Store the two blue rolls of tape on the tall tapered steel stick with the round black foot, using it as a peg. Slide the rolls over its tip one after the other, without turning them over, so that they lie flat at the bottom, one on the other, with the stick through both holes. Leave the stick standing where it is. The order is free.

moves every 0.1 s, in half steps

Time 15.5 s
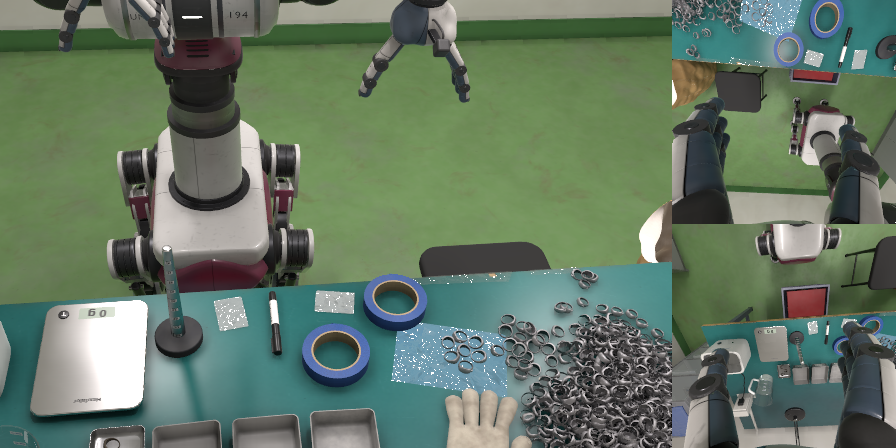C544 R425654504500600501599499515126t500425645i523574647m500574647r477574647e356596545 L534667502500600499401500486126t500576645i523426647m500426647r477426647e482595560

hold
Lr500498499
Lr500490495
Lr500486493
Lr500480489
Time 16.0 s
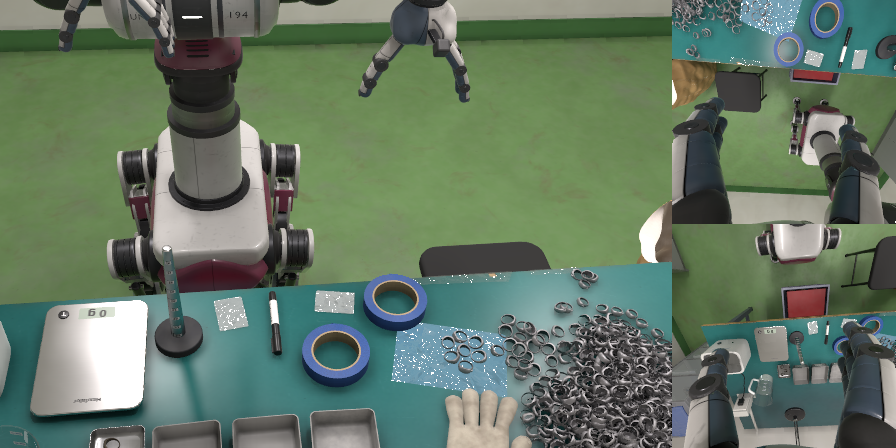C544 R425654504500600501599499515126t500425645i523574647m500574647r477574647e356596545 L534667502500600499401500486126t500576645i523426647m500426647r477416642e482595560

Lr500485491
Lr500487491
Lr500491492
hold
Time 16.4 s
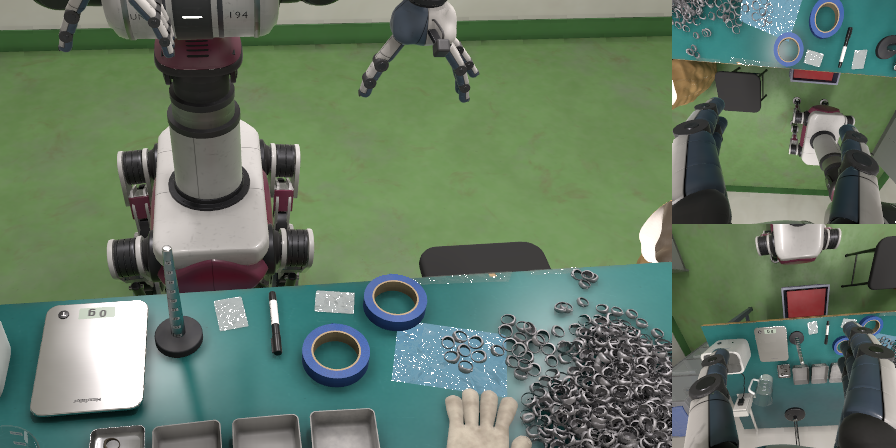C544 R425654504500600501599499515126t500425645i523574647m500574647r477574647e356596545 L534667502500600499401500486126t500576645i523426647m500426647r477400631e482595560

Lr500496497
L500502500
L501504498500498500500
L501508496502494501500
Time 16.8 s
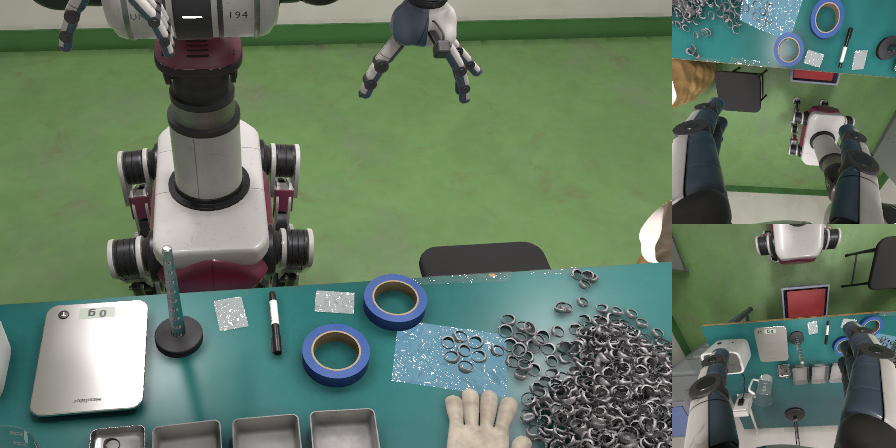C544 R425654504500600501599499515126t500425645i523574647m500574647r477574647e356596545 L534667501500600499401500485126t500576645i523426647m500426647r477397629e482595560

L502510494503492503500
L502516491503490505500
L503522490503488505500
L504526485503484505500
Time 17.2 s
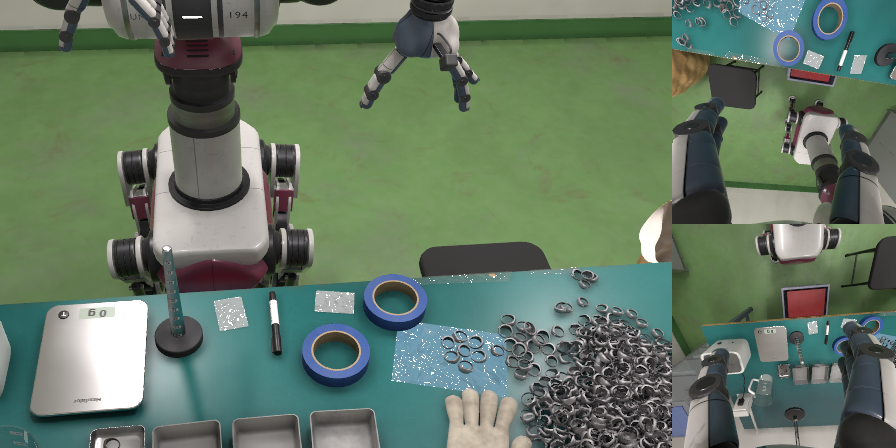C544 R425654504500600501599499515126t500425645i523574647m500574647r477574647e356596545 L534671500497600502403497477126t500576645i523426647m500426647r477397629e484597557

L506528484506482505500
L507532482506480505500
L508536481506478508500
L508538481506476508500
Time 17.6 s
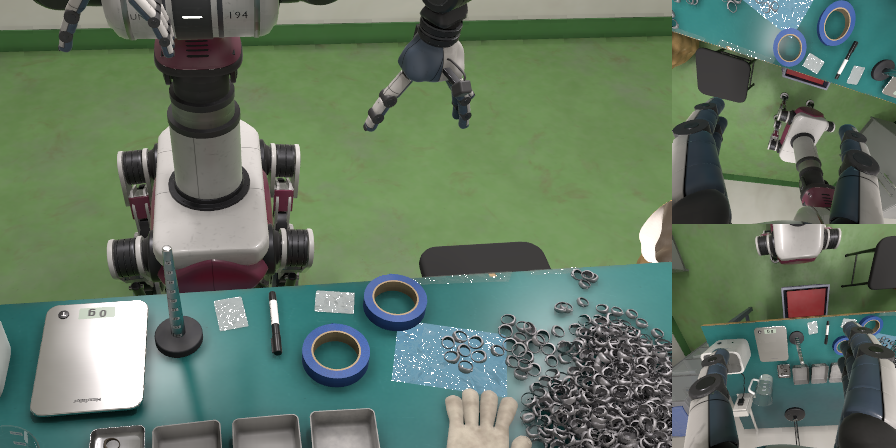C544 R425654504500600501599499515126t500425645i523574647m500574647r477574647e356596545 L536678496491599506408494462126t500576645i523426647m500426647r477397629e488601550

L509542479506474508500
L507546479506472508500
L507548479508472509500
L505550478507470511500
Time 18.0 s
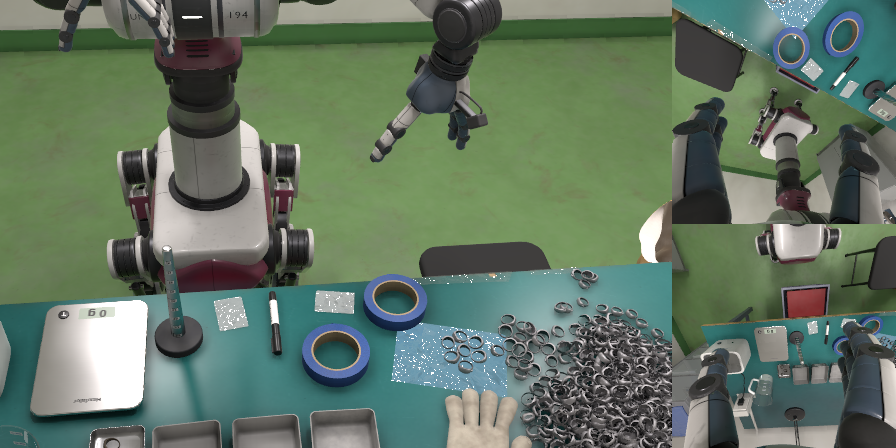C544 R425654504500600501599499515126t500425645i523574647m500574647r477574647e356596545 L537688491484598509418491444126t500576645i523426647m500426647r477397629e494607542

L508552478508468512500
L509554479510468510500
L508556481510468510500
L507554479508468509500
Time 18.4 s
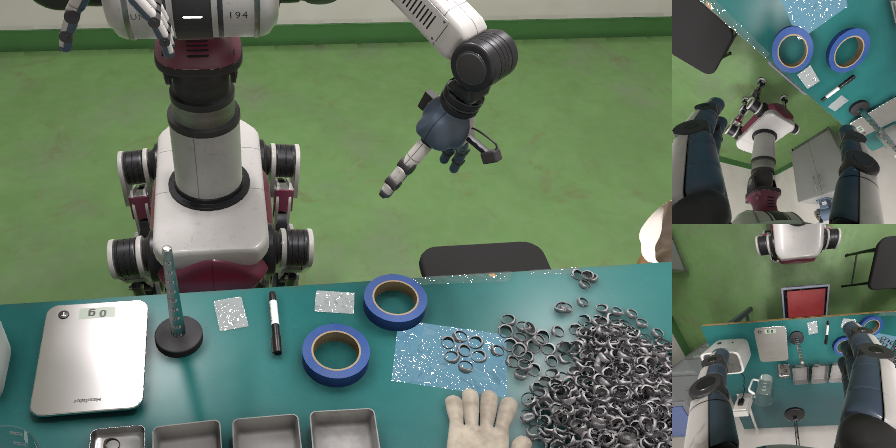C544 R425654504500600501599499515126t500425645i523574647m500574647r477574647e356596545 L539699487473596510434490426126t500576645i523426647m500426647r477397629e501615535

L507552479507468511500
L505554481507468511500
L505556481510468510500
L504556483510468510500
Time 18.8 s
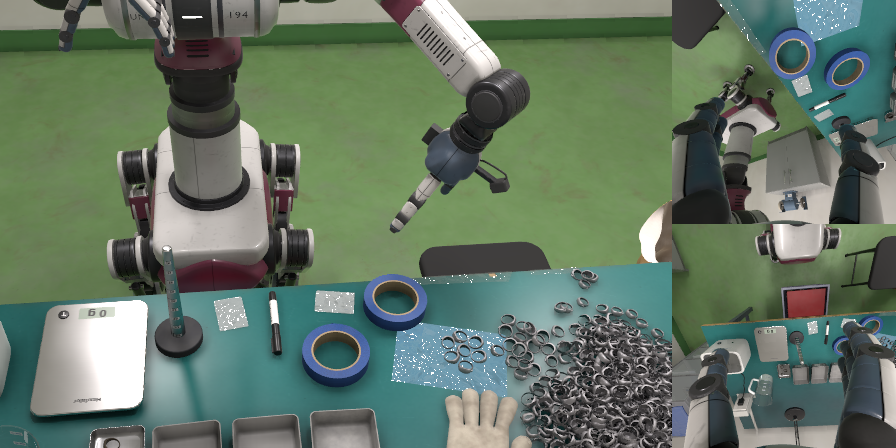C544 R425654504500600501599499515126t500425645i523574647m500574647r477574647e356596545 L541710482464593509454491412126t500576645i523426647m500426647r477397629e509624529

L503556484508468512500
L501554486507468511500e525544479
L499552486508470509500
L499550486508470509500
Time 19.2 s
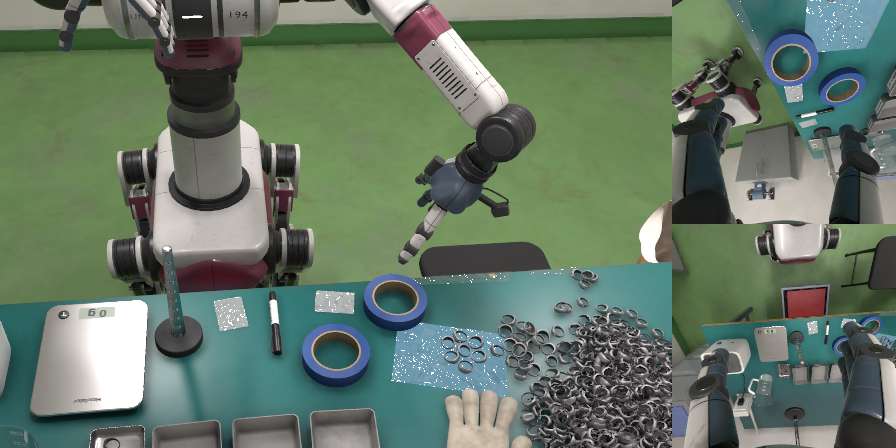C544 R425654504500600501599499515126t500425645i523574647m500574647r477574647e356596545 L541722479455589506476494403126t500576645i523426647m500426647r477397629e514633525

L499550489508472509500
L500548490506474508500
L499544492506476508500
L498540493505476507500
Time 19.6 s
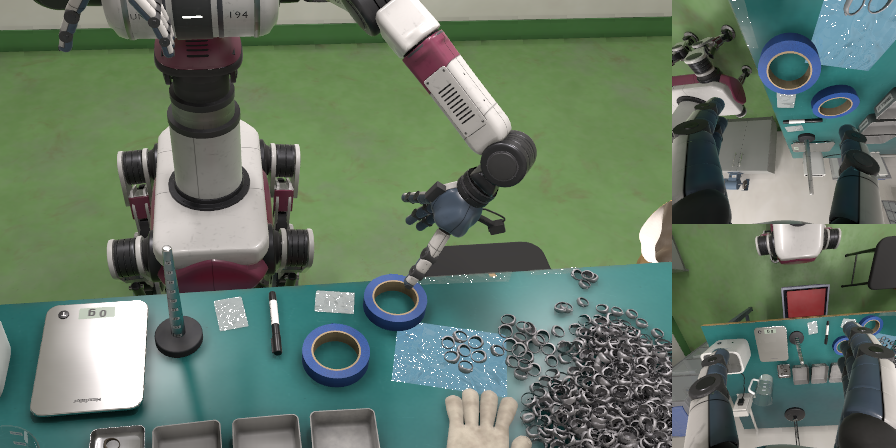C544 R425654504500600501599499515126t500425645i523574647m500574647r477574647e356596545 L541732477449586502495499400126t500576645i523426647m500426647r477397629e519641523

L498538496505478507500
L497534497505482507500
L497530500503484505500
L497524500503486505500
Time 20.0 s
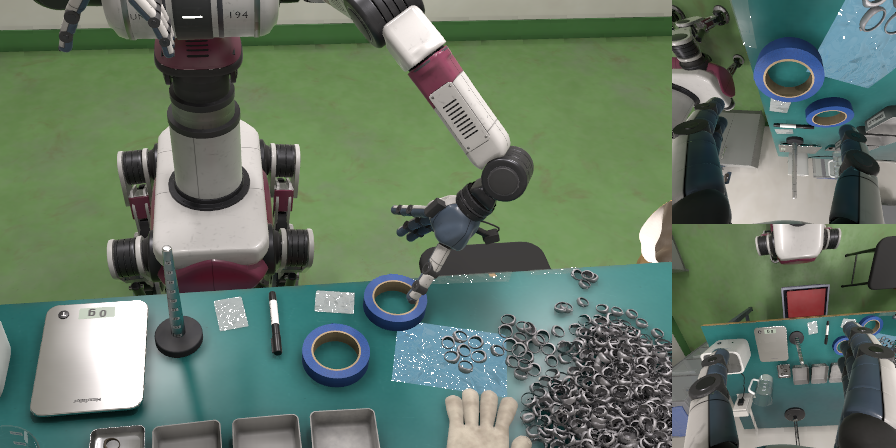C544 R425654504500600501599499515126t500425645i523574647m500574647r477574647e356596545 L540738477445583497508502400126t500576645i523426647m500426647r477397629e522645522

L497520500503488503500
L498516499502492501500
L498510499502494501500
hold
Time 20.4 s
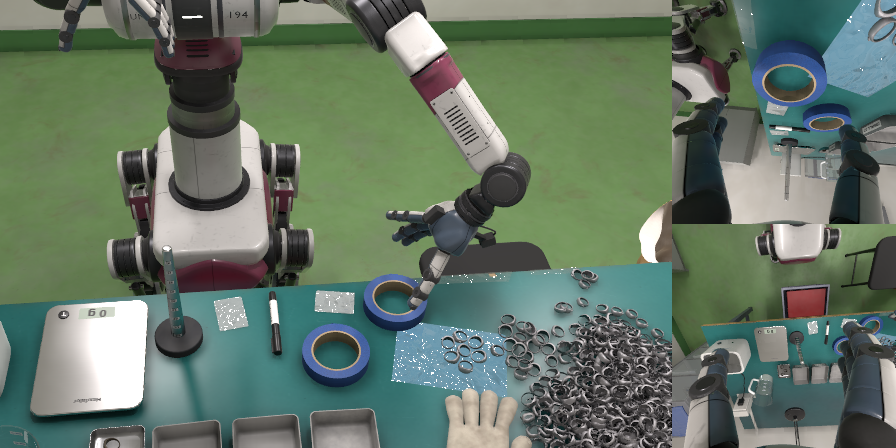C544 R425654504500600501599499515126t500425645i523574647m500574647r477574647e356596545 L540741477444583495514504401126t500576645i523426647m500426647r477397629e523647522

L500502500
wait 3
L498502499
L497506500
L496512499
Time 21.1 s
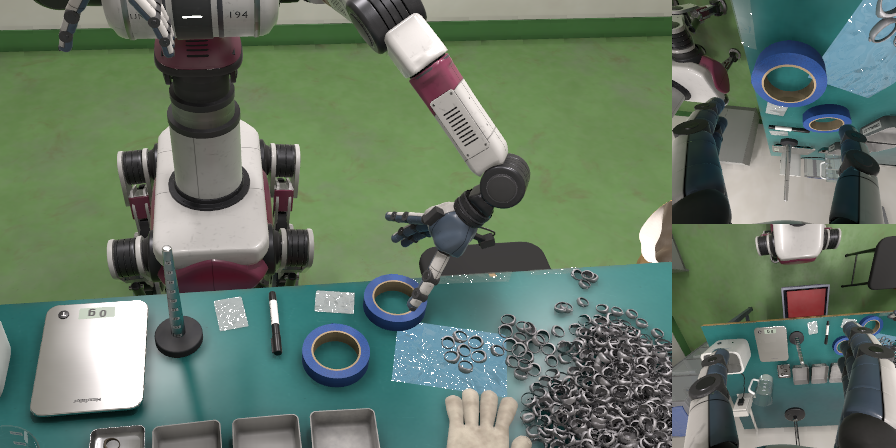C544 R425654504500600501599499515126t500425645i523574647m500574647r477574647e356596545 L540742477444583495514504401126t500576645i523426647m500426647r477397629e523648522

L496518499
L497522497
L496526499
L496528499
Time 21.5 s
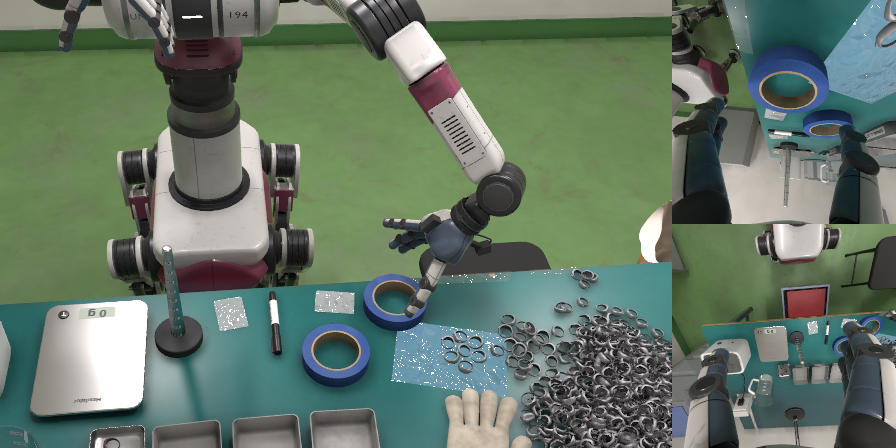C544 R425654504500600501599499515126t500425645i523574647m500574647r477574647e356596545 L539747476444583495514504401126t500576645i523426647m500426647r477397629e523651521

L496530499e498524493
L496530499e498526493
L496530499
L496528499
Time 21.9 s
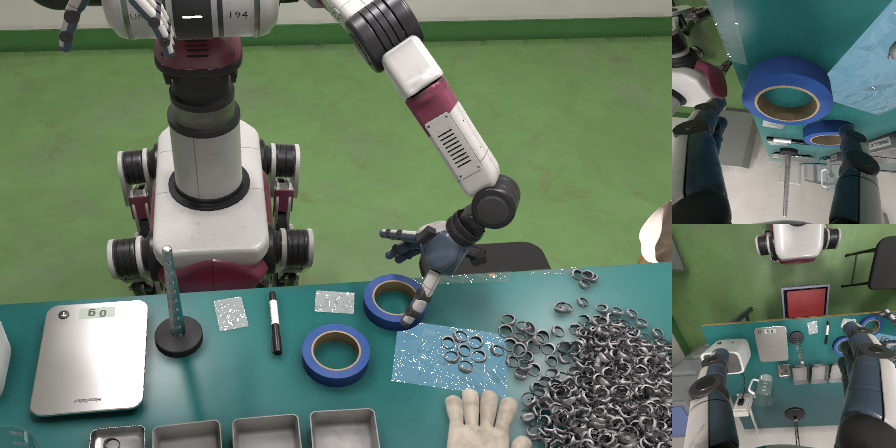C544 R425654504500600501599499515126t500425645i523574647m500574647r477574647e356596545 L538753476444583495514504401126t500576645i523426647m500426647r477397629e523656520

L497528500
L498526499
L498520499
L500514500
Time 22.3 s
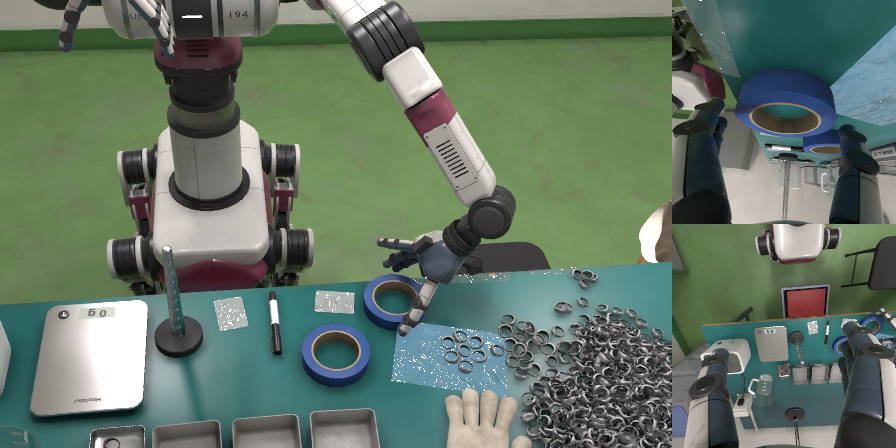C544 R425654504500600501599499515126t500425645i523574647m500574647r477574647e356596545 L537758476444583495514504401126t500576645i523426647m500426647r477397629e524659520

L500508500499500502500
L498504499
hold
hold
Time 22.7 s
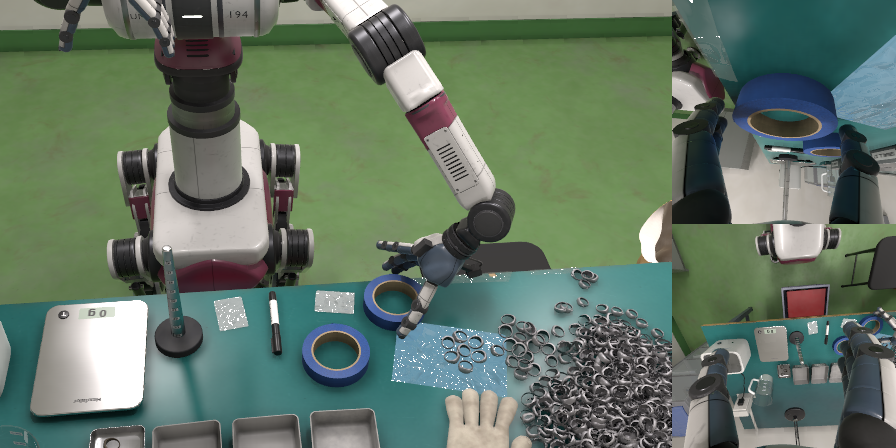C544 R425654504500600501599499515126t500425645i523574647m500574647r477574647e356596545 L537759476443582495514503401126t500576645i523426647m500426647r477397629e524660520

hold
Lt500492500i500509500m500509500
Lt500488500i500512500m500512500
Lt500489500i500511500m500511500
Lt500491499i500511499m500511499
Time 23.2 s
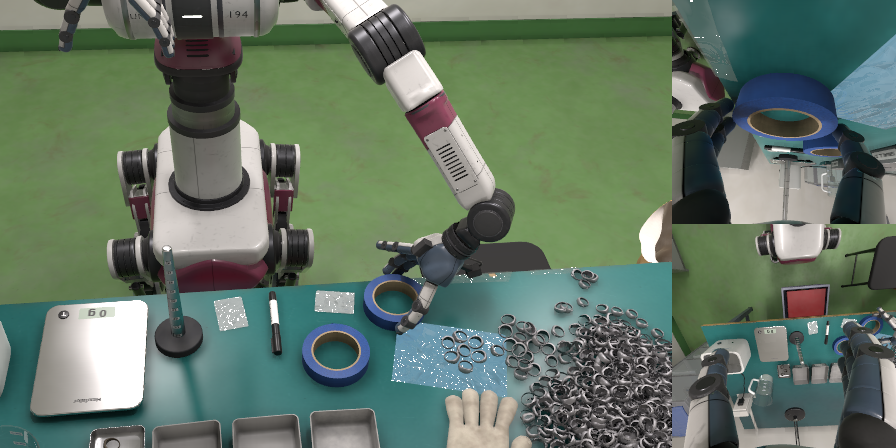C544 R425654504500600501599499515126t500425645i523574647m500574647r477574647e356596545 L537759476443582495514503401111t500566646i523437647m500437647r477397629e524660520

Lt500493500i500504500m500504500
Lt500502500i500504500m500499500
Lt500500501m500504501
Lt500492502i500508501m500511501r500503502
Lt500483503i500513502m500516502r500506505
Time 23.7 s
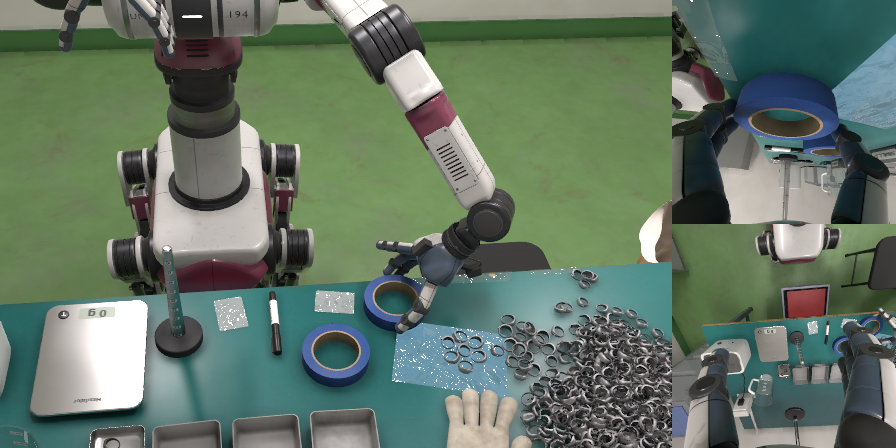C544 R425654504500600501599499515126t500425645i523574647m500574647r477574647e356596545 L537759476443582495514503401107t500565645i523443647m500440647r477398630e524660520

Lt500481503r500509507
Lt500479502i500514501m500516501r500507505
Lm500517501r500504503
Lr500501501
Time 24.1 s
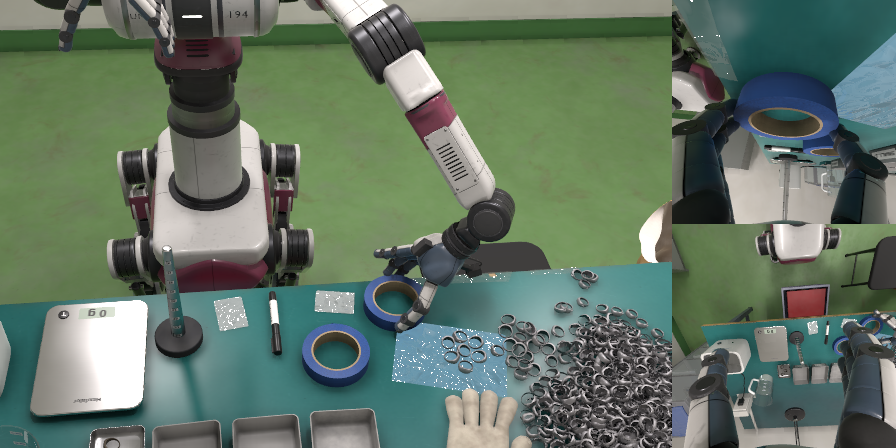C544 R425654504500600501599499515126t500425645i523574647m500574647r477574647e356596545 L537759476443582495514503401105t500563646i523443647m500441647r477412640e524660520

Li500515500
hold
hold
L499498502
L499494502
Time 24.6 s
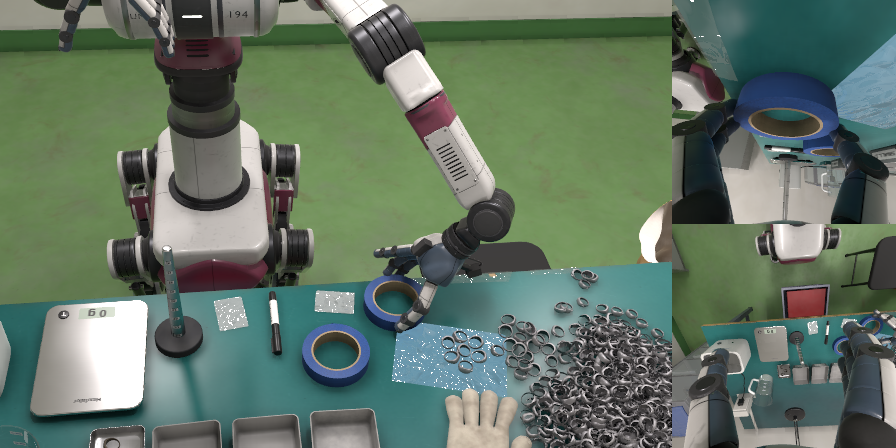C544 R425654504500600501599499515126t500425645i523574647m500574647r477574647e356596545 L537759476443582495514503401105t500563646i523444647m500441647r477411640e524660520

L500486500
L500478500
L497474500
L497470500501500498500
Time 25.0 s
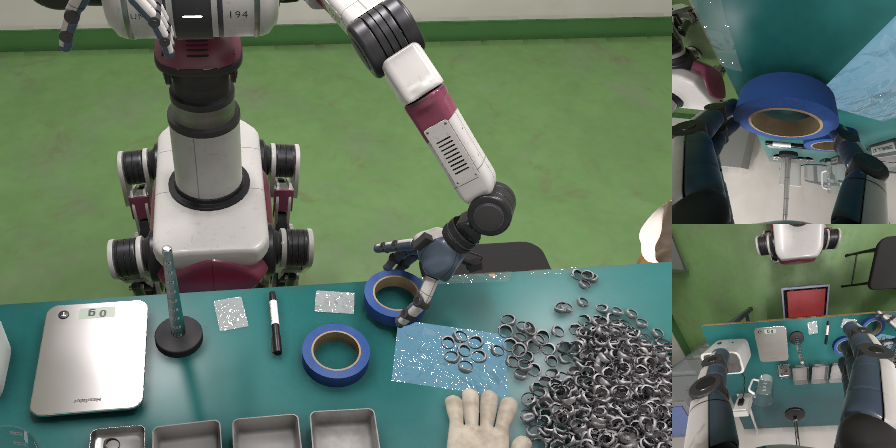C544 R425654504500600501599499515126t500425645i523574647m500574647r477574647e356596545 L537755476443582495514503401105t500563646i523444647m500441647r477411640e523657520

L498468499
L498470499
L500472500
L500476500
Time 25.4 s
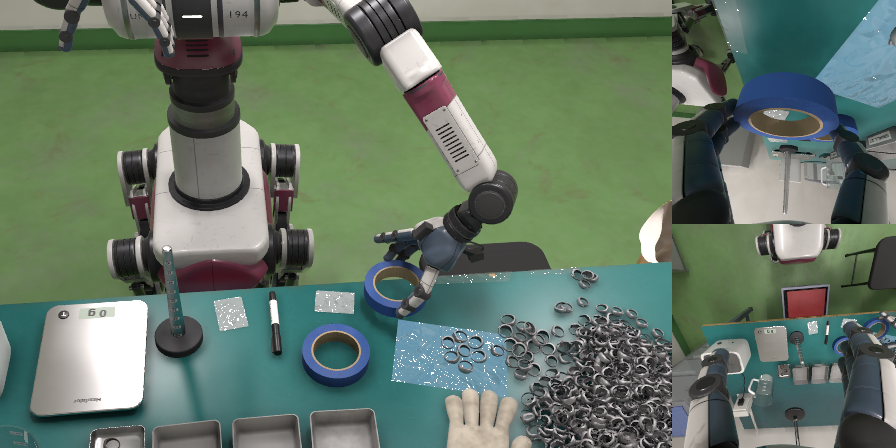C544 R425654504500600501599499515126t500425645i523574647m500574647r477574647e356596545 L537749476444583495514504401105t500563646i523444647m500441647r477411640e522652521

L501482498
L501490498
L500496500
hold
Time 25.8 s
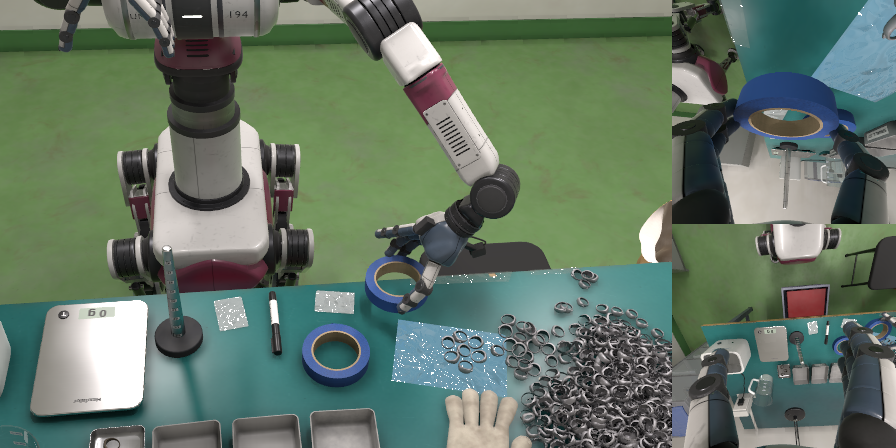C544 R425654504500600501599499515126t500425645i523574647m500574647r477574647e356596545 L537747476444583495514504401105t500563646i523444647m500441647r477411640e522650521

hold
hold
L498494499
L497488497
L495478496e488490498
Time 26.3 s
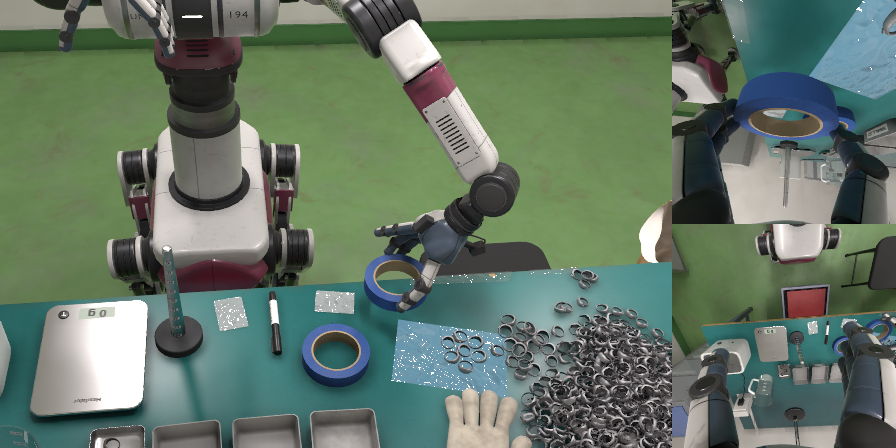C544 R425654504500600501599499515126t500425645i523574647m500574647r477574647e356596545 L536745475444583495514504401105t500563646i523444647m500441647r477411640e521649521

L494470498
L490460497
L485452496
L478444492
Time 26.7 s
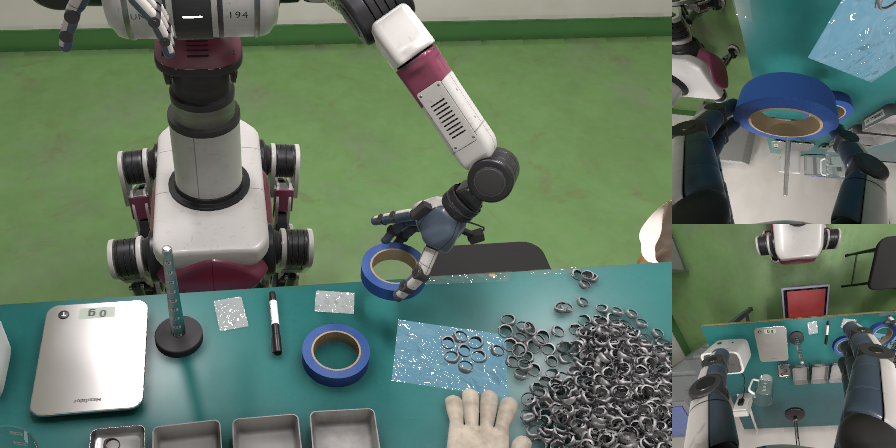C544 R425654504500600501599499515126t500425645i523574647m500574647r477574647e356596545 L534736474444583495514503401105t500563646i523444647m500441647r477411640e518644522

L472440493
L466436491
L459432490
L450432488
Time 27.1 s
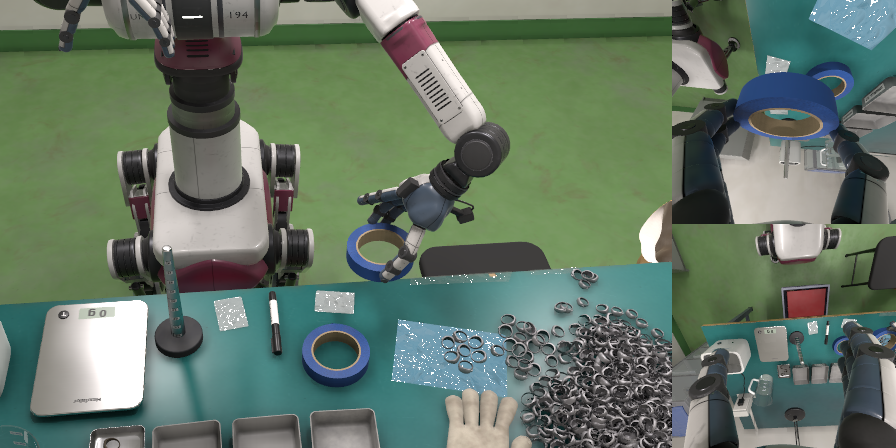C544 R425654504500600501599500515126t500425645i523574647m500574647r477574647e356596545 L526722472444583495514503401105t500563646i523444647m500441647r477411640e511634524

L445434488e453460513
L437438485e446466512
L428440480e443470513
L418444480
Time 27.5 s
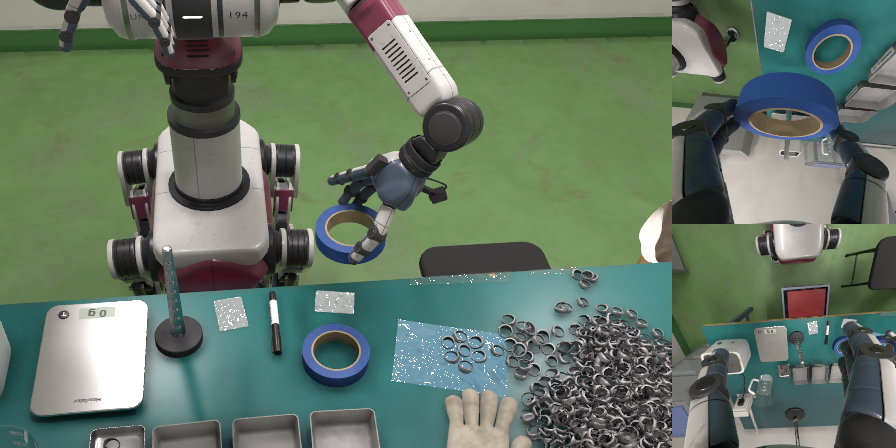C544 R425654504500600501599500515126t500425645i523574647m500574647r477574647e356596545 L512710468444583495514504401105t500563646i523444647m500441647r477411640e500626527

L413448480
L410458480
L408466479e464476519
L408472479e479478516
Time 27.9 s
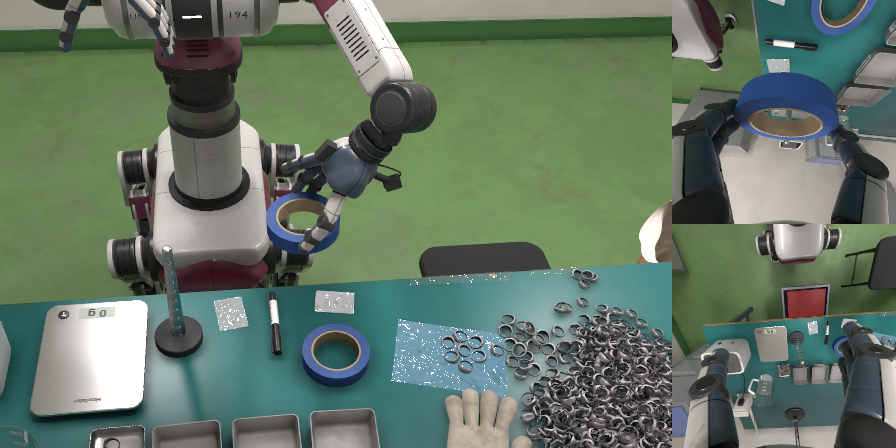C544 R425654504500600501599500515126t500425645i523574647m500574647r477574647e356596545 L493701464444583495514504401105t500563646i523444647m500441647r477411640e489621530

L408476479e480480518
L408482479e484486513
L410484478e482492509
L414490481e485498503
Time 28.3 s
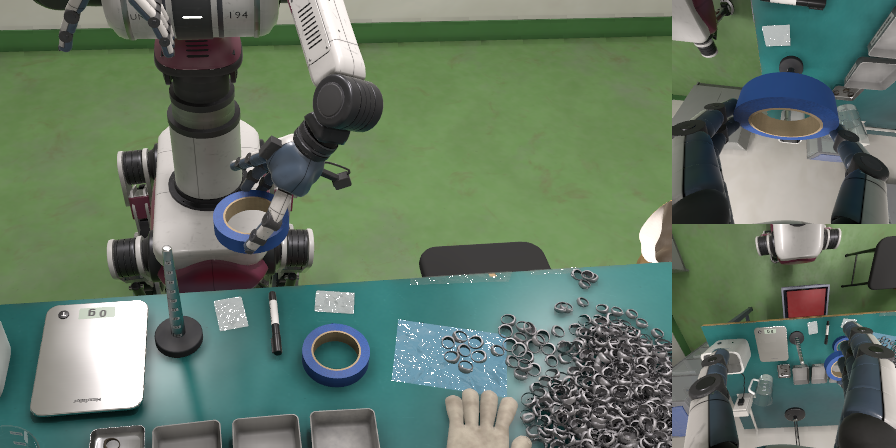C544 R425654504500600501599499515126t500425645i523574647m500574647r477574647e356596545 L474698459444583495514504401105t500563646i523444647m500441647r477411640e485618533

L419494482e484502500
L426498483e490504500
L430500484e492508494
L438500488e492508494
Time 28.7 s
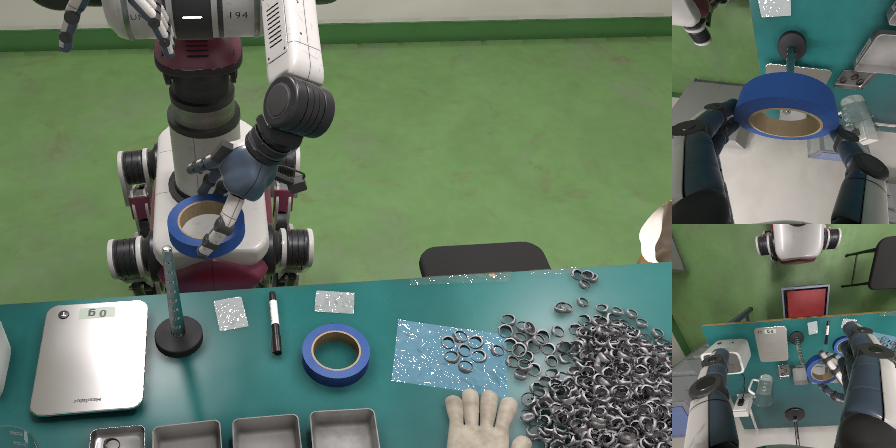C544 R425654504500600501599499515126t500425645i523574647m500574647r477574647e356596545 L458697455444583496514504401105t500563646i523444647m500441647r477411640e483619532

L446500490e495508493
L455502492e505508491
L465502489e507506495
L477500494
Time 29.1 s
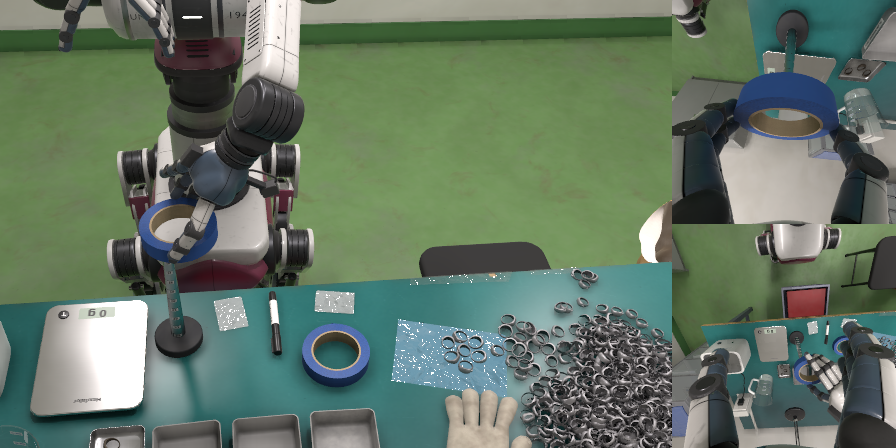C544 R425654504500600501599499515126t500425645i523574647m500574647r477574647e356596545 L450698453444583495514504401105t500563646i523444647m500441647r477411640e482621531

L484500500
L492500501
hold
hold
hold
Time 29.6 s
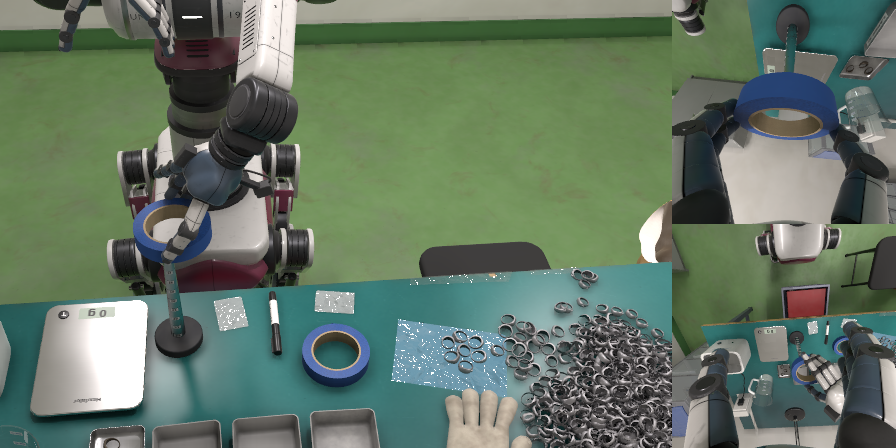C544 R425654504500600501599499515126t500425645i523574647m500574647r477574647e356596545 L448698453444583495514504401105t500563646i523444647m500441647r477411640e482621531

L502502501
L502506501
L500514500
L497520500
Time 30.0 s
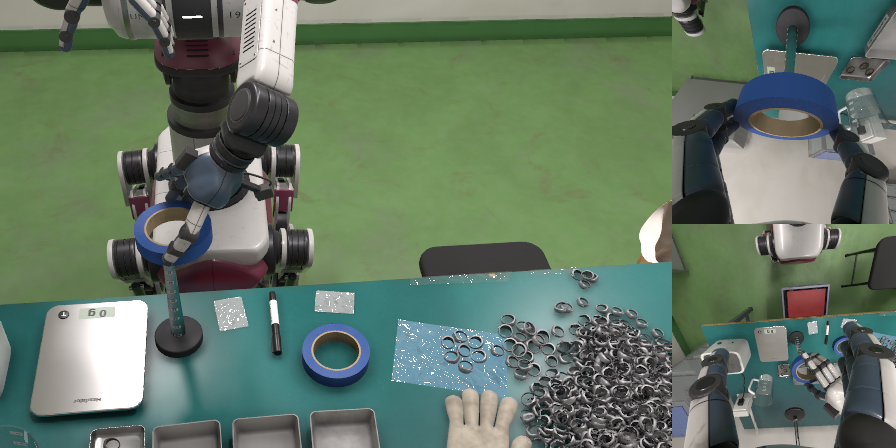C544 R425654504500600501599499515126t500425645i523574647m500574647r477574647e356596545 L448700453444583495514504401105t500563646i523444647m500441647r477411640e482622531

L497526500
L499532502
L502536501
L503540500
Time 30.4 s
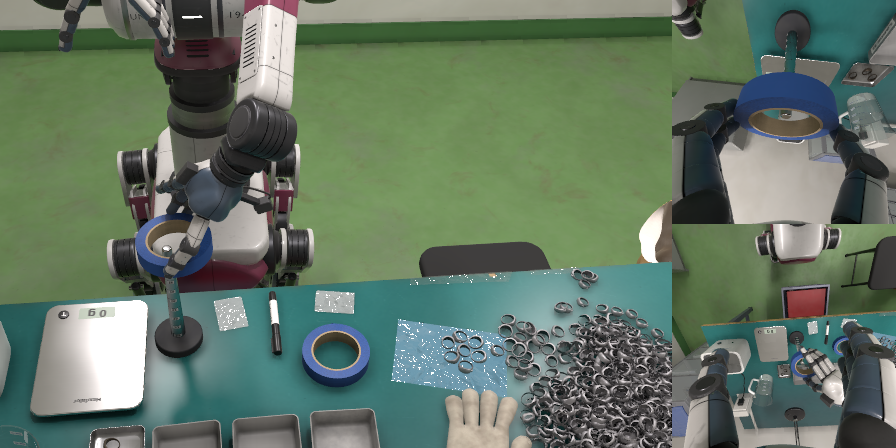C544 R425654504500600501599499515126t500425645i523574647m500574647r477574647e356596545 L448707453444583495514504401105t500563646i523444647m500441647r477411640e482624529

L500544500
L499546502
L497548503
L499550502
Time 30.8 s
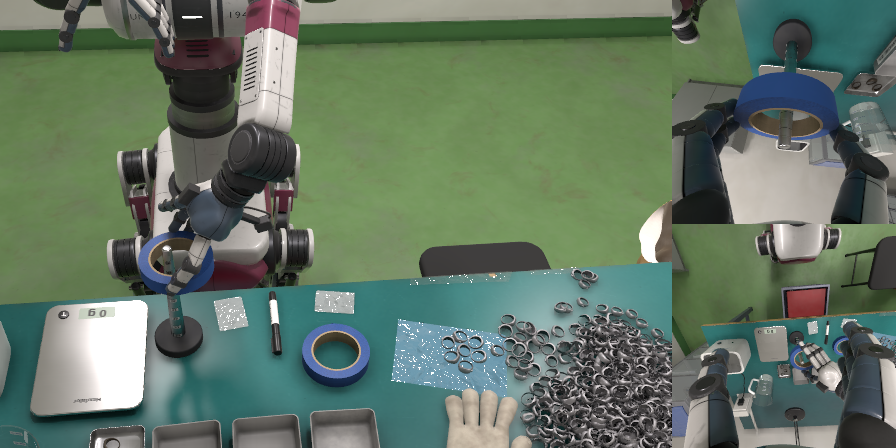C544 R425654504500600501599499515126t500425645i523574647m500574647r477574647e356596545 L448717454444583495514504401105t500563646i523444647m500441647r477411640e483628526

L497554500
L497556500
L499556502
L499554502499500502500
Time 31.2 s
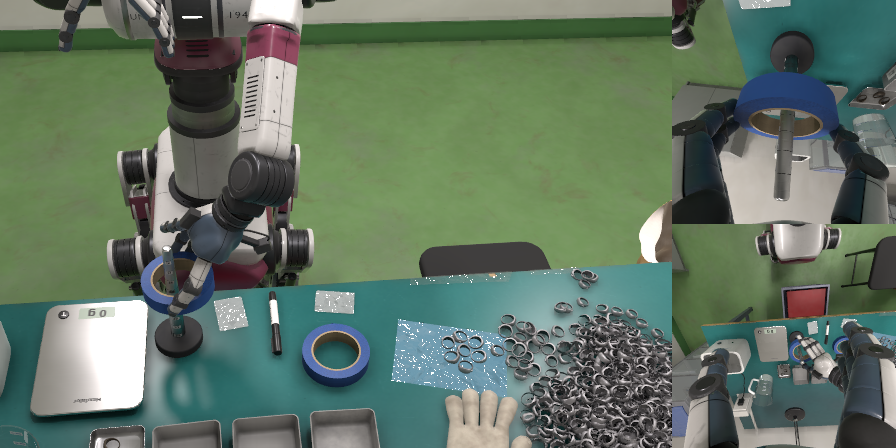C544 R425654504500600501599499515126t500425645i523574647m500574647r477574647e356596545 L447729454444582496513504401105t500563646i523444647m500441647r477411640e483635523

L500552500
L500550500
L500548500
L500548500
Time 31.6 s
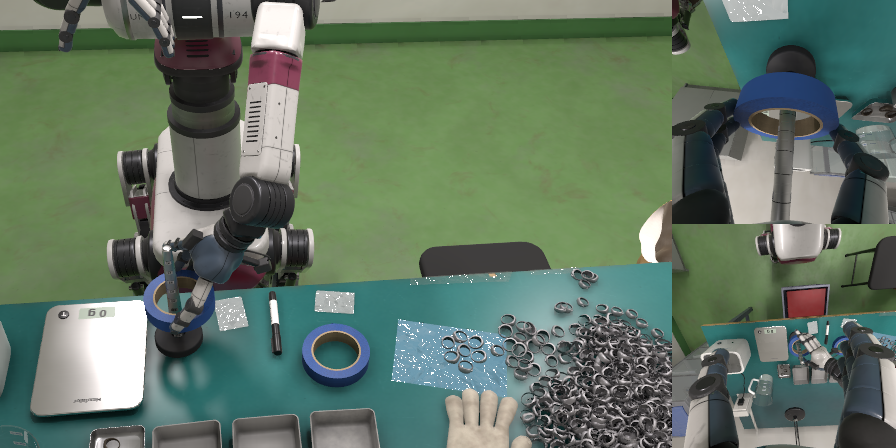C544 R425654504500600501599499515126t500425645i523574647m500574647r477574647e356596545 L447740454443582495513504401105t500563646i523444647m500441647r477411640e484642520

L498546499
L498542499
L498536499
L498532499
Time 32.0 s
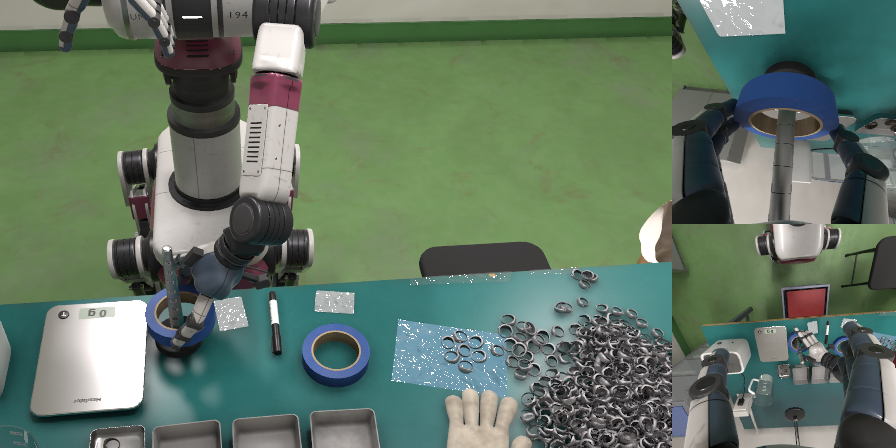C544 R425654504500600501599499515126t500425645i523574647m500574647r477574647e356596545 L447748453443582495513504401105t500563646i523444647m500441647r477411640e485648518

L500528500
L499522502500498500500
L500514500
L500510500
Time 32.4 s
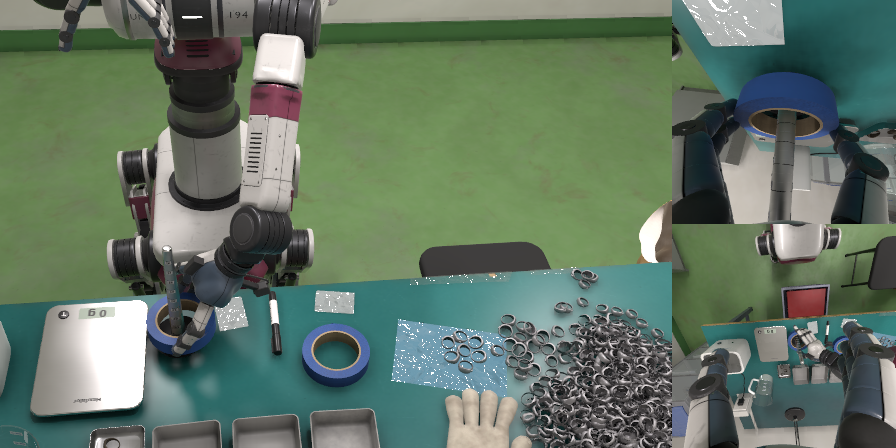C544 R425654504500600501599499515126t500425645i523574647m500574647r477574647e356596545 L446752453443582495514504401105t500563646i523444647m500441647r477411640e485652517

hold
hold
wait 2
L499502502
L497506500
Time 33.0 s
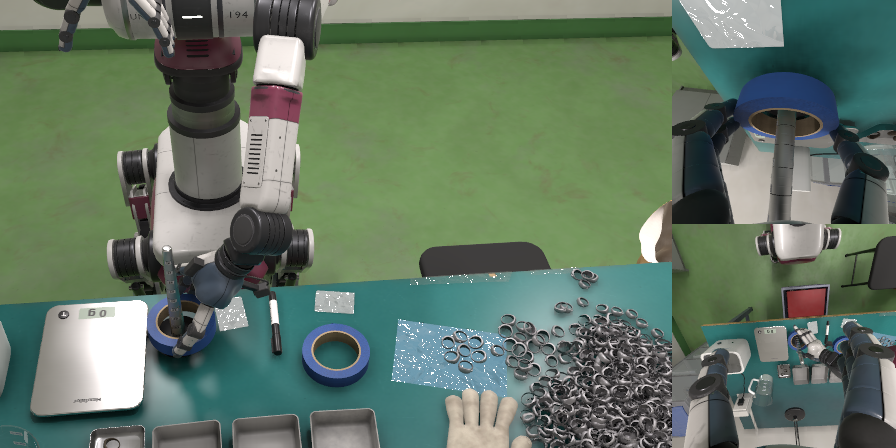C544 R425654504500600501599499515126t500425645i523574647m500574647r477574647e356596545 L446753454443582495514504401105t500563646i523444647m500441647r477411640e485653517

L498508499
L501508498
L500506500
L499506502
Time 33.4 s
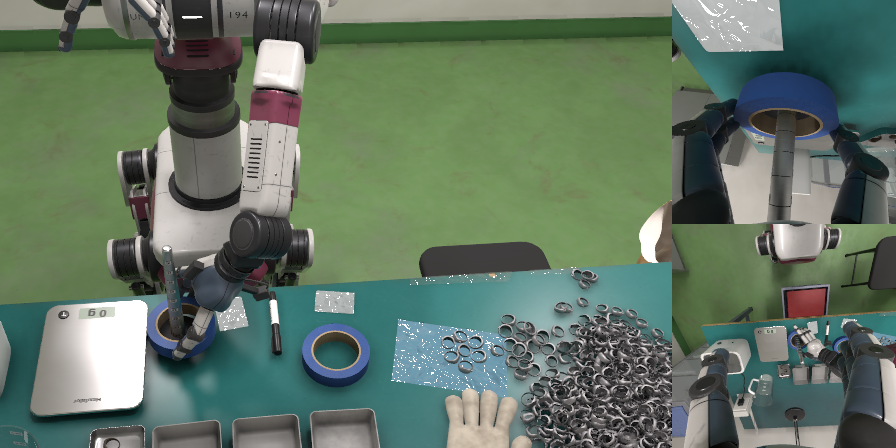C544 R425654504500600501599499515126t500425645i523574647m500574647r477574647e356596545 L446755453443582495514504401105t500563646i523444647m500441647r477411640e485654517

L499506502
L500506500
L500500500t500481502i500516501r500501500
hold
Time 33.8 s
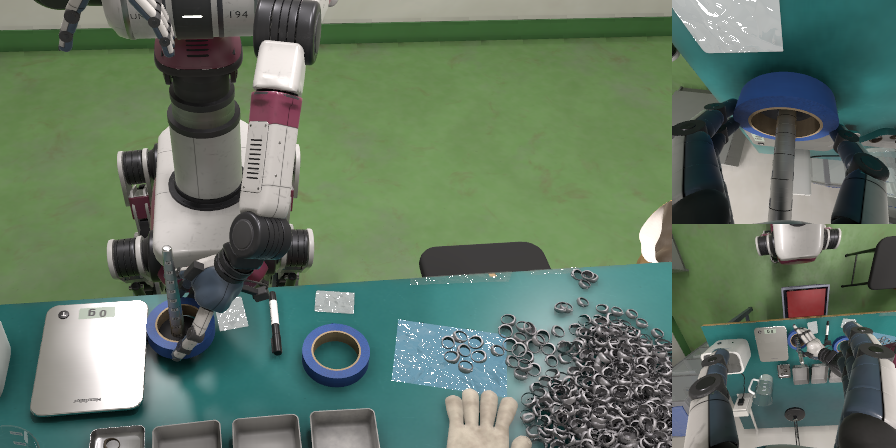C544 R425654504500600501599499515126t500425645i523574647m500574647r477574647e356596545 L446755454443582495514503401105t500563645i523444647m500441647r477411640e485655517

hold
Lr500504502
Lr500506503
hold
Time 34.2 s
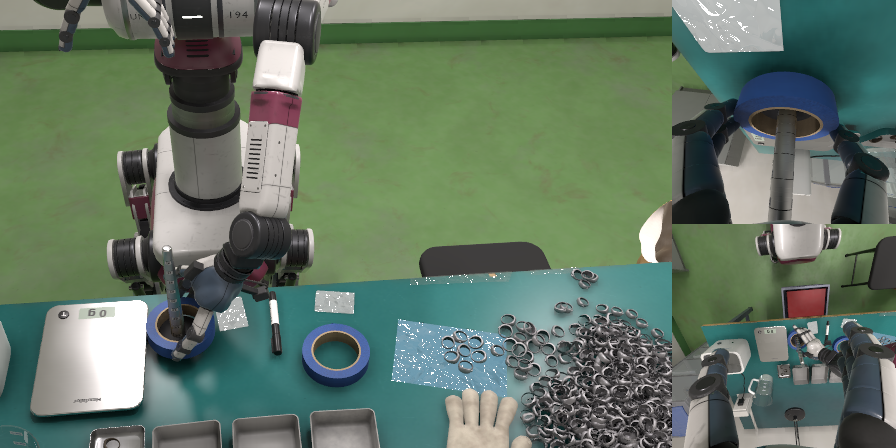C544 R425654504500600501599499515126t500425645i523574647m500574647r477574647e356596545 L446755453443582495514503401105t500563645i523444647m500441647r477415642e485655517

Lr500505503
L503500500r500505502
hold
hold
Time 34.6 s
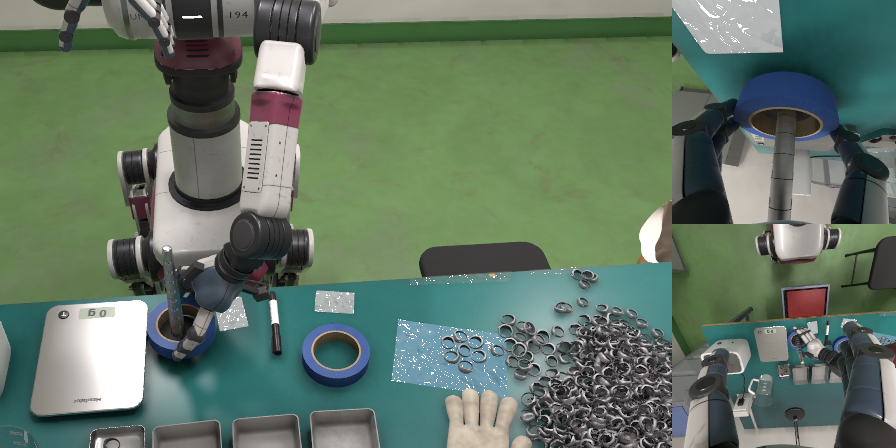C544 R425654504500600501599499515126t500425645i523574647m500574647r477574647e356596545 L446755453443582495514503401105t500563645i523444647m500441647r477421645e485655517

hold
hold
hold
L500502500
hold
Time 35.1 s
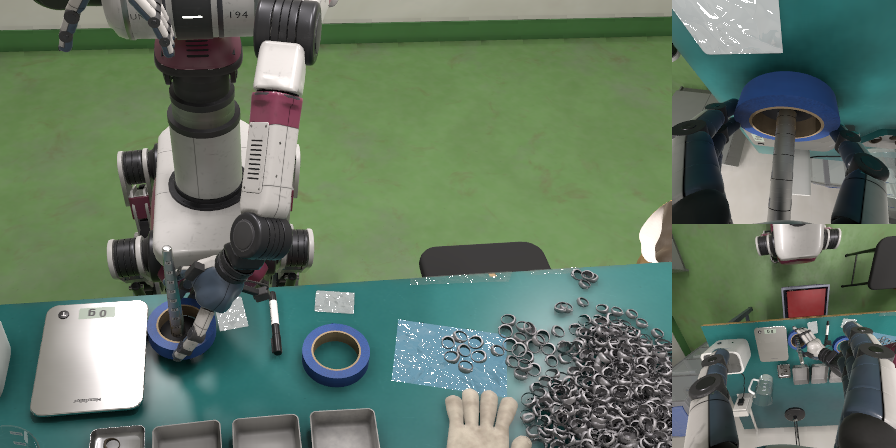C544 R425654504500600501599499515126t500425645i523574647m500574647r477574647e356596545 L446755453443582495514504401104t500563645i523444647m500442647r477422645e485655517

hold
L500502500
hold
L500500500
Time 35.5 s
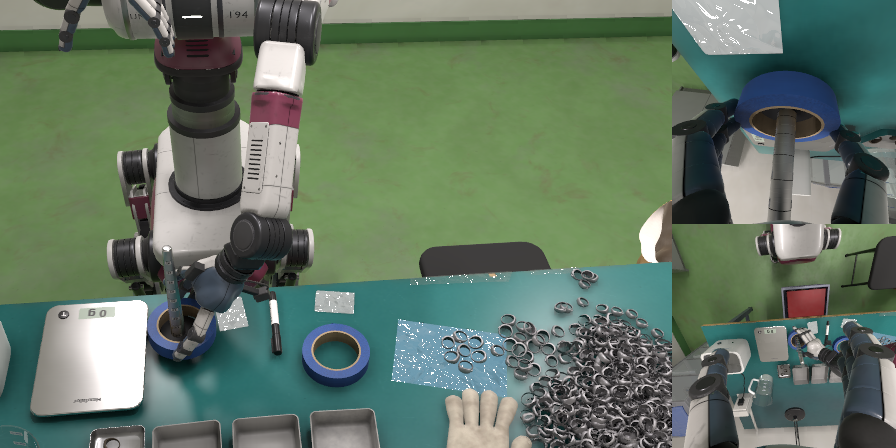C544 R425654504500600501599499515126t500425645i523574647m500574647r477574647e356596545 L446755453443582495514504401104t500563645i523445647m500442647r477422645e485655517

hold
hold
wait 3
L500498500
L500496500
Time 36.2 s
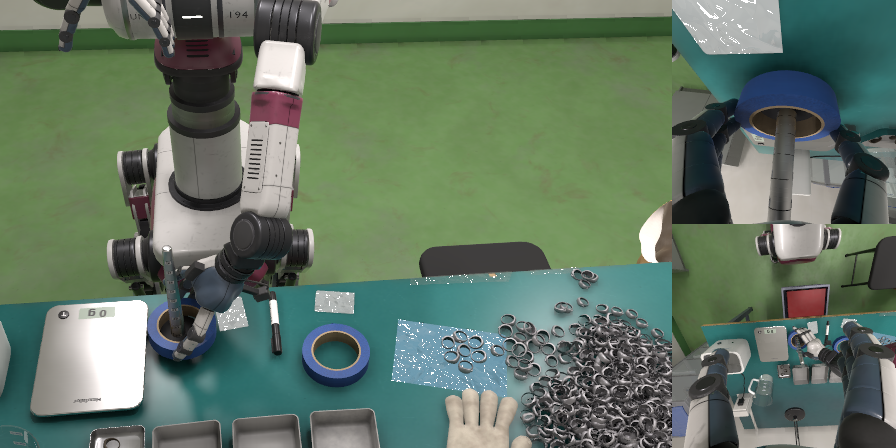C544 R425654504500600501599499515126t500425645i523574647m500574647r477574647e356596545 L446755453443582495514503401104t500563645i523445647m500442647r477422645e485655517

L497494500
L494494501
L493498499
L493500499i500514501m500514501
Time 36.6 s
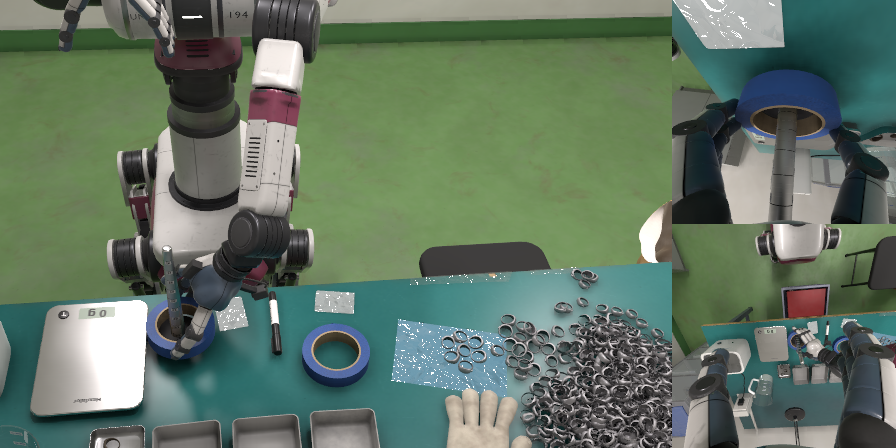C544 R425654504500600501599499515126t500425645i523574647m500574647r477574647e356596545 L445754453443582495514504401103t500563645i523445647m500443647r477422645e485654517

L496502499
hold
L498502499
hold
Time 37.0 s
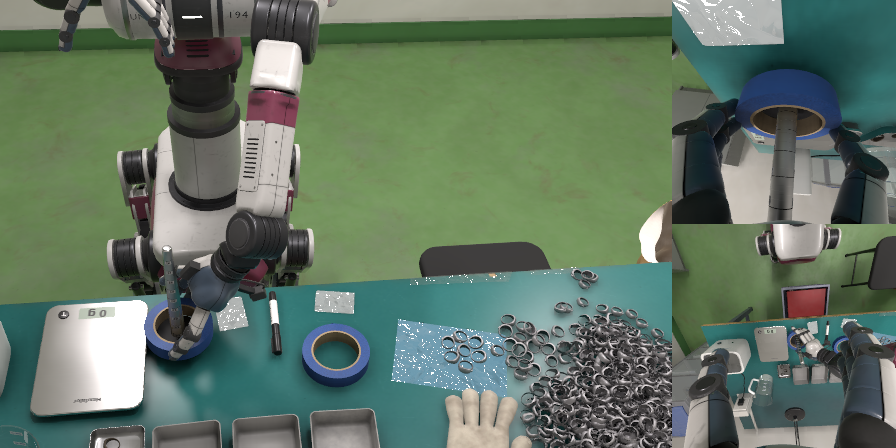C544 R425654504500600501599499515126t500425645i523574647m500574647r477574647e356596545 L445755453443582495514504401103t500563645i523445647m500443647r477422645e484655517

L500502500
hold
hold
hold
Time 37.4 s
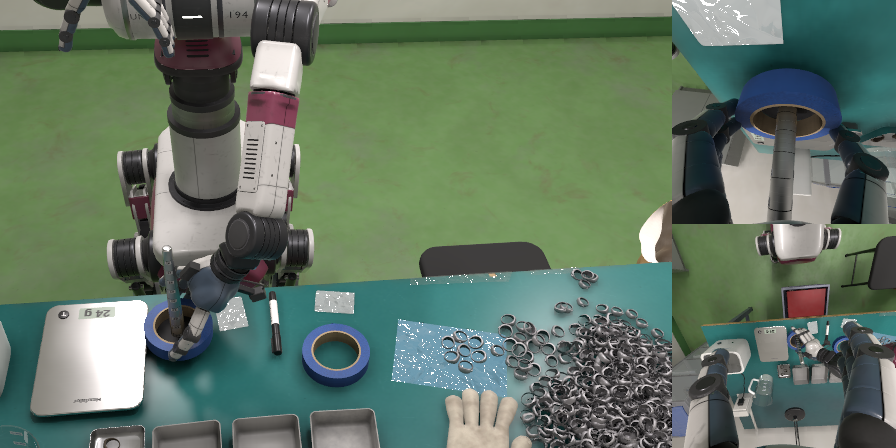C544 R425654504500600501599499515126t500425645i523574647m500574647r477574647e356596545 L445755453443582495514504401103t500563646i523445647m500443647r477422645e484655517

hold
hold
hold
L500502500t500491502i500507501m500507501
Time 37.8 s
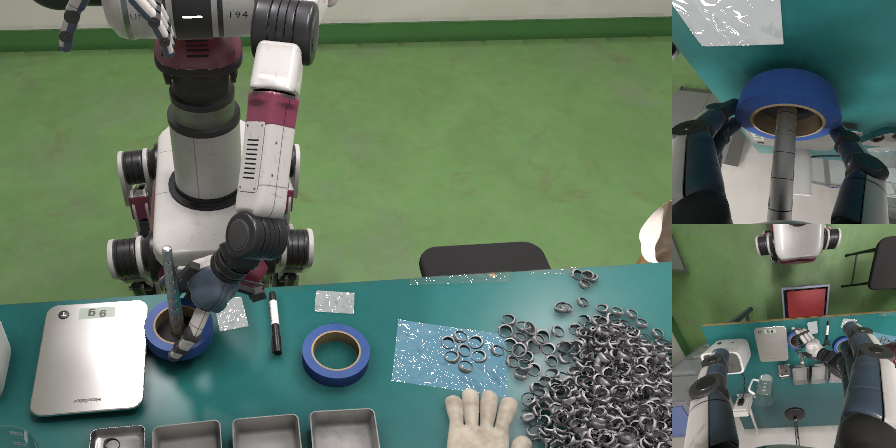C544 R425654504500600501599499515126t500425645i523574647m500574647r477574647e356596545 L445755453443582495514504401103t500563645i523445647m500443647r477422645e484655517

Lt500501500i500499500m500499500
Lt500502500i500499500m500498500
Lt500503500i500497500m500497500
Lt500504500i500496500m500496500
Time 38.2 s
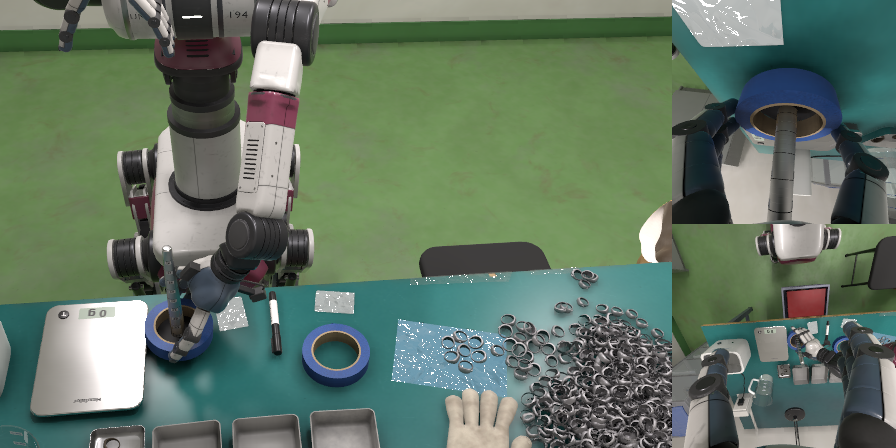C544 R425654504500600501599499515126t500425645i523574647m500574647r477574647e356596545 L445755453443582495514504401108t500566645i523443647m500441647r477422645e484655517

Lt500508500i500489500m500490500r500493497
Lt500508500i500489501m500491501r500485492
Li500490500m500491500r500484490
Lt500503500i500493499m500494500r500486490
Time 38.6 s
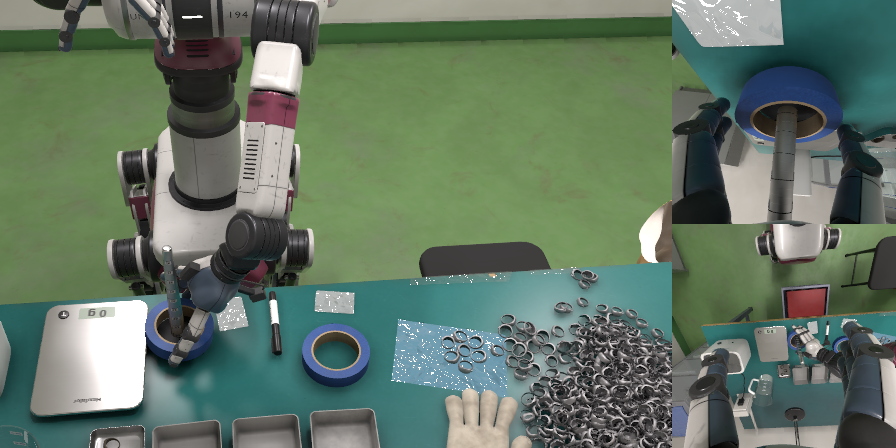C544 R425654504500600501599499515126t500425645i523574647m500574647r477574647e356596545 L445755453443582495514504401126t500574645i523430648m500430647r477410639e484655517

Lr500489492
Li500497499r500493495
Lr500495496
hold
Lr500498498
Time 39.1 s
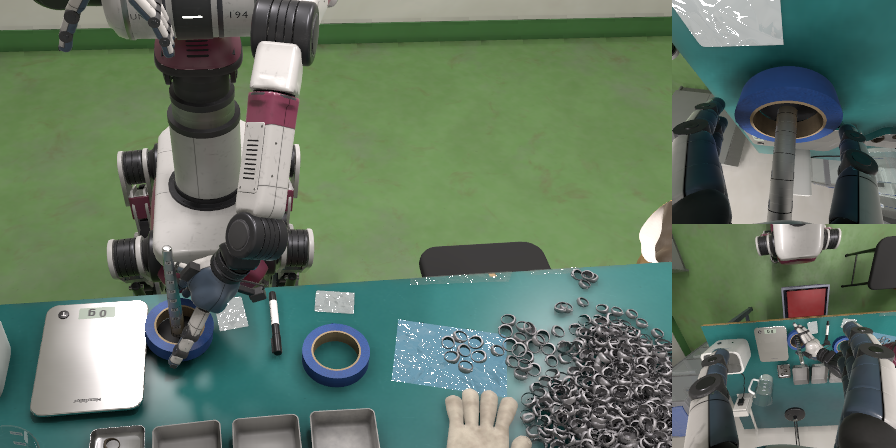C544 R425654504500600501599499515126t500425645i523574647m500574647r477574647e356596545 L445755453443582495514504401126t500576645i523426647m500426647r477398629e484655517

hold
hold
L503502500500500503500
L506502499501500508500
L508504499503500515500
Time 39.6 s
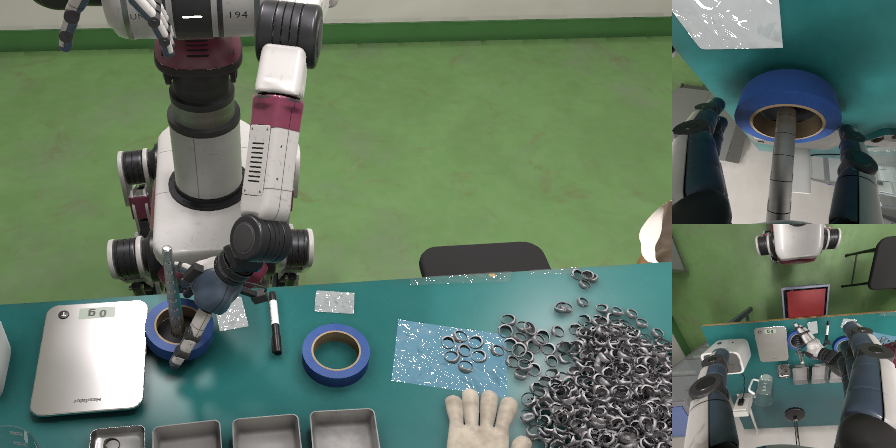C544 R425654504500600501599499515126t500425645i523574647m500574647r477574647e356596545 L445756453440580495514505401126t500576645i523426647m500426647r477398629e486656516

L510504498503500518500
L510504498503500515500
L508502499503500513500
hold
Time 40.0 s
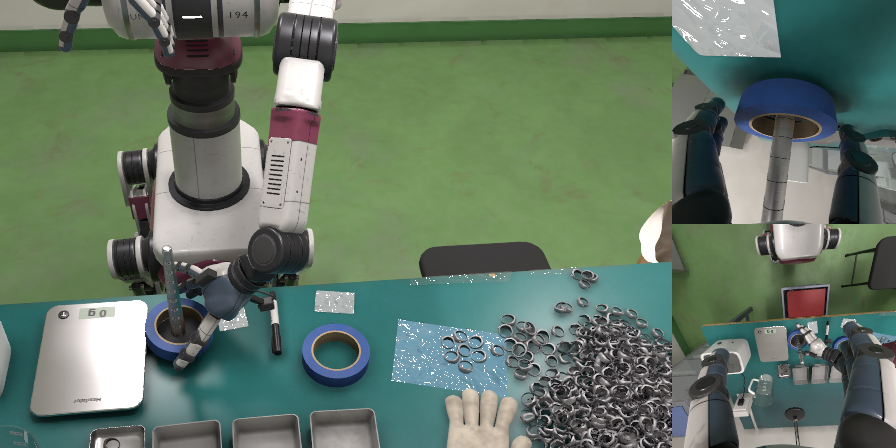C544 R425654504500600501599499515126t500425645i523574647m500574647r477574647e356596545 L447756453432573497513508401126t500576645i523426647m500426647r477398629e492660515

L500502500500500503500
hold
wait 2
Lt500492500i500508500m500508500
Lt500488500i500512500m500512500
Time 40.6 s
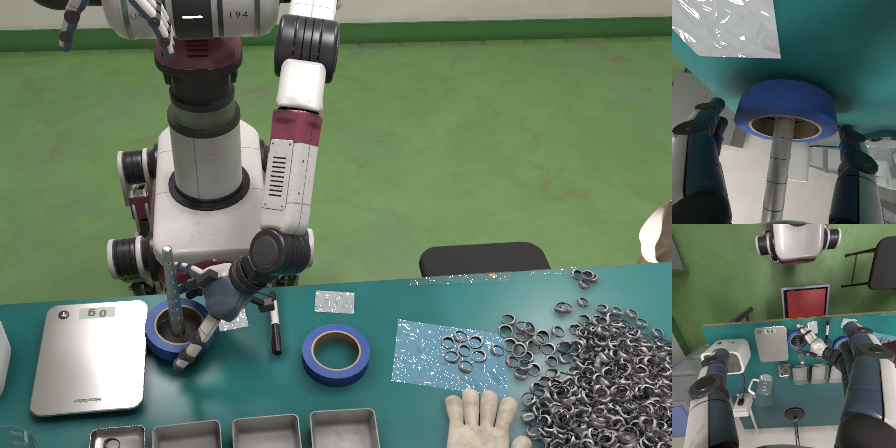C544 R425654504500600501599499515126t500425645i523574647m500574647r477574647e356596545 L447756453432573497513508401126t500574646i523428647m500428647r477398629e493661515

Li500511499
Lt500491499i500511499m500510499
Lt500497500i500504500m500503500
Lt500504500i500501500m500499500
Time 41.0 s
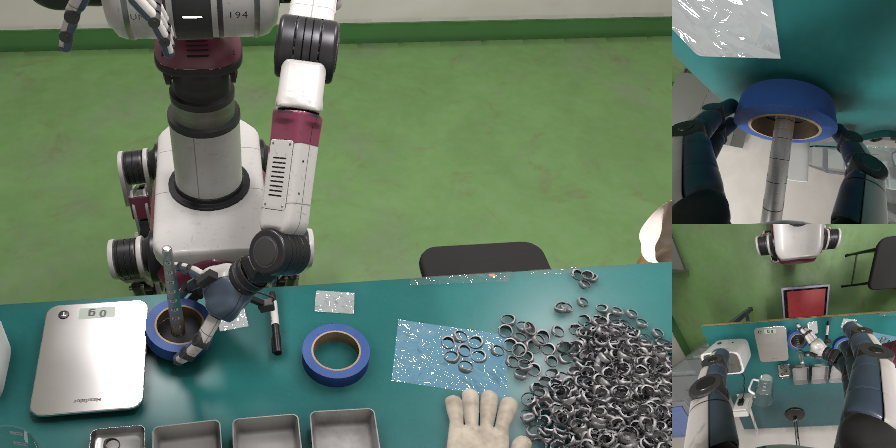C544 R425654504500600501599499515126t500425645i523574647m500574647r477574647e356596545 L447757453432573497513508401108t500565645i523442646m500438646r477398629e493661515

Lt500497502i500504501m500505501r500502502
Lt500488503i500510502m500511502r500504504
Lt500479502i500517501m500518501r500506505
L501500498r500506505
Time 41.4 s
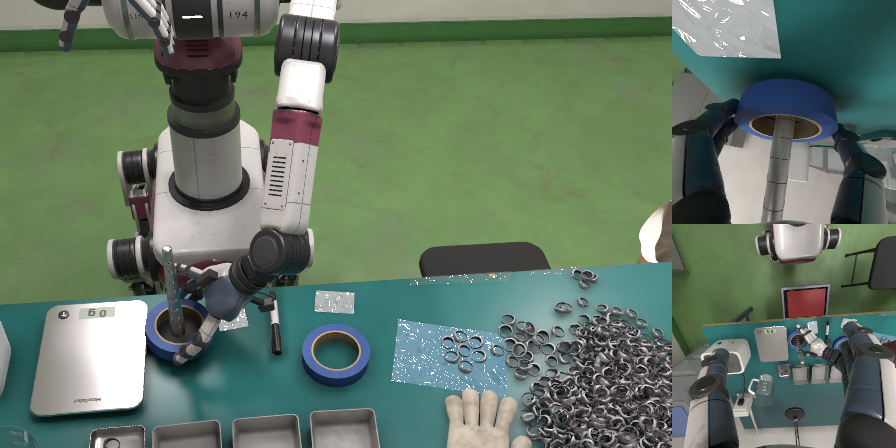C544 R425654504500600501599499515126t500425645i523574647m500574647r477574647e356596545 L447756453432573497513508401107t500564646i523444647m500440647r477401632e493661515

Li500515500m500517501r500506505
Lm500517501r500506505
Lr500507505
hold
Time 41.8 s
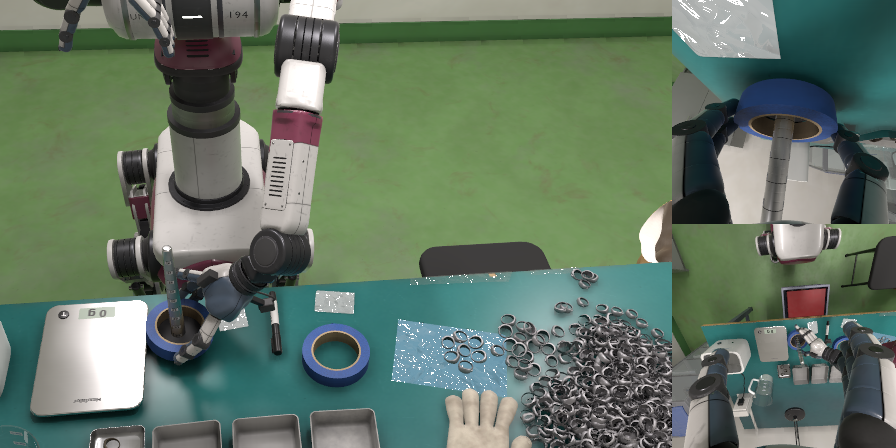C544 R425654504500600501599499515126t500425645i523574647m500574647r477574647e356596545 L447756453432573497513508401106t500563646i523444647m500440647r477408638e493661515

hold
L500498500r500504502
L500496500500500497500r500505503
L499494502498500493500
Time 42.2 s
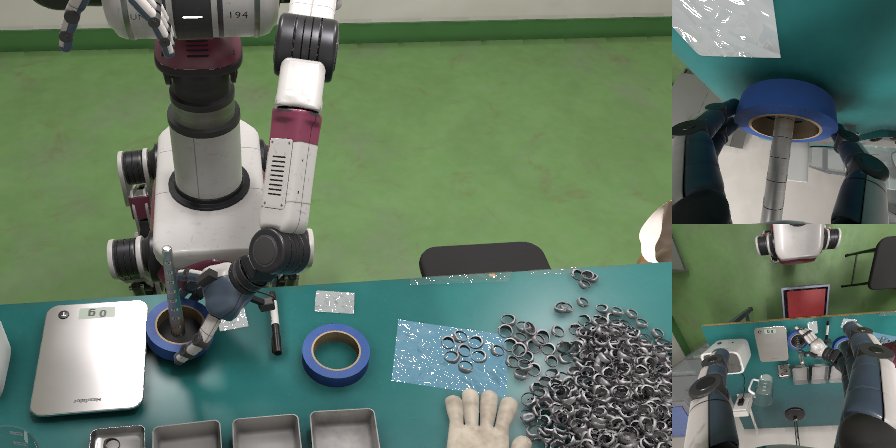C544 R425654504500600501599499515126t500425645i523574647m500574647r477574647e356596545 L447756453433574496514508401106t500564645i523445647m500440647r477414642e493661515

L496492502498500490500r500505503
L494492501499500492500
L493494499499502492500
L493496499499500492500
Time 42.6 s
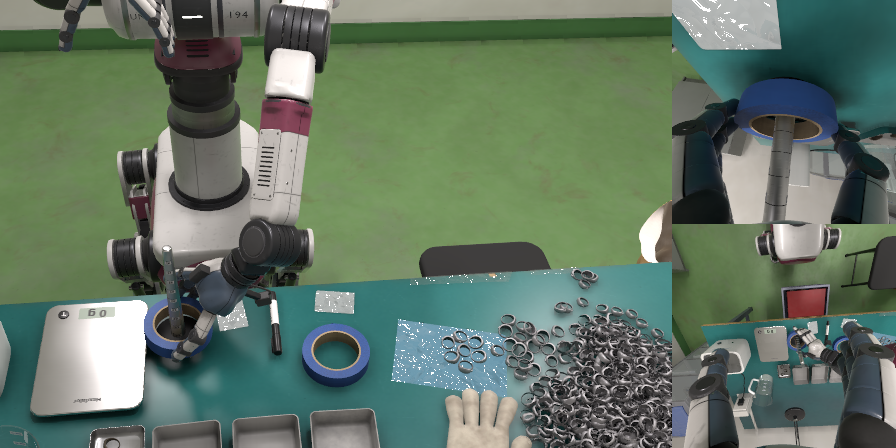C544 R425654504500600501599499515126t500425645i523574647m500574647r477574647e356596545 L446755453438578496513506401106t500564645i523445647m500440647r477418644e489657516

L492496501499500492500
L490498502
L493500499500500497500
L496504499
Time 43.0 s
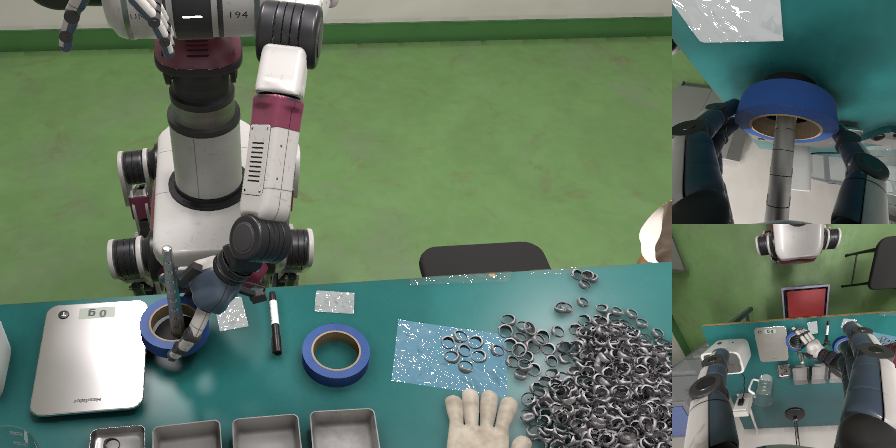C544 R425654504500600501599499515126t500425645i523574647m500574647r477574647e356596545 L445755453440580496514505401106t500564645i523445647m500441647r477418644e486656516

hold
L500504500
hold
hold
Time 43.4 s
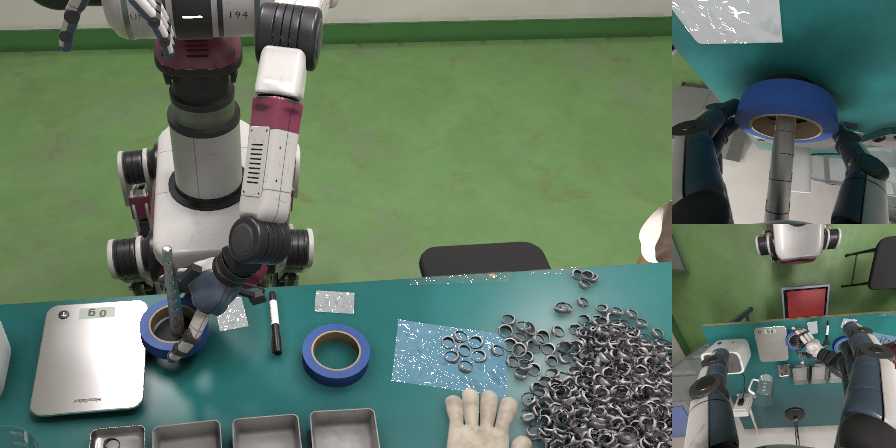C544 R425654504500600501599499515126t500425645i523574647m500574647r477574647e356596545 L444755453440580496514505401106t500564645i523445647m500441647r477418644e486657516

L500502500
hold
hold
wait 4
L499500502
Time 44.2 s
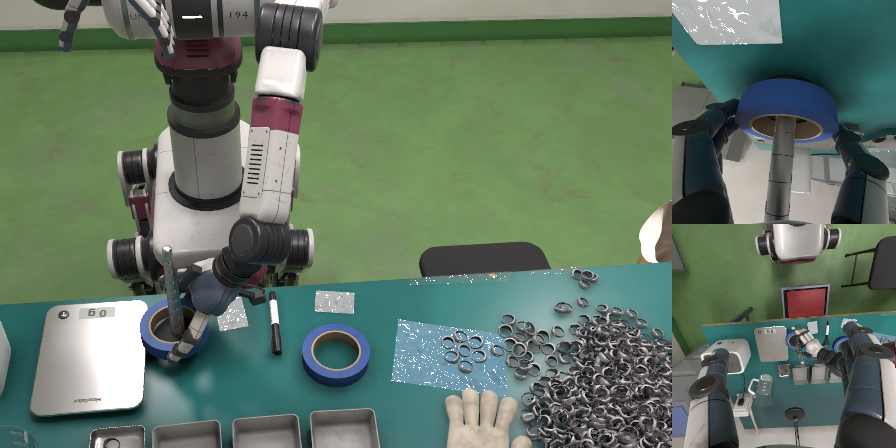C544 R425654504500600501599499515126t500425645i523574647m500574647r477574647e356596545 L444756453440580496514505401106t500564645i523445647m500441647r477418644e486657516

hold
hold
hold
L500500500t500491502i500507501m500508501
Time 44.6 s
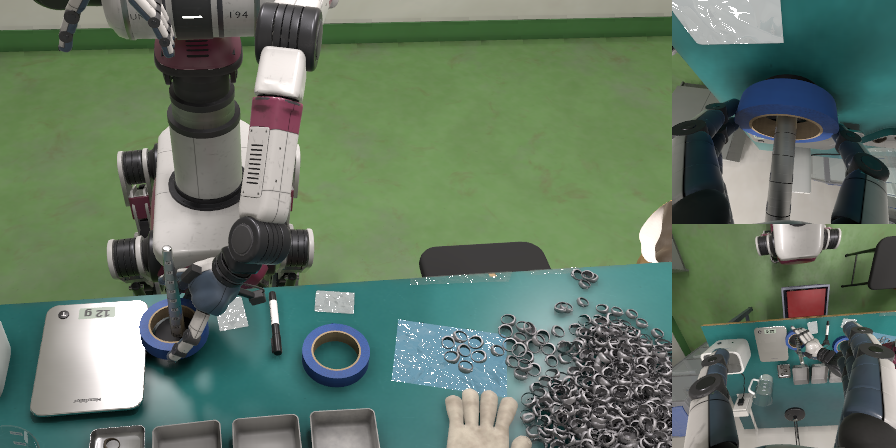C544 R425654504500600501599499515126t500425645i523574647m500574647r477574647e356596545 L444756453440580496514505401106t500564645i523445647m500441647r477418644e486657516

Lt500501500i500500501m500500501
Lt500501500i500498500m500498500
Lt500502500i500497500m500497500
Lt500503500i500497500m500497500
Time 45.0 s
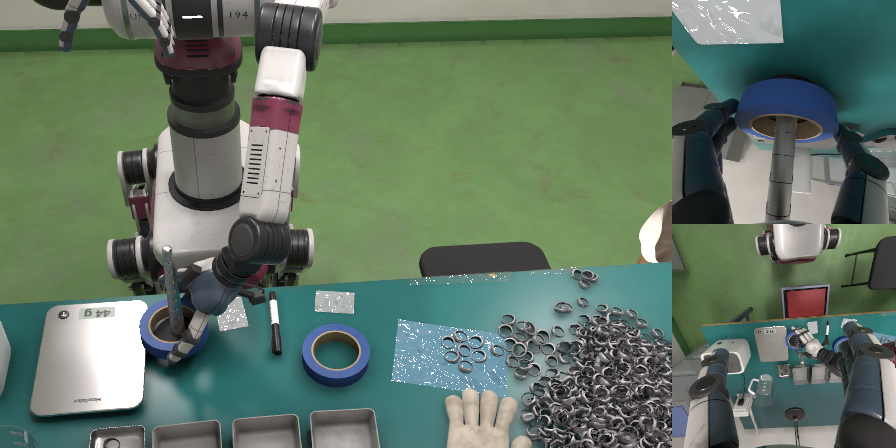C544 R425654504500600501599499515126t500425645i523574647m500574647r477574647e356596545 L444756453440580496514505401111t500566645i523442647m500438647r477418644e486657516

Lt500508500i500488500m500492500r500494497
Lt500506501i500486500m500489500r500489493
Lt500506500i500487499r500489493
Lt500503500r500487490
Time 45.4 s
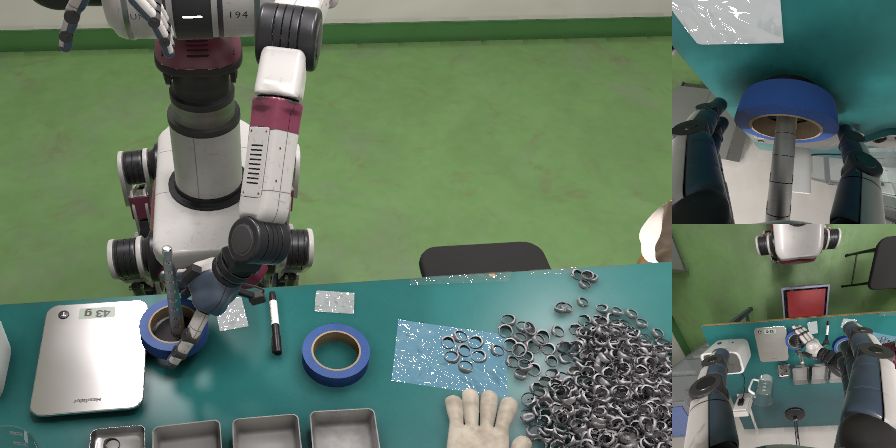C544 R425654504500600501599499515126t500425645i523574647m500574647r477574647e356596545 L444756453440580496514505401126t500574645i523427647m500427647r477410639e486657516

Lm500499500r500488490
Li500499500r500491492
Lt500501500r500493494
Lr500493494
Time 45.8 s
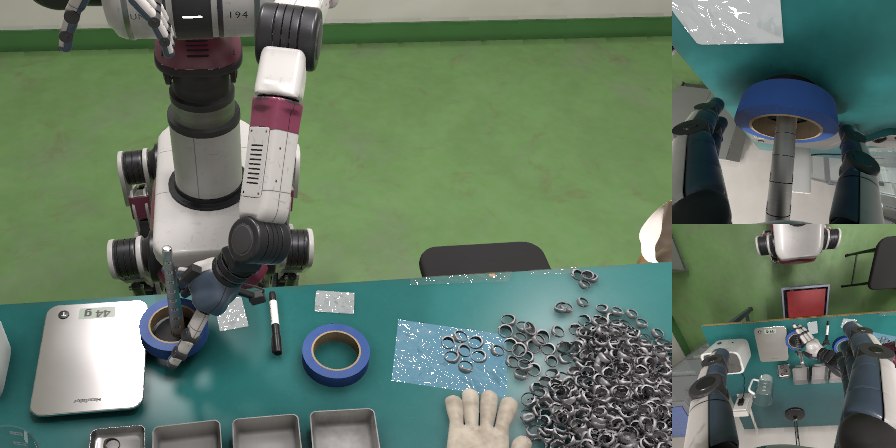C544 R425654504500600501599499515126t500425645i523574647m500574647r477574647e356596545 L444756453440580496514505401126t500576645i523426646m500426647r477401633e486657516

Lr500496496
Lr500498498
hold
L502496501
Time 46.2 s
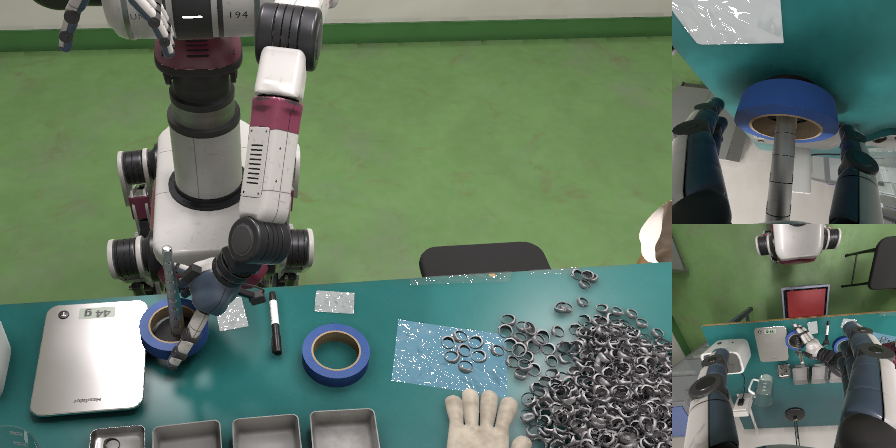C544 R425654504500600501599499515126t500425645i523574647m500574647r477574647e356596545 L444756453440580496514505401126t500576645i523426646m500426647r477398629e486657516

L504490501
L506484499
L508478499
L514472501
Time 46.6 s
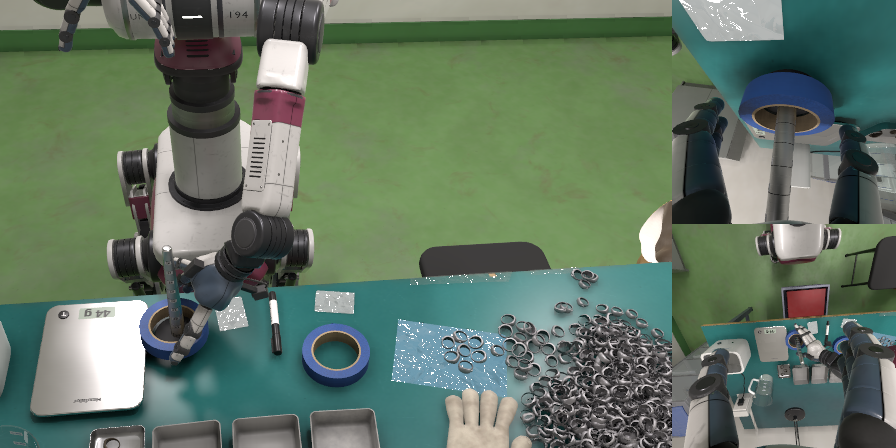C544 R425654504500600501599499515126t500425645i523574647m500574647r477574647e356596545 L446752453440580496514505401126t500576645i523426646m500426647r477398629e487654517

L522466502
L531462500
L538462498
L545462496
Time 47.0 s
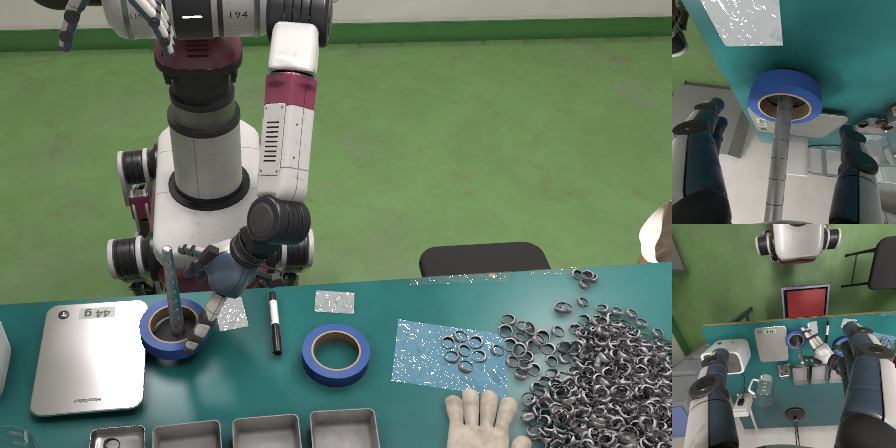C544 R425654504500600501599499515126t500425645i523574647m500574647r477574647e356596545 L453744453440580495514505401126t500576645i523426646m500426647r477398629e490648518

L552464493
L559468494498500499500
L564472491
L569478489
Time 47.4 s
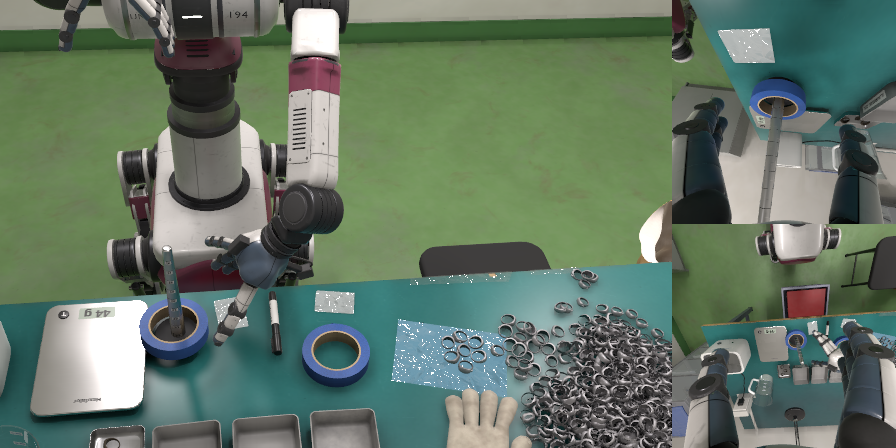C544 R425654504500600501599499515126t500425645i523574647m500574647r477574647e356596545 L465738452441580495514504401126t500576645i523426646m500426647r477398629e496643519

L573484487
L575488487
L578492487500502500500
L580498485
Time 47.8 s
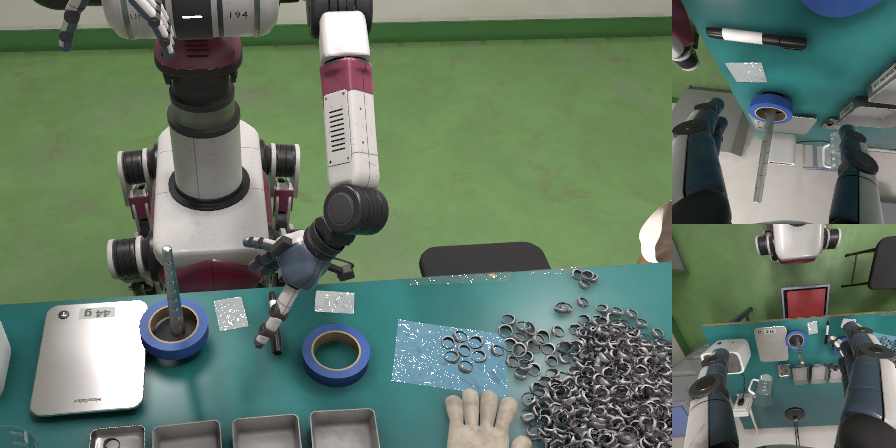C544 R425654504500600501599499515126t500425645i523574647m500574647r477574647e356596545 L482735449441580495513504401126t500576645i523426646m500426647r477398629e504644519

L578504487
L577508485
L574516486
L569524489
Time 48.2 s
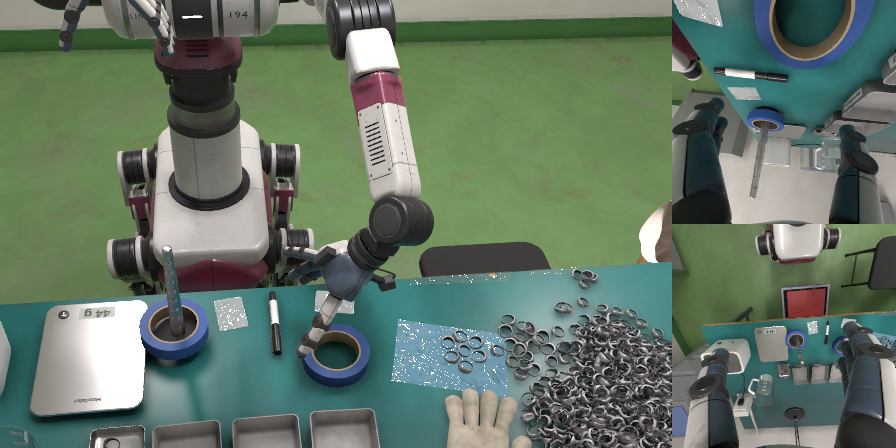C544 R425654504500600501599499515126t500425645i523574647m500574647r477574647e356596545 L497738447441580495513504401126t500576645i523426646m500426647r477398629e513652518

L564530491
L553538492
L543546494
L532550495
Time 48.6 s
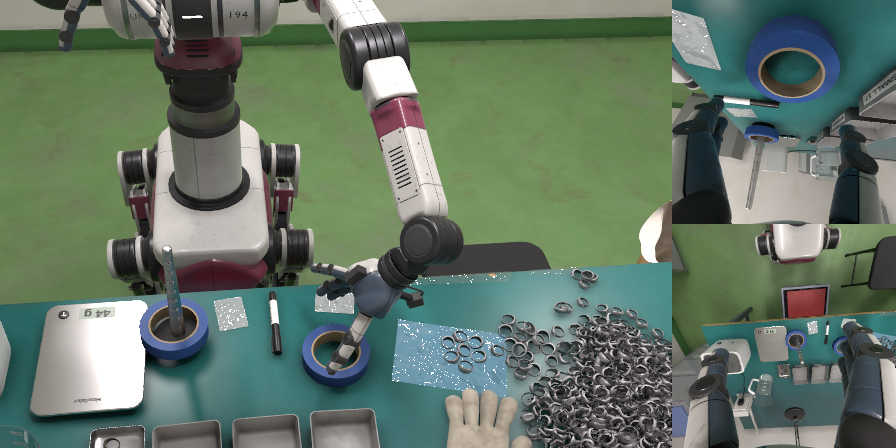C544 R425654504500600501599499515126t500425645i523574647m500574647r477574647e356596545 L508746445441580496513504401126t500576645i523426646m500426647r477398629e519665518

L524550496
L517548498
L513544497
L507536498497500500500
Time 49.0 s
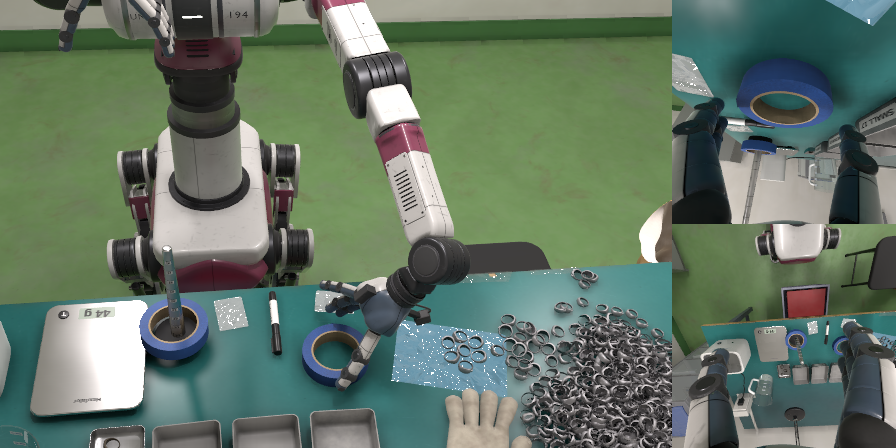C544 R425654504500600501599499515126t500425645i523574647m500574647r477574647e356596545 L512756445441580496513504401126t500576645i523426646m500426647r477398629e522679519

L503528500
L503518500
L502514501
hold
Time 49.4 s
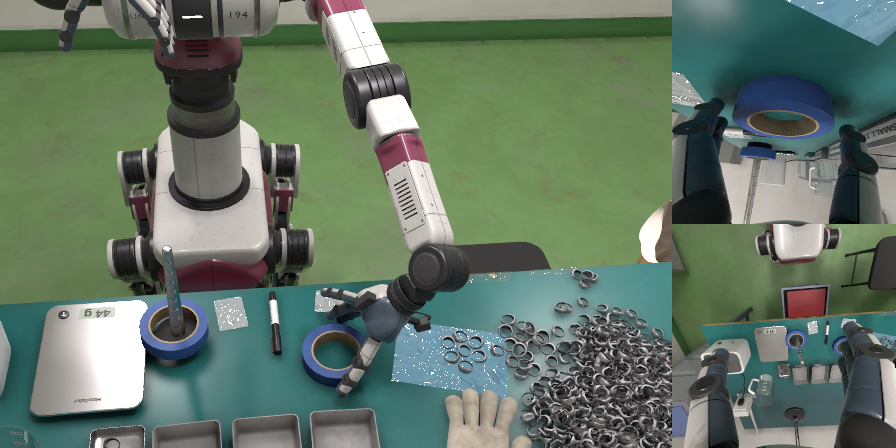C544 R425654504500600501599499515126t500425645i523574647m500574647r477574647e356596545 L512759445441580495513503401126t500576645i523426646m500426647r477398629e522685520

hold
hold
hold
L500502500t500496500i500505500m500504500
L500502503t500488500i500512500m500512500
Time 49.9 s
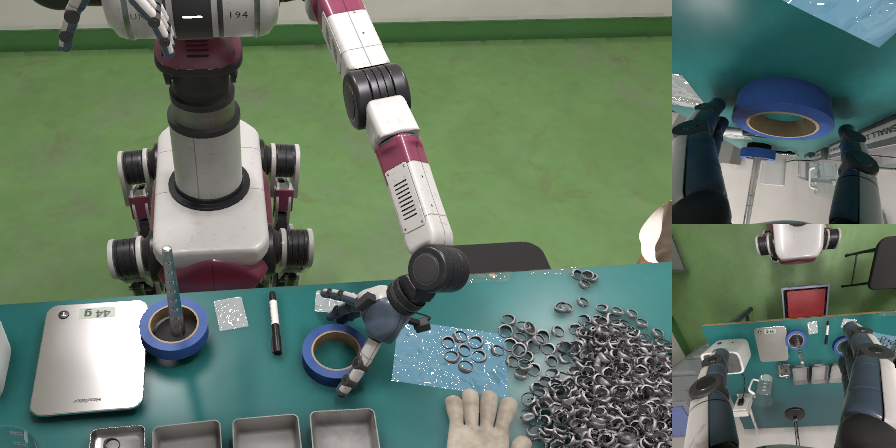C544 R425654504500600501599499515126t500425645i523574647m500574647r477574647e356596545 L512760445441580495513503401126t500574645i523429647m500429647r477398629e522685520

L499502504i500512500m500512500
L500502503t500490499i500511499m500511499
L500502503t500492500i500504500m500504500
Lt500503500i500505500m500499500
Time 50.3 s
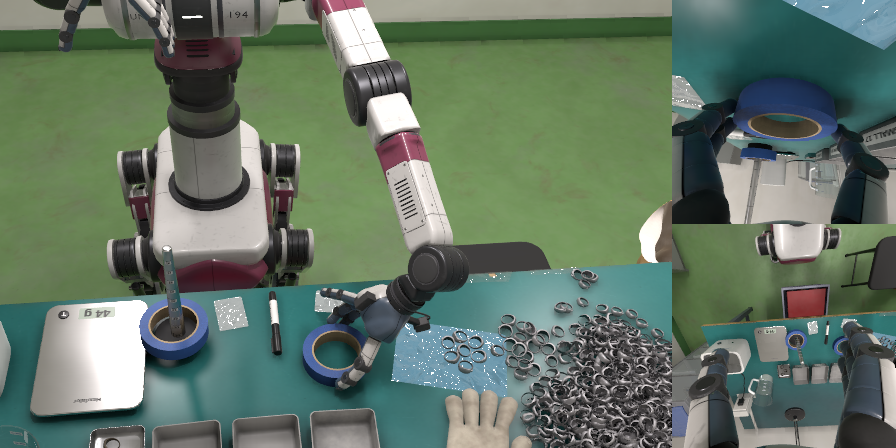C544 R425654504500600501599499515126t500425645i523574647m500574647r477574647e356596545 L512760446441580495513503401109t500564645i523441646m500438646r477398629e522683520

Lt500501501m500505501
Lt500494502i500508501m500512502r500505504
Lt500484503i500513501m500516502r500506505
Lt500482503i500513501m500515501r500506505
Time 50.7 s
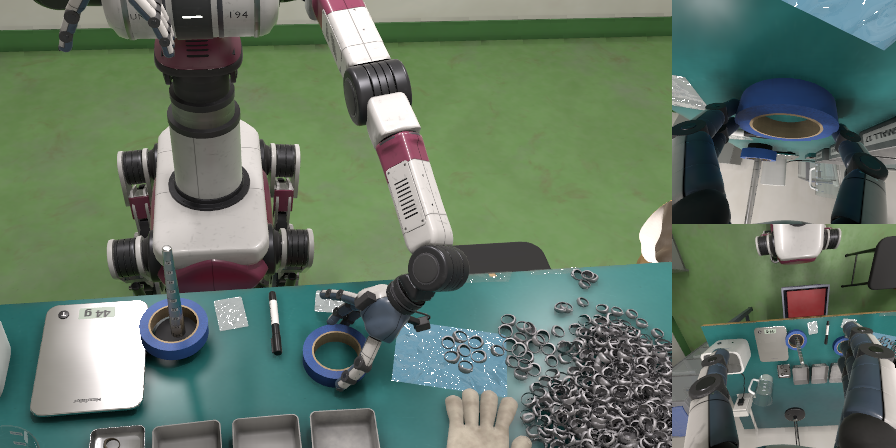C544 R425654504500600501599499515126t500425645i523574647m500574647r477574647e356596545 L512760446441580495513503401107t500565646i523445647m500441647r477402633e522683520

Lt500479502i500514501m500517501r500506505
Lm500517501r500506505
Lr500507505
Lr500507504
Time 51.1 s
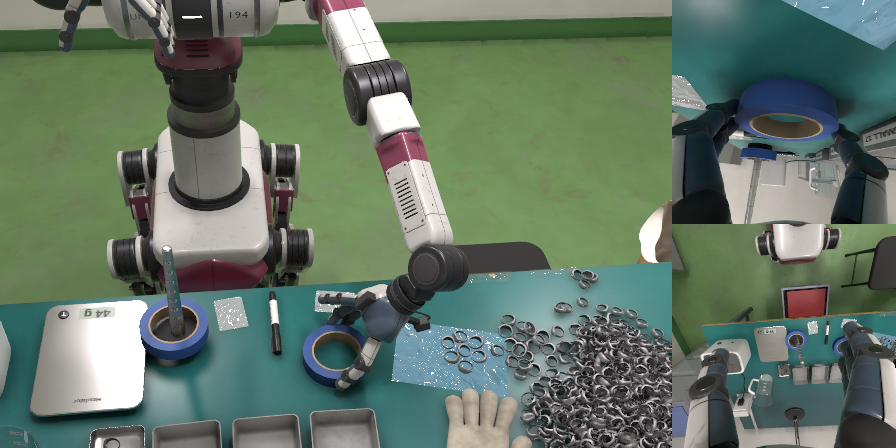C544 R425654504500600501599499515126t500425645i523574647m500574647r477574647e356596545 L512760446441580495513503401106t500565646i523445647m500441647r477409638e522683520

hold
Lr500506503
Lr500507504
hold
L500496500r500507503
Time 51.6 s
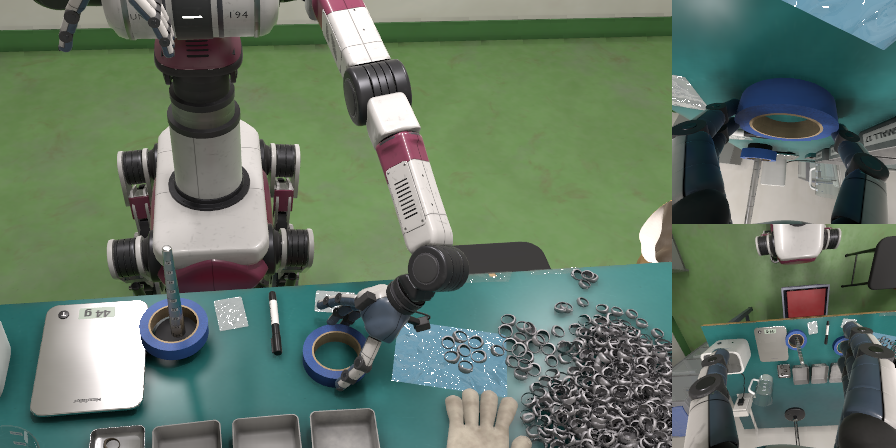C544 R425654504500600501599499515126t500425645i523574647m500574647r477574647e356596545 L512760446441580495513503401106t500565645i523445647m500441647r477418643e522683520

L499486502
L499476502
L496468502
L496460502
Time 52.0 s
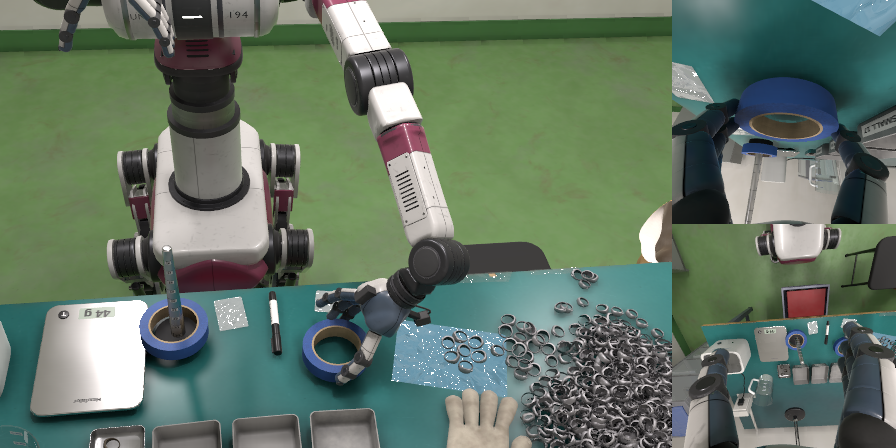C544 R425654504500600501599499515126t500425645i523574647m500574647r477574647e356596545 L512756446441580495513503401106t500564645i523445647m500441647r477422645e522676519

L494452501
L494446501i500516500
L492440501t500481501i500520500m500507500
L489436504
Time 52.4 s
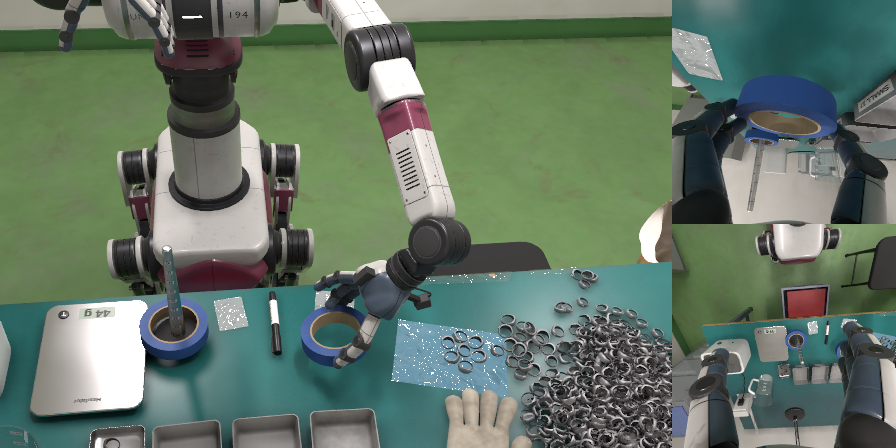C544 R425654504500600501599499515126t500425645i523574647m500574647r477574647e356596545 L510745446441580494513503401096t500562646i523443647m500448647r477422645e521664519

L485432506501500498500
L481428505
L478424505
L473424504
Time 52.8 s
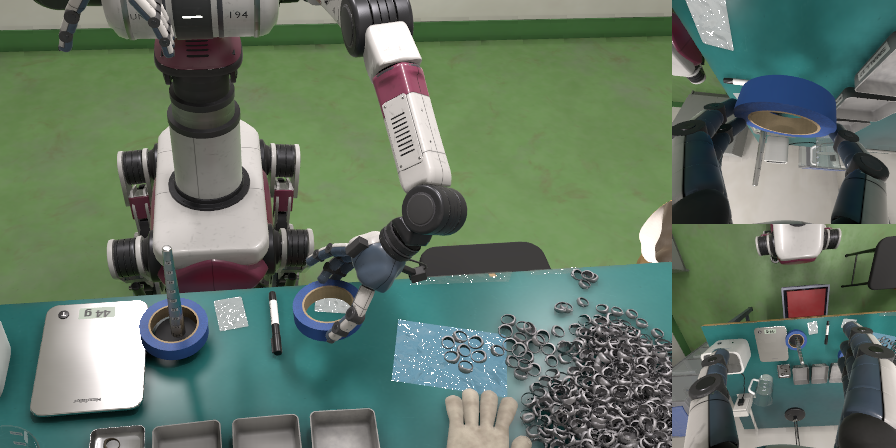C544 R425654504500600501599499515126t500425645i523574647m500574647r477574647e356596545 L507730447441581494514503401096t500562645i523443647m500448647r477422645e519649520

L466424503e473442511
L461426504e469444513
L452428508e467444515
L444430508
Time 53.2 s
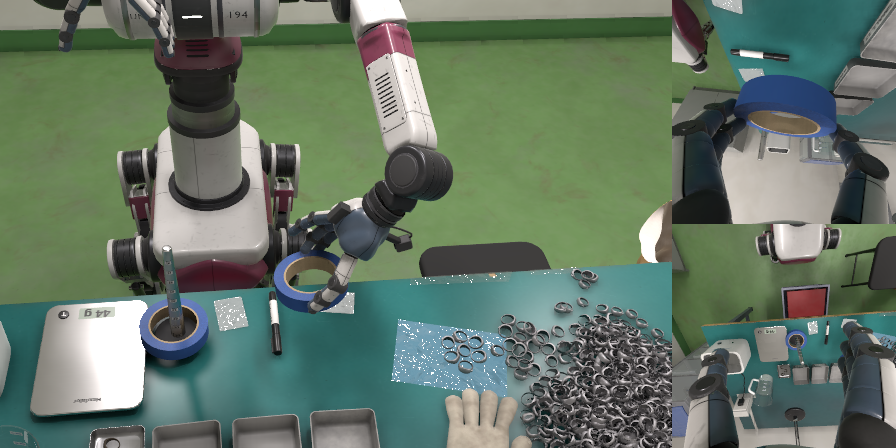C544 R425654504500600501599500515126t500425645i523574647m500574647r477574647e356596545 L498714448441581494514503401096t500562645i523443647m500448647r477422645e513637523

L437436508
L433444509
L430452510
L426462509
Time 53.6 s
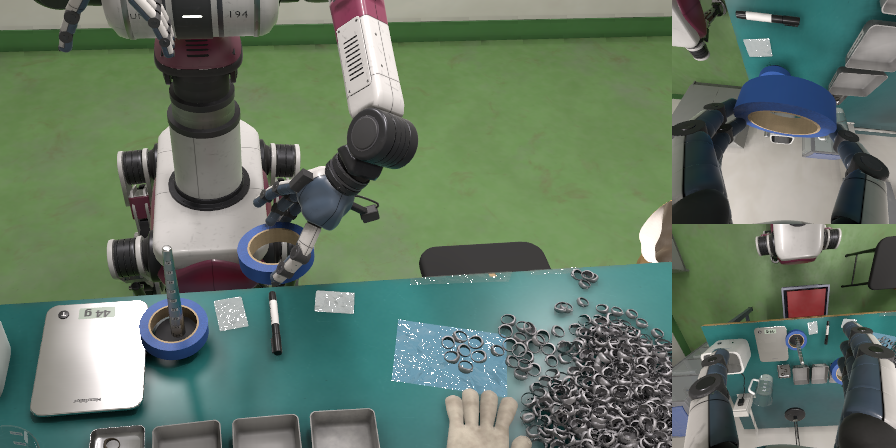C544 R425654504500600501599500515126t500425645i523574647m500574647r477574647e356596545 L484702450441581495514503401096t500562645i523443647m500448647r477422645e504627527

L424470507
L427478507
L428486506
L430494507
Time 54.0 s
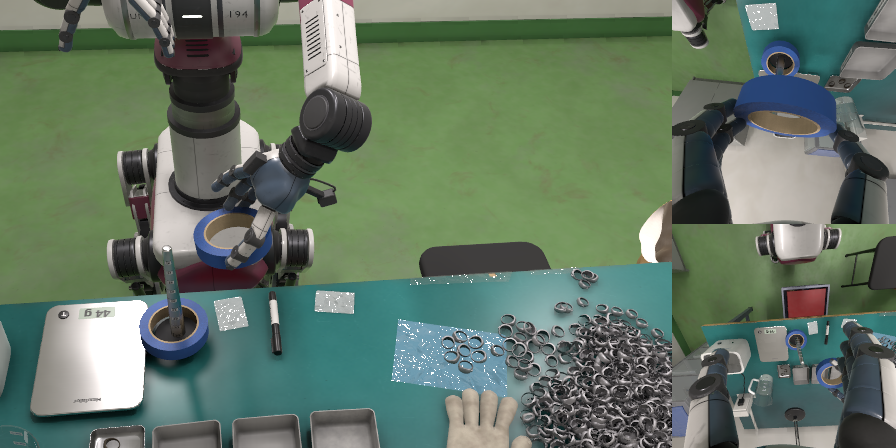C544 R425654504500600501599500515126t500425645i523574647m500574647r477574647e356596545 L469698451441581495514503401096t500562645i523443647m500448647r477422645e495622529

L433500509
L438502509
L444502508
L451504506
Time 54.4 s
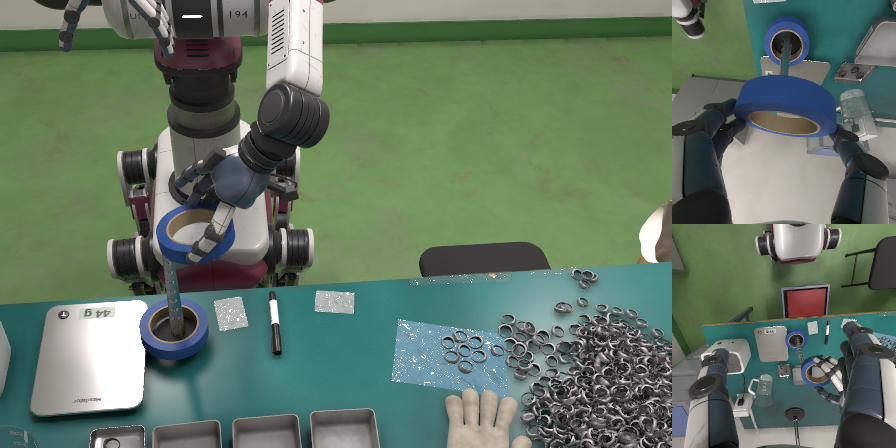C544 R425654504500600501599500515126t500425645i523574647m500574647r477574647e356596545 L455698452441581495513503401096t500562645i523443647m500448647r477422645e488621530

L459504505500498500500
L465504505
L475502502
L485502503
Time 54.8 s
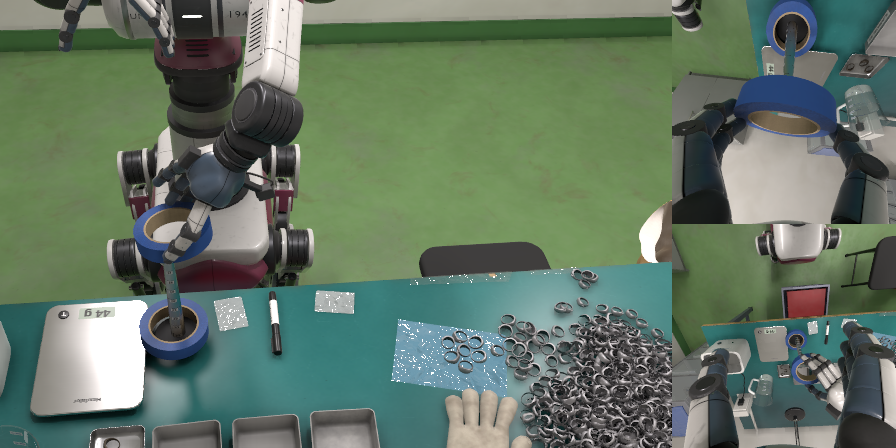C544 R425654504500600501599499515126t500425645i523574647m500574647r477574647e356596545 L448699453441581494514503401096t500562645i523443647m500448647r477422645e484621531

L492502501
hold
hold
hold
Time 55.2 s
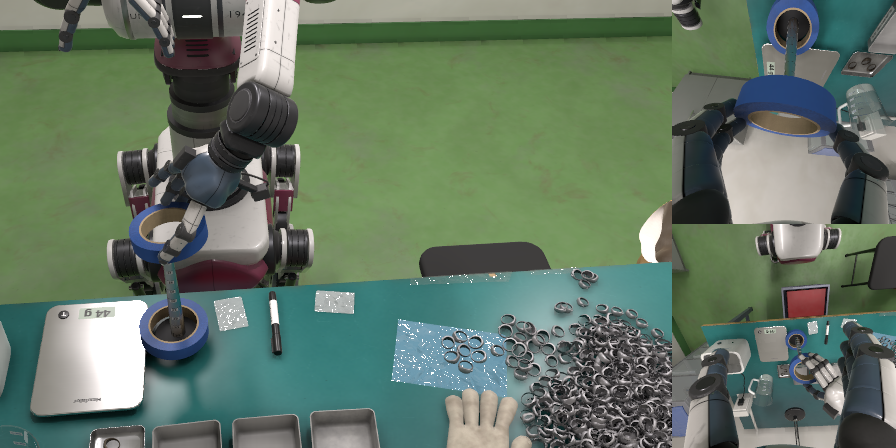C544 R425654504500600501599499515126t500425645i523574647m500574647r477574647e356596545 L447699453441581494514503401096t500562645i523443647m500448647r477422645e483621531

L502502501
L500506500
L501514498502500501500
L501520498
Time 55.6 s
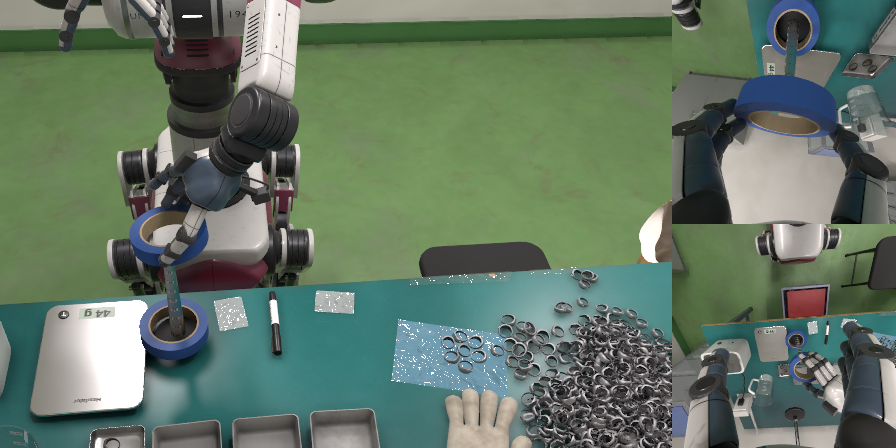C544 R425654504500600501599499515126t500425645i523574647m500574647r477574647e356596545 L447701453441581495514504401096t500562645i523443647m500448647r477422645e483622530

L501526498500500503500
L500528500500500503500
L499536502
L499540502502500501500
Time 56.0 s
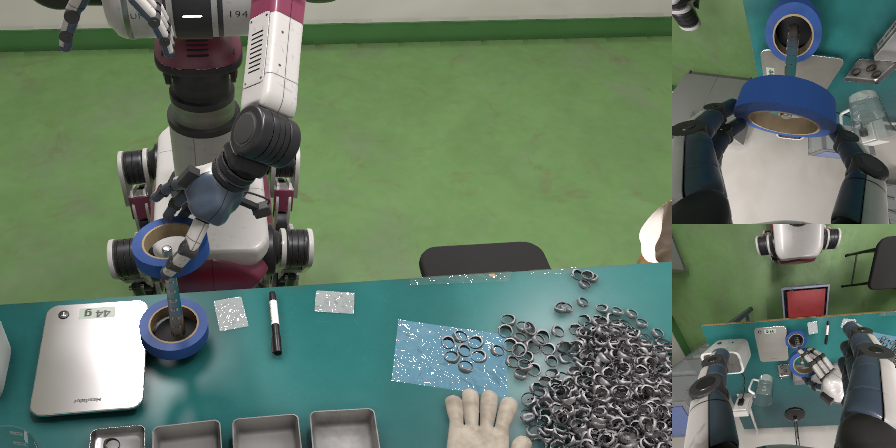C544 R425654504500600501599499515126t500425645i523574647m500574647r477574647e356596545 L447708453440580495514505401096t500562645i523443647m500448647r477422645e485625528

L499542502502500504500
L500544503
L502546501502500501500
L500548500502500501500
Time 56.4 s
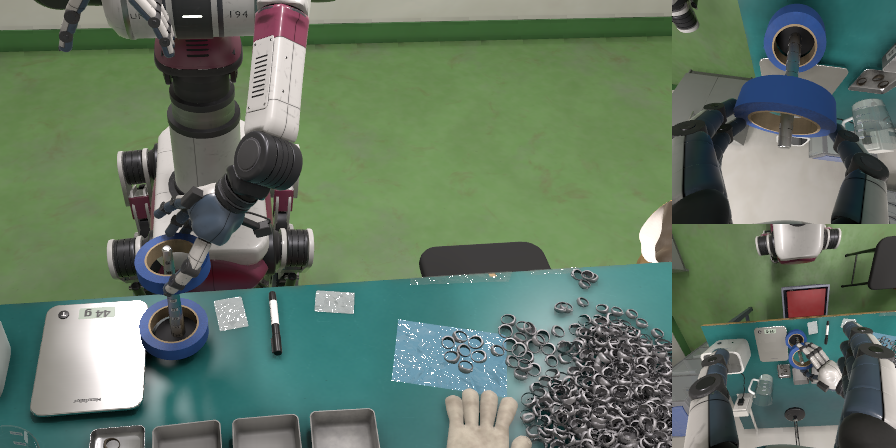C544 R425654504500600501599499515126t500425645i523574647m500574647r477574647e356596545 L447717453438579496514506401096t500562645i523443647m500448647r477422645e486630525

L500550497502500504500
L500550497502500504500
L498550499502500504500
L497548500
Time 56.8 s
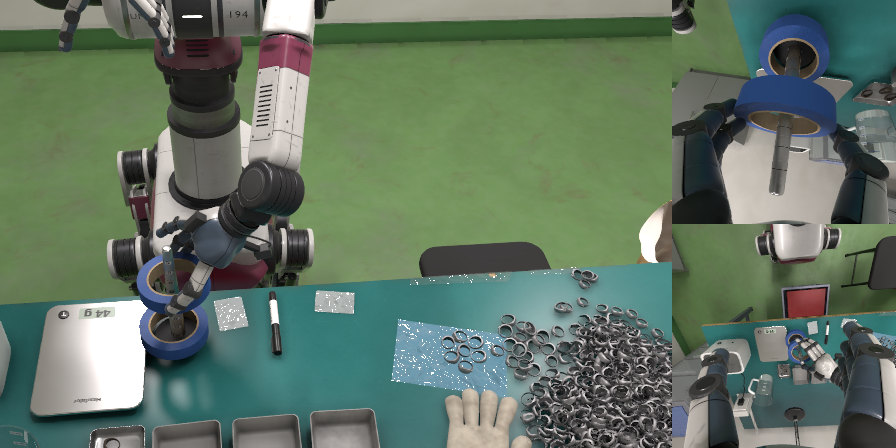C544 R425654504500600501599499515126t500425645i523574647m500574647r477574647e356596545 L446728453436577498513508401096t500562645i523443647m500448647r477422645e488638521

L497548500502500501500
L498546499503500503500
L498544499
L498542499500498503500
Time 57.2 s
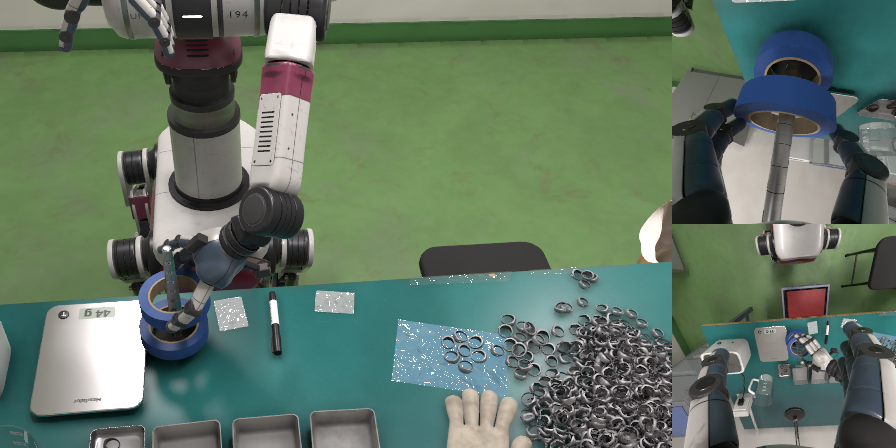C544 R425654504500600501599499515126t500425645i523574647m500574647r477574647e356596545 L446738453435576499513510401096t500562645i523443647m500448647r477422645e489645518

L498536499500498503500
L498534499
L497528497502500501500
L497524500
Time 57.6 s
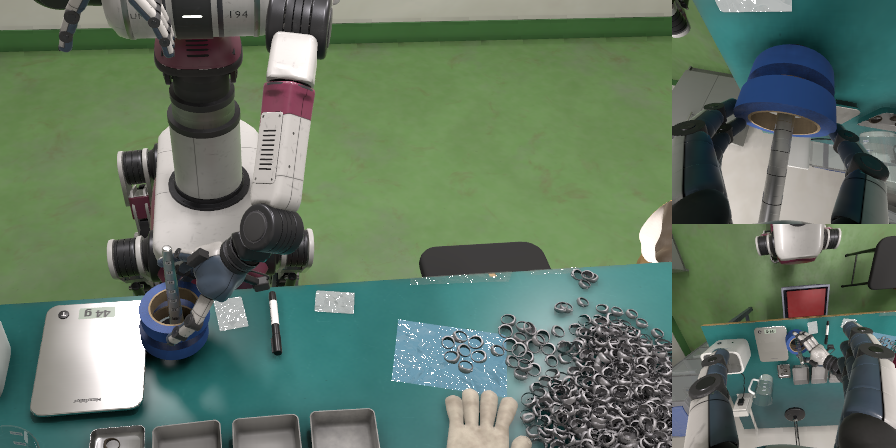C544 R425654504500600501599499515126t500425645i523574647m500574647r477574647e356596545 L445745453434575499513511402096t500562645i523443647m500448647r477422645e490652517

L497514500
L500508500499500502500
L500504500
L500502500
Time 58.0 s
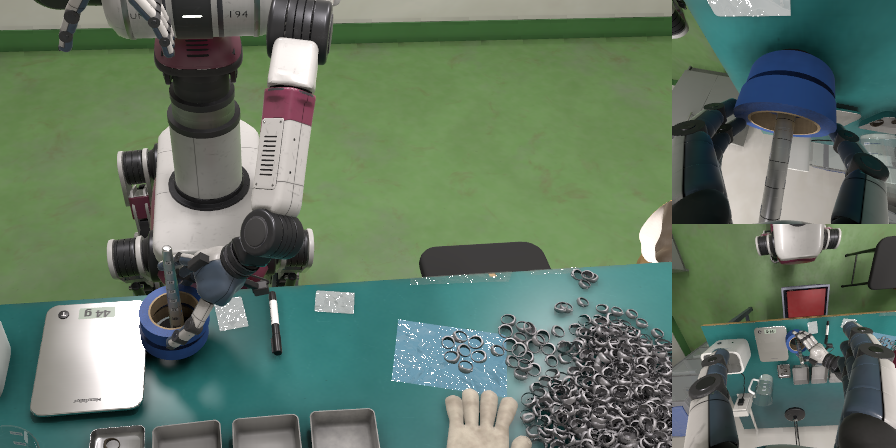C544 R425654504500600501599499515126t500425645i523574647m500574647r477574647e356596545 L445747453433574499513511401096t500562645i523443647m500448647r477422645e490654516

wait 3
L500500500
L500504500
L498506499
L498506499
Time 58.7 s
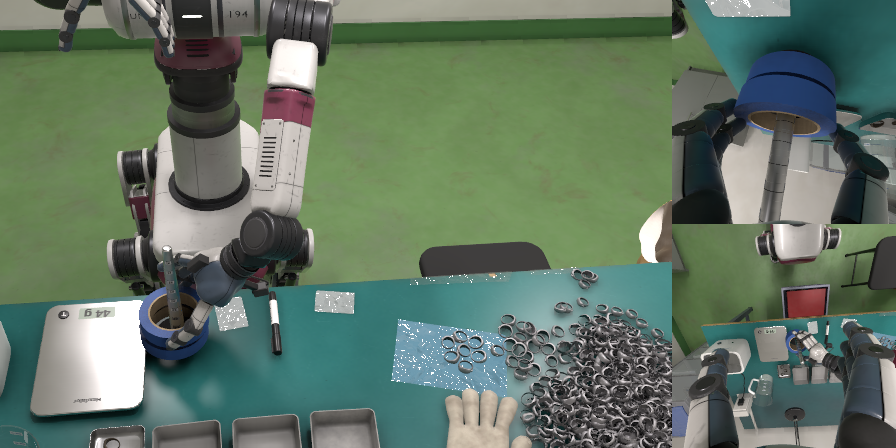C544 R425654504500600501599499515126t500425645i523574647m500574647r477574647e356596545 L445747452433574499513511401096t500562645i523443647m500448647r477422645e490655516

L498504499
L498504499
L500504500
hold
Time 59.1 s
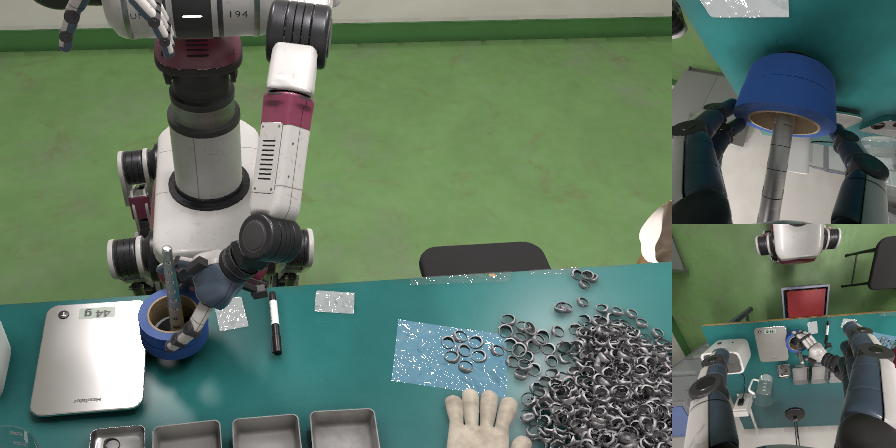C544 R425654504500600501599499515126t500425645i523574647m500574647r477574647e356596545 L444748452433574499513511401096t500562645i523443647m500448647r477422645e490656516

L500502500
Li500522500m500507500
hold
L500500500
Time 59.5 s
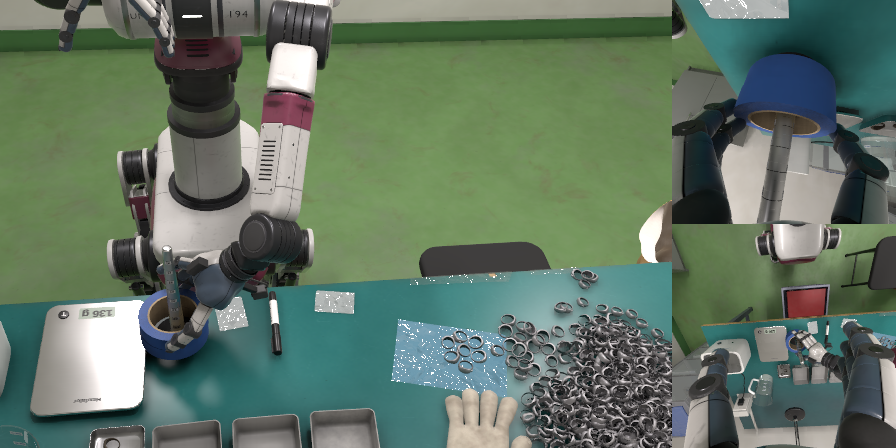C544 R425654504500600501599499515126t500425645i523574647m500574647r477574647e356596545 L445748452433574499513511401096t500562645i523443647m500448647r477422645e490656516

hold
hold
hold
hold
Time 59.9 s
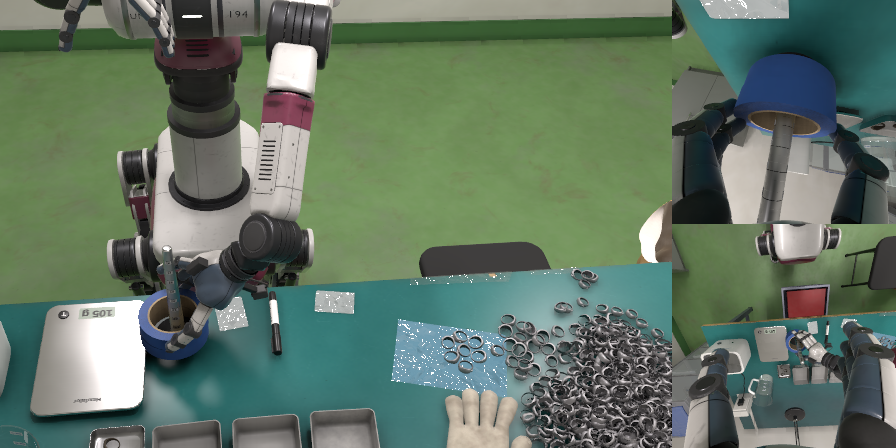C544 R425654504500600501599499515126t500425645i523574647m500574647r477574647e356596545 L445748452433574499513511401096t500562645i523443647m500448647r477422645e490656516

hold
Lt500491501i500511501m500504500
Lt500500499i500500501m500500501
Lt500501500i500498500m500498500
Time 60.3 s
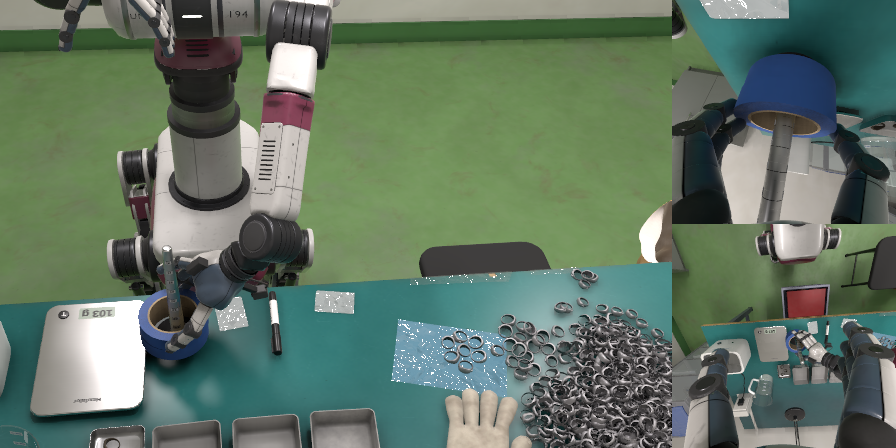C544 R425654504500600501599499515126t500425645i523574647m500574647r477574647e356596545 L445748452433574499513511401097t500563645i523442647m500448647r477422645e490656516

Lt500503500i500498500m500497500
Lt500504501i500497500m500496500
Lt500508501i500492500m500486500r500493497
Lt500510500i500490501m500477499r500487493
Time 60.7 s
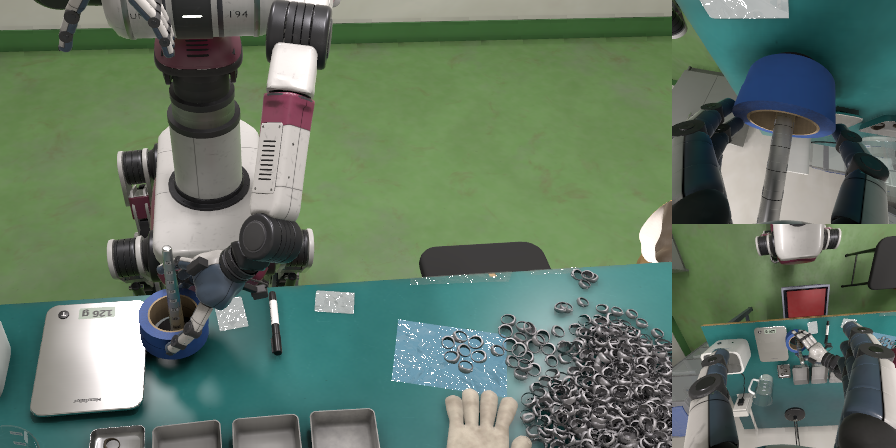C544 R425654504500600501599499515126t500425645i523574647m500574647r477574647e356596545 L445748452433574499513511401107t500567645i523437647m500443647r477421644e490656516

Li500491500m500477497r500482490
Li500493499m500490498r500484490
Li500496499m500501500r500488491
Lt500501500r500493494
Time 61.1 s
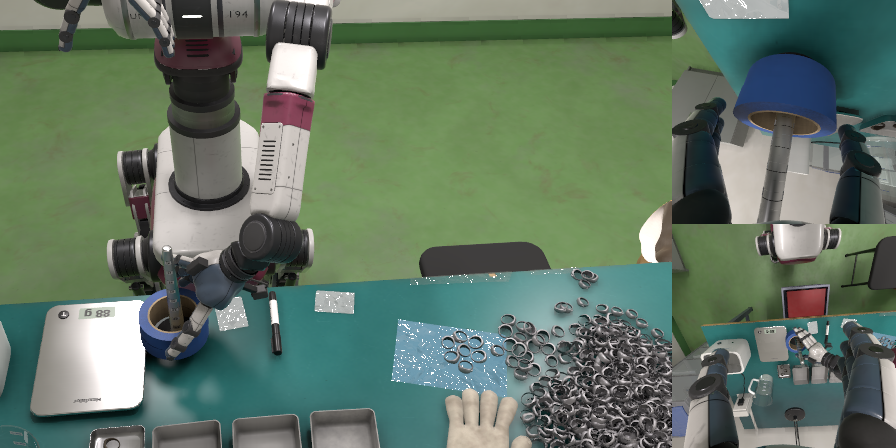C544 R425654504500600501599499515126t500425645i523574647m500574647r477574647e356596545 L445749452433574499513511401126t500575645i523427647m500424646r477401633e490656516

Li500499500
hold
L500498500r500496496
hold
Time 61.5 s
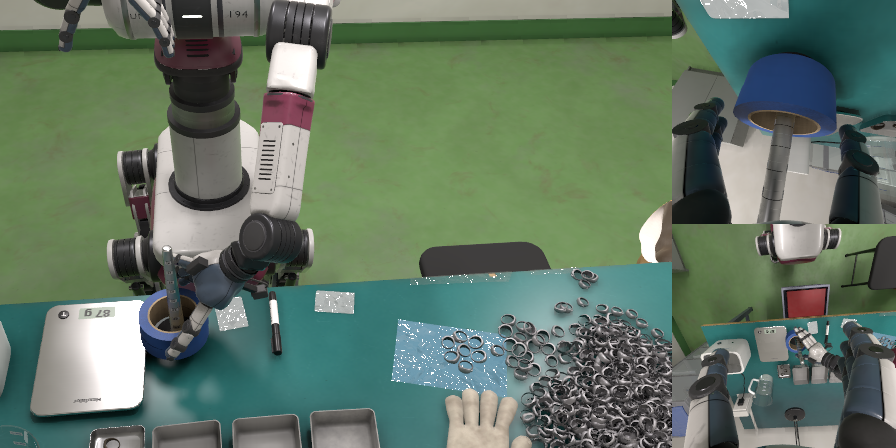C544 R425654504500600501599499515126t500425645i523574647m500574647r477574647e356596545 L445748452433574499513511401126t500576645i523426646m500426646r477400631e490656516

L500496500
Lr500497498
hold
L501498498r500497497
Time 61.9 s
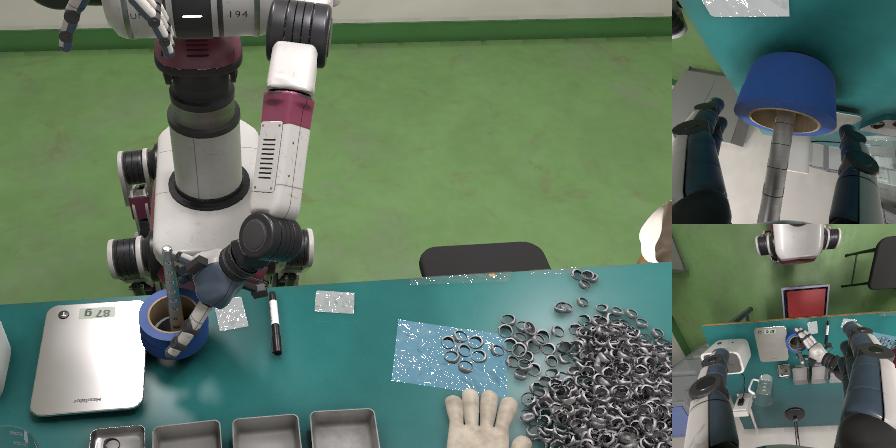C544 R425654504500600501599499515126t500425645i523574647m500574647r477574647e356596545 L445748452433574499513511401126t500576645i523426646m500426646r477398630e490655516

hold
L501496498r500499499
L504492501
L510486503
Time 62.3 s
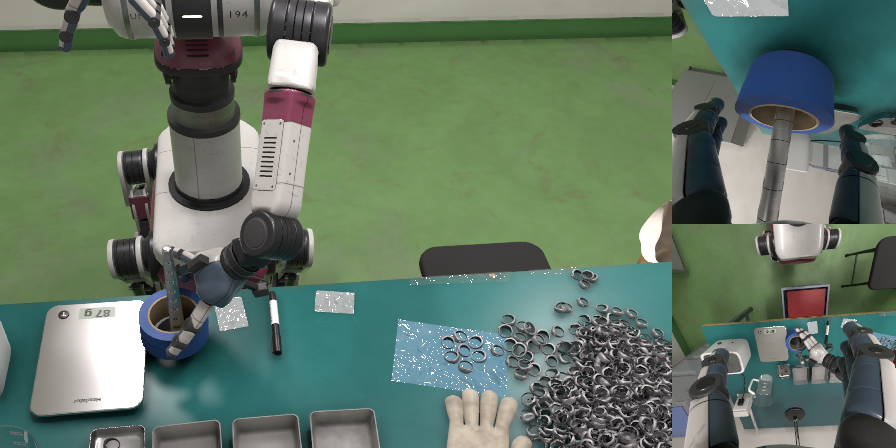C544 R425654504500600501599499515126t500425645i523574647m500574647r477574647e356596545 L445746452433574499513511401126t500576645i523426646m500426646r477397629e490655516

L516482503
L525476505500500497500
L533470507
L539466509500500497500
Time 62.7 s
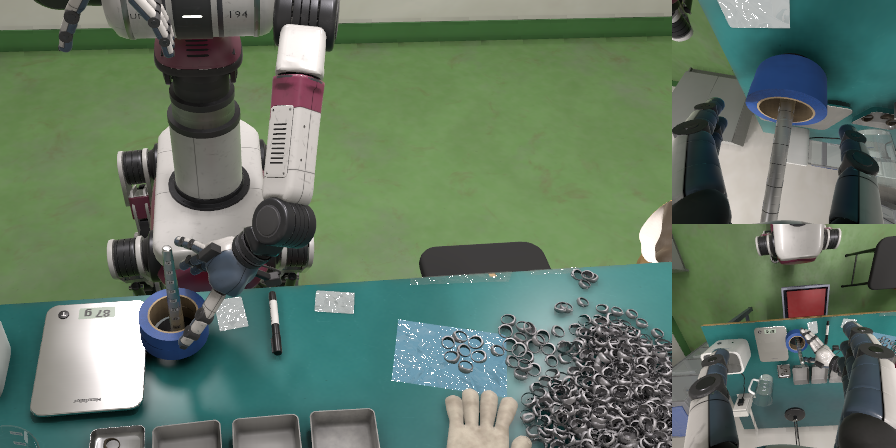C544 R425654504500600501599499515126t500425645i523574647m500574647r477574647e356596545 L451741454434575498514510401126t500576645i523426646m500426646r477397629e492649517

L545462511
L551460516497502497500
L557458519498502496500
L560458518498500496500
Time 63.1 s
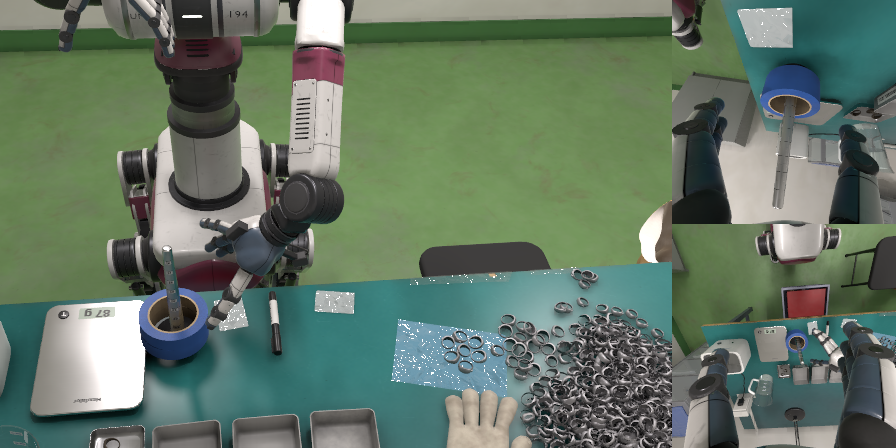C544 R425654504500600501599499515126t500425645i523574647m500574647r477574647e356596545 L462732457436577497514508401126t500576645i523426646m500426646r477397629e498639520

L562462520
L563464521500500497500
L565464522498502496500
L562464522498502496500
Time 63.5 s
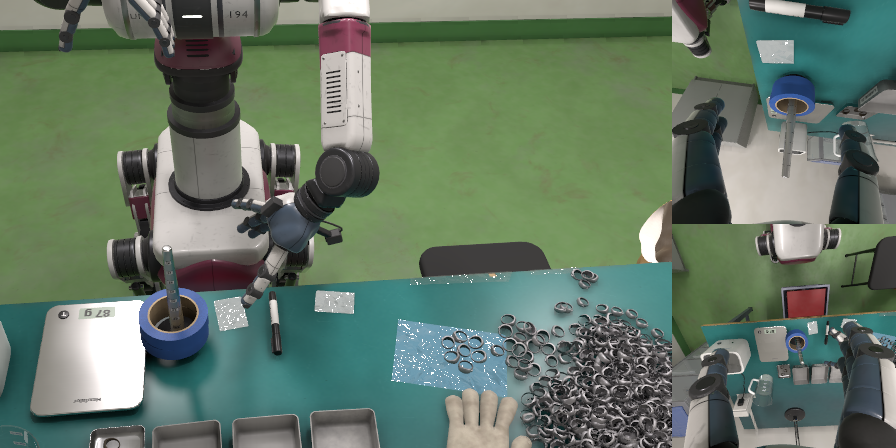C544 R425654504500600501599499515126t500425645i523574647m500574647r477574647e356596545 L475725462437578496514506401126t500576645i523426646m500426646r477397629e504630525

L562466522
L562468522500500497500
L559470523498500496500
L555474522
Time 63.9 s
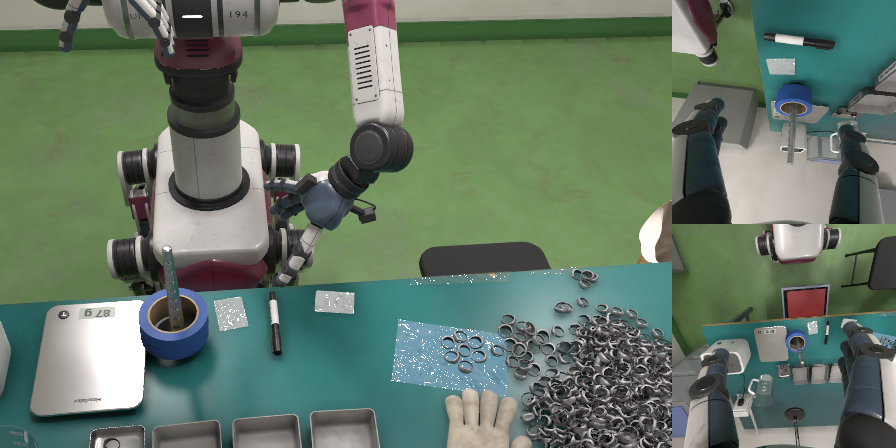C544 R425654504500600501599499515126t500425645i523574647m500574647r477574647e356596545 L488718467439579495514504401126t500576645i523426646m500426646r477397629e510622530

L548478521
L540484517500502497500
L534486512
L526490509
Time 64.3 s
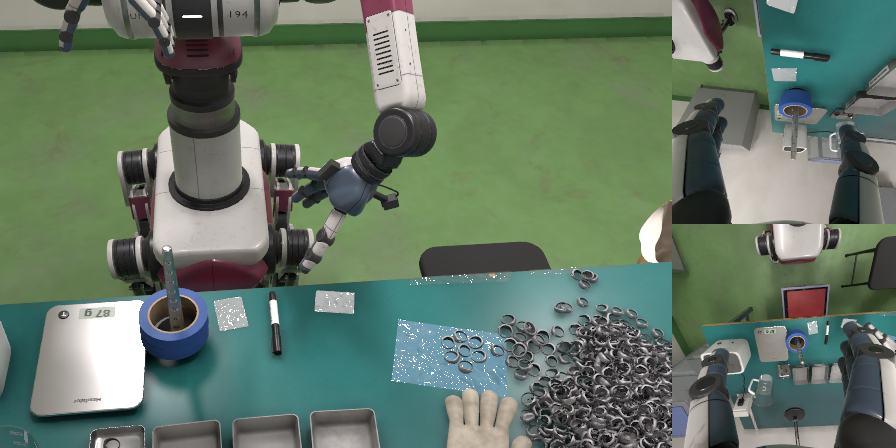C544 R425654504500600501599499515126t500425645i523574647m500574647r477574647e356596545 L496715470440580495514504401126t500576645i523426646m500426646r477397629e514619534

L518492507
L511496506
hold
hold
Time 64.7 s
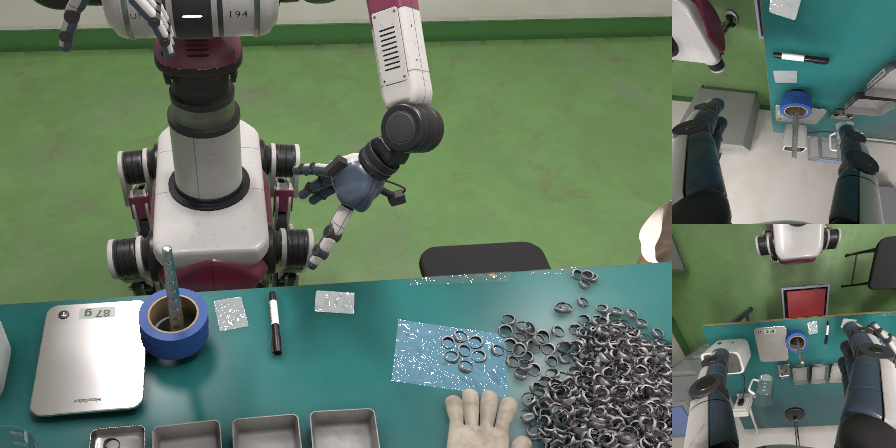C544 R425654504500600501599499515126t500425645i523574647m500574647r477574647e356596545 L498714471440580495513504401126t500576645i523426646m500426646r477397629e515618535

hold
hold
hold
hold
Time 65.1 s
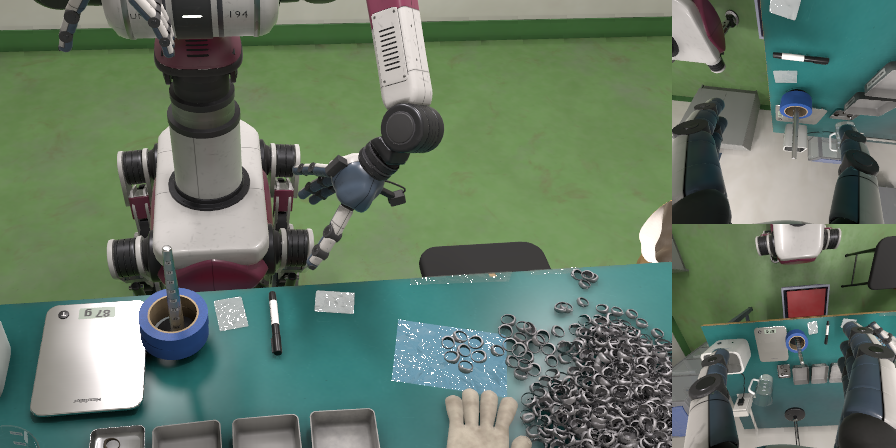C544 R425654504500600501599499515126t500425645i523574647m500574647r477574647e356596545 L498714471440580495513504401126t500576645i523426646m500426646r477397629e515618535

hold
hold
hold
hold
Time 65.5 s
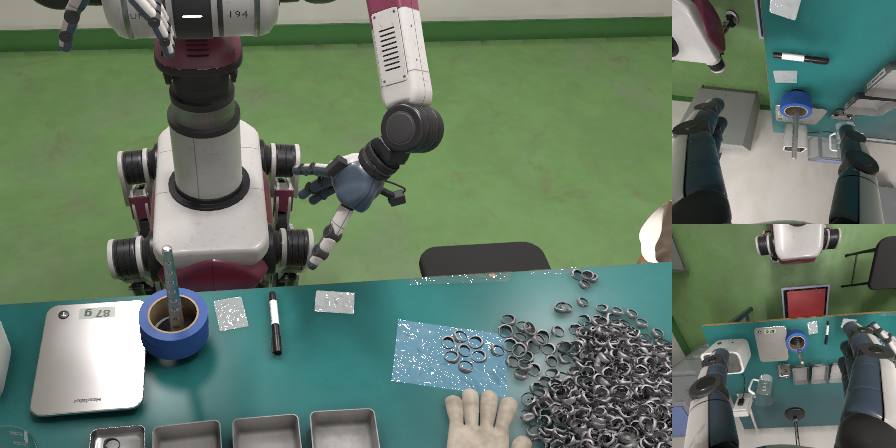C544 R425654504500600501599499515126t500425645i523574647m500574647r477574647e356596545 L498714471440580495513504401126t500576645i523426646m500426646r477397629e515618535

done
